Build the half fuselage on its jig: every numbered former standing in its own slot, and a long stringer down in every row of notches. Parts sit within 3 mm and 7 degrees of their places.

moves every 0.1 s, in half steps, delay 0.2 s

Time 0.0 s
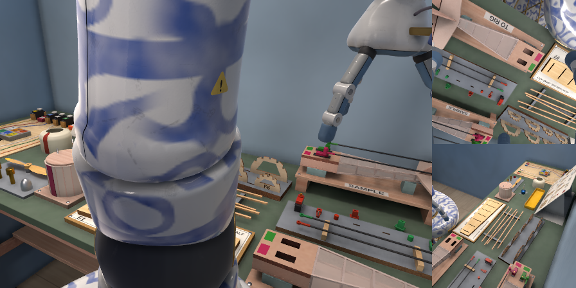C522 R551525346500600500412500548142t500418647i571541647m429541647e497455285

hold
R500506500t500506500i495497500m505497500
R500516500t500512500i490494500m510494500
R500514500t500511500i490494500m510494500
R500506500t500509499i491495499m509495499
Rt500506500i491495500m509495500
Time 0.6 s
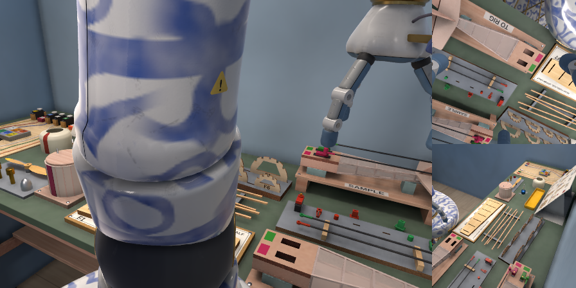C522 R551527346500600500412500548130t500427647i563536647m437536647e497455285

Rt500505500i490495500m510495500
Rt500506500i490494500m510494500
Rt500507500i490494500m510494500
Rt500508500i490494500m510494500 B499504500
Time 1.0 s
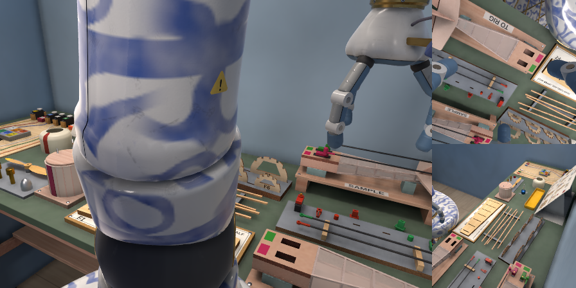C522 R551528346500600500412500548107t500435647i552530647m448530647e497455285

Rt500508500i490494500m510494500 B498510500
Rt500508500i490494500m510494500 B497517500
Rt500508500i490494500m510494500 B495524500
Rt500509500i489494500m511494500 B494530499
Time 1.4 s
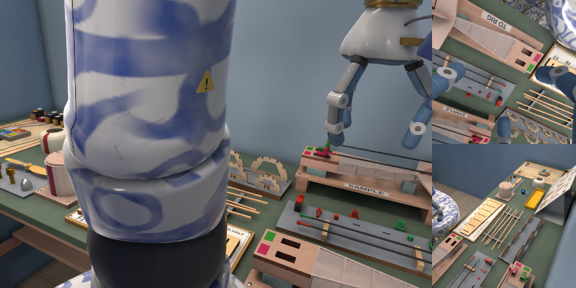C522 R548528347500600500412500548083t500445647i540523647m460523647e495455286

Rt500510500i489494500m511494500 B493535499
Rt500512500i489494500m511494500 B492539499
Rt500512500i490494500m510494500 B491542500
Rt500512500i495497500m505497500 B490544500
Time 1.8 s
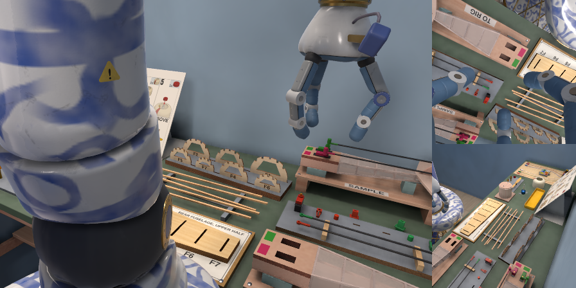C522 R535528351500600500412500548056t500456647i528516647m472516647e483455290

Rt500513500i496497500m504497500 B490546499
Ri499499500m501499500 B491546499
Rt500505498i490494496m510494496 B491544499
Rt500502500i499500500m501500500 B491541499
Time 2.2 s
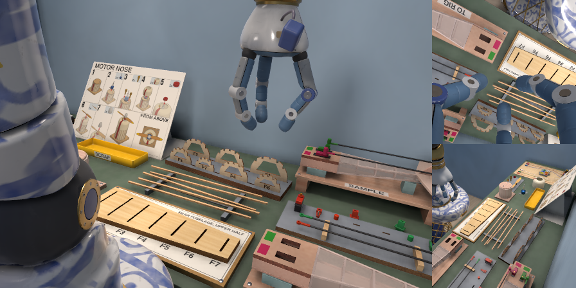C522 R515528357500600500412500548034t500472647i521512647m479512647e464455295

Rt500504499i496498498m504498498 B492538500
Rt500509497i492495496m508495496 B493534500
Rt500502501i502501501m498501501 B495528500
Rt500499501 B496522499
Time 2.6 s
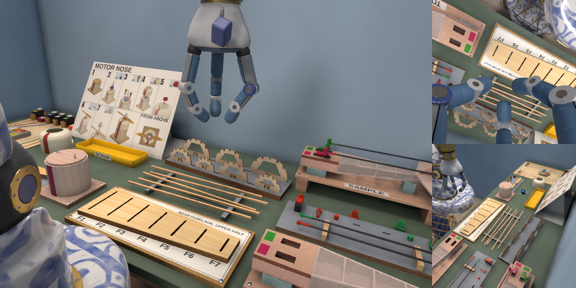C522 R498528362500600500413500548024t500477646i516509645m484509645e446455301

Rt500497502i507504503m493504503 B497516499
B498509500
hold
hold
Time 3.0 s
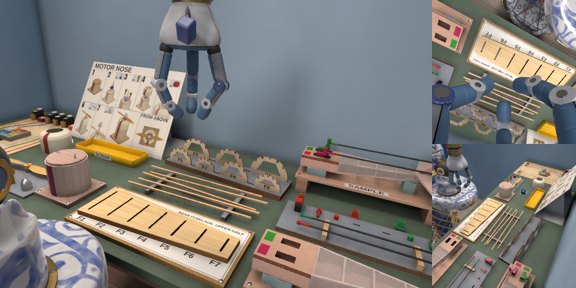C522 R490528365500600500413500549026t500478646i518510646m482510646e436455304

hold
hold
R508502513500506500500
R519508528500514500500
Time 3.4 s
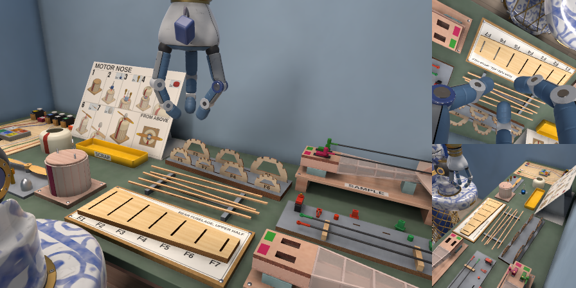C522 R489528365500600500413500549028t500478647i519511647m481511647e436455304

R531512543500524500500
R539516556502532501500
R550522572502538501500
R557528586502544501500
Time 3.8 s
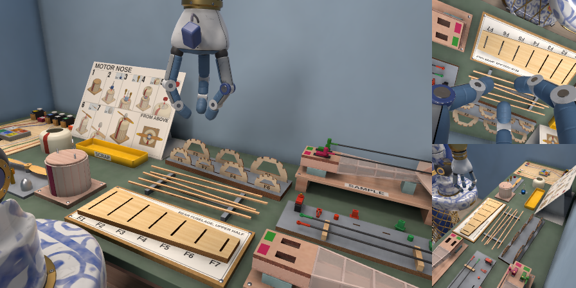C522 R494530372500600500420499560028t500478647i519511647m481511647e436454314

R562530593503550500500
R564532594503552500500
R564536594503550500500
R564540594504550498500
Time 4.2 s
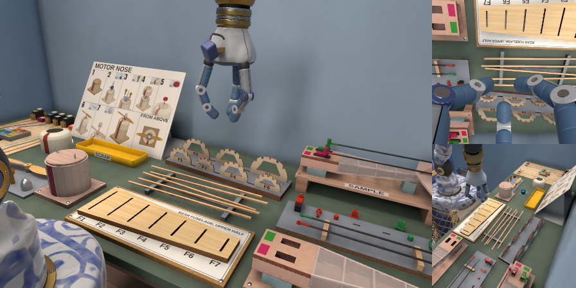C522 R507536391499600501445498584028t500478647i519511647m481511647e440457343

R562542593504552498500
R560544591506552499500e551576584
R562548590506550499500e555582575
R560552589504550498500
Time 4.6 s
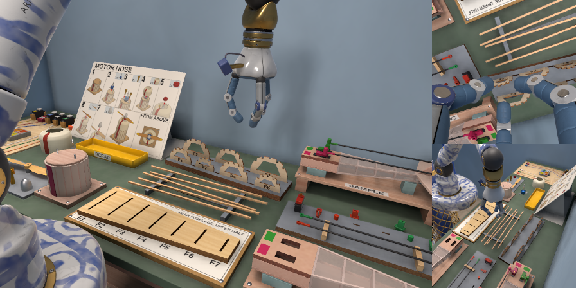C522 R521545411499600502481497598028t500478647i519511647m481511647e450470367

R557558586504550498500
R553562581504550498500
R545564568505546496500
R535564554507540497500
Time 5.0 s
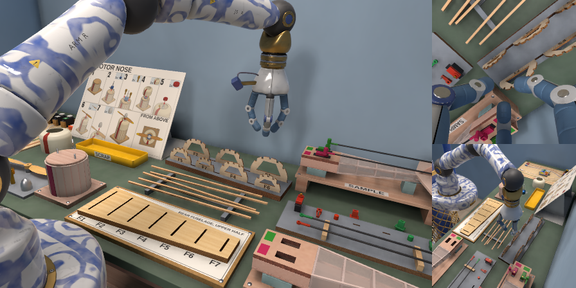C522 R534557430501600504518496598028t500478647i519511647m481511647e464490382

R525558537506532499500
R517552524504526498500
R510542514504520498500
R504530505501512498500
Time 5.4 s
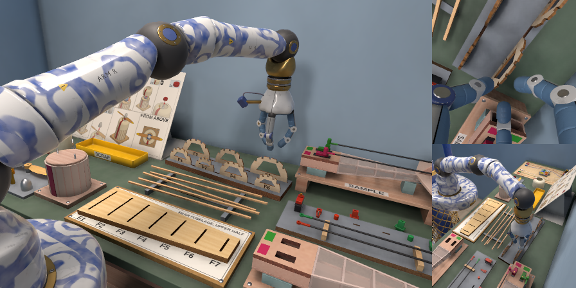C522 R541571440503600505545494589028t500478647i519511647m481511647e475509385

R503516500500506500500
hold
R500498500
hold
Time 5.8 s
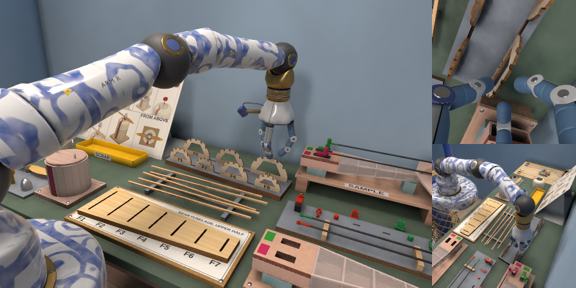C522 R541577441504600505552494585028t500478647i519511647m481511647e476513386

R498500499t500503500i497499500m503499500
R496508499t500505500i496498500m504498500
R493516503502498501500t500505500i495498500m505497500
R494520501t500505500i495497500m505497500
R497520500t500505500i495497500m505497500
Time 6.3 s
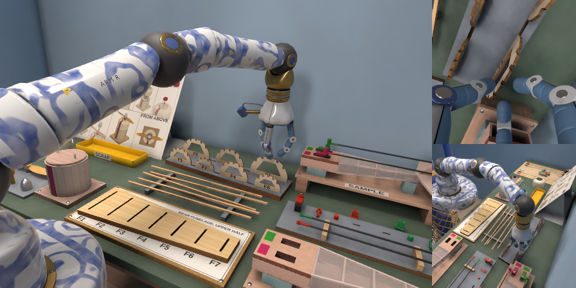C522 R541577441504600506552493585024t500481647i517510647m483510647e476513387

R499516502t500505500i495497500m505497500
R500512500t500505500i495497500m505497500
R500506500t500505500i495497500m505497500
Rt500500499i495497500m501499500
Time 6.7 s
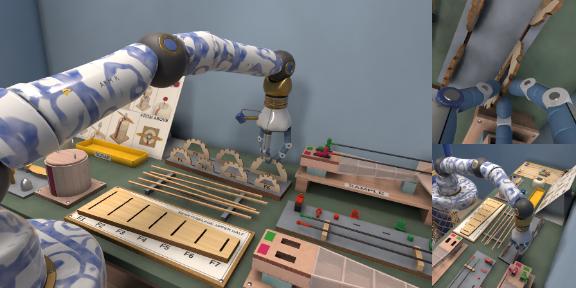C522 R540582442503600506551493586011t500487647i512507647m488507647e475513387

Rt500499499i494496499
Rt500504498i496497497m505497497
Rt500509497i493495495m509494495
Rt500512496i490493493m512493493
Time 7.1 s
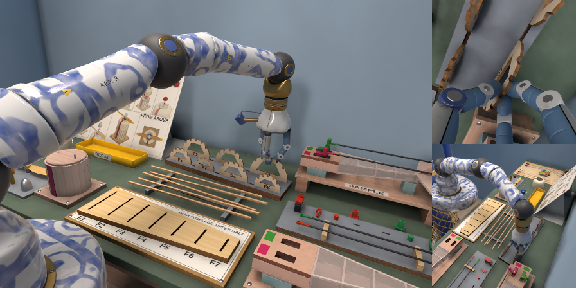C522 R540582442503600506551493586006t500488647i507505648m491506647e475513388

R500496500t500511495i490493493
R500482500
R498466499
R489448495500488500500
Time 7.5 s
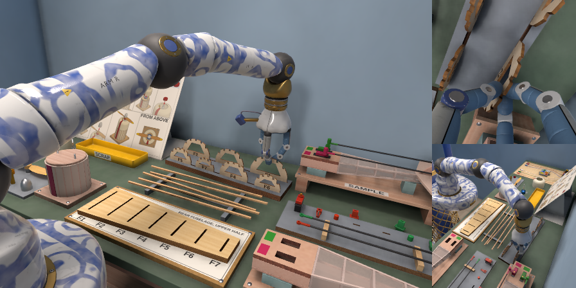C522 R540582442503600506551493586002t500490647i506505647m494505646e475513388

R475436487499476502500e472456498
R446434476497464500500
R418444467497456500500
R398460460496454502500
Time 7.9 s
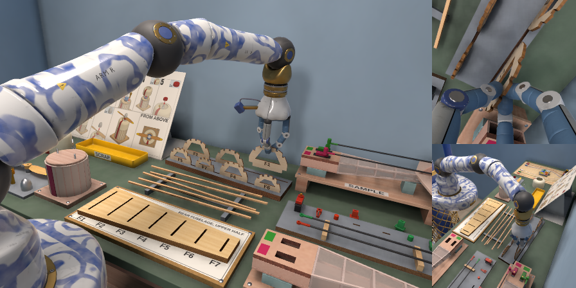C522 R538572441502600507543493590002t500490647i506505646m494506646e472507387

R390474455494452501500
R387486455494452501500
R386492454494452501500
R387500455493452500500e422438450
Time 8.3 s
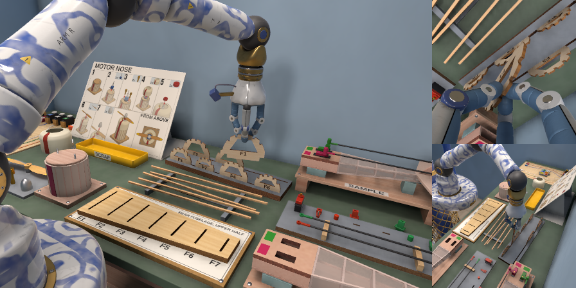C522 R517563432500600505510495599002t500490647i506505646m494506646e451485383

R386504454493452500500e430446446
R385508456494450498500e442448437
R387510455496450499500e452454432
R387512455496452499500
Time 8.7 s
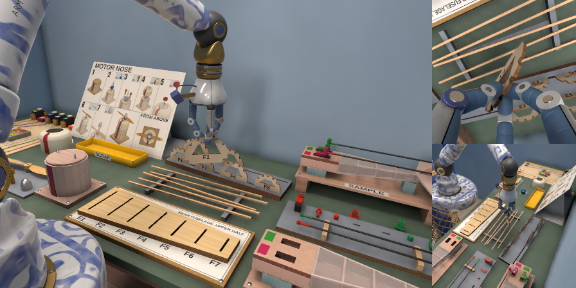C522 R492562423500600502474498597002t500490647i506505646m494506646e435471371

R387514455494452498500
R389518456494452498500
R392520459496454499500
R402522463496458499500
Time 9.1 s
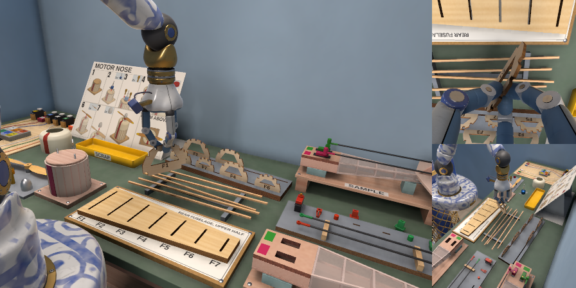C522 R467565413502600500441501581002t500490647i506505646m494506646e426461355

R414522466497462498500
R429520472498468499500
R443520477497474500500
R464522485497482500500
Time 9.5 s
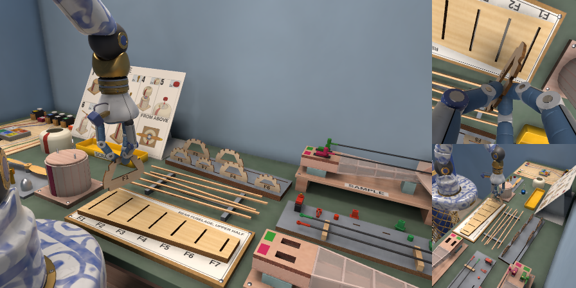C522 R446570404504600499418504558002t500490647i506505646m494506646e424457344

R480520493500490500500
R491512496
hold
hold
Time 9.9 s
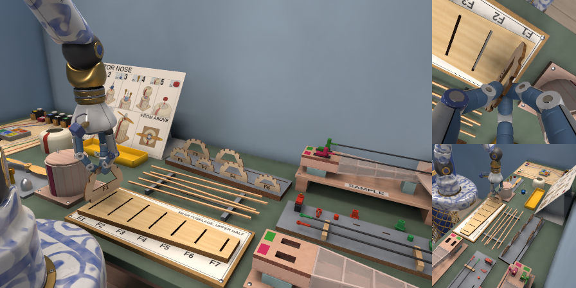C522 R437574401505600498411505545002t500490647i506505646m494506646e422457343

hold
R500502500500500503500
R500506497502498504500
R500508497503500502500
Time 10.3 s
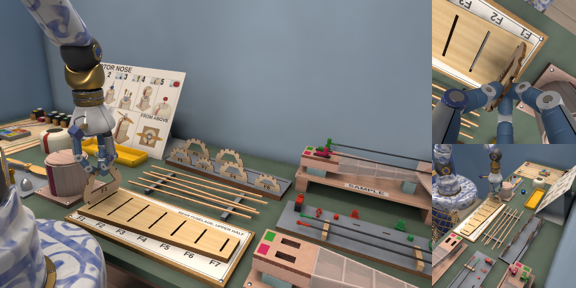C522 R436575400504600499411505545002t500490647i506505646m494506646e422457343

R498508499503500502500
R498508499
R500506500
R500508500
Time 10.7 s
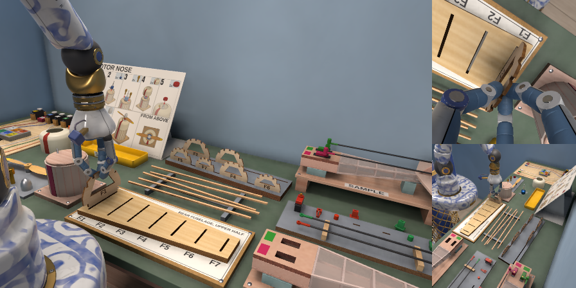C522 R436577400502600500410502544002t500490647i506505646m494506646e423457343

R500510500
R500510500
R500510500
R500508500
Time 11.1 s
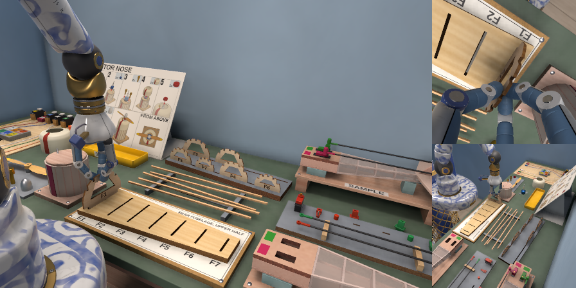C522 R436579400502600501410502544002t500490647i506505646m494505646e422457345

hold
hold
hold
Rt500505498i495496497m506496497
Rt500501500i499500500m501500500
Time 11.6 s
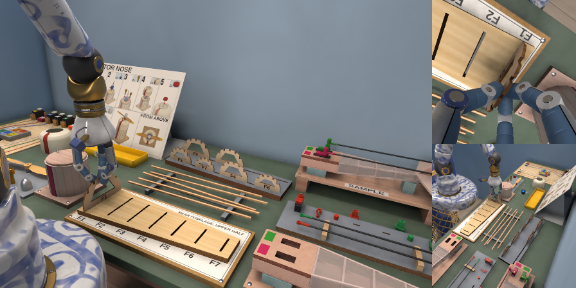C522 R436580400502600501410502544002t500490647i506506647m493506646e421458346

Rt500499500i501500500m499500500
Rt500499500i501501500m499501500
Rt500498499i502501499m498501499
Rt500498499i502501499m497501499
Rt500492500i509504500m492503500
Rt500490500i511504500m490504500
Rt500493500
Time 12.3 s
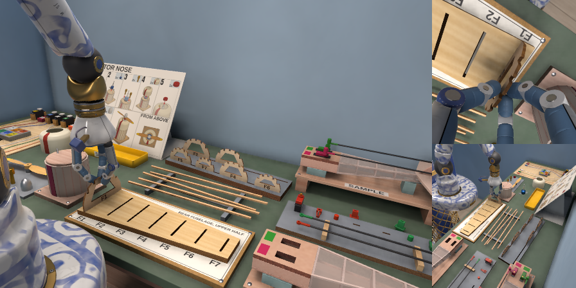C522 R436580400502600501410502544008t500487646i508507646m491507646e421458346

hold
hold
Rm499500501
R500492500
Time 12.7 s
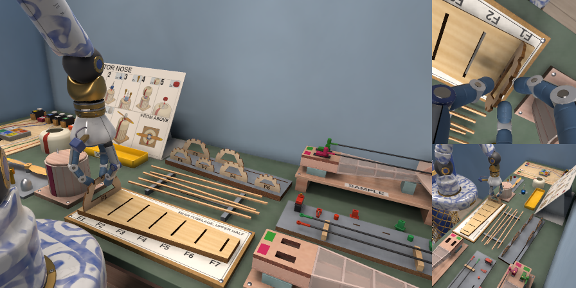C522 R436580400502600501410502544027t500478647i518511646m482511646e421458346

R500476500
R506466509500506500500
R520468527500520500500
R535474551502534501500e487510530
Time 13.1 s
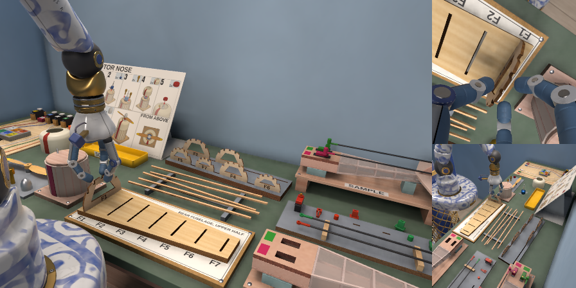C522 R436577400502600501411502545028t500478647i519511646m481511647e422457344

R549482573500546503500
R558488585500554503500
R567494593503560502500
R567496596504562501500
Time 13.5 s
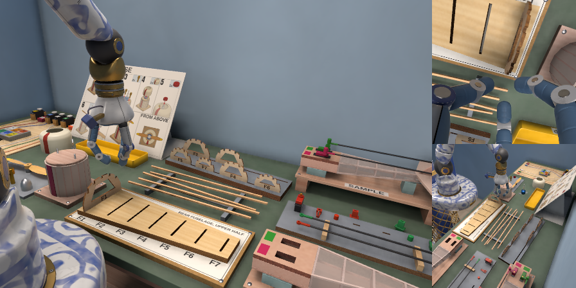C522 R445572413501600500427501568028t500478647i519511646m481511647e420459350

R566498598504562501500e502556587
R566500598506562502500e509562585
R567502599507562500500
R567504599506562499500
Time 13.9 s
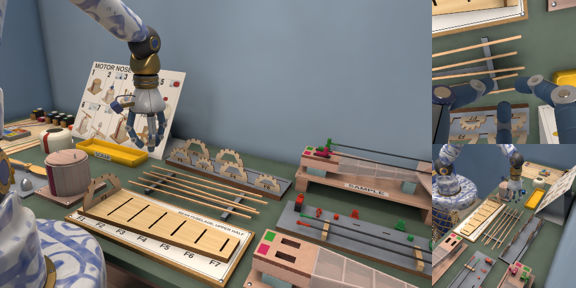C522 R459571434500600501466499594028t500478647i519511646m481511647e420470370

R566506598506562499500
R564508594506560499500
R560508589506556499500
R551510577506548499500
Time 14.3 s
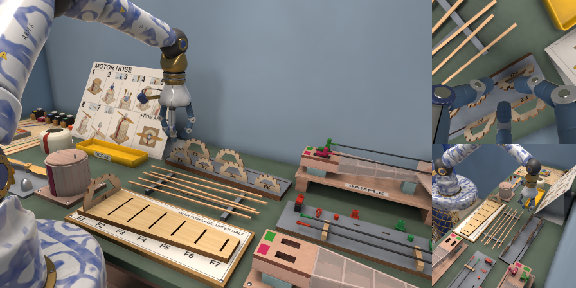C522 R474572456501600503512496599028t500478647i519511646m481511647e427486387

R543514564506540499500
R533516547506532499500
R521518529506520499500
R508516516503512500500
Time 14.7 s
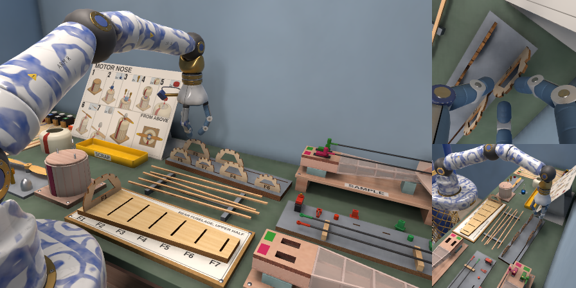C522 R484575471503600504545495589028t500478647i519511646m481511647e440505397

R503508507
hold
hold
R501508498t500502500i499499500m503498500
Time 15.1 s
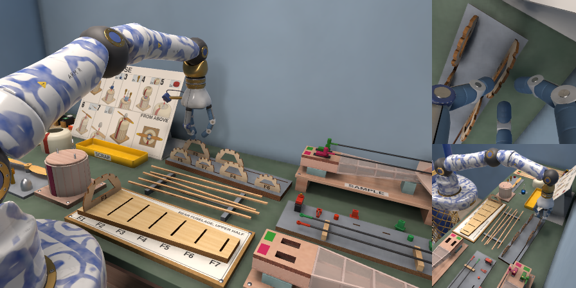C522 R486577474503600505552494585028t500478647i519511646m481511647e445512399

R500520497502500501500t500505500i496498500m505497500
R500524497
R498520499t500505500i496498500m505497499
R500516500t500505500i496498500m505497499
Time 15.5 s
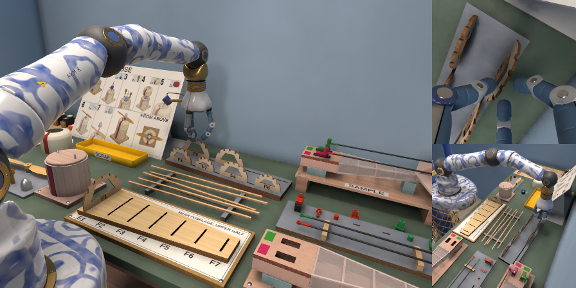C522 R486580474503600506552493585022t500482647i517510646m484509647e445512399

R500512500t500505500i496497500m505497500
R500506500t500505500i496497500
Rt500505500i496497500m504498500
R500500500t500500499i496498500m500499500
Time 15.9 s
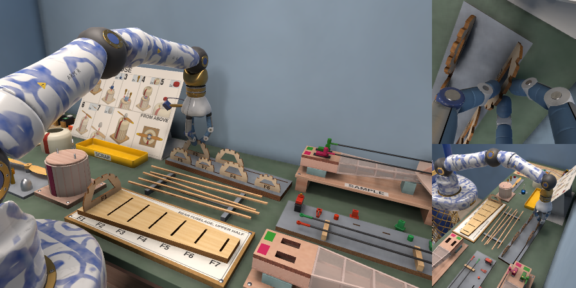C522 R486583474503600506552493585010t500487647i513508646m490506647e444512400

Rt500499500i495497500
hold
Ri495497500
R500498500t500503499i498498499m503498499
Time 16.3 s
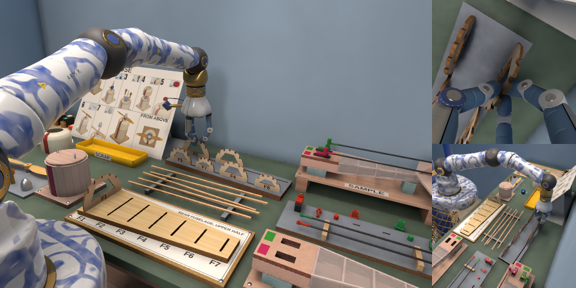C522 R486584474503600506552493585007t500487647i509506647m490506647e444513400

R500482500t500506497i495496496m507496496
R500464497500496500500t500509495i491494493m511494494
R497446490500484500500t500510495i490493493m510494494e493474493
R491434479497470500500m510494494e483458486
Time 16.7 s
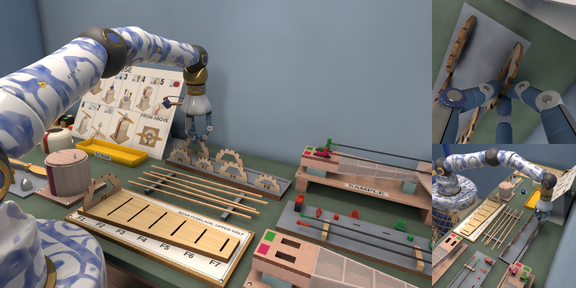C522 R486581474503600506551493586003t500488647i506504647m492505646e444512399

R477434449497458500500e458422473
R463442420496448502500e436396452
R452460398494442501500
R448478390493438500500
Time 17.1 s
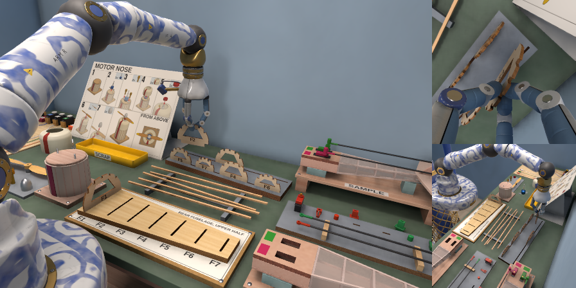C522 R483568466501600506528494596002t500489646i506504646m494505646e439501396

R444492385493438500500
R444502385494438498500
R445510383492438497500e470430413
R444514385492438497500e479440415
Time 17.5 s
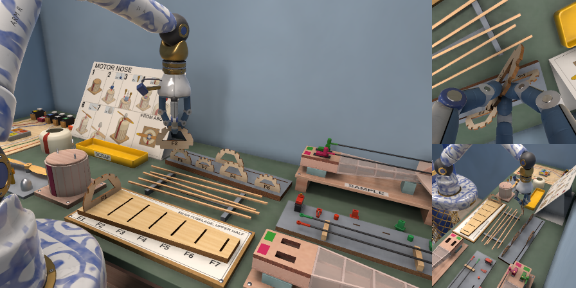C522 R471564442499600504482496598002t500489646i506504646m494505646e427478380

R444518388492438497500e490446413
R448522390492438497500e500454412
R451526399494444498500e508464420
R456528410495450497500
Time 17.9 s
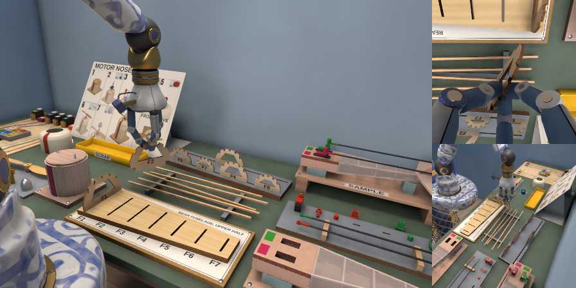C522 R459567417501600500439501580002t500489646i506504646m494505646e422463360

R464528426495456497500
R473526442497466498500
R480526462497476498500
R489522480497486500500
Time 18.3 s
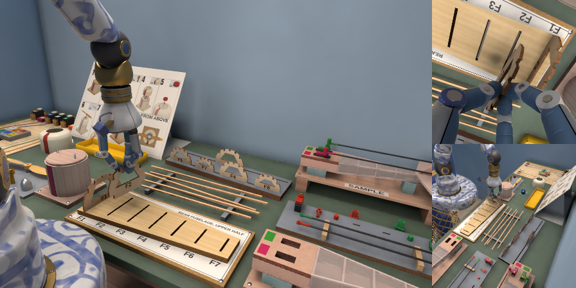C522 R450573399504600499415504553002t500489646i506504646m494505646e425457344

R496514492497494500500
R500504497
Rm508493495
hold
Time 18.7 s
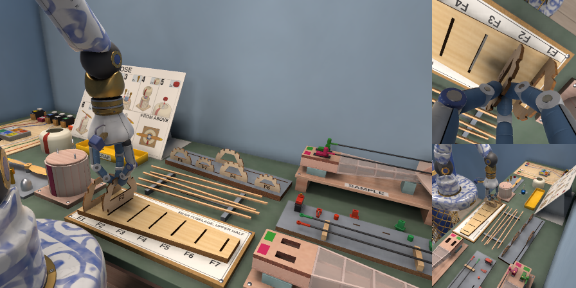C522 R448577395505600498411505544002t500489646i506504646m494505646e425456343

R500500500502500501500
R500500500503500502500
R500502500505502503500
R500504500505502503500
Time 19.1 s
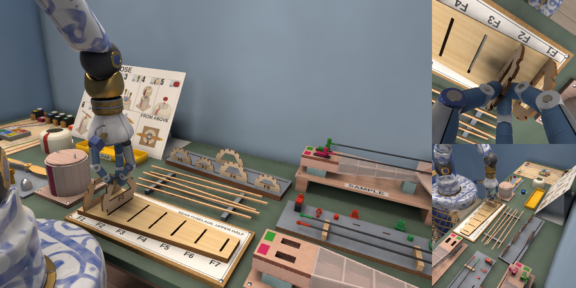C522 R448577395504600499411504544002t500489646i506504646m493504646e425456342

R500506500
R500508500
R500508500
R500508500
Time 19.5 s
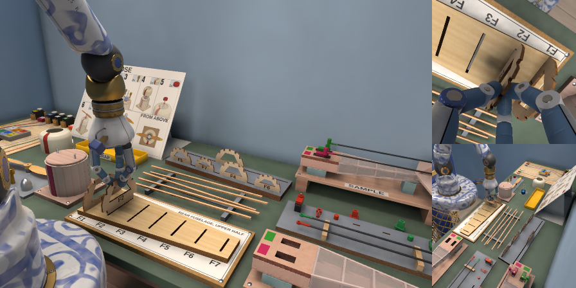C522 R448578395503600501411502545002t500489646i506504646m493504646e426456342

R500510500
R500510500
R500510500
hold
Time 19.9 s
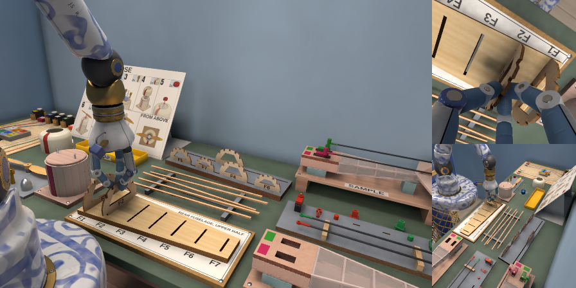C522 R448581395503600501411502545002t500489646i506504646m493504646e425457344

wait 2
Rt500504498i495496497m504497497
Rt500501500i499500500m501500500
Rt500499500i501500500m499500500
Rt500499500i502501500m499501500
Rt500498499m498501499
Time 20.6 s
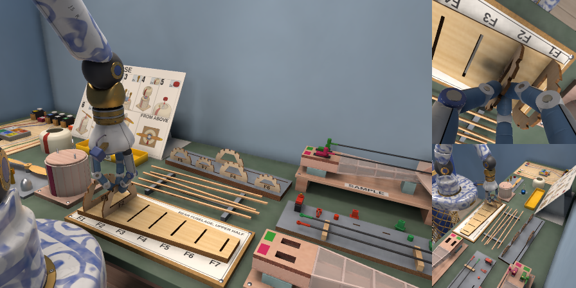C522 R448581395503600501411502545004t500487647i507505647m493505646e425457345

Rt500497500i503501500m497501500
Rt500491500i510505500m491505501
Ri511506500m490505501
Rt500495500
hold
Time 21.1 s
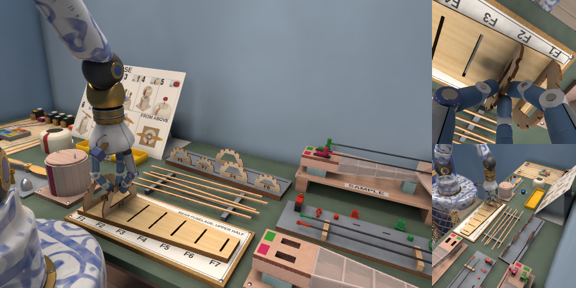C522 R448582395503600501411502545012t500483647i510506646m489507646e425457345

Ri502501500
hold
R500490500
R500476500
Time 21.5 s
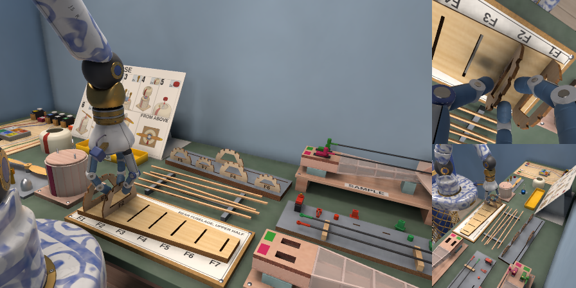C522 R448582395503600501411502545028t500478647i519511646m482511646e425457345

R509466509500508500500
R526466526500520500500
R548476546499534502500
R567484564499548502500e485524570
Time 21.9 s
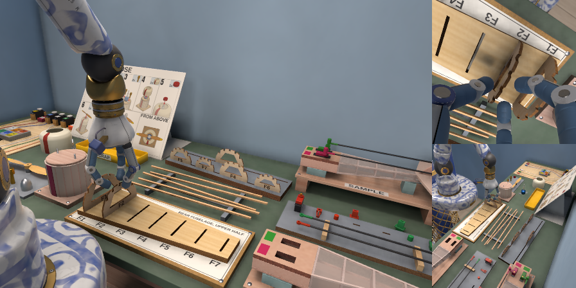C522 R448577395503600501412502547028t500478647i519511646m481511646e426456342

R579488575500556500500e487534588
R585492581501560498500e498544594
R586496583503562500500e509552595
R587498585502562501500e520560593
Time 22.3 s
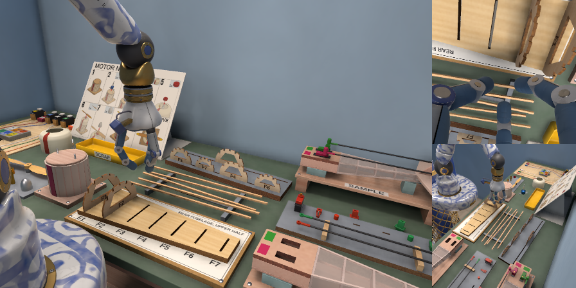C522 R462573408502600500433501574028t500478647i519511646m481511646e424461355

R588500586502560501500e532566591
R589502585503562500500e542572583
R588504584503562500500e550578574
R588506584503560500500e562586565
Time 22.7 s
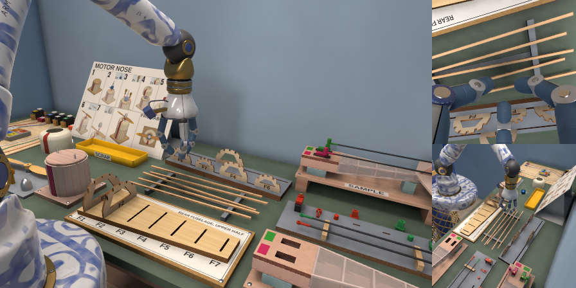C522 R481572427500600499473501596028t500478647i519511646m481511646e429474376

R582508582504558498500
R575508575504554498500
R566510563503546500500
R554514552503538500500
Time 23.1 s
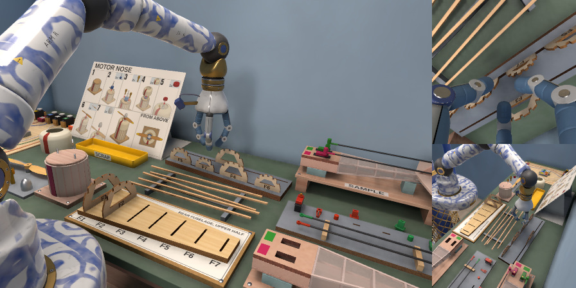C522 R500573445500600499519501598028t500478647i519511646m481511646e442493391

R538516539504528498500
R523518523506520499500
R514516512503512500500
hold
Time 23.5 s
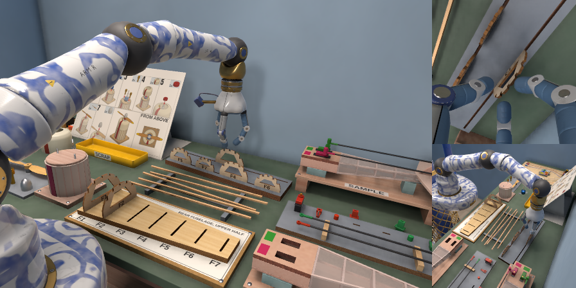C522 R511576457500600499546501589028t500478647i519511646m481511646e459511395

hold
hold
hold
R500512500t500505500i497498500m504498500
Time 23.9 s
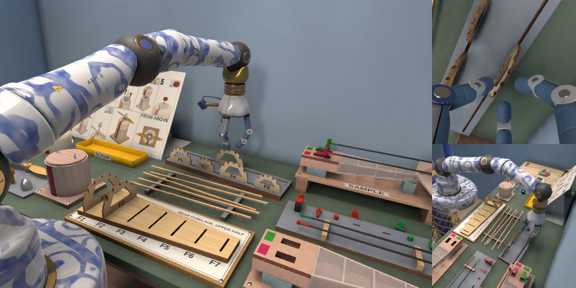C522 R513578458500600500551500586028t500478647i519511646m481511646e462514395

R498526499502500501500
R498528499t500505500i496498500m504497500
R500520500t500505500i496498500m504497500
R500512500t500505500i496498500m504497500
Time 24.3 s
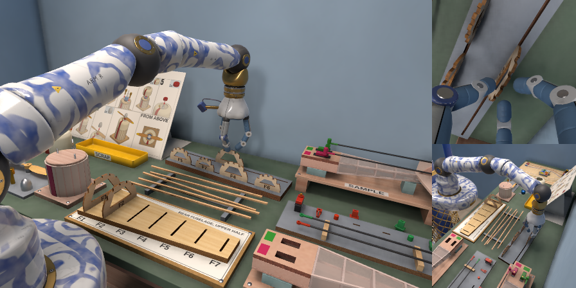C522 R513581458500600501551500586023t500482647i517510646m484510647e461515395

R500506500t500505500i496497500m504498500
Rt500505500i496497500m505498500
Rt500505500i496497500m505498500
Rt500501500i496497500m501499500
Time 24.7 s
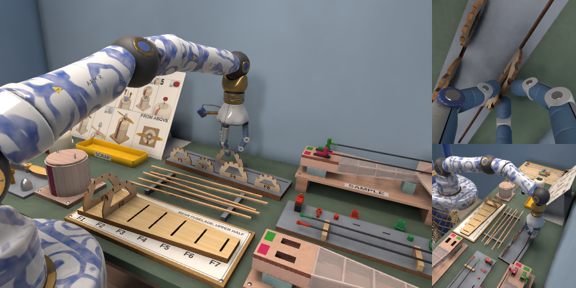C522 R513584458500600501551500586012t500487647i513508646m488507647e461515396

Rt500500499i495497500
Ri495497499
Rt500503499i498499499m502498499
R500498500t500507498i496497497m507496497
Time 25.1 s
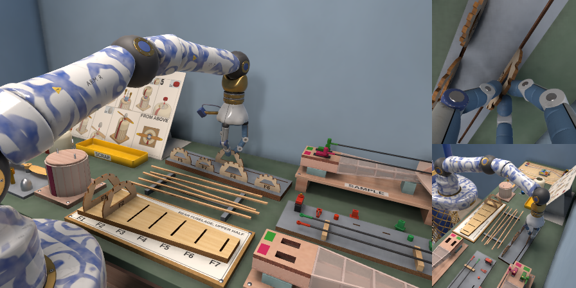C522 R513584458500600501551499586008t500488648i510506647m490506647e461515396

R500484500t500510495i492494494m510494494
R500466497500498500500t500511494i490492493m511493493
R494448488499486502500
R483440476497470500500t500509495m507493495
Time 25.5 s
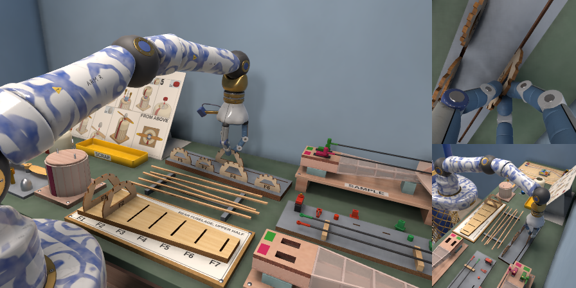C522 R513583458499600501551500586003t500490647i507506646m493506646e461515396

R463442452498458499500m507492495e430414488
R443450428498448499500i492492494e406392473
R430464409497442500500i491493494m509493494e407388454
R425478401496438502500e418396440
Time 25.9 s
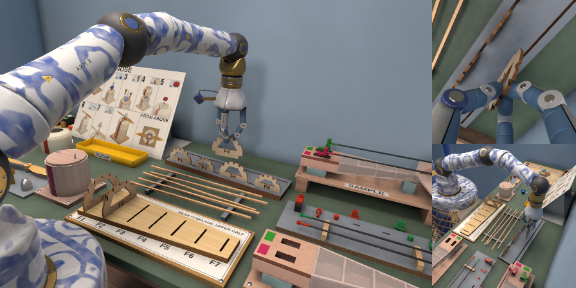C522 R509572453499600500533500595002t500490646i507505646m494505646e453502393

R422488399496436499500e430406429
R422494399496436499500e441416420
R424500400496438499500
R424506400496438499500
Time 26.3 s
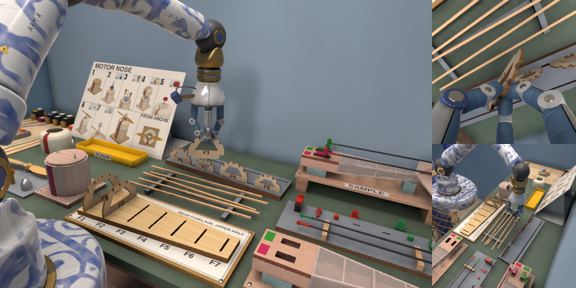C522 R493566432500600500487500599002t500490646i507505646m494505645e435479380

R423512402494438498500
R426516404494440498500
R432520413496444499500
R439524423496450499500
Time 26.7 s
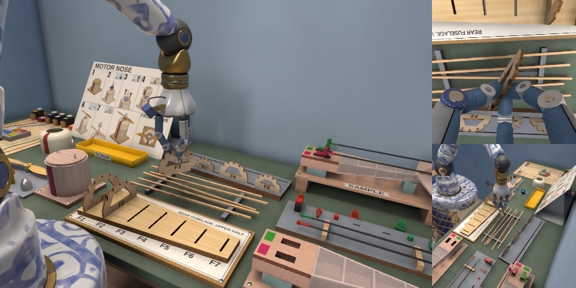C522 R476567410502600499444502583002t500490646i507505646m494505645e428463359

R452528437497458500500
R463530452497466500500
R476530471498476499500
R488526486498486499500
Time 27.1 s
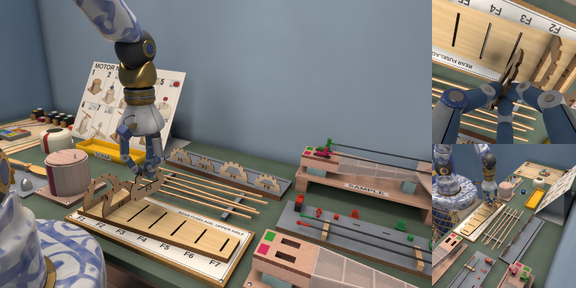C522 R463572393504600498417504556002t500490646i507505646m494505645e429456342

R496514495500494500500
R500504497500498500500
hold
hold
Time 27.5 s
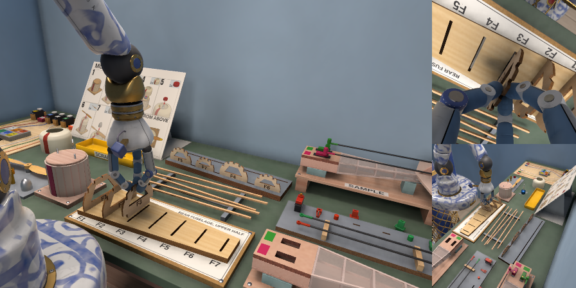C522 R460578389505600498411505545002t500490646i507505646m494505645e429456341

hold
R500504500e491502509
R500510500
R500510500501500498500
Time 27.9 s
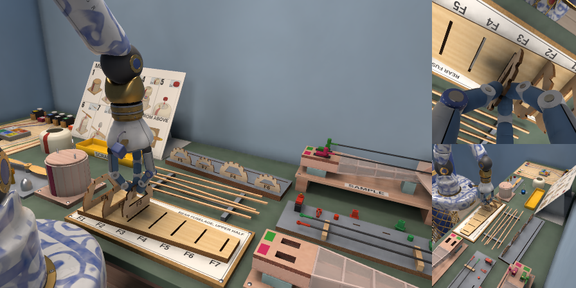C522 R460578389505600498411505545002t500490646i507505646m494505645e429456341

R500508500
R500508500
R500510500
R500510500
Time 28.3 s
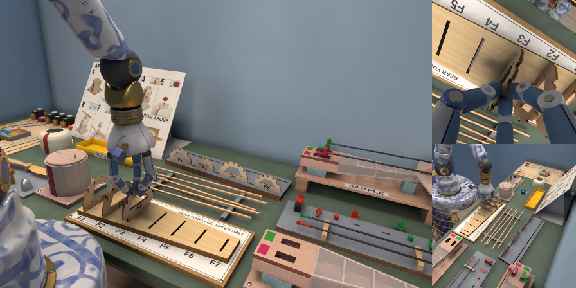C522 R460580389506600499411506545002t500490646i507505646m494505645e427457344

R502496501
R502494501
hold
hold
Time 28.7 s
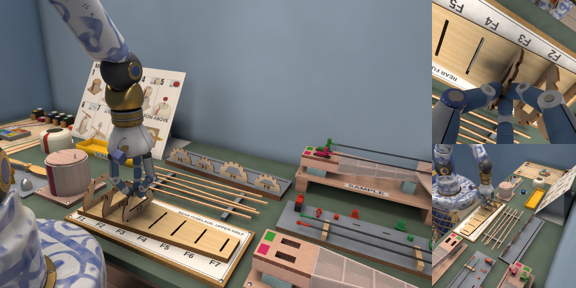C522 R460580389506600499411506545001t500490646i506505645m494505645e427457345

hold
hold
R500502500
R500506500
R500508500
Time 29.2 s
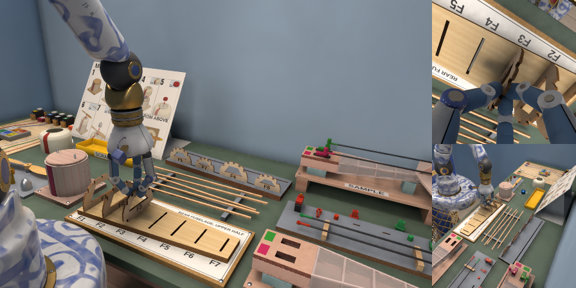C522 R460581389506600499411506545001t500490646i506505645m494505645e427457344

R500508500501502498500
hold
hold
R500500500t500508496i493494495m506494496
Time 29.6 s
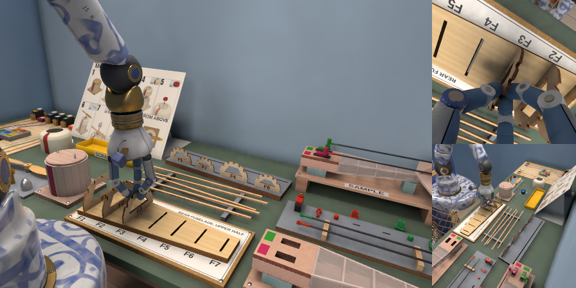C522 R460582389506600499411506545001t500490646i506505645m494505645e427457346

Rt500504498i497497498m503497498
Rt500499500i501500500m500501500
Rt500499500i501501500m499501500
Rt500499500i502501500m499501500
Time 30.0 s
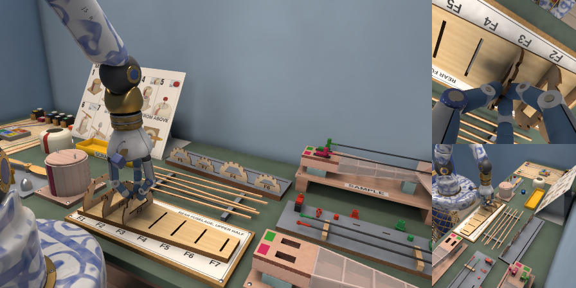C522 R460582389506600499411506546002t500490647i506505646m494505645e427457346

Rt500498500i502501500m498501500
Rt500496500i504502500m496502500
Rt500490499i510504500m490504500
Rt500492500i509504501m490504501
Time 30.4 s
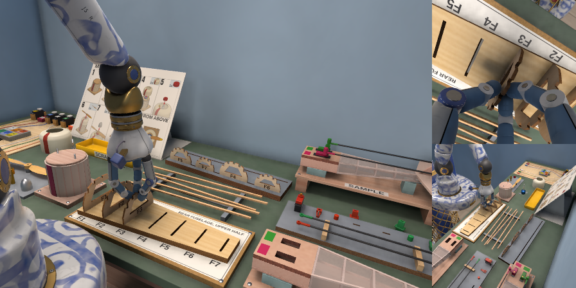C522 R460582389506600499411506546006t500487647i508507646m492507646e427457346

Ri507503501
hold
hold
Ri501500500m499500500
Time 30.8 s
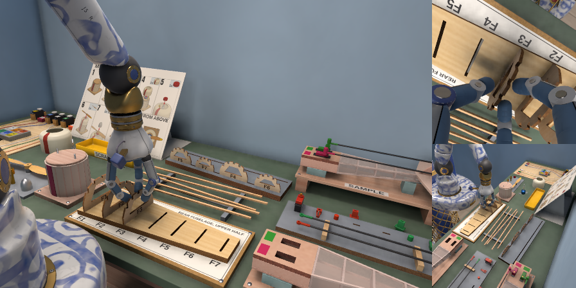C522 R460582389506600499411506546025t500479647i517511646m483511646e427457346

R500486500
R502472501
R511466508502510501500
R524468522500524503500
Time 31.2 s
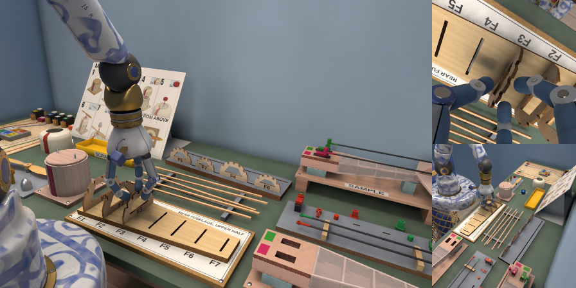C522 R460580389506600499411506546027t500478647i519511647m482511646e427457345

R541476536499536502500
R556486549500546500500
R566490559502554501500
R570492561502558501500e501538586
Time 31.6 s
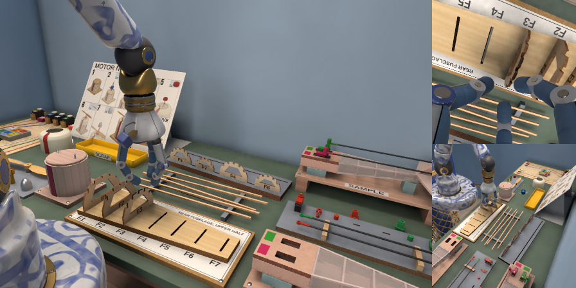C522 R466574395505600498422505563027t500478647i519511647m481511646e428457345

R571496562502560501500e505544587
R573498563503560502500e517548580
R573500563504560501500
R573502563503560500500
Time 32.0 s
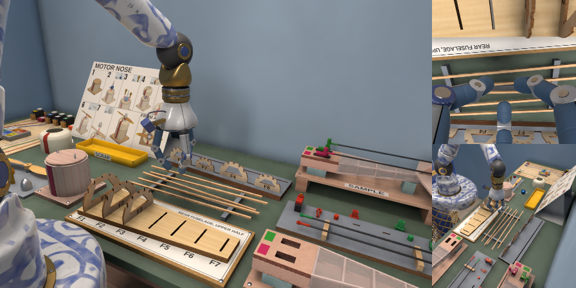C522 R482573408502600497457504590028t500478647i519511647m481511646e428465363

R573504563503560500500
R573506563504560501500
R570506561504558501500
R568508560504556498500e545566547
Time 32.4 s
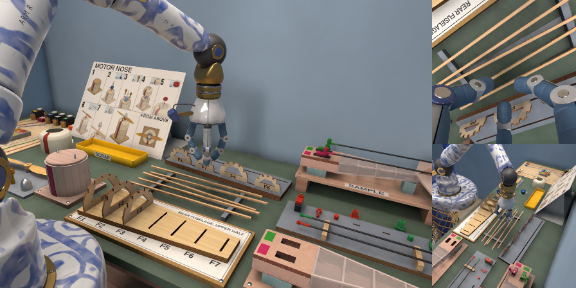C522 R498574422500600498502502600028t500478647i519511647m481511646e435478379

R559512551504550498500e541562539
R549516542504540498500
R534518529503528500500
R518520515503518500500
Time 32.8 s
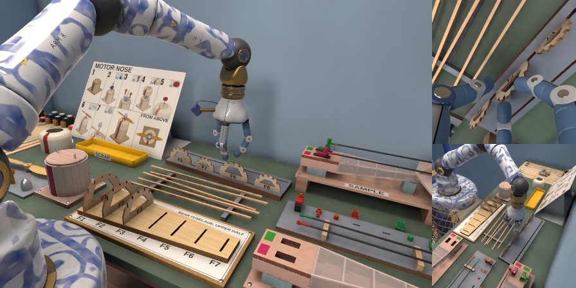C522 R511576434499600499541501591028t500478647i519511647m481511646e446492390

R507512507501510498500
R502502501501504498500
hold
hold
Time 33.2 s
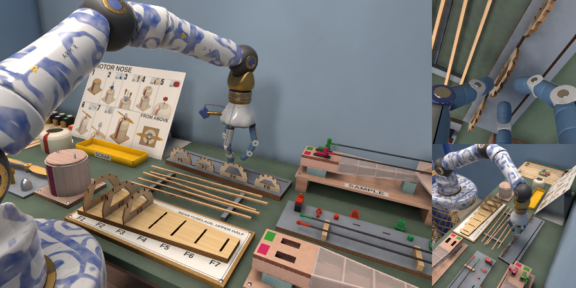C522 R515579438499600500552501586028t500478647i519511647m481511646e451499392

R500514500t500505500i496498500m503498500
R500526500t500506500m504498500
R501528498t500506500i496497500m504498500
R501520498t500506500i496497500m504497500
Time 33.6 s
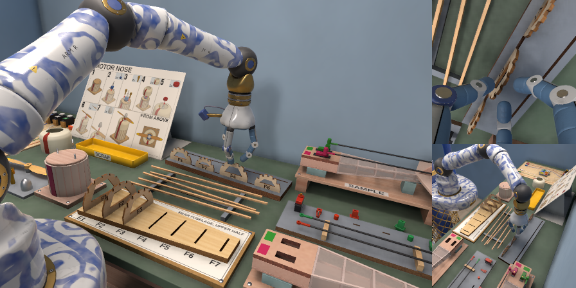C522 R515581438499600500552500586024t500481647i517510647m483510646e451499392

R500512500t500506500i496497500m504497500
R499506502t500506500i495498500m504497500
Rt500506500i495498500m504498500
R500500500t500501500i499500500m504497500
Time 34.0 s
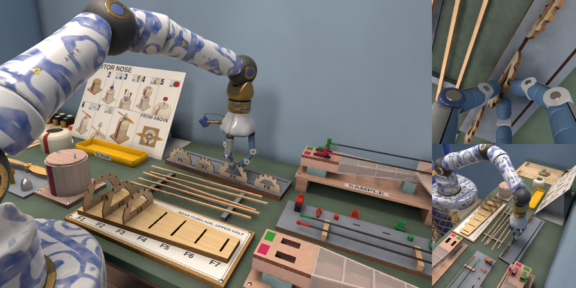C522 R515585438499600500552500586012t500488647i513507647m487507647e451500393

Rm505497499
Rm506496499
Rt500505498i497497498m503498498
Rt500509496i493495496m505496496
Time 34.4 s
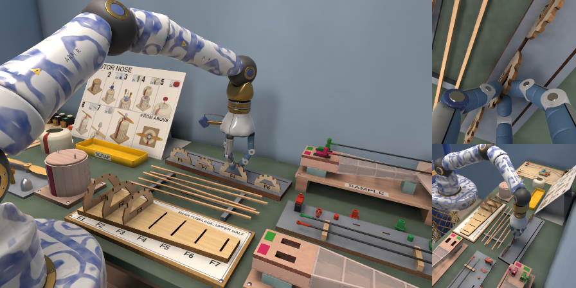C522 R515585438499600500552500586008t500489648i511507647m490506647e451501393

R500498500t500511495i489493494m508494494
R500484500t500511495i489493494m509492494
R500470497500498500500i492493495
R489466488500486500500t500510495
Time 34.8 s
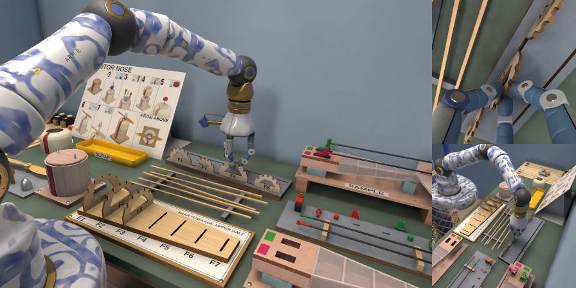C522 R515585438499600500552500586003t500491647i507506646m493506646e451501393

R480468473500474500500i492493495m509493494
R468474458500462500500e464452477
R456480445497452500500
R447486436497446500500
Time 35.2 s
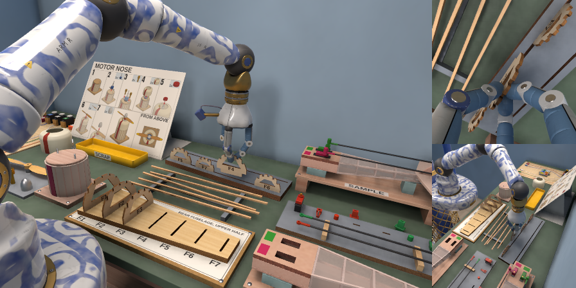C522 R512578434500600501539500592002t500491647i507506645m493506646e448494390

R445488429497440500500
R445492429496440499500
R445494429496440499500e466444444
R443494428496440499500e471446440
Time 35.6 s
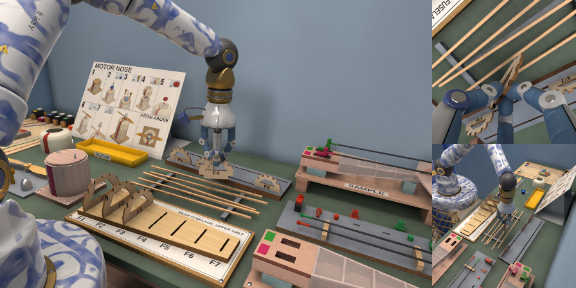C522 R501575420500600500498500600002t500491647i506506645m493506646e439480381

R443496428496440499500e477448435
R443500428497440500500e482452429
R443502428497440500500
R446502430496442499500
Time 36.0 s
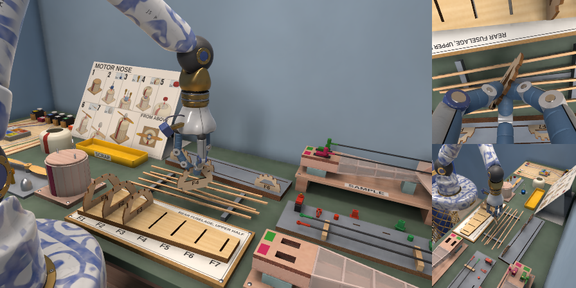C522 R488575404502600499454502589002t500491647i506506645m493506646e433468368

R448504434496444499500
R453508442497450498500
R462512454498460499500
R475516470497472500500
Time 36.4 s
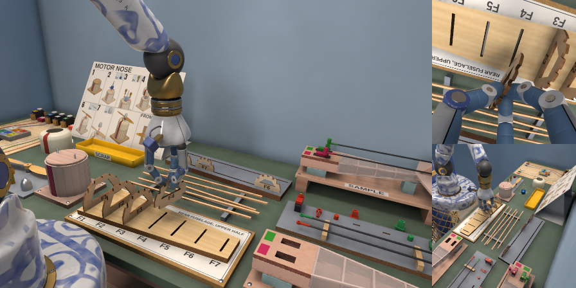C522 R476575389504600498421504561002t500491647i506506645m493506646e431459350

R487518484497482500500
R495512494
R500504497500498500500
hold
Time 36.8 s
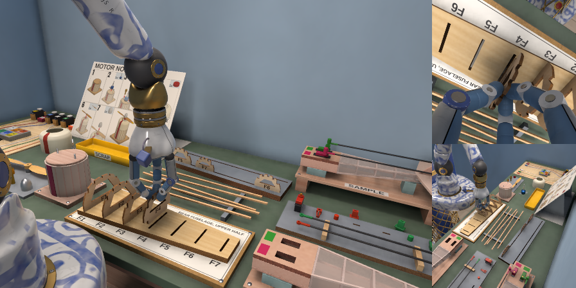C522 R471579383505600498411505545002t500491647i506506645m493506646e431457343

Rm508492495
hold
R500500500495500497500
R500500503491500491500
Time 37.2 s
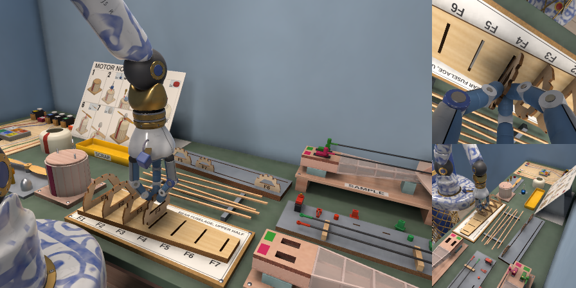C522 R472579383505600498410505544002t500491647i506506645m493506646e432457343

R500504503
R500506500
R500506500
R500508500
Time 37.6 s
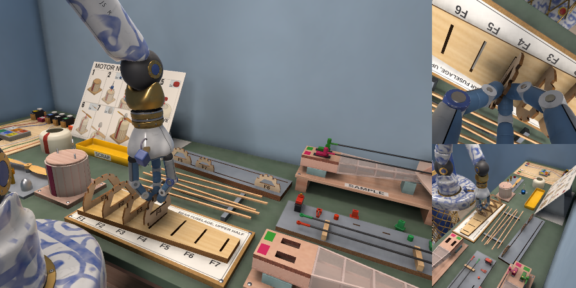C522 R472580383509599494411510544002t500491647i506506645m493506646e430457346

R500510500
R500510500
R500510500
R500510500
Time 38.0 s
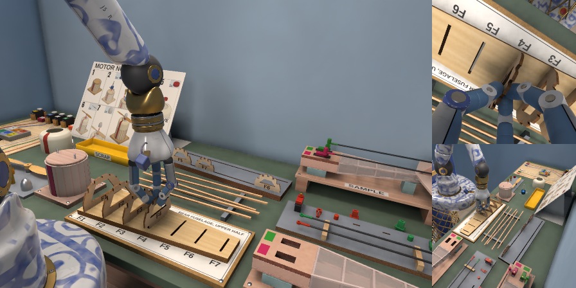C522 R472582383509599494411510544002t500491647i506506645m493506646e430458347

hold
hold
hold
Rt500505497i496496497m504496497
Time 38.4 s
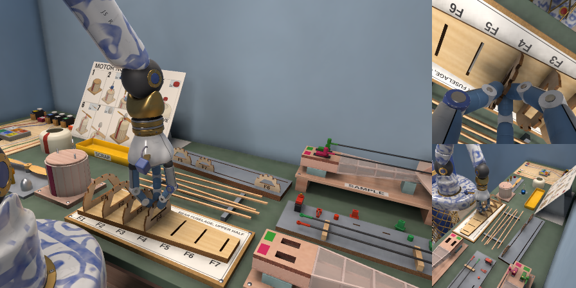C522 R472583383508599494411510544002t500491647i506506645m493506646e430459349

Rt500501500i499500500m501500500
Rt500499500i501501500m499500500
Rt500499500i502501500m498501500
Rt500498500
Rt500498500i503501500m497501500
Rt500490499i508504500m492504500
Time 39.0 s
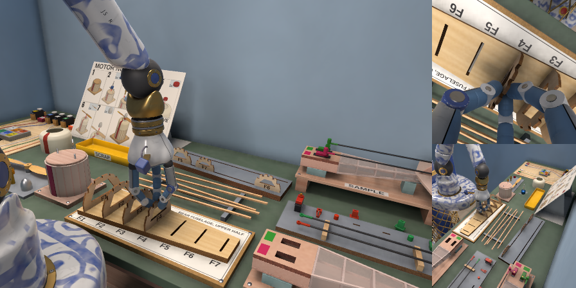C522 R472583383508599495411510544006t500489648i508507646m492507646e430459349

Rt500490499i510504501m490504500
hold
Ri505501501m495501501
hold
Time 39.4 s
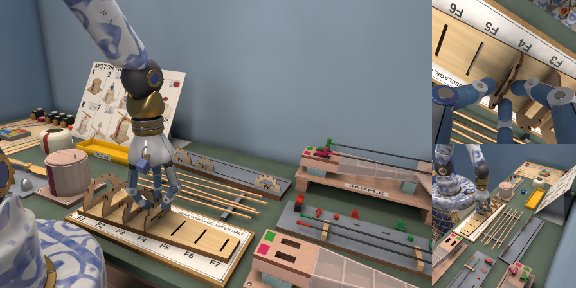C522 R472583383508599495411510544023t500479647i516511646m484510646e430459349

hold
R500492500
R500476500
R500466510500506500500
R502466528500520500500e488500499
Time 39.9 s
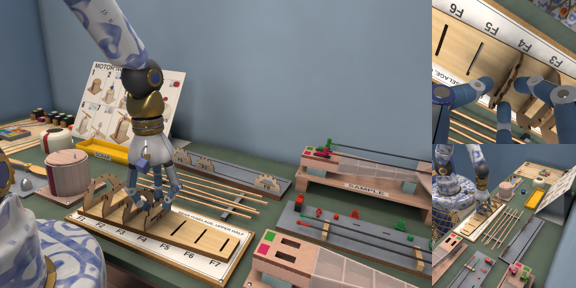C522 R472583383508599494411510544028t500478647i519511646m481511647e430458349

R502474553502534501500e483510532
R503482576502546501500
R506490589503554502500
R505494597503558502500
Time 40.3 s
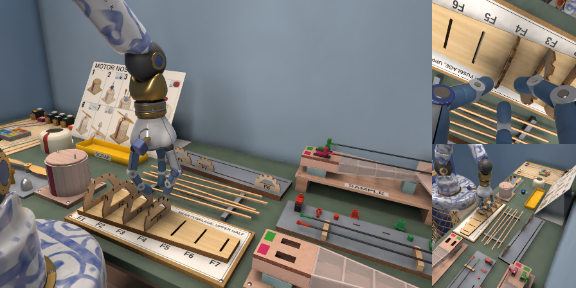C522 R472576389507600494418509556028t500478647i519511646m481511647e428458348

R506496599505560503500
R505498601506560502500
R505500601506560502500e489554571
R506500602507562500500
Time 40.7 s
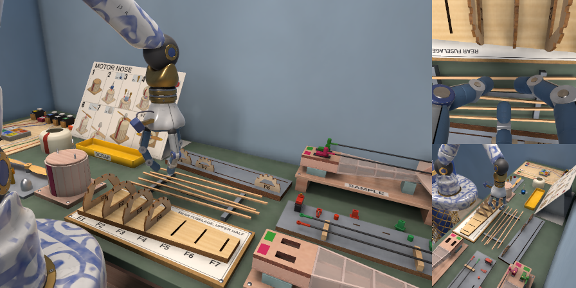C522 R473574410503600493449507586028t500478647i519511646m481511647e425466365

R506502602506562499500
R506504599506560499500
R505508597506560499500
R505510594506558499500
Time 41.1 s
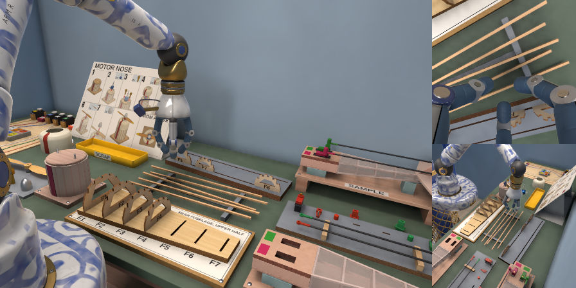C522 R474574433500600495493505600028t500478647i519511646m481511647e424479381

R506512585506552499500
R505514572506544499500
R503516551506532499500e510546527
R504520529504522498500
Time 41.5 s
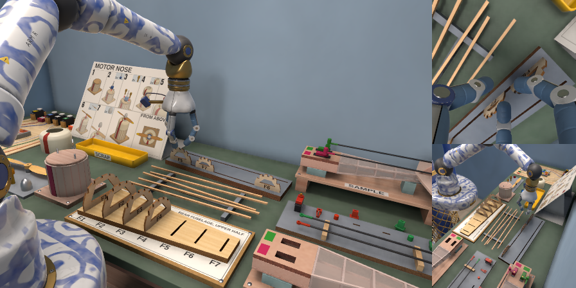C522 R474576453499600498535503594028t500478647i519511646m481511647e427493392

R502516514503512500500
hold
R502500501
hold
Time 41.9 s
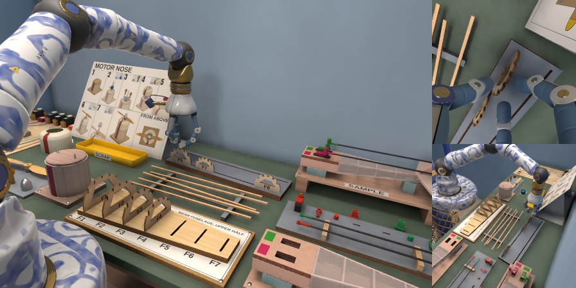C522 R475580461499600499552501586028t500478647i519511646m481511647e429501396

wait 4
R503498500
hold
hold
hold
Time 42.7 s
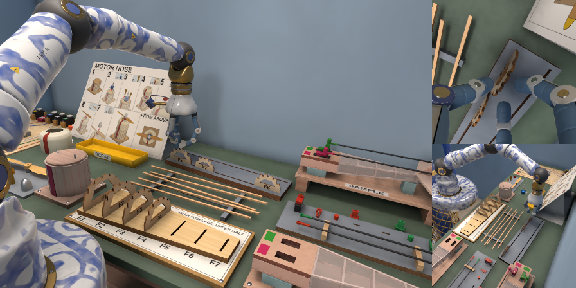C522 R475580461499600500552500586028t500478647i519511646m481511647e429501396

R497514500t500505500i496498500m505497500
R497528500
R499528502t500505500i496497500m505497500
R500520500t500505500i496497500m505497500
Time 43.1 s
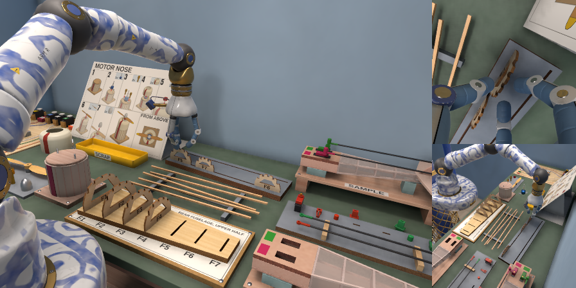C522 R475582461499600500552500586024t500480647i517510647m483510647e429501396

R500512500t500505500i496497500m505497500
R498506499t500505500i496498500m505497500
R500502500t500505500i495498500m505497500
Rt500505500i495498500m506497500
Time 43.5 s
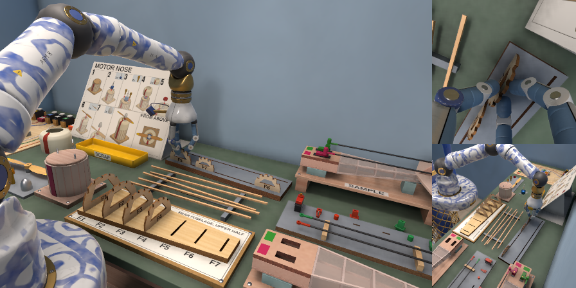C522 R475586461499600500552500586012t500486647i513507647m489506647e429503397

Rt500500499i495497500m506496499
Rt500503499i498498499m504497498
Rt500507497i495496496m506495495
Rt500511495i492495494m509493493
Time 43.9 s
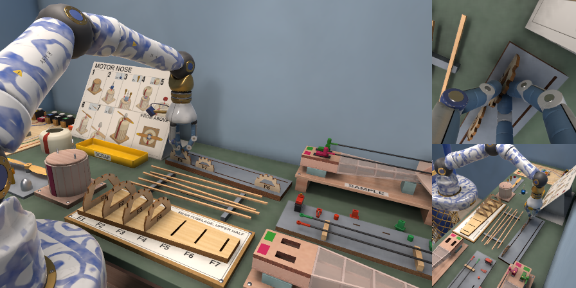C522 R475586461499600500552500586005t500488647i508506647m493505648e429503397

R500498500i490494493m511492492
R500484500
R501466496500498500500
R501456481500486500500
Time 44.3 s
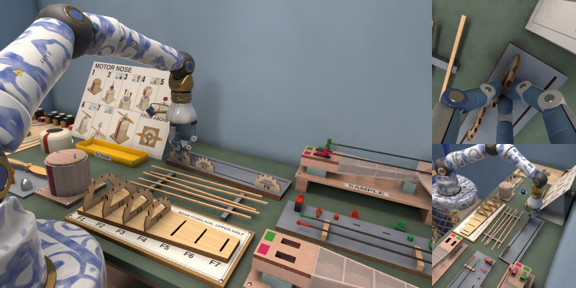C522 R475586461499600500552500586002t500490647i507505646m494505646e429503397

R505452462498472499500
R507454434497458500500
R509458406497448500500e480422449
R511464390497442500500e482418439
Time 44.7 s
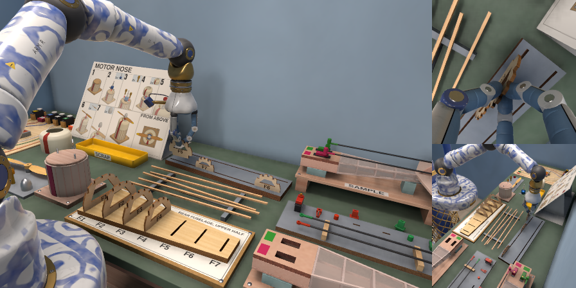C522 R476577455500600500538500592002t500490647i507505645m494505646e428496394

R511472383497438500500e492420431
R512478379496438499500
R513482377496438499500
R512488379496436499500
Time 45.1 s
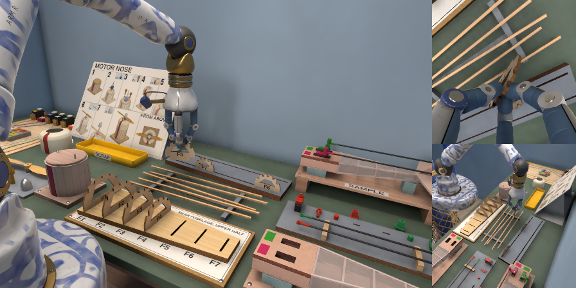C522 R478570431500600499495501600002t500490647i507505645m494505646e425478380

R512494379496436499500
R511500380496438499500
R511506380497438498500
R511516390497444498500
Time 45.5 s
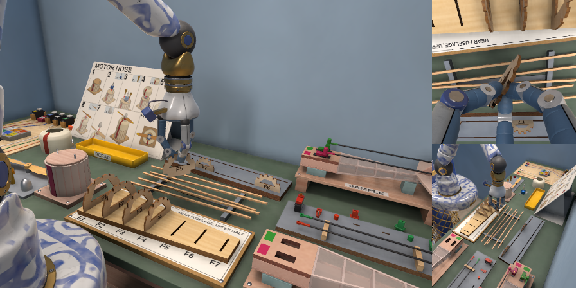C522 R480568405501600499450502586002t500490647i507505645m494505646e428464361

R511526405497448498500
R508536430497456498500
R506540450497466498500e503502502
R502538472497476498500
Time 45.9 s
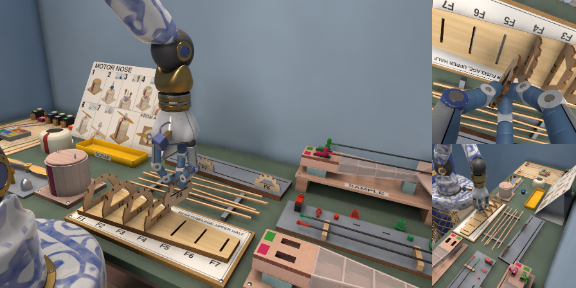C522 R483572383504600499419503559002t500490647i507505645m494505646e433457344

R501532488498486499500
R501518498500494500500
hold
hold
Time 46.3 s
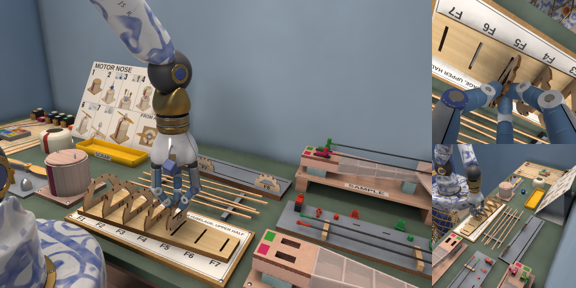C522 R483580378505600498411505545002t500490647i507505645m494505646e435457346

hold
R500502500500498497500
R498506499
R498508499500498497500
R500508500
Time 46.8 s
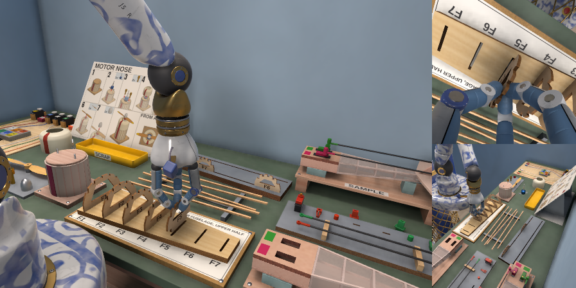C522 R483580378506600498411506544002t500490647i507505645m494505646e435458347

R502508501
R502508501
R500510500
R498510499
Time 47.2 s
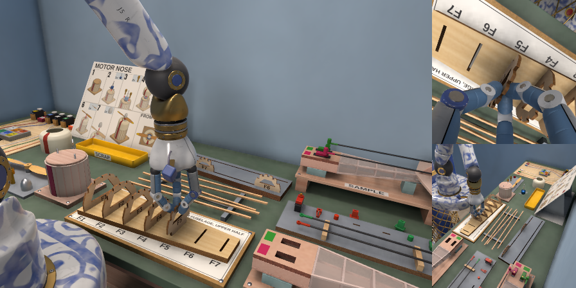C522 R483582378507600498410507543002t500490647i507505645m494505646e435458348

R500508500
hold
hold
hold
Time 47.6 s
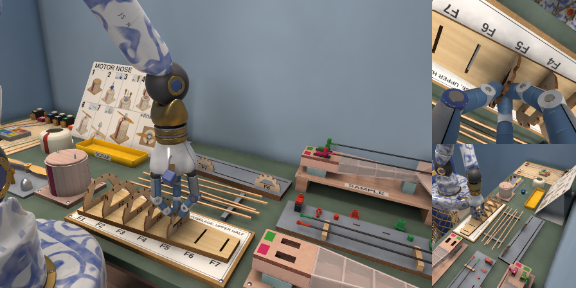C522 R483584378507600498410507543002t500490647i507505645m494505646e435459350

Rt500505498i496497498m505496497
Rt500499500i499500500m501500500
Ri501500500m499500500
Rt500499500i501501500m499501500
Rt500499499i502501499m498501499
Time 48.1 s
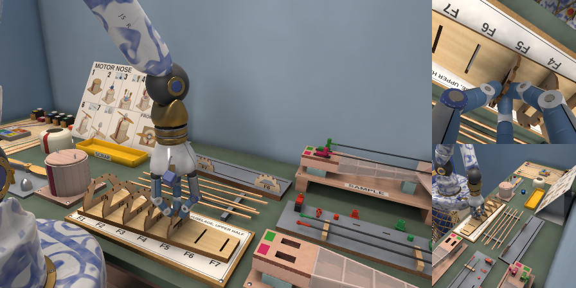C522 R483584378507600498410507544004t500488647i507506646m493506647e435459350

Rt500498499i503501499m498501499
Rt500491499i508504500m490505499
Rt500490500i510505501m489505500
Rt500493500i508504501
Rt500498500
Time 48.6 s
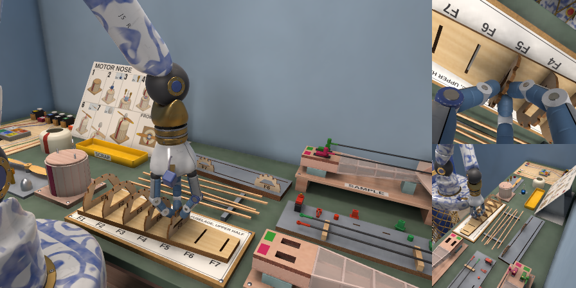C522 R483584378507600498410507544011t500485646i511507645m490507646e435459350

hold
hold
R500490500
R500476500
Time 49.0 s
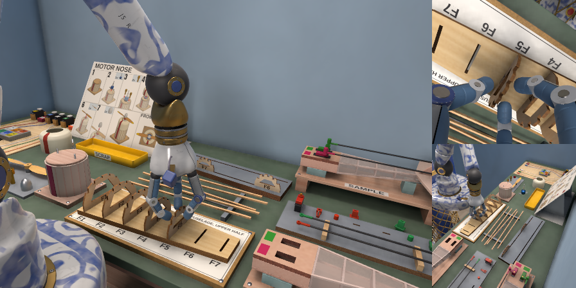C522 R483584378507600498410507544028t500478646i518511646m481511646e435459350

R507468505500506500500
R518468515500520500500
R535474530502534501500
R549482544502544501500
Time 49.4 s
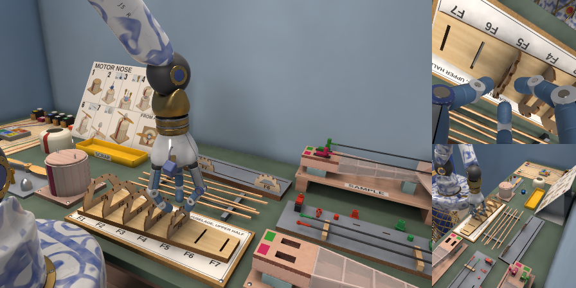C522 R484579378507600498412507547028t500478646i519511646m481512646e434458347

R561488553500552503500
R567492557502558504500e517542583
R571496559503560502500
R570498561503560500500
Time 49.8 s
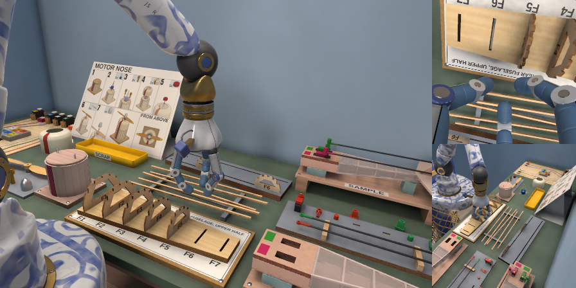C522 R496575388504600497434505575028t500478646i519511646m481512646e436462357

R570498561503560500500
R571500559503560500500
R571502559504560501500e543562554
R571504559506558499500e546566549
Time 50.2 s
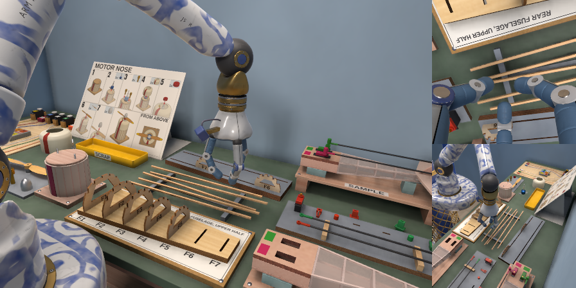C522 R511575402501600497475503597028t500478646i519511646m481512646e443473374

R569508558504558498500
R567510557504558498500
R562512554504554498500
R551514546504546498500
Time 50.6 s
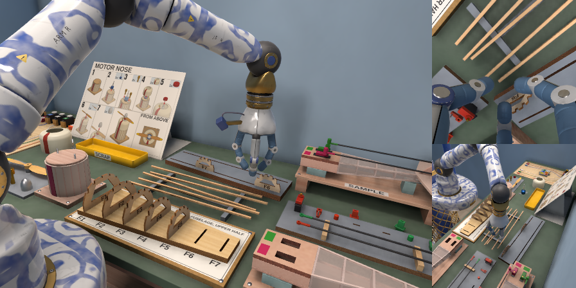C522 R526576415500600498519502598028t500478646i519511646m481512646e453488385

R539516532503534500500
R525518520503522500500
R513516509504512498500
R503506502502506497500
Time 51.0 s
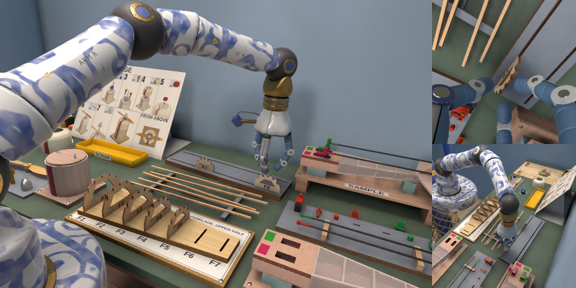C522 R536580424499600499549501587028t500478646i519511646m481512646e465501388

hold
R500500500500500500500
hold
hold
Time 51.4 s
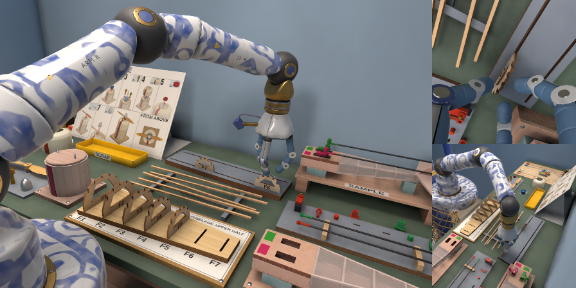C522 R537581424500600500552500585028t500478646i519511646m481512646e466503389

R500512500t500505500i497497500m503497500
R500526500502498501500
R502528501i497498500m504497500
R500520500t500505500i496498500m504498500
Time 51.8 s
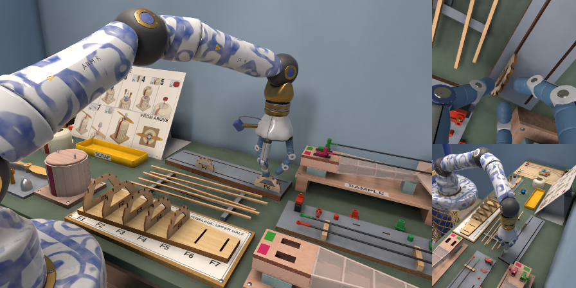C522 R537583425500600500552500585024t500480646i517510646m482510646e466504389

R500512500i496498500m504498500
R500506500t500505500i496498500m504498500
Rt500505500i496498500m504498500
Rt500505500i496498500m504498500
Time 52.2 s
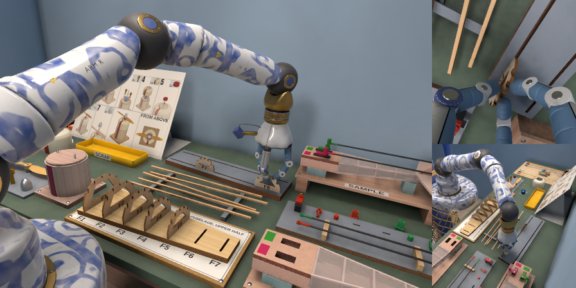C522 R537587425499600501551500586014t500486646i513508646m487508646e467506389

R500500500t500501500i496498500m504497500
Rt500499500i496497500m500499500
Ri495496500
Ri495496499m499500499
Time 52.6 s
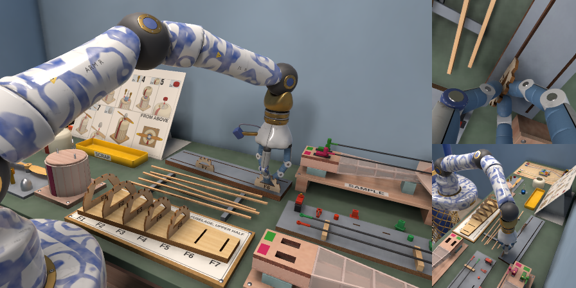C522 R537588425499600501551500586007t500489647i510507647m490506647e467506389

Rt500503499i498498499m503498499
Rt500507497i495496496m507496497
Rt500510495i492494493m511494494
R498502499t500510495i490493493m510494494
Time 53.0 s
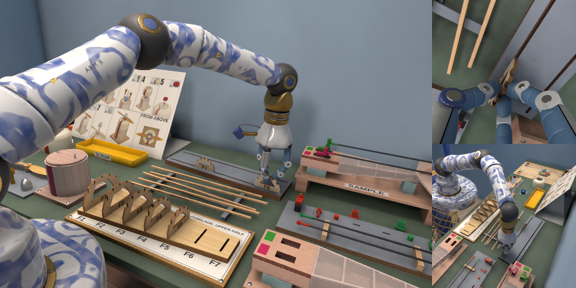C522 R537588425499600501551500586005t500488647i507505647m490506646e467506389

Rm508494495
hold
Ri492493494
hold
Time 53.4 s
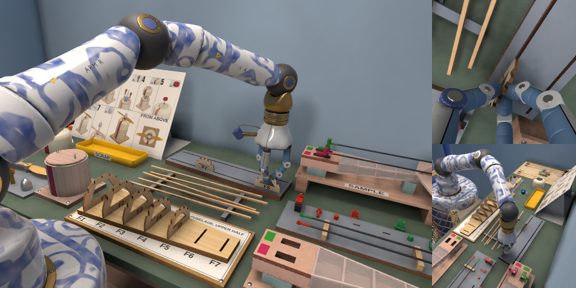C522 R537588425499600501551500586002t500489646i506505646m493505645e467506389

R500490500
R500476500e496498502
R495466494500494500500e493486500
R485466482499482502500i492492495m507493496
R477470467497468500500
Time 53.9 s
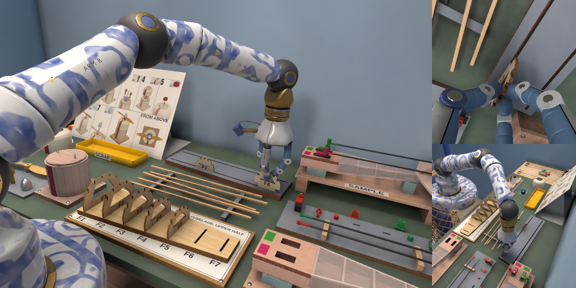C522 R537585425499600501551500586002t500489646i506505646m493505645e466505389

R465478453498456499500
R453484442500448500500
R447486433497442500500
R445488432496440499500e454438468
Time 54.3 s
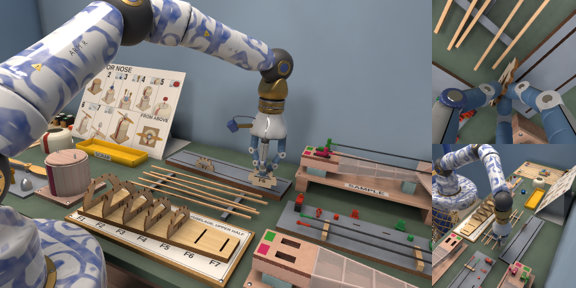C522 R531579416500600500526500596002t500489646i506504646m493504646e460495387

R445490432497440500500e458442463
R446494430497440500500i493492494m506493495
R446496430496440499500
R445496432496442499500
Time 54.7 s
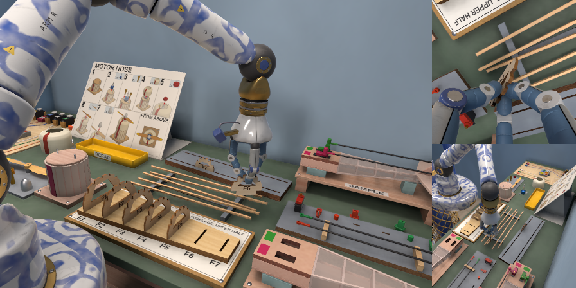C522 R519577402501600500481501598002t500489647i506504646m493504646e450481379

R445498432496442499500
R445502432496440499500
R445504432496440499500
R450506438498446499500e481466440
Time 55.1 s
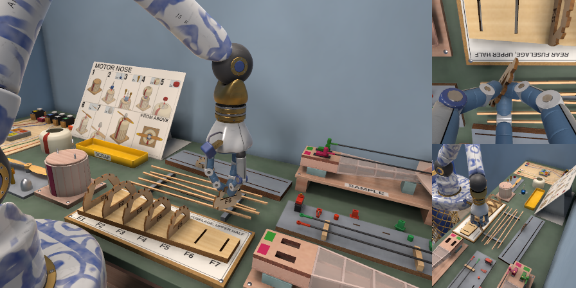C522 R507576387503600498440503580002t500489647i506504646m493504645e444468366

R458510448498456499500e486476454
R469516464497466500500
R482518477497476500500i494492495m505493496
R492516490498488499500
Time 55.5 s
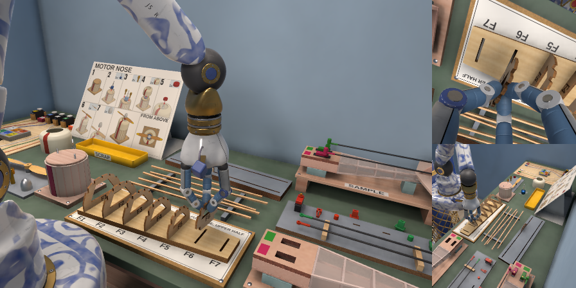C522 R496578374505600499415505552002t500489647i506504646m493504645e440460352

R498508496
hold
hold
hold
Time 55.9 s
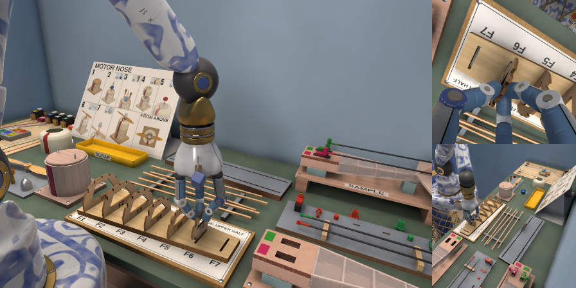C522 R495581372505600498411506545002t500489647i506504646m493504645e440459350

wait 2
R500498503
Rt501510495m504493497
R500500500
hold
R500500500500498500500t500509495i490494494m509495494
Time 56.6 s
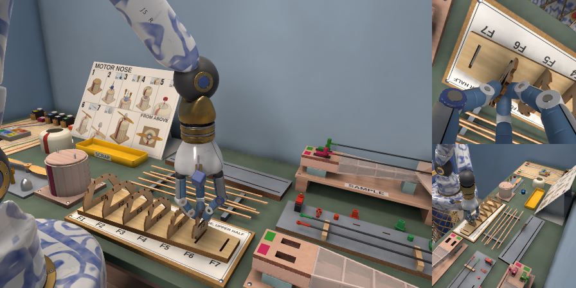C522 R495581372505600498411506545002t500489647i506504646m493504646e440460351

R498504499503498500500
R497508498505498496500
R497510498
R498510499501500498500
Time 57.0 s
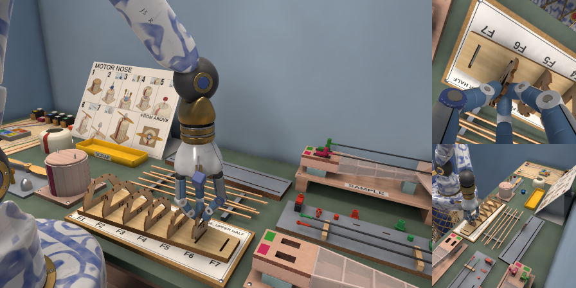C522 R495581372506600499411505544002t500489646i506504646m493504645e440459350

R502510501
R500508500
R500508500
R500510500
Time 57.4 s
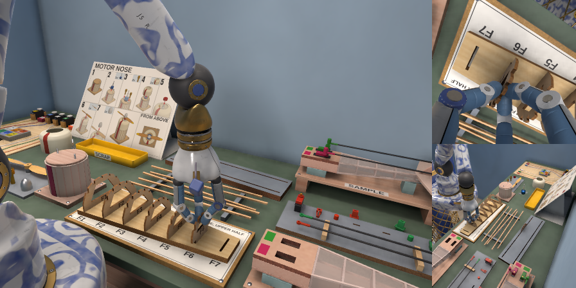C522 R495584372507600501410506544002t500489646i506504646m493504645e441460351

hold
R500502500
hold
hold
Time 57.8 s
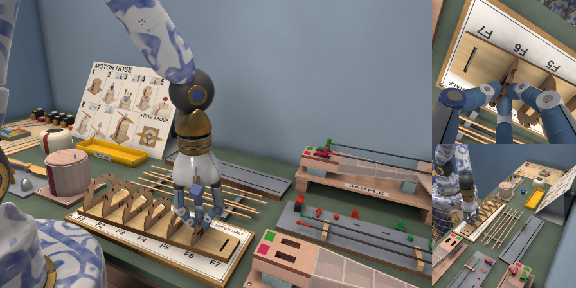C522 R495585372507600501411506544002t500489646i506504646m493504645e442460352

Rt500508497i492494495m507495496
Rt500503499i497498498m503498498
Rt500499500i501500500m499500500
Ri501501500m499501500
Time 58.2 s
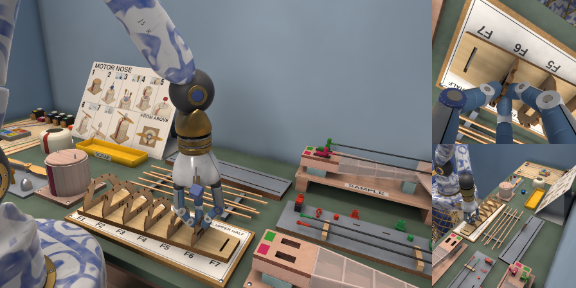C522 R495585372507600501410506544002t500489646i506504646m493504645e442460352

Rt500498500i501501500m499501500
Ri502501500m498501500
Rt500496500i505502500m496502500
Rt500491499i511505500m491505500
Rt500493500m491504501
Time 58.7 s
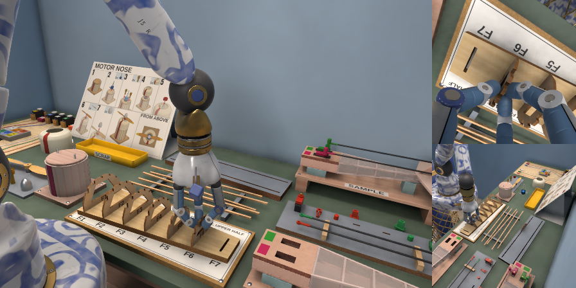C522 R495585372507600501410506544006t500486647i507506646m492506646e442460352

Rm493503501
hold
hold
hold
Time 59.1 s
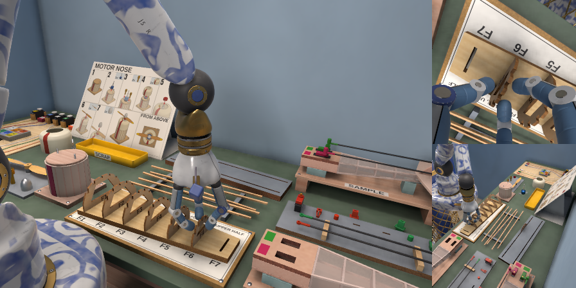C522 R495586372507600501410506544025t500479647i517510646m483510646e442460352

R500486500
R499472502
R498466516500510500500
R500468534500524500500
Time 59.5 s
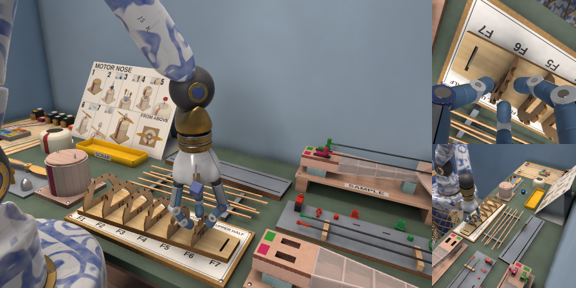C522 R494583372507600501410506544027t500478647i518511646m482511646e441460351

R502476560500538503500
R501486579500548503500e481524558
R500492593500556503500e478534573
R500492600500560503500e482540575
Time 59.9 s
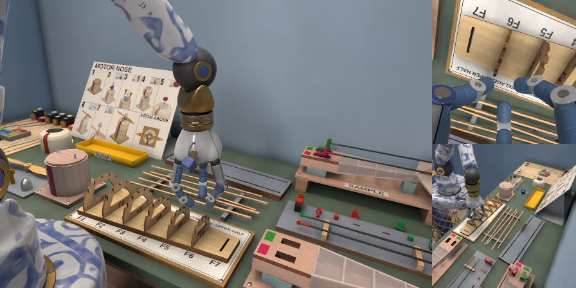C522 R495577382506600499422505562027t500478647i518511646m482511646e438460352

R500496600503560502500e485544573
R499498602503560502500
R501500603503562502500
R502502602503560502500
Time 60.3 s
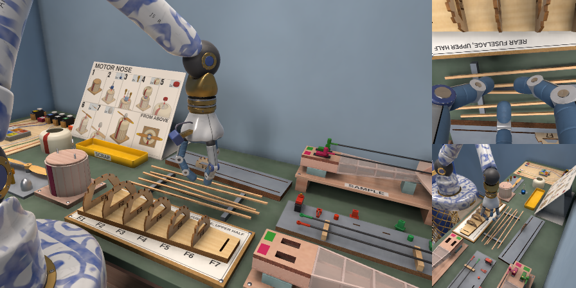C522 R494576403504600497457504590027t500478647i518511646m482511646e434468368

R500504600504560501500
R501506599504560501500
R501508596504560501500e508564552
R503510593504558501500e509564546
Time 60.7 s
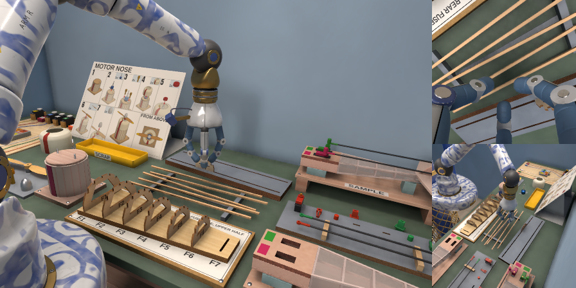C522 R494577426501600497502503600027t500478647i518511646m482511646e433481382

R502512580504550501500e514558536
R503514566504540501500
R503518544506528499500
R502520526503518500500
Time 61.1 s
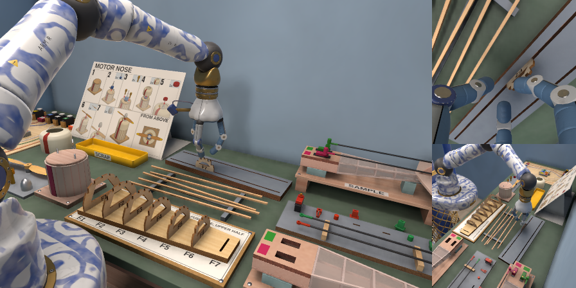C522 R494579445500600498541502591027t500478647i518511646m482511646e435495393

R503514510503510500500
hold
hold
hold
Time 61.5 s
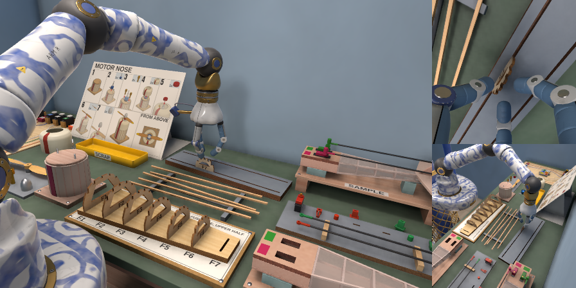C522 R494583450500600500552500586027t500478647i518511646m482511646e437501396

R500512500t500502499m501499500
R500524500t500506499i497498500m504498500
R500526500t500505500
R500522500t500504500i497498500m504498500
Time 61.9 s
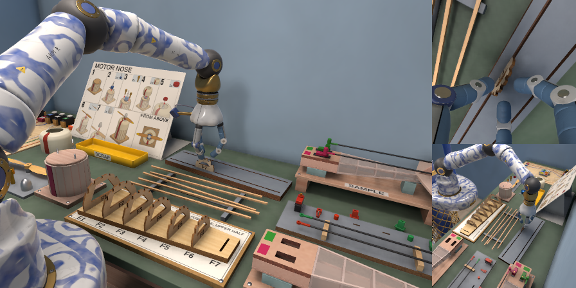C522 R494584450500600500552500586026t500479646i518511646m482510646e437501396

R500512500t500504500i496498500m504498500
R501506498t500505500i497498500m504498500
Ri496498500m504497500
Rt500504500i496498500m504497500
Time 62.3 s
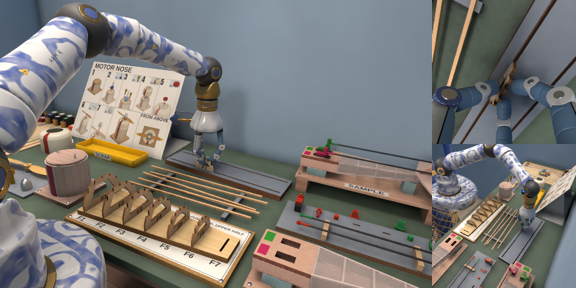C522 R494588450500600500552500586015t500486646i514509646m487508647e437503397

Rt500505500i496498500m504497500
Rt500499500i496497500m500500499
Rt500499500i496497500m500500499
Ri495497499
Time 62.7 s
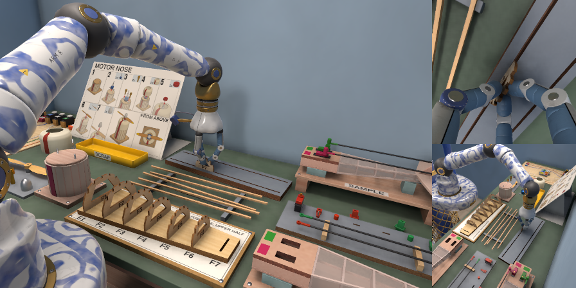C522 R494589450500600500552500586008t500489647i511507647m490506647e437503397

Rt500503499i499499499m501499499
R500500500t500506497i496497496m506496497
Rt500509496i492494495m509494495
Rt500510495i490493493m510494494
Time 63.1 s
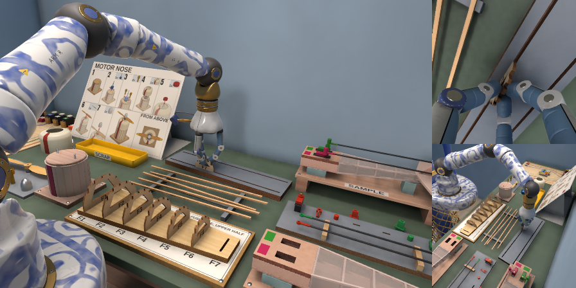C522 R494589450500600500552500586006t500488647i508506647m490506646e437503397

Ri491493495
R500498500i492493495m507495496
R500484500i493493495
R500468497
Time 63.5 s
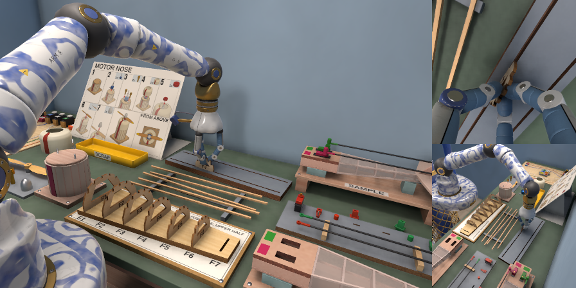C522 R494589450500600500552500586002t500489646i506505645m493505645e437503397

R502462480499488502500
R507464459499474502500
R511466432500460500500e488448472
R513472409497448500500
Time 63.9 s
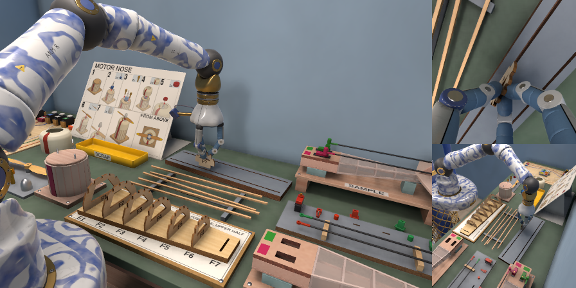C522 R495582447499600500546500589002t500489646i506505645m493505645e437499395

R515476395497442500500
R518478388497440500500i494493495m506494496
R517482385496438499500
R516486384496438499500e507442441
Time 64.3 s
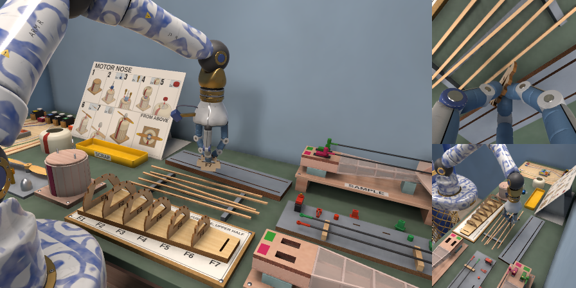C522 R498576427499600500508500600002t500489646i506505645m493505645e435486386

R516488384496438499500e509448438
R518492383497438498500e514450434
R518496383497438498500e518454432
R517500385496438499500e520460433
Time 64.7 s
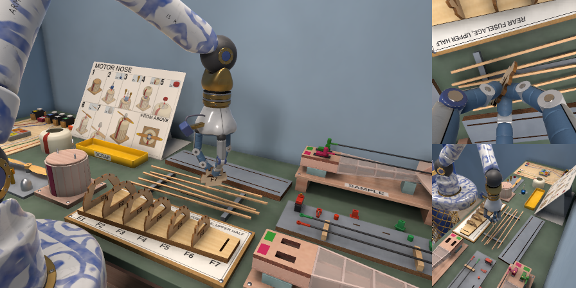C522 R501574402501600499462502593002t500489646i506505645m493505645e437472372

R516506394497440498500e520470441
R515514403497446498500
R512522420497456498500i495492496m506494496
R510528441497464498500
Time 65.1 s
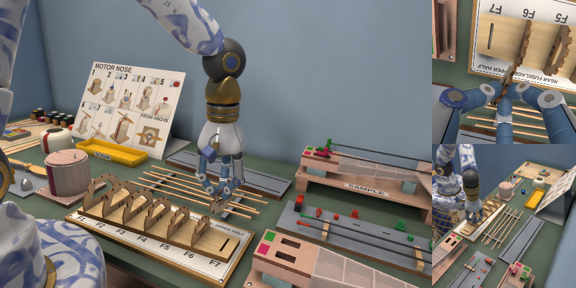C522 R505574378503600499425503566002t500489646i506505645m493505645e441463358

R505530465498474499500
R503528485498484499500
R501518496
R500506500
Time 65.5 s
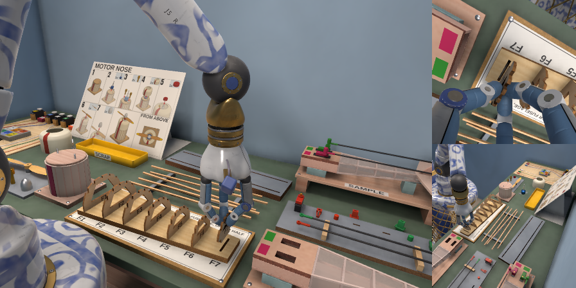C522 R507580366505600499411505546002t500489646i507504645m493505645e446461352

R500500500500500500500
Rm505494497
hold
R500504500500504497500
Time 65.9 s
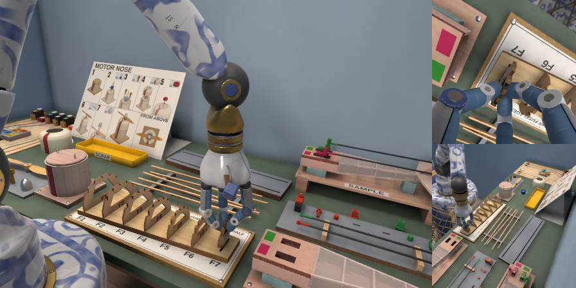C522 R507582366505600498411505544002t500489646i507504645m493505645e447462354

R499508502500506497500
R499510502500504497500
R500510500498502499500
R500508500
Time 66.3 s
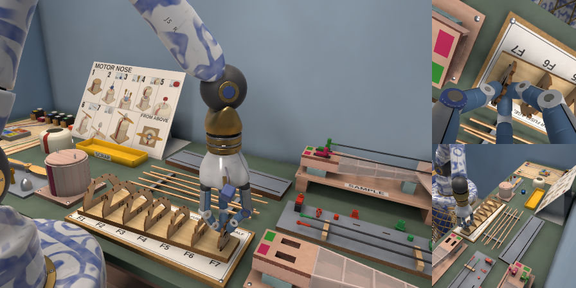C522 R507583367506600498412507547002t500489646i507504646m493505645e447462354

R500508500
R500510500t501510495m504493496
R500510500
R500506500
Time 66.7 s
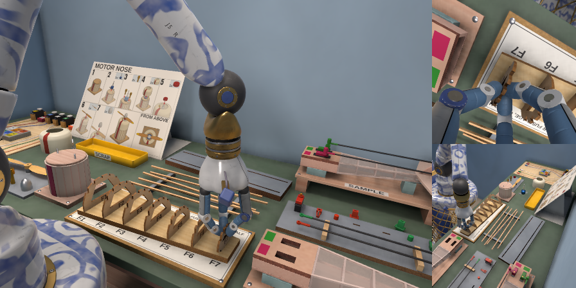C522 R507585366507600497412507547002t500489646i507504646m493505645e448463356

hold
R500500500
hold
Rt501508496i496494497m503495498
Rt500503499i498498499m501498499
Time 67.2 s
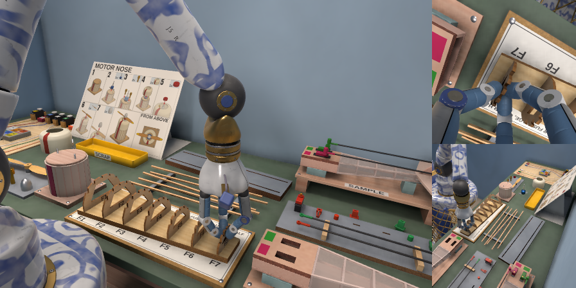C522 R507587366507600497412507547002t500489646i507504645m493504645e449464357

Rt500499500i501500500m499500500
Rt500499500i501501500m499501500
Rt500499500i502501500m498501500
Rt500498500i502501500m498501500
Rt500497500i503501500m497501500
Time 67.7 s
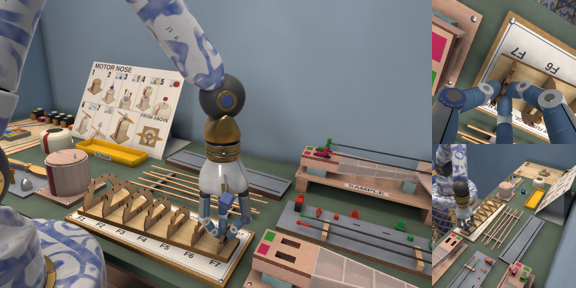C522 R507587366507600497412507547005t500487647i508505646m493505645e449464357

Rt500498499
Ri503501500m497501500
Rm497501501
R500498500i502501500
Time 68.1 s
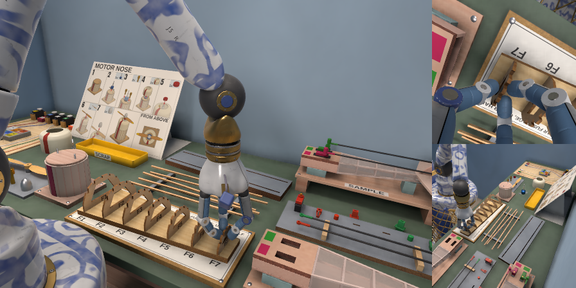C522 R507587366507600497412507547011t500485647i511506646m490507645e449464357

R500484500i502501501m498501501
R499468502500502500500
R496466517502514501500
R496474537502528501500
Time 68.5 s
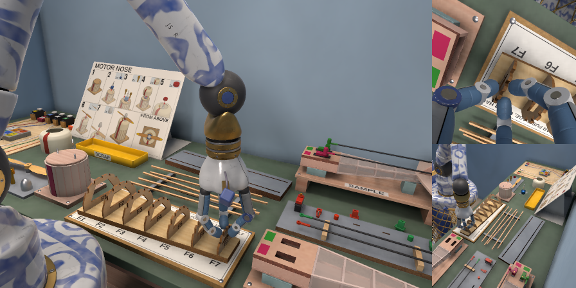C522 R507584367507600497412507547014t500485646i513507646m487508646e448463356

R496484561500542503500e480516539
R492494577500552503500e479526558
R491502589502558501500e481532562
R492504592503562502500e484536562
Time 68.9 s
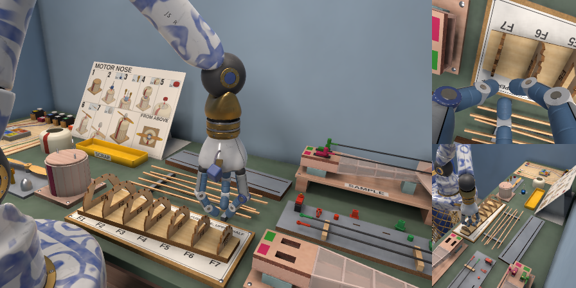C522 R506579376505600497426506568015t500485646i514508647m487508646e444464358

R491508594503562502500
R489510595504562501500
R489512592504562501500
R490514591504564501500
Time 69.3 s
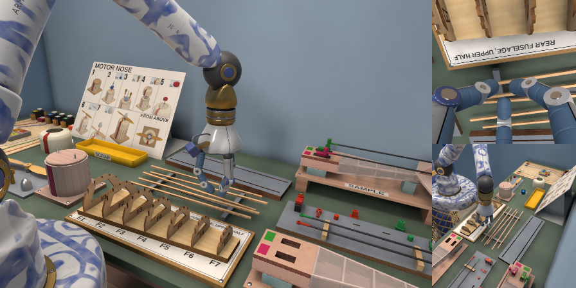C522 R503581397502600496464504593015t500485646i514508647m487508646e440472372

R490518591504564501500e486554551
R491518589504562501500e487556550
R492520577506554499500
R494522564504546498500
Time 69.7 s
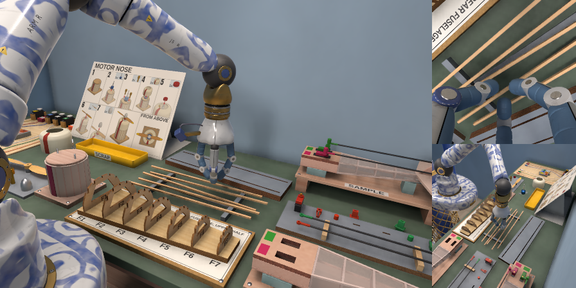C522 R501584417500600498512502599015t500485646i514508647m487508646e437483384

R497524542503532500500
R499524522503520500500
R500514507503510500500
R500504503
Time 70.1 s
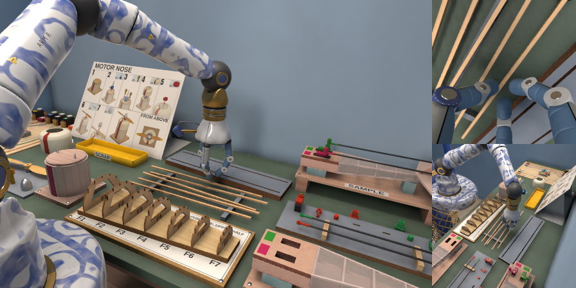C522 R499589429500600499541501591015t500485646i514508647m487508646e436493392

hold
hold
hold
hold
R500506497
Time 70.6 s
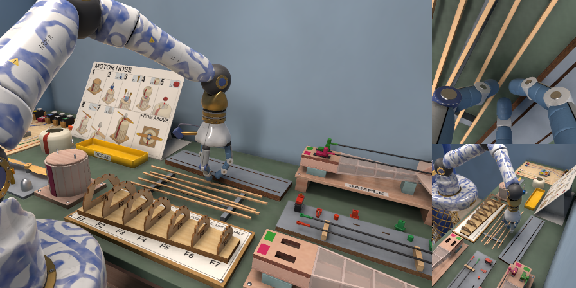C522 R499590430500600500543500590015t500485646i514508647m487508646e436494392

R500514497499502502500
R500516500
R500516500
R501514498
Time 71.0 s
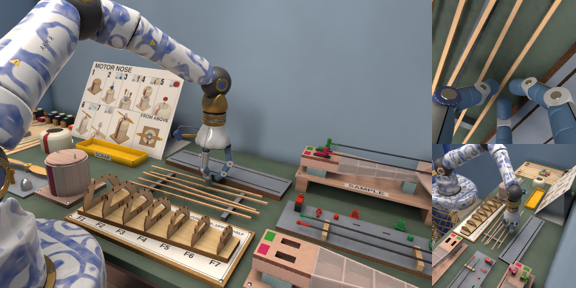C522 R499592430499600499544501590015t500485646i514508647m487508646e436495393

R501512498
hold
hold
hold
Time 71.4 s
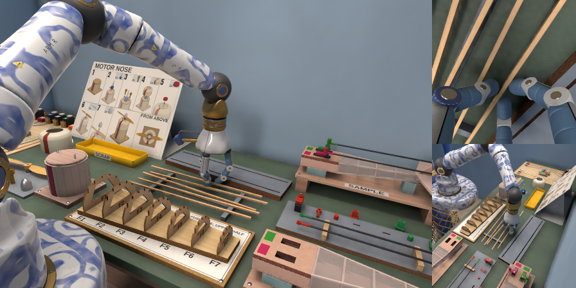C522 R499595430499600499544501590015t500485646i514508647m487508646e437496393

Rt500504500i495498500m503498500
hold
Rt500504500i495497499m504498500
Rt500500501i495497499m504498500
Rt500499500i500499500m504497500
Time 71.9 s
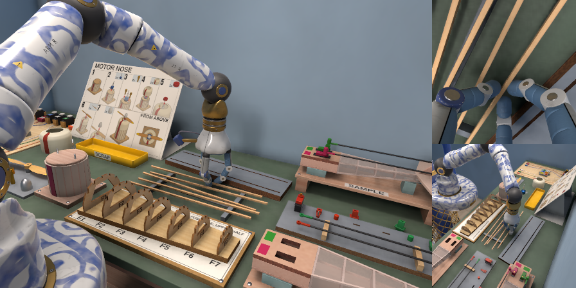C522 R499595430499600500544501590009t500487646i510506647m489507646e437496394

Rm504497500
Rm505497500
Rt500502499i498499499m502499499
Rt500506498i493496497m505497496
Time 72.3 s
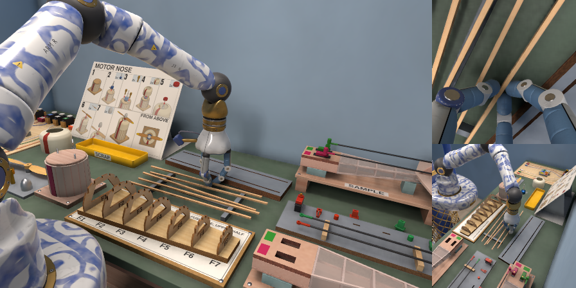C522 R499595430499600500544501590007t500486647i509505647m492505647e437496393

Rt500509496i490494494m508494493
Rt500509496i489493494m510493493
hold
Rt500509496
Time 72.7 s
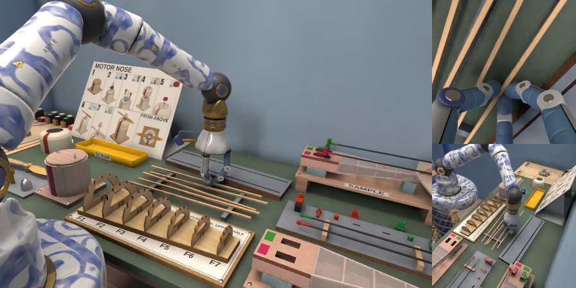C522 R499595430499600500544501590003t500488646i507504646m494504646e437496393

hold
hold
R500486497
R497472490
R488464472502500501500e481470482
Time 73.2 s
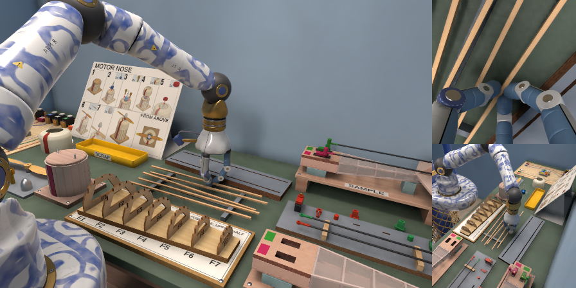C522 R499595430499600500544501590002t500488646i506504646m494504646e437496393

R480462452503502502500
R469462432502504504500
R467462415
R462466408500504503500e470438445
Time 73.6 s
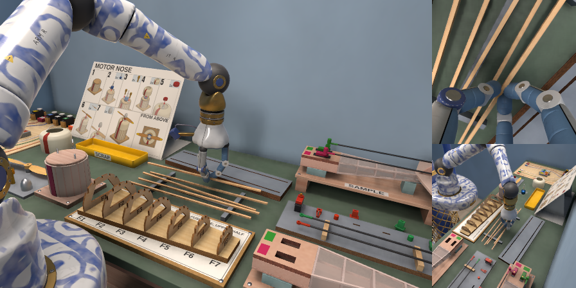C522 R497588424499600501545500590002t500488646i506504646m494504646e434489389

R461472406501504506500e474442443
R464478411e481450443
R469484422498502503500e486458446
R472492436498502503500e489468456
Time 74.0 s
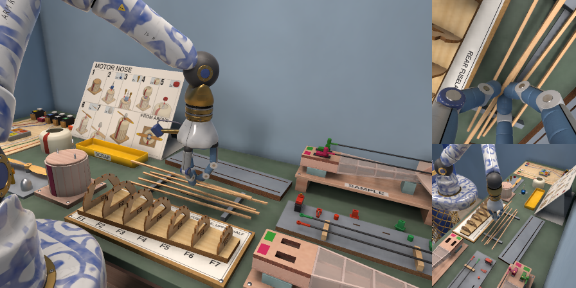C522 R489581405496600503547499588002t500488646i506504646m494504646e428475377

R478500448500502503500i491494494m509494495e494478467
R488508465e499490484
R494514481e503500500
R497512493e504502505
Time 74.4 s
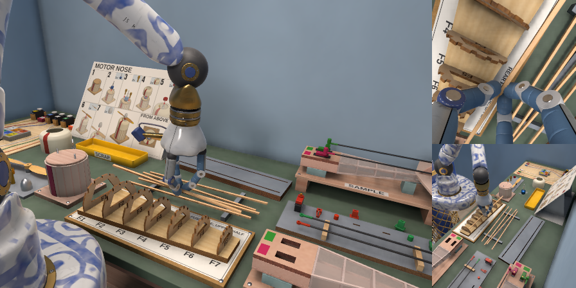C522 R483579390495600504548499588002t500488646i506504646m494504646e425467366

hold
hold
hold
R502502501496502502500
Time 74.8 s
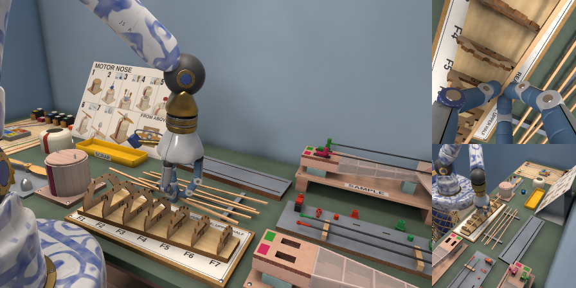C522 R482581388494600504549499587002t500488646i506504646m494504646e426467366

R502504504492502504500
R502506504492500504500
R502506501
R500506500499500502500
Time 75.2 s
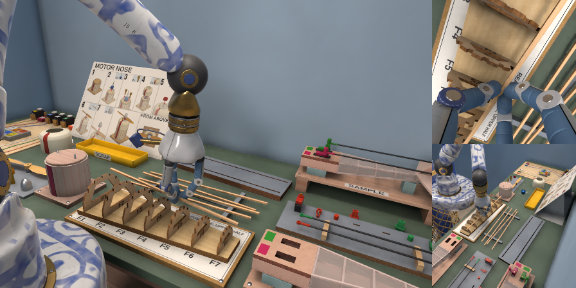C522 R482582388492600500549504587002t500488646i506504646m494504646e426469369

R500506500
R498506499
R498506499t499509495m508494494
R498506499
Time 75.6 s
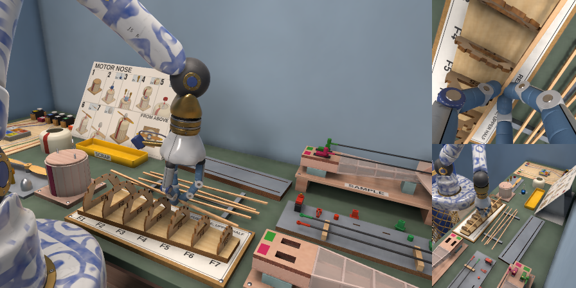C522 R482583388491600499549505587002t500488646i506504646m494504646e427470371

R500506500
R500508500
R500508500
R500508500
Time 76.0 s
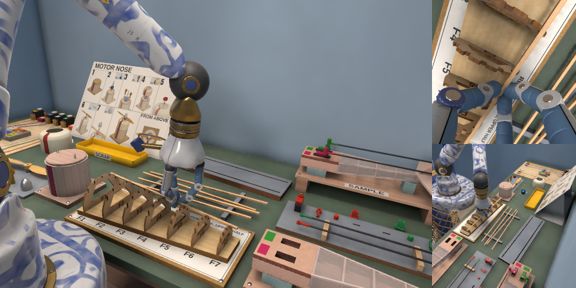C522 R482585388491600499549505587002t500488646i506504646m494504646e427471371

hold
Rt499509496i492494495m507494496
R500500500
hold
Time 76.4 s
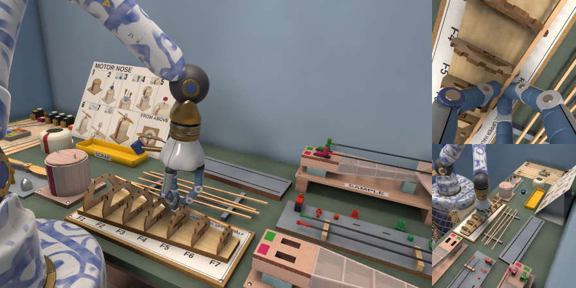C522 R482586388491600499549505587002t500488646i506504646m494504646e428471372

Rt499509495m508494495
hold
hold
hold
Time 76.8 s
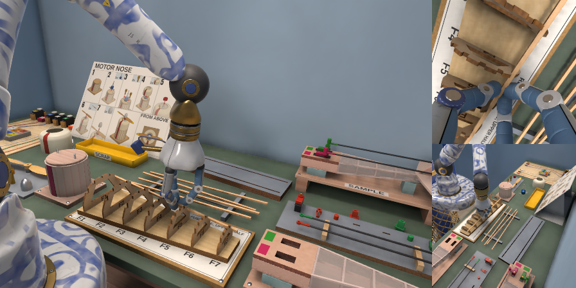C522 R482586388491600499549505587002t500488646i506504646m494504646e428471372

Rt499506497i495496497m505496497
Rt500501500i499499500m501499500
Rt500499500i501500500m499500500
Rt500499500i501501500m499501500
Rt500498499i502501499m498501499
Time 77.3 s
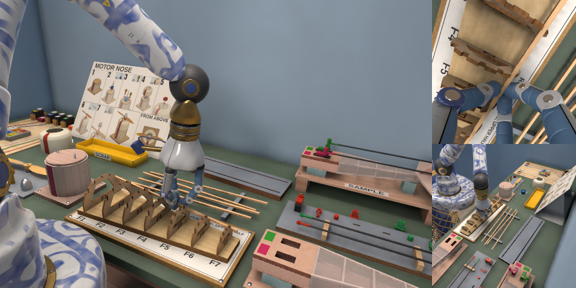C522 R482586388491600499549505587003t500487646i507505646m494505646e428471372

Rt500498500i502501500m497501500
Rt500497500i502501500m497501500
Rt500498500i503501500m497502500
R502494501t500500501i504502500m496502500
R500480503t500501500
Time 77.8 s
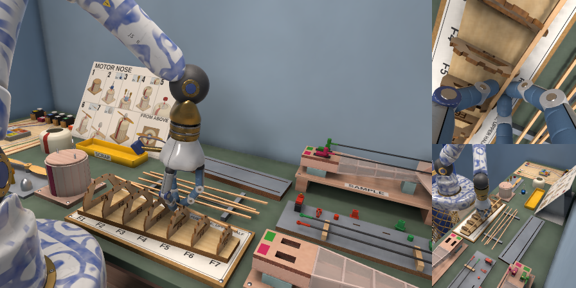C522 R482586388491600499549505587009t500484646i509506646m491506646e428471372

R503470517501498498500
R508476545500496497500
R514488574501496496500
R520502597502494494500e497540547
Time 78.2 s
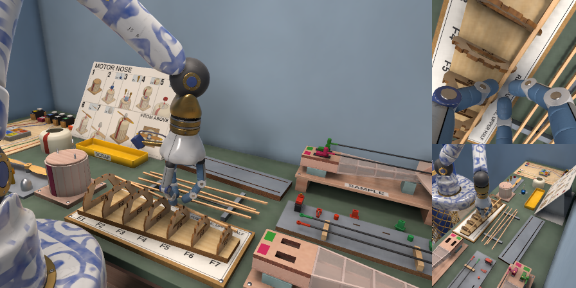C522 R482582390492600499548505587014t500484646i513508646m487508646e427470370

R520512604502494494500e500550556
R518518600502494494500e505550552
R517522588502494494500
R514526571503494495500
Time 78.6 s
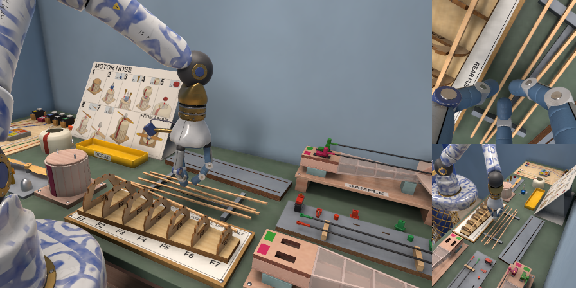C522 R486582409496600499545503589015t500484646i513508646m487508646e426478380

R509528553
R505526531502498497500
R502522514
hold
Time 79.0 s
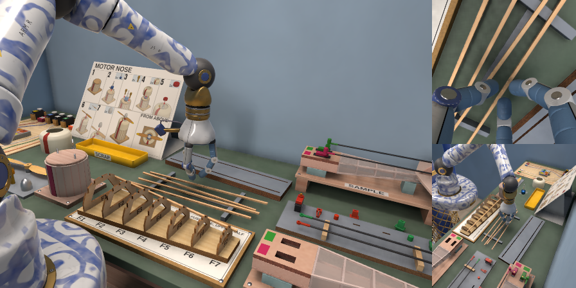C522 R489588425499600499542502591015t500484646i513508646m487508646e428487388

hold
hold
hold
hold
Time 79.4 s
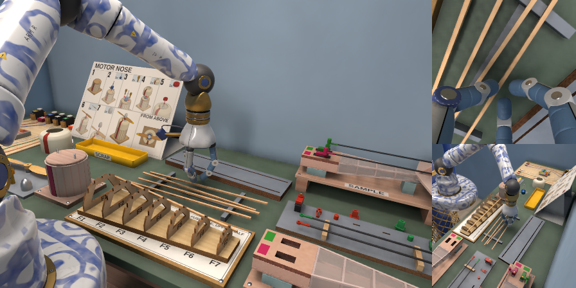C522 R489590427500600500541501591015t500484646i513508646m487508646e429489389

R500512500
R500524500
R501524498
R501516498
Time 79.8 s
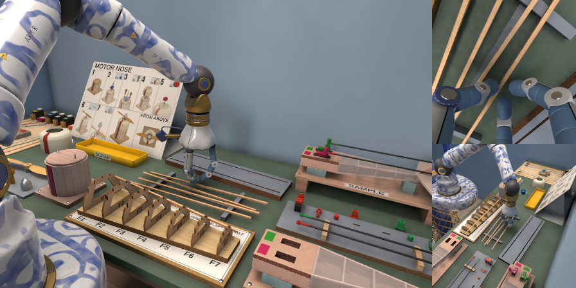C522 R489592427500600500541500591015t500484646i513508646m487508646e429489390

R500508500
hold
R500500500
hold
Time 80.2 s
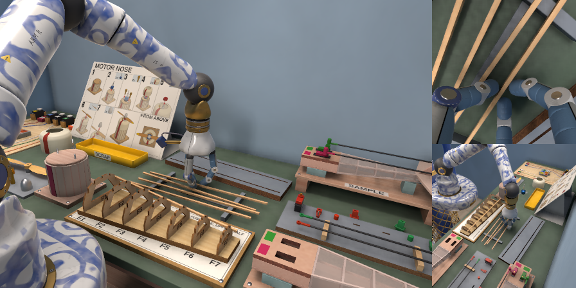C522 R489595427500600500541500591015t500484646i513508646m487508646e430491391

Rt500502500i499499500m501499500
R500500500502498501500t500504500i497498500m503498500
hold
R500498500500500500500t500504500i497498500m504498500
R500498500t500499500i496498500m504498500
Ri496497500m499500500
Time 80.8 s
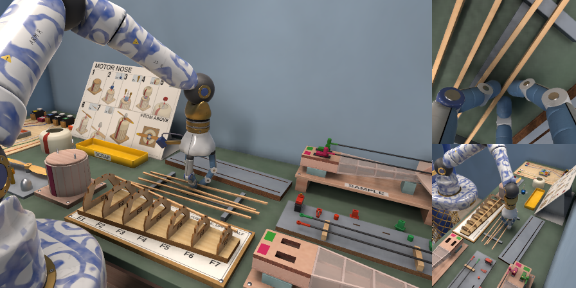C522 R489596427499600500541500591010t500487646i511507646m489507646e430491391

Rt500502499i499499499m501499499
Rt500506498i496497497m505496497
Rt500509496i492495494m510494494
Rt500509496i491494494m510494494
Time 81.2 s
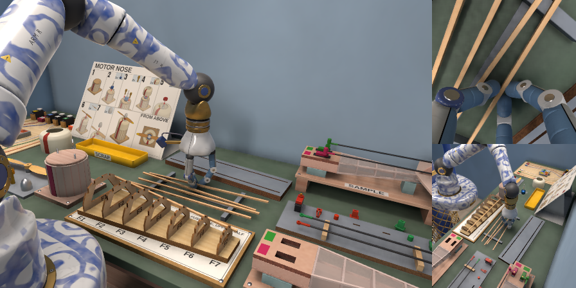C522 R489595427499600500541500591007t500487646i508505646m490506646e430491391

Rt500509496
hold
R500498500
R500488497m507494495e494498498
R497474493e490490493
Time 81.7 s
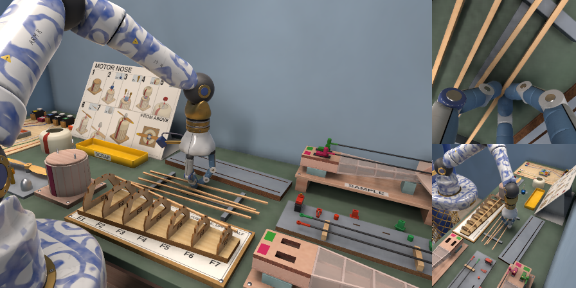C522 R489595427499600500541500591003t500489646i507505645m493505645e430491391

R488466479500502503500
R478462462500504503500
R470458442500504503500
R462456429500504503500
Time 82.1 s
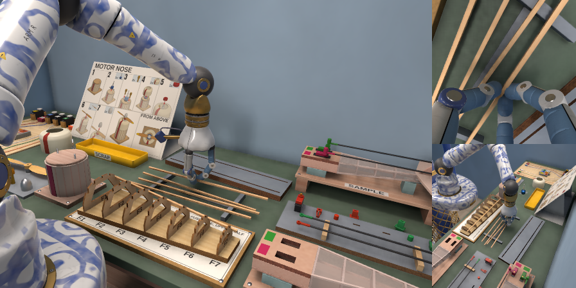C522 R488591424499600500541500591003t500489646i507505645m494505645e428488388

R456458420501504506500e469440437
R454462419499504504500
R456470423499506504500
R462476432
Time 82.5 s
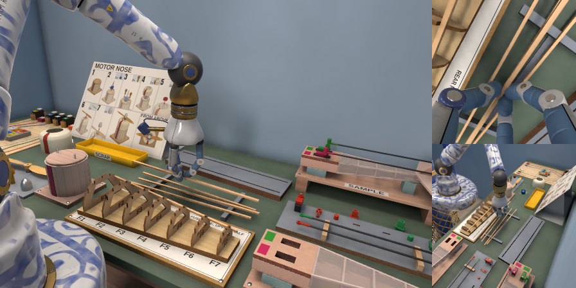C522 R480581410497600502544499590003t500489646i507505645m494505645e422475376

R468486441498502503500
R473496452498502503500
R483506469499502502500
R492512484499502502500
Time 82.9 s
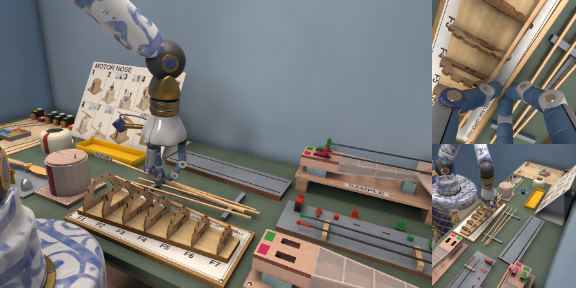C522 R472576395494600503547500588003t500489646i507505645m494505645e419464361

R496510495e497506508
Re495506507
hold
hold
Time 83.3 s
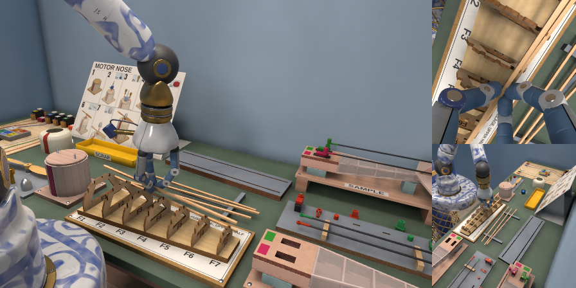C522 R469578390493600503548501588003t500489646i507505645m494505645e419463359

hold
R500504500497500500500
R500508500495498504500
R499510502494498505500
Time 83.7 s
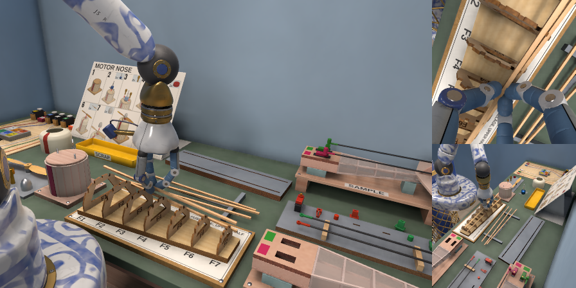C522 R469578390493600502548501588003t500489646i507505645m494505645e419464359

R500510500
R500508500
R500506500
R500506500
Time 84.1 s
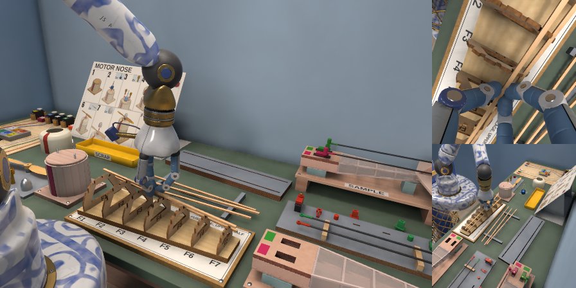C522 R469581390491600499547505588003t500489646i507505645m494505645e419466363

R500506500
R500506500
hold
R500504500
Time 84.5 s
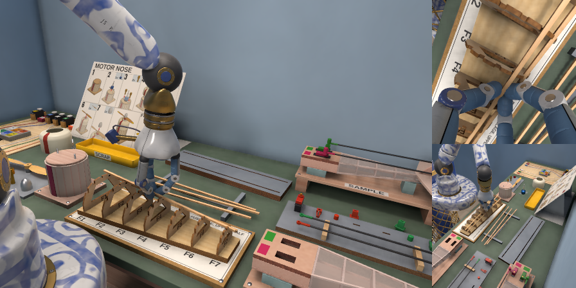C522 R469582390491600499547505588002t500489646i506505645m494505645e420466364

R500500500
R500498500
hold
hold
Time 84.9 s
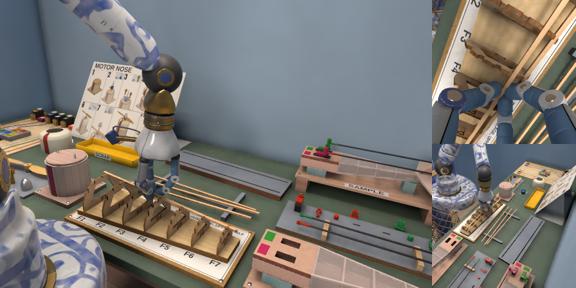C522 R469582390491600499547505588003t500489646i506505645m494505645e420466364

Rt500507496i494495496m506495496
Rt500502498i499498499m501498499
Rt500497500i505501501m495501501
Rt500496501i507503502m493503502
Rt500496501i507503502m493503502
Ri505502501
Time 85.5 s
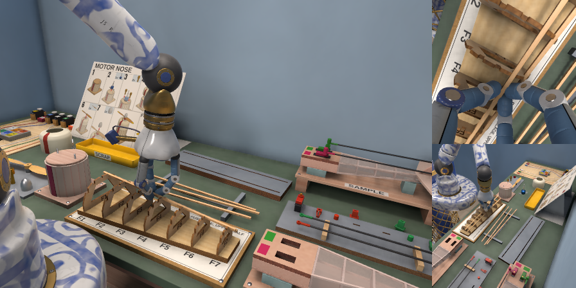C522 R469582390491600499547505588005t500487646i508506645m492506645e420466364

R502492501500502500500t500499500i502500500m498500500
R502480501500504500500m499500500
R499478502498514499500
R500484503498530499500e483502500
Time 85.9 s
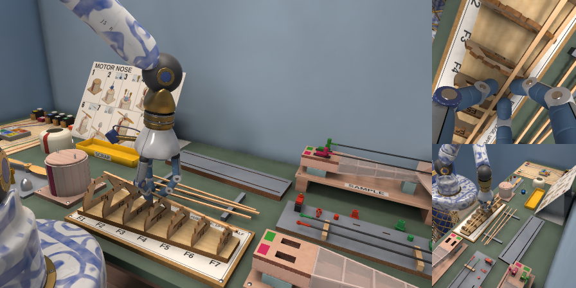C522 R469581391491600499548505588017t500484647i514508647m486508647e420466364

R504492508501544498500e480508511
R505496513501554498500
R507498515500560497500
R506502516500560497500
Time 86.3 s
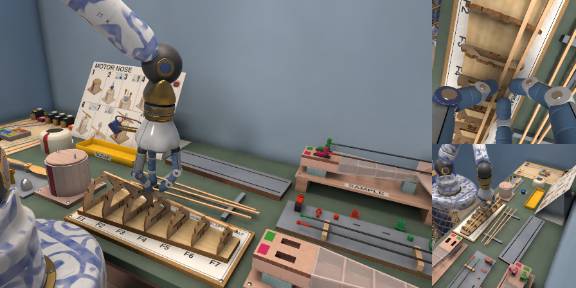C522 R469578392492600501565505576016t500484647i514508646m486508646e416466363

R506504516501562498500
R507504515501562498500e476526527
R508504516498562499500
R506506516498562499500
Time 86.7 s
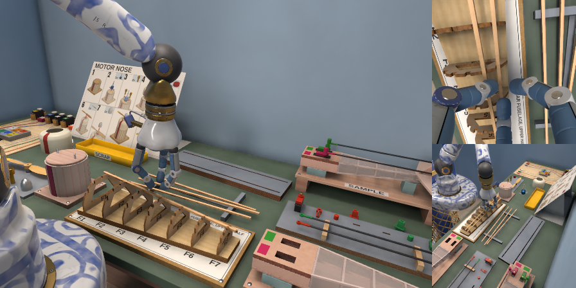C522 R471578395494600504592504539016t500484647i514508646m486508646e412470367

R507508515500562500500
R507508515501562498500
R506508516498562499500e476536527
R504506515498562499500e478538528
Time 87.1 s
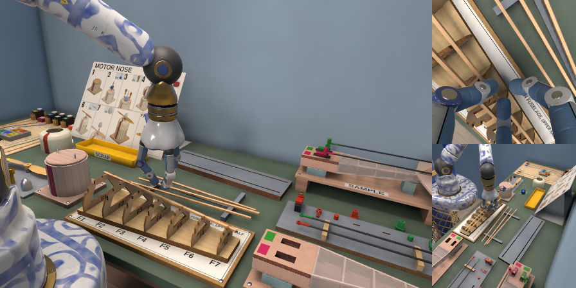C522 R472579398497600505600504492016t500484647i514508646m486508646e407476374

R507508515500562500500e483534525
R507508515500562500500e488534524
R507508515499562502500e488534524
R505510513497562500500
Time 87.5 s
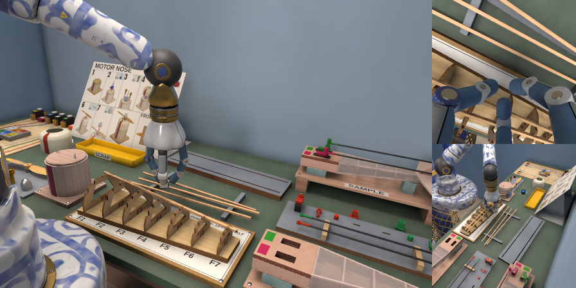C522 R474581402500600505585503447016t500484647i514508646m486508646e403484380

R507510515500562500500
R505510513500562500500
R505510513499562502500
R505510513499562502500e497536522
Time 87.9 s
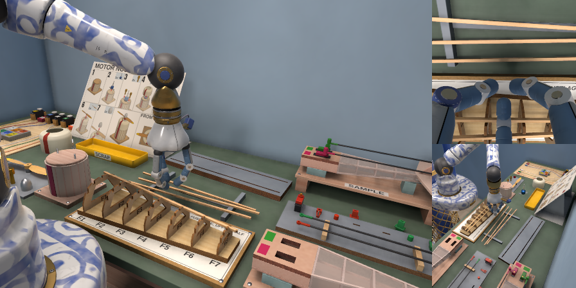C522 R475583405501600503551502414016t500484647i514508646m486508646e401491385

R506512512499564502500e498536520
R505512511500564503500e500532517
R505512511500560503500
R504512508499554502500
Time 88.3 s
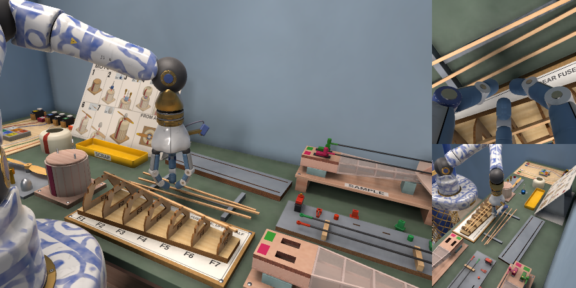C522 R476586408501600501506501400016t500484647i514508646m486508646e400499389

R503514507500544500500
R500514503502532501500
R500510500502518501500
R500504500500506500500
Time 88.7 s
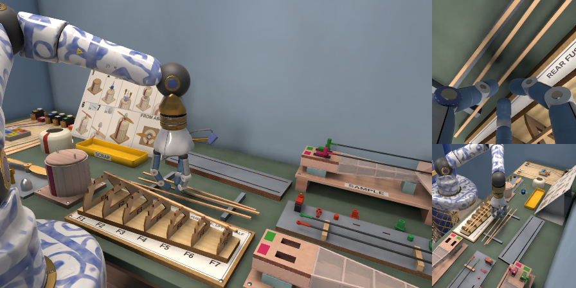C522 R477589410500600501466501406016t500484647i514508646m486508646e401504392

hold
R500500500
hold
R500506500
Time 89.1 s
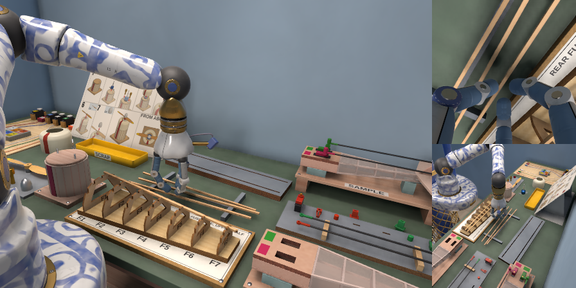C522 R477590410500600501458501409016t500484647i514508646m486508646e401505393

R498518499
R498524499
R500522500
R500514500e498514506
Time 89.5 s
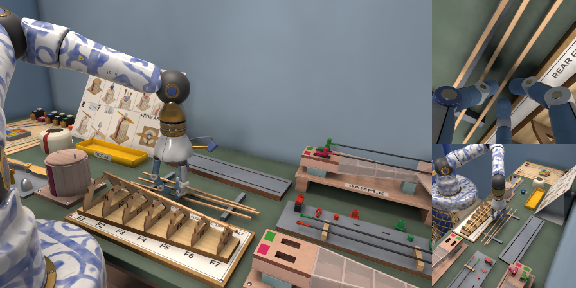C522 R477593410500600501458501409016t500484647i514508646m486508646e401506393

hold
hold
hold
Rt500503500i498499500m502499500
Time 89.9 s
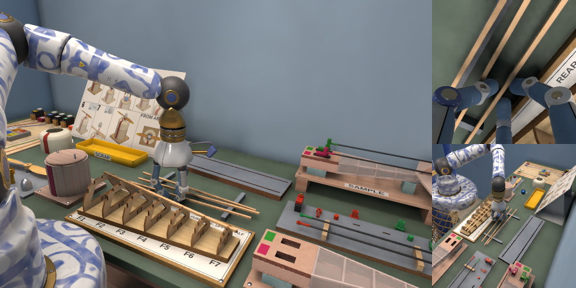C522 R477596410500600501458501409016t500484647i514508646m486508646e401508394

Rt500505500i496498500m504498500
Rt500505500i496498500
Rt500505500i496498500m504498500
Rt500500499i499500500m504497500
Rm505497500
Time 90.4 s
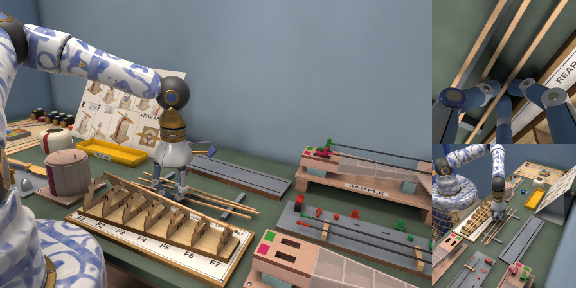C522 R477596410500600501458501409010t500488647i511507647m489507647e401508394

Rt500500499m505496499
Rt500503499i498498499m502498498
Rt500507498i494496497m505497497
Rt500510495i490494494m508495494
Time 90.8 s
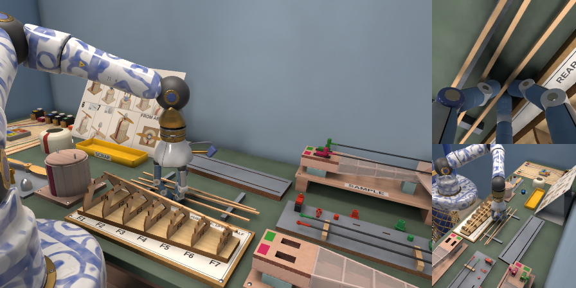C522 R477596410500600501458501409007t500487647i511507647m492505647e401508394

Rt500510495i490493494m509493494
R500498500m509492494
R498486499499500502500
R498472496i493494496m508492495
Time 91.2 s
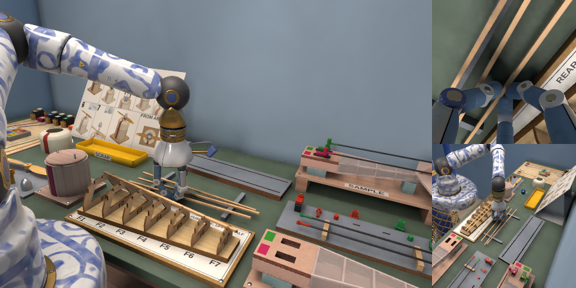C522 R477596410500600501458501409003t500489646i507506645m494505646e401508394

R494460481
R485450465502498501500
R476442447500496503500i493493495m507491494
R471438433500496503500e468456458
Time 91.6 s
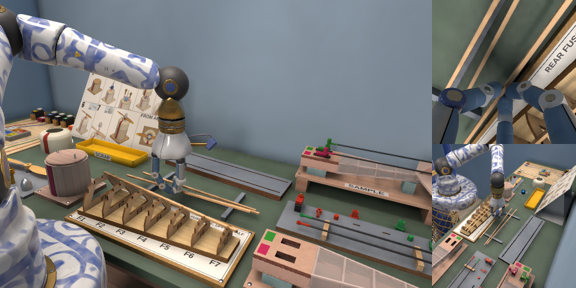C522 R476589407499600501459501409003t500489646i507506646m494505646e400504392

R466440423500496503500e465458453
R463446418499496504500e464460450
R464466419499496504500
R469488427498496503500i494493496m506491495
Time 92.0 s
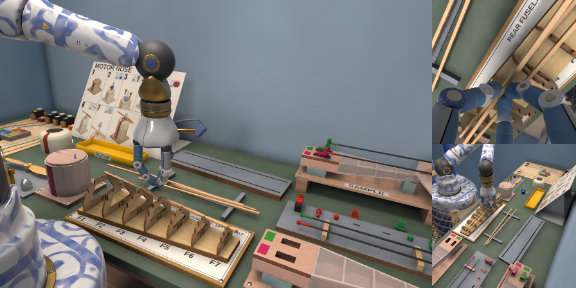C522 R469575392498600503461502408002t500489646i507505645m494504646e393494383

R476514447
R487534466499498502500
R494536484499498502500
R499528494
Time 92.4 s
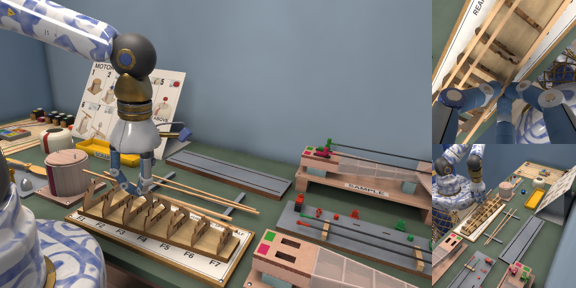C522 R463575378496600503463501407003t500488646i507505645m494504646e388489375

R498516499
R500506500
hold
hold
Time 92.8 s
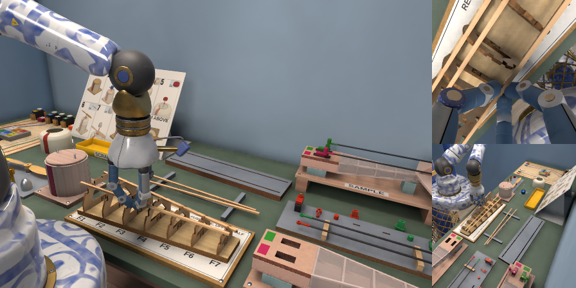C522 R462580377495600502464501407003t500488646i507504645m494504646e389490376

R500504500502500501500t500510495i495494496m505491495
R500508497504502501500
R501506498
R500502500
hold
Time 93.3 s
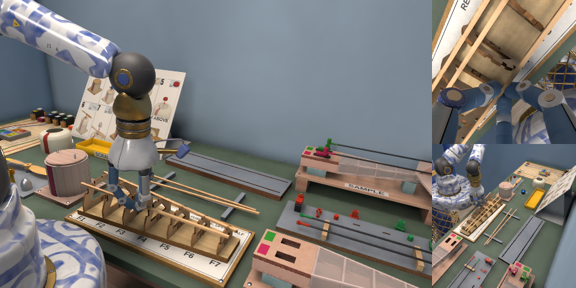C522 R462581377495600504464502407003t500488646i507504645m494504646e390489377

Ri496494497
hold
hold
R500500497502498501500
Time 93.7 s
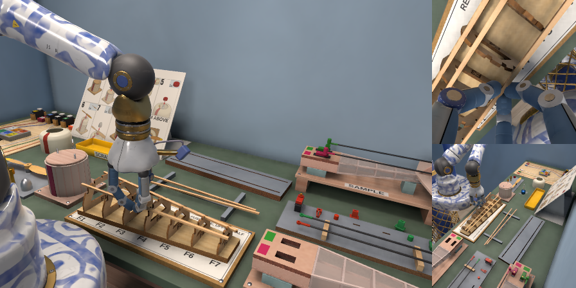C522 R462582377495600504463502407003t500488646i507504645m494504646e390489377

R500502497
R500504500
R499506502t500511495i497493497
R500506500
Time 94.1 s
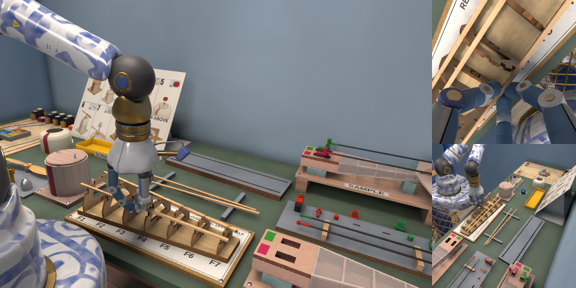C522 R462582377495600505464503407003t500488646i507505645m494504646e390489377

R502506501
R500506503
R499506502
R500506500
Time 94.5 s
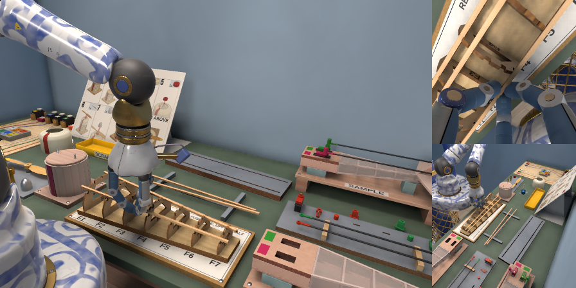C522 R462583377495600505464503407003t500488647i508504645m494504646e391489377

R500508500
R500508500t500511494i497493497m505492496
R500506500
hold
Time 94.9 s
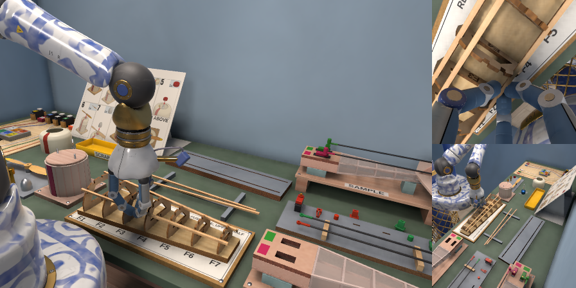C522 R462585377495600505464503407003t500488647i508504645m494504646e391490378

R500500500
R500498500
hold
hold
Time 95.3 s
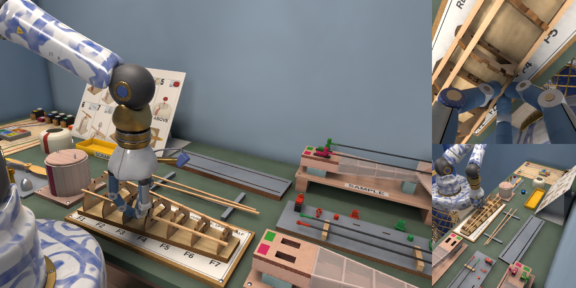C522 R462585377495600505464503407003t500488646i508504646m493504646e391490378

Rt500509496i498495498m504494497
Rt500503499i499498499m501498499
R501500498t500499500i501500500m499500500
Rt500499500i501500500m499500500
Rt500498500i502501500m498501500
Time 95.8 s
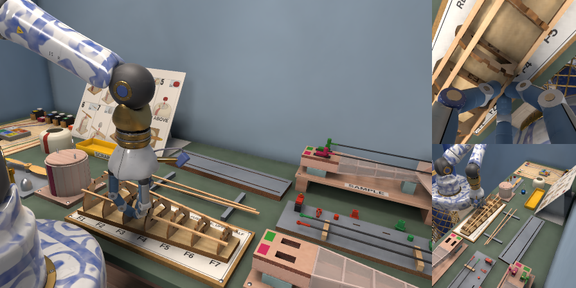C522 R462585377495600505464503407004t500488647i508505646m493504646e391490378

Rt500498500i503501500m498501500
Rt500497499i504501500m497501500
Rt500498499i503501500
Rt500500499
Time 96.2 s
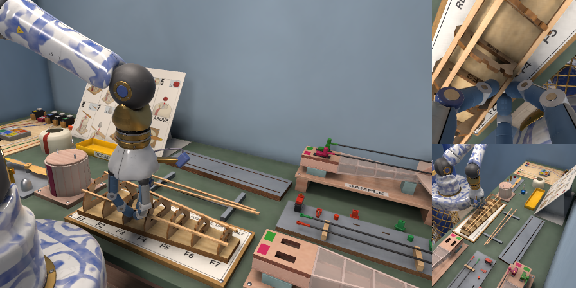C522 R462585377495600505464503407008t500485647i509506646m492505646e391490378

Rt500501500m497502500
R498498499m497502500
R500484500i501501500
R502470504i501501501
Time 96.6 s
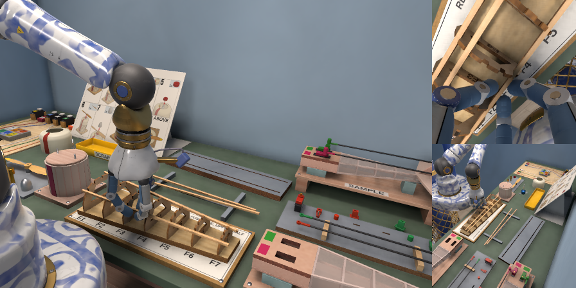C522 R462585377495600505464503407013t500484646i512507646m489506646e391490378

R511464522498502499500i501501501
R522466545497502498500e502510511
R538478568497504498500e518520530
R548494585497504498500e535524541
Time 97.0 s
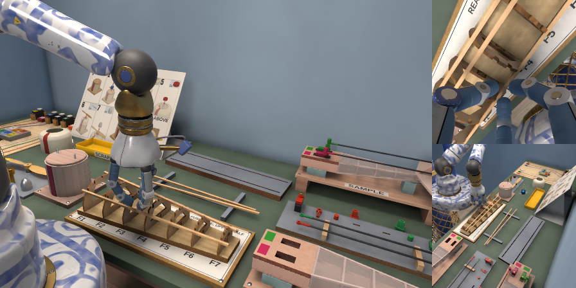C522 R464579380495600504463502407015t500484646i513508647m487508646e390489376

R550508592500504497500e543530547
R550518592500504497500e543536547
R546528584500504497500
R538534571500504497500
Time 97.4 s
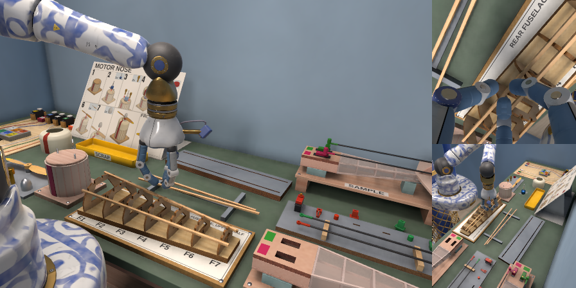C522 R474578399497600502461500408015t500484646i514508647m487508646e397494385

R528536554501504496500
R520538538
R512534521
R506526509501502498500
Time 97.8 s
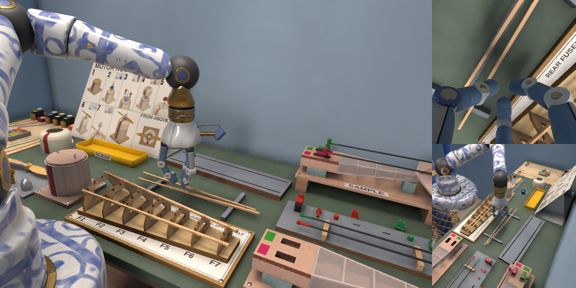C522 R481586412499600500458499409015t500484646i514508647m487508646e405502393

R500514503
R500504500
hold
hold
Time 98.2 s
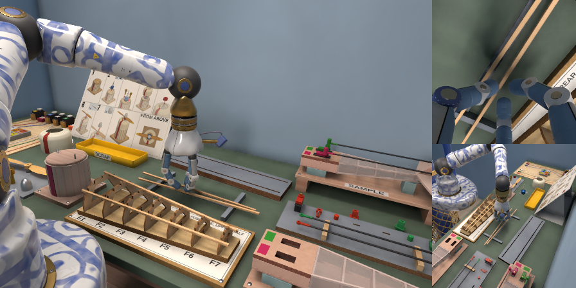C522 R482591415500600500457500410015t500484646i514508647m487508646e407506395

R498506499
R496512499e495512504
R497514500
R500512500
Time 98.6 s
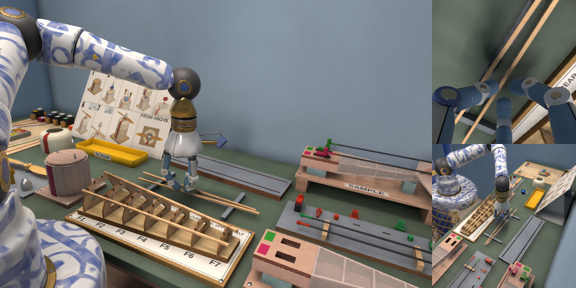C522 R482592414500600500457500409015t500484646i514508647m487508646e407506395

R500510500
R500508500
R500508500
R502508501
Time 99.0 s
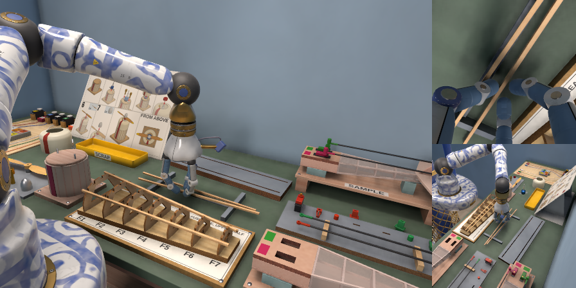C522 R482594415500600500457500409015t500484646i514508647m487508646e406508396

hold
R500500500
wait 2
Rt500502500i497499500m502499500
Rt500504500i496498500m504498500
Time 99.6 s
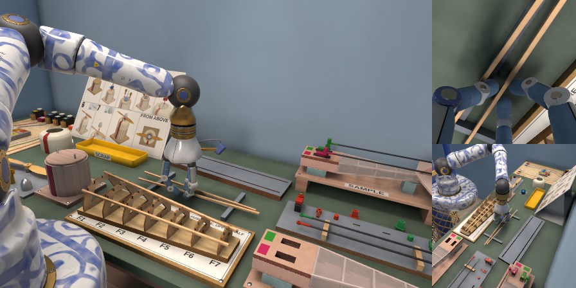C522 R482596415500600500457500409015t500484646i514508647m487508646e407509396

Rt500504500i496497500
R502500501t500504500i495497500m504498500
Rt500499500i495497500m504497500
R500500500t500499500i500500499m505497500
Ri501500499m505496500
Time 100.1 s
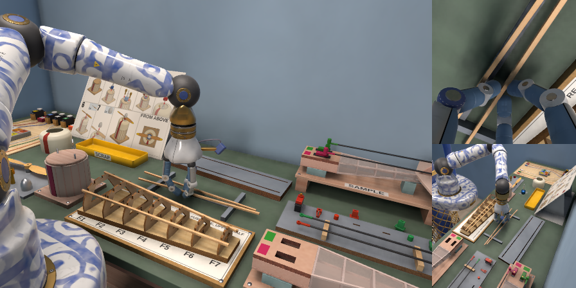C522 R482595415500600500457500409008t500488647i510506647m490506647e407509396

Rt500502499i497498498m502498498
Rt500506498i492495497m505496496
Rt500509496i488493494m509494493
Rt500510496i488493494m511494493
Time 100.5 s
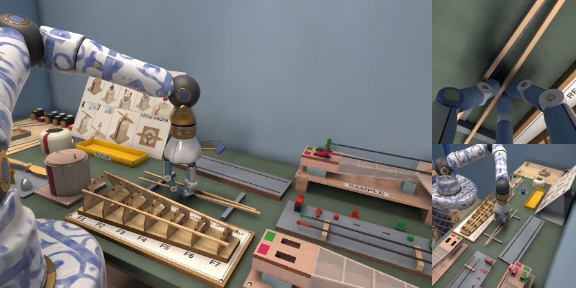C522 R482595415500600500457500409006t500486647i509505646m493504648e407509396

Rt500509495i490493494m511494493
Ri490493493
hold
Rt500509496
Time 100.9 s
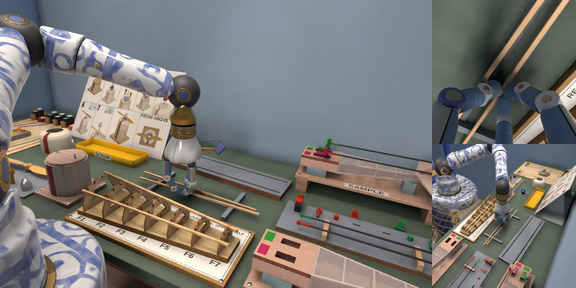C522 R482596415500600500457500409002t500488647i505504646m494504646e407509396

R500496500i490493494
R498482496500498500500
R494468488
R483456469502500501500
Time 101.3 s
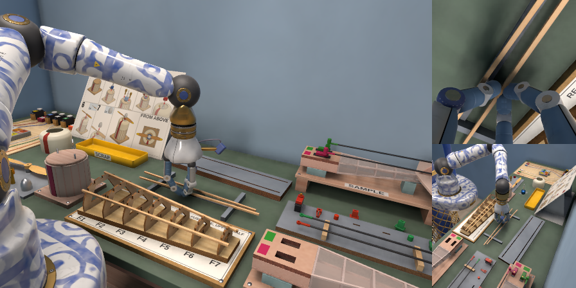C522 R482595415500600500457500410002t500488646i505504646m494504646e407509396

R472446449502500504500e472460470
R461442426501498506500e462454461
R454442412501498506500e457448450
R454450409
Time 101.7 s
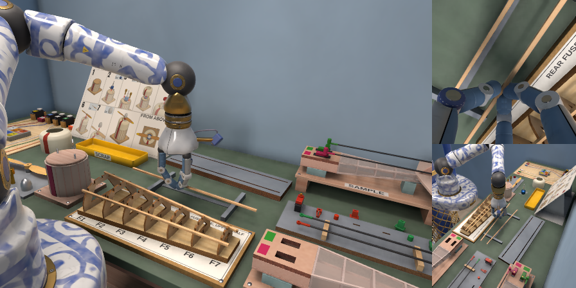C522 R479586408499600502458501409002t500488647i506504646m494504646e403502392

R455464415499498504500
R461482426
R468498441498498503500
R479514463498500503500
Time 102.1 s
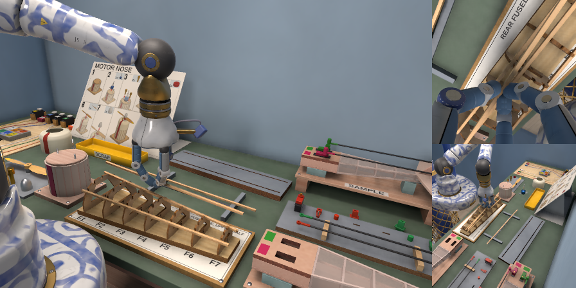C522 R469575390496600504459502409002t500488647i506504646m494504646e393491380

R493524483498500503500
R499516494
hold
R500500500
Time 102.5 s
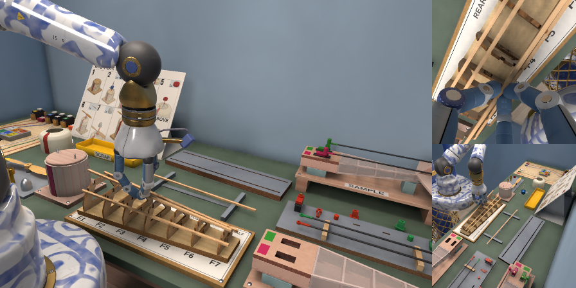C522 R464578381494600503460501409002t500488647i506504646m494504646e391489377

hold
hold
R498504499501500496500
R498508499501500491500
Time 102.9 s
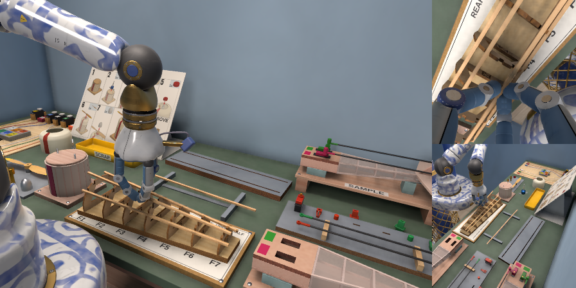C522 R464578381494600503460500408002t500488647i506504646m494504646e391489377

R498506499500500493500
hold
hold
R500500500
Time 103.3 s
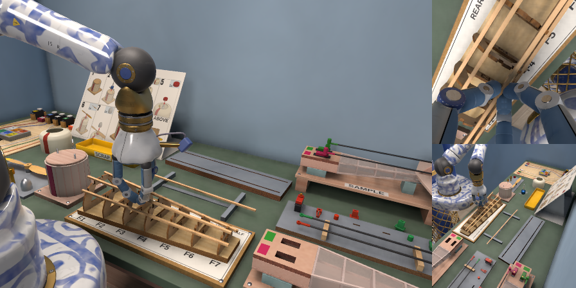C522 R464579380498600503460502408002t500488647i506504646m494504646e388491376

R499502502
hold
R500504500499500502500
R500506500
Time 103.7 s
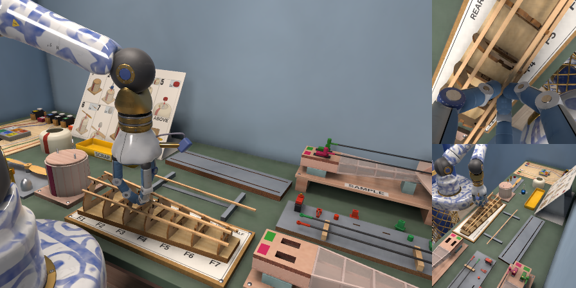C522 R464580381498600503460502408002t500488647i506504646m494504646e388491376

R500506500
R500506500
R500508500
R500508500e497510508
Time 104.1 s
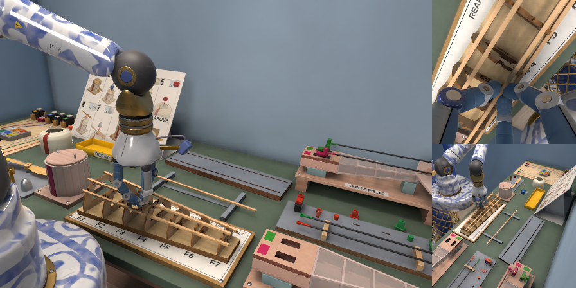C522 R463581381498600503460501408002t500488646i506504646m494504646e389491377

R500506500e497510508
Re499502502
hold
R500498500
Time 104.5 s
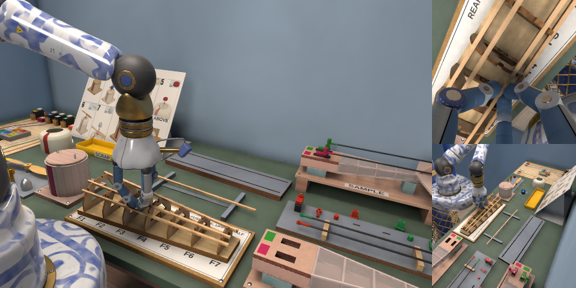C522 R463582381498600502460501408002t500488646i505504646m494504646e388492378

hold
hold
Rt500507497i492495495m508495495
Rt500502499i497498499m503498499
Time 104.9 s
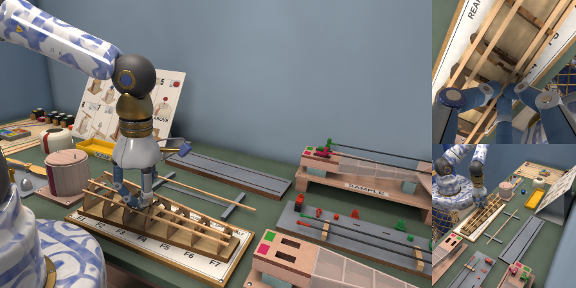C522 R463582381498600502460501408002t500488646i506504646m494504646e388492378

Rt500499500i501500500m499500500
Rt500499500i501501500m499501500
Rt500498499i502501499m499501499
Rt500498499m498501499
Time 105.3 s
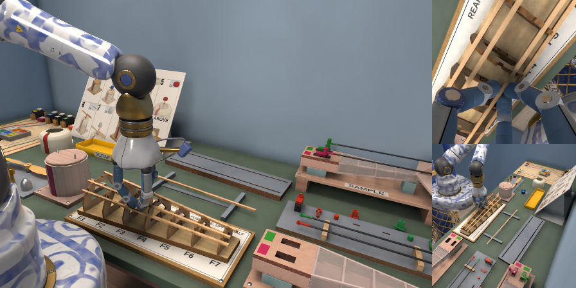C522 R463582381498600502460501408005t500486647i507505647m492505647e388492378

Rt500496500i503501500m497501500
Rt500498500m497501500
R501496498t500501500
R500484500i504502500m497502500
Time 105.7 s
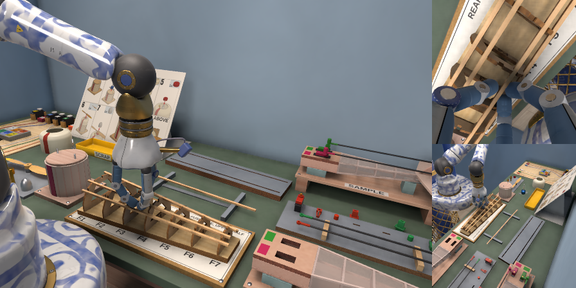C522 R463582381498600503460501408010t500483646i509506646m490506646e388492378

R501470506t500501500
R505468528498502499500
R511474557498504499500
R513492585498506499500
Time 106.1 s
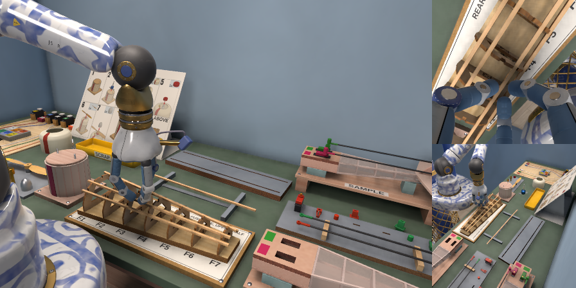C522 R464578382498600503459502409014t500484646i512508646m487508646e388491377

R518510603501508498500
R519522609501506498500i501500500e525540544
R520528607500506500500e528546547
R516534599500506500500
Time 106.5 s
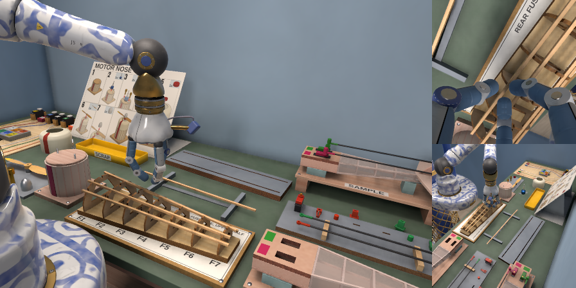C522 R467577401499600501455501411015t500484646i513508646m487508646e390495381

R515534586501506498500
R512534570
R509534553503504500500
R507530532
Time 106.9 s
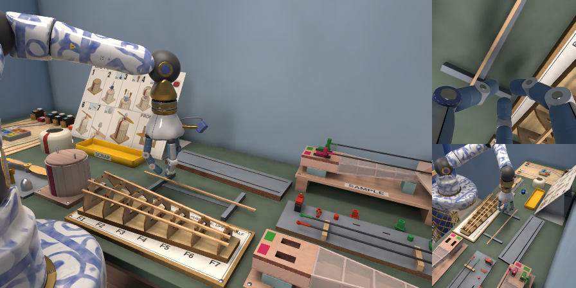C522 R470584422499600500452499412016t500484646i514508646m487508646e397505391

R504524515501502498500
R501514506
hold
R500500500
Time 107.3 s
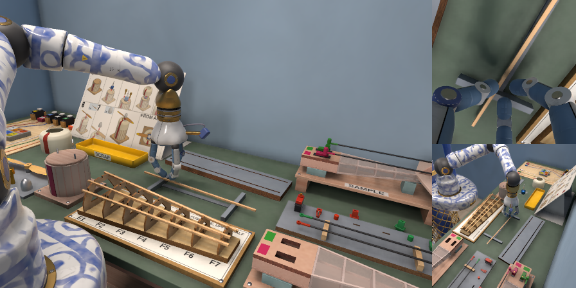C522 R472590428500600500450500413016t500484646i514508646m487508646e400510394

hold
R500502500e498510503
R500512500
R501520498502500501500
R503522500
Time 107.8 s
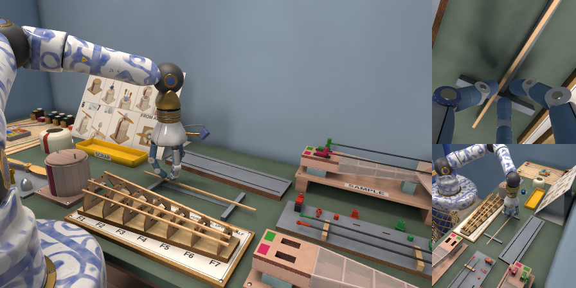C522 R471591428500600500450500413016t500484646i514508646m487508646e400511394

R500516500
R500508500
hold
hold
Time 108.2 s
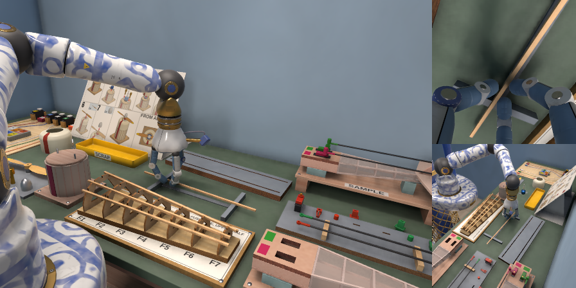C522 R472595428499600501450500414016t500484646i514508646m487508646e400513395

R500500500
Rt500502500i498499500m502499500
Rt500504500i497498500m504498500
Rt500504500i497498500
Rt500504500i496498500m504497500
Rt500501500i496498500m504497500
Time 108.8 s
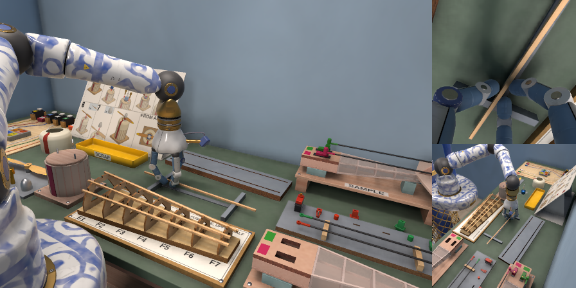C522 R472595428499600501450500413012t500486646i512508646m488507646e400513395

Rt500499500i496497500m500499500
Ri496497500
Ri495497500
Rt500502499i498498499m502499499
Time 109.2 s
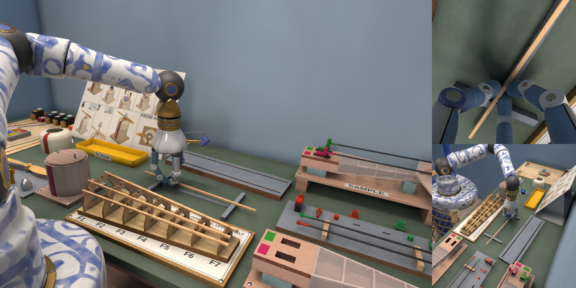C522 R472595428499600501450500413007t500487647i509506647m491506647e400513395

Rt500505498i495497496m506496497
Rt500508497i492494494m510494495
Rt500510496i490493493m511493494
hold
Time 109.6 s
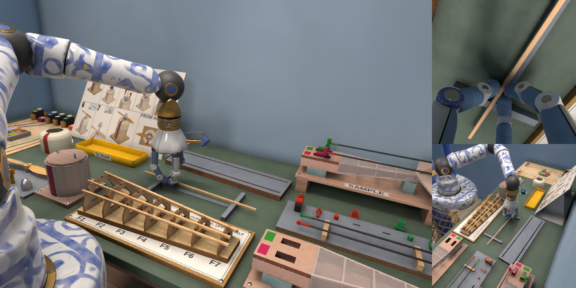C522 R472595428499600501450500413005t500487647i506505647m492505646e400513395

hold
R500486497
R496470492
R488460475
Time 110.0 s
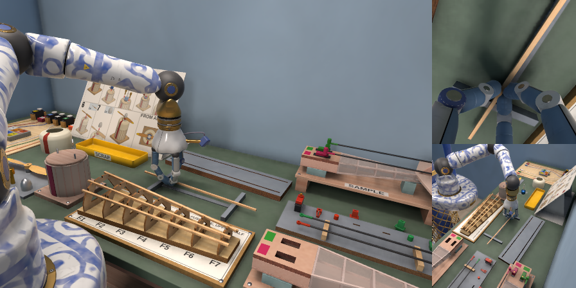C522 R472595428499600501450500413002t500488647i506504646m494504646e400513395

R481456457502498501500
R474450440500496503500e465460466
R467446425500496503500e461458458
R463450418499496504500e457454450
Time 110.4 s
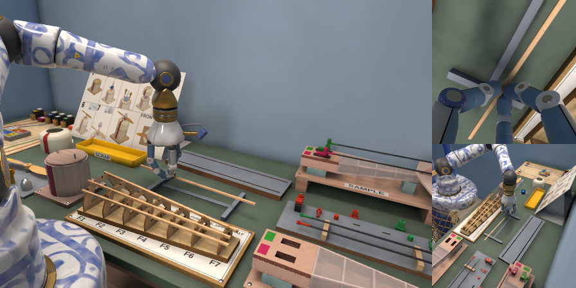C522 R469588423499600502450501413002t500488647i506504646m494504646e397506391

R460456414499496504500e459456447
R464464419499496504500e462464449
R469474427
R472490439499498502500t500509495i491493494
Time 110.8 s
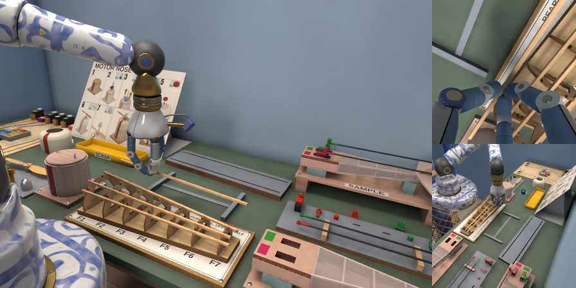C522 R462577405497600503453501412002t500488647i506504646m494504646e387497381

R477506452499498502500
R489516470
R495520487499498502500
R498514496
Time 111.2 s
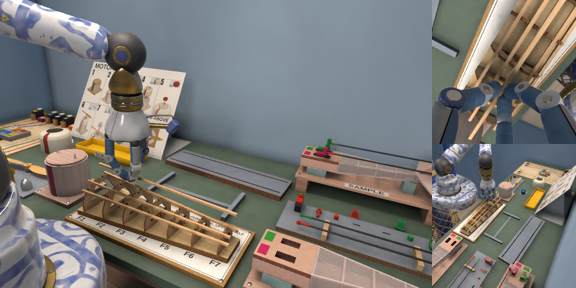C522 R455574392496600504455501411002t500488646i506504646m494504646e381492372

hold
hold
hold
R502502501
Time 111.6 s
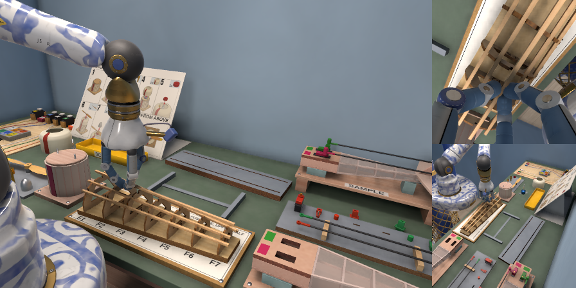C522 R455577390495600503455501411002t500488646i506504646m494504646e381492372

R501506498504502501500
R501508498506502502500
R500506500
R499504502t501510495i492493495
R500504500
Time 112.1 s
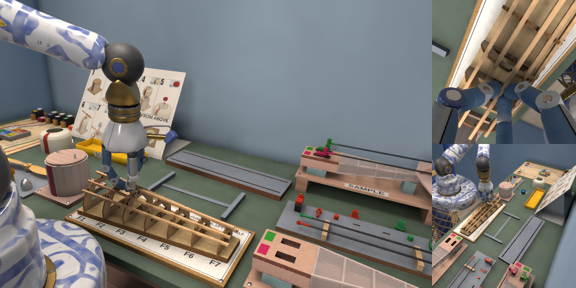C522 R455578390494600506455502411002t500488646i506504646m494504646e382492373

R500504500
R500504500
hold
hold
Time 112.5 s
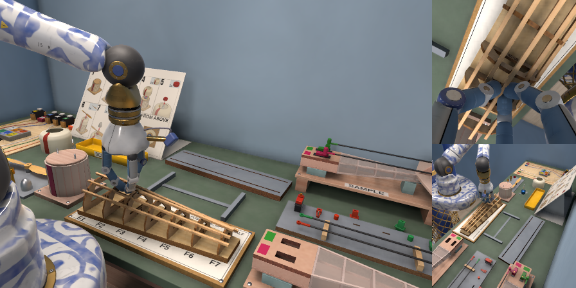C522 R455579390494600506454503411002t500488646i506504646m494504646e382492373

hold
Rt500505498i496497498m504497498
Rt500501500i499500500m501500500
Rt500499500i501500500m499500500
Rt500498500i502500500m499500500
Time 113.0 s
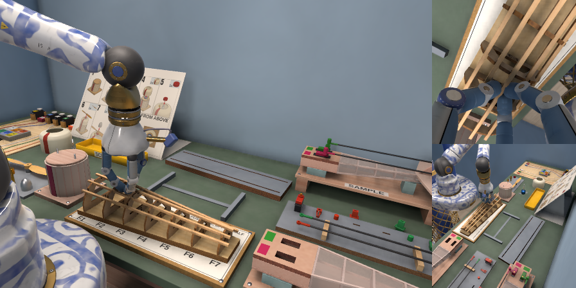C522 R455580390494600506454503411003t500488647i506505647m493505646e382492373

Rt500498499i502501499m498501499
hold
hold
Ri501500500m499500500
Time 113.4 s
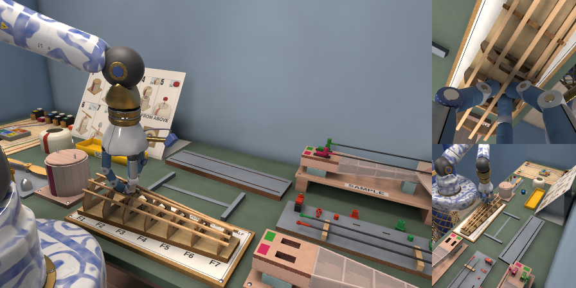C522 R455580390494600506454503411007t500485646i508506646m492506646e382492373

R500492500
R501480498
R512472494t500501500
R532474486499500502500i503501500m498501500
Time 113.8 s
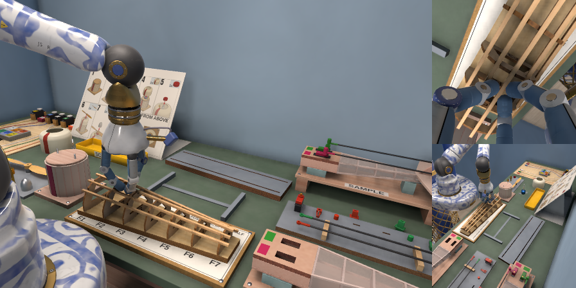C522 R455578390494600506455503411008t500485646i509506646m491506646e382492373

R547482482496498502500m498501501
R550494481t500500501m498501501
R539506483e536500525
R522514489498500499500m499500500
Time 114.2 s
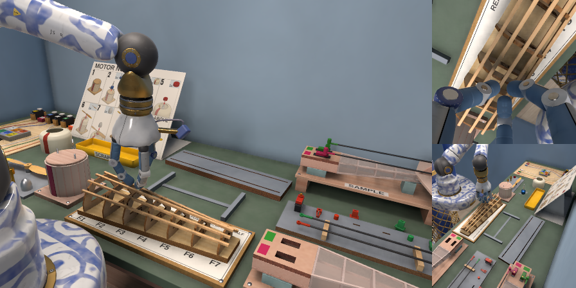C522 R462574387493600505455501411010t500486646i511507646m489507646e388488374

R511514495
Rm499500500
R500502500
R498500499500500500500
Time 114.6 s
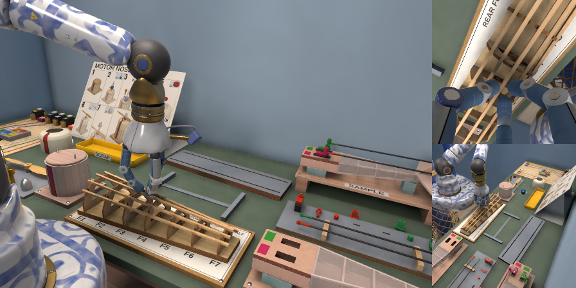C522 R467576385493600504455500411012t500486647i512507646m488507646e393489379

R500500500
Rt500506499i497498500m504498500
hold
R500502500t500505500i497498500m504497500
R500506500499500502500t500504500i496498500m504497500
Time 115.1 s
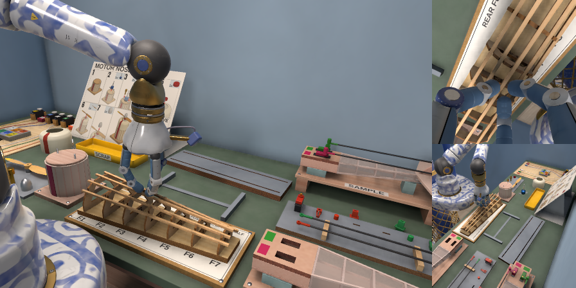C522 R466576385493600504455500411010t500487647i511507646m488507647e393489379

R500508500t500504500i497498500m504497500
R499508502t500504500i496498500m505497500
R500506500t500502500i497498500m502499499
R500506500t500505497i495497497m506496496
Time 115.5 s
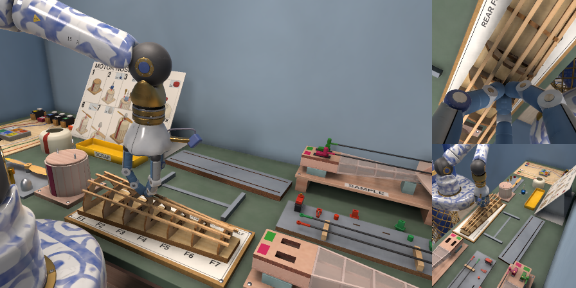C522 R466577385493600503455499411001t500493647i508505647m493504647e394489379

R500506500t500506497i494496496m507496496
R500500500m507496497
Rt500505498
hold
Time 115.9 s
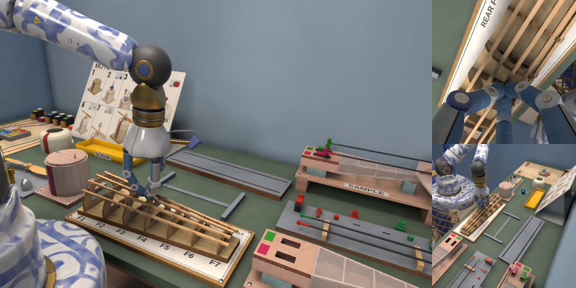C522 R466578385493600503455500411000t500493647i507504647m494504647e394489380

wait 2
Rm506497497
Ri495497498
R500498500
R500494500t500504497i495497497
R502494504m505497497
R504494508
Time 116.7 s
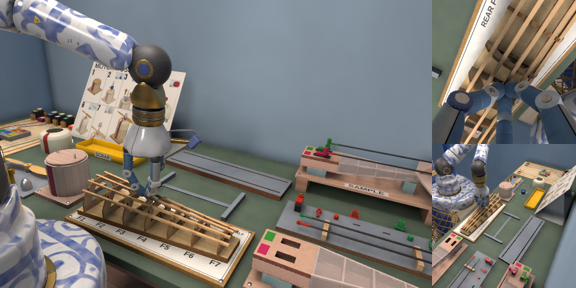C522 R466578385493600503455500411000t500493647i507504647m494504648e394489380

R508500516t500504498
R511504522
R509504519
hold
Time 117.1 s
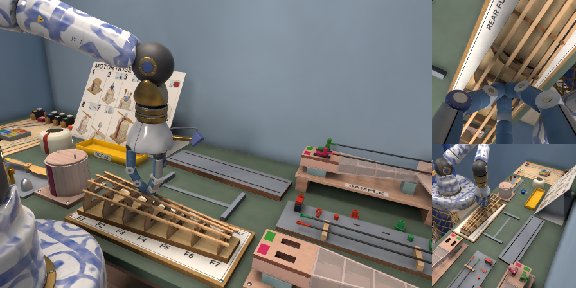C522 R468577388493600503455499411000t500493647i507504647m494504647e395489380

hold
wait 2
R500502500
R500506500m505498497
R501508498
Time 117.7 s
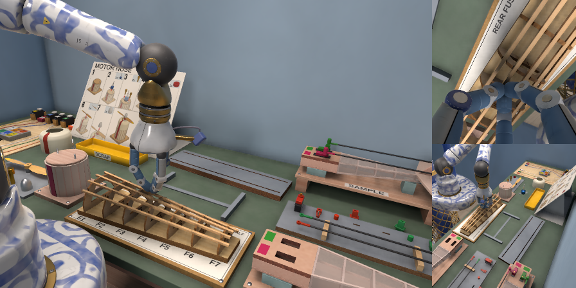C522 R468578389493600503455500411000t500493647i507504647m494504647e396490381

R501508498
R500506500
R500506500
R500506500t500504498
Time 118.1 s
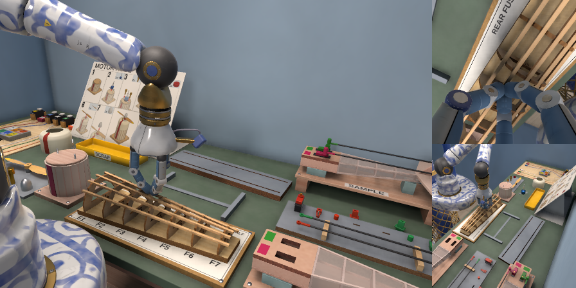C522 R468579389493600503455500411000t500493647i507504647m494504647e397490382

R500500500
hold
hold
hold
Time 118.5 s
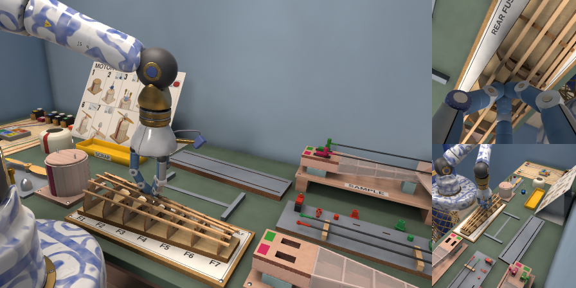C522 R468579389493600503455500411000t500493647i507504646m494504647e397490382

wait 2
R500498500
R500494500t500503498
R500488497
R497486490
R487490476
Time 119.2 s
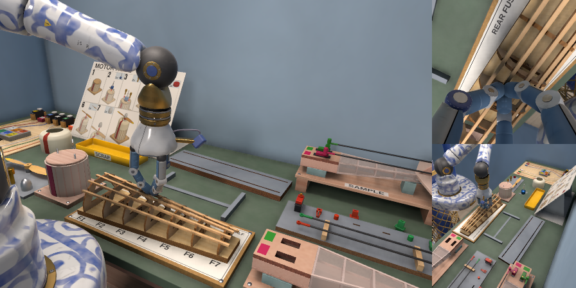C522 R468579389493600503455500411000t500493647i507504646m494504647e396490381

R481498465
R483502466
R488506475
R493504485t500504498
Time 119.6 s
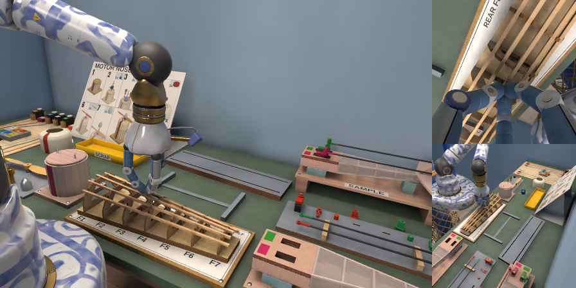C522 R466577385493600503455500411000t500493646i507504646m494504647e394488378

hold
hold
hold
R502502501
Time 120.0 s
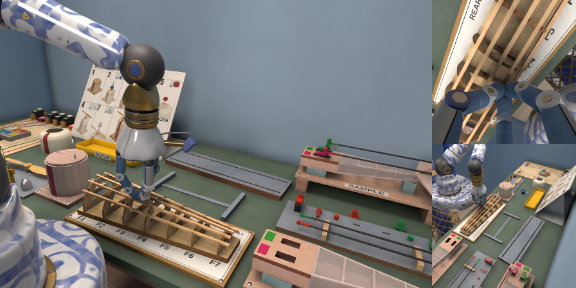C522 R464578381493600503455500411000t500493646i507504646m494504647e392487377

R500506500
R500508500
R500508500
R502506501
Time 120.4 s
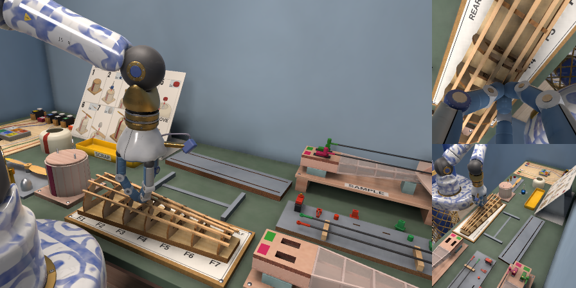C522 R464579381493600503455499411000t500493646i507504646m494504647e393488377

R500506500
R500500500
hold
hold
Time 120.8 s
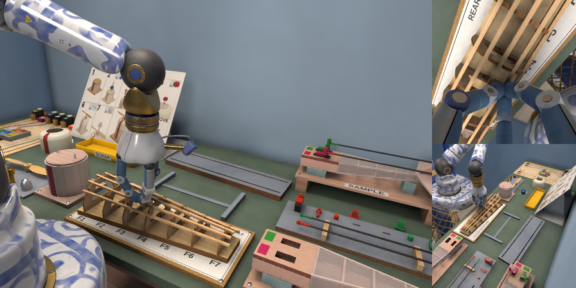C522 R464579381493600503455500411000t500493646i507504646m494504646e393488378

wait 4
R500502500
Rm504499498
R499502502
hold
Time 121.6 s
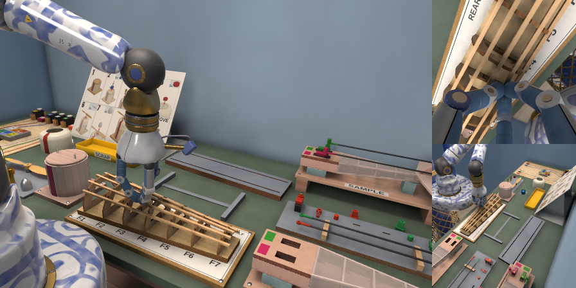C522 R464579381493600503455500411000t500493646i507504646m494504647e393488378

R497502500t500503498
hold
hold
hold
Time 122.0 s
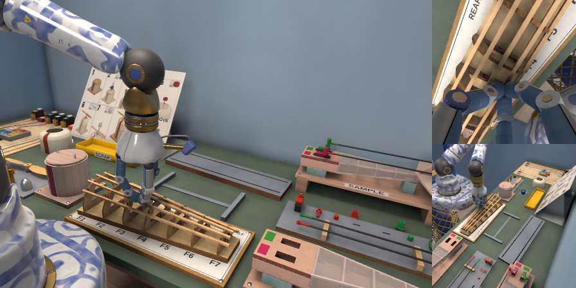C522 R464579381493600503455500411000t500492646i507504646m494504646e393488377

R499502502
hold
R497502500
hold
hold
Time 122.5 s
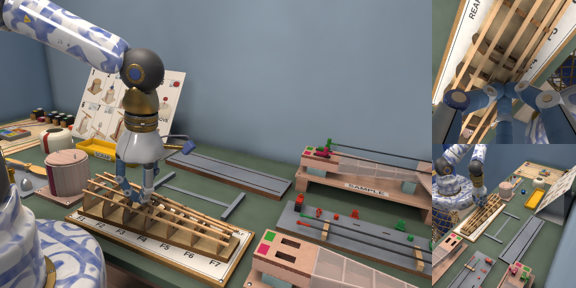C522 R464579381493600503455500411000t500492646i507504646m494504646e393488377

hold
R500498500t500501499i498499499m501500499
R500490500t500489501i508505501m491506501
R500476500t500478501i519511501m480513501
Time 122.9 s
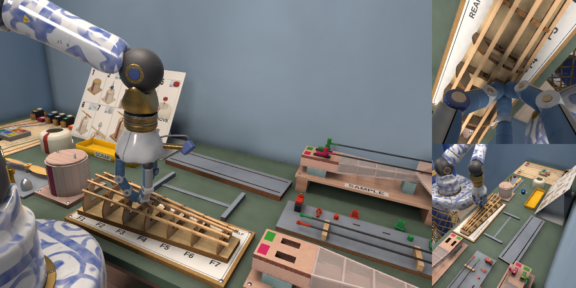C522 R464579381493600503455500411000t500492646i507504646m494504646e392488377

R500462500t500475500i521512500m478513500
R500446500
R500434500
R501434498t500498500m497501500
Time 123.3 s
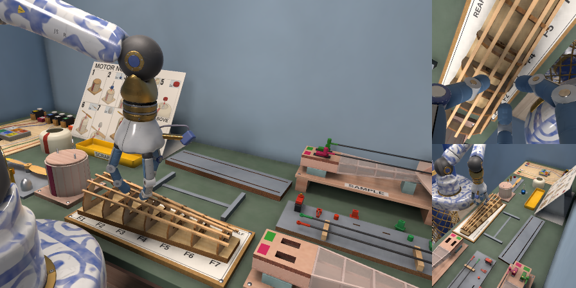C522 R464573381493600503455500411041t500470647i523513647m476515647e391487375

R501444498
R500460500t500501500
R499476502
R500490500t500501500m501499500
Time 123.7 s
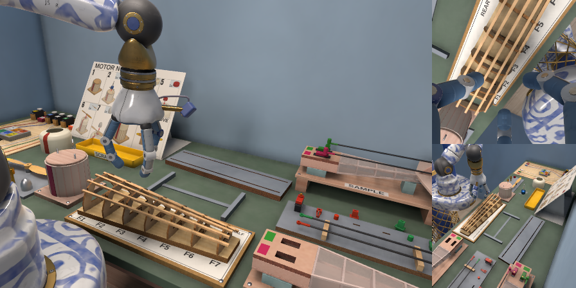C522 R464560381493600503455500411052t500466646i529516646m471517647e389484370

R500498500
hold
hold
hold
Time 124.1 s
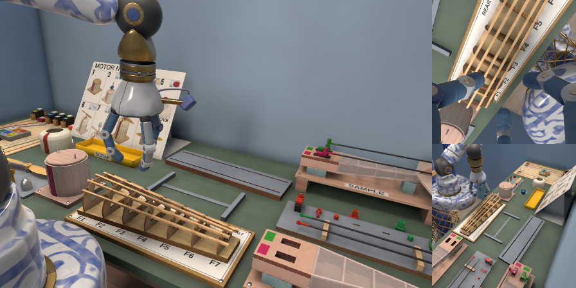C522 R464558381493600503455500411050t500467646i529516646m471517647e388483370

hold
hold
hold
hold
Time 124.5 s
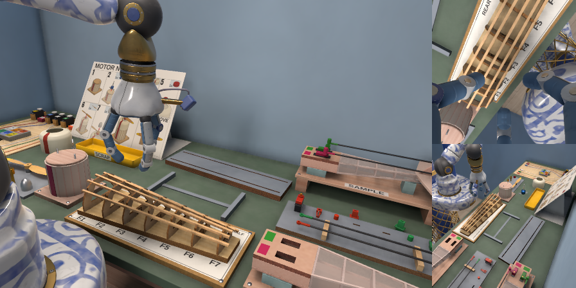C522 R463558381493600503455500411050t500467646i529516646m472517647e388483370

hold
hold
hold
hold
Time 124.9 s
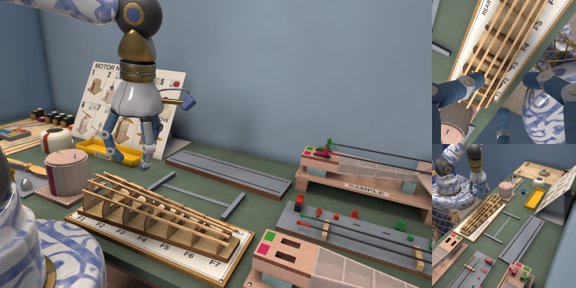C522 R463558381493600503455500411050t500467646i529516646m472517647e388483370

hold
hold
hold
hold
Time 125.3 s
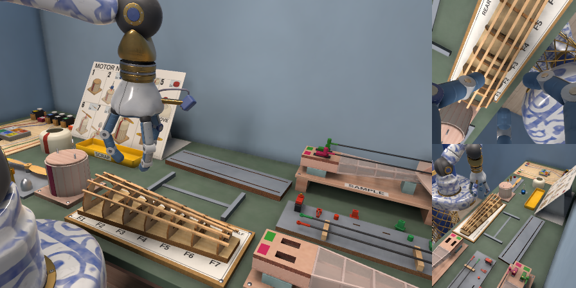C522 R463558381493600503455500411050t500467646i529516646m472517647e388483370

done
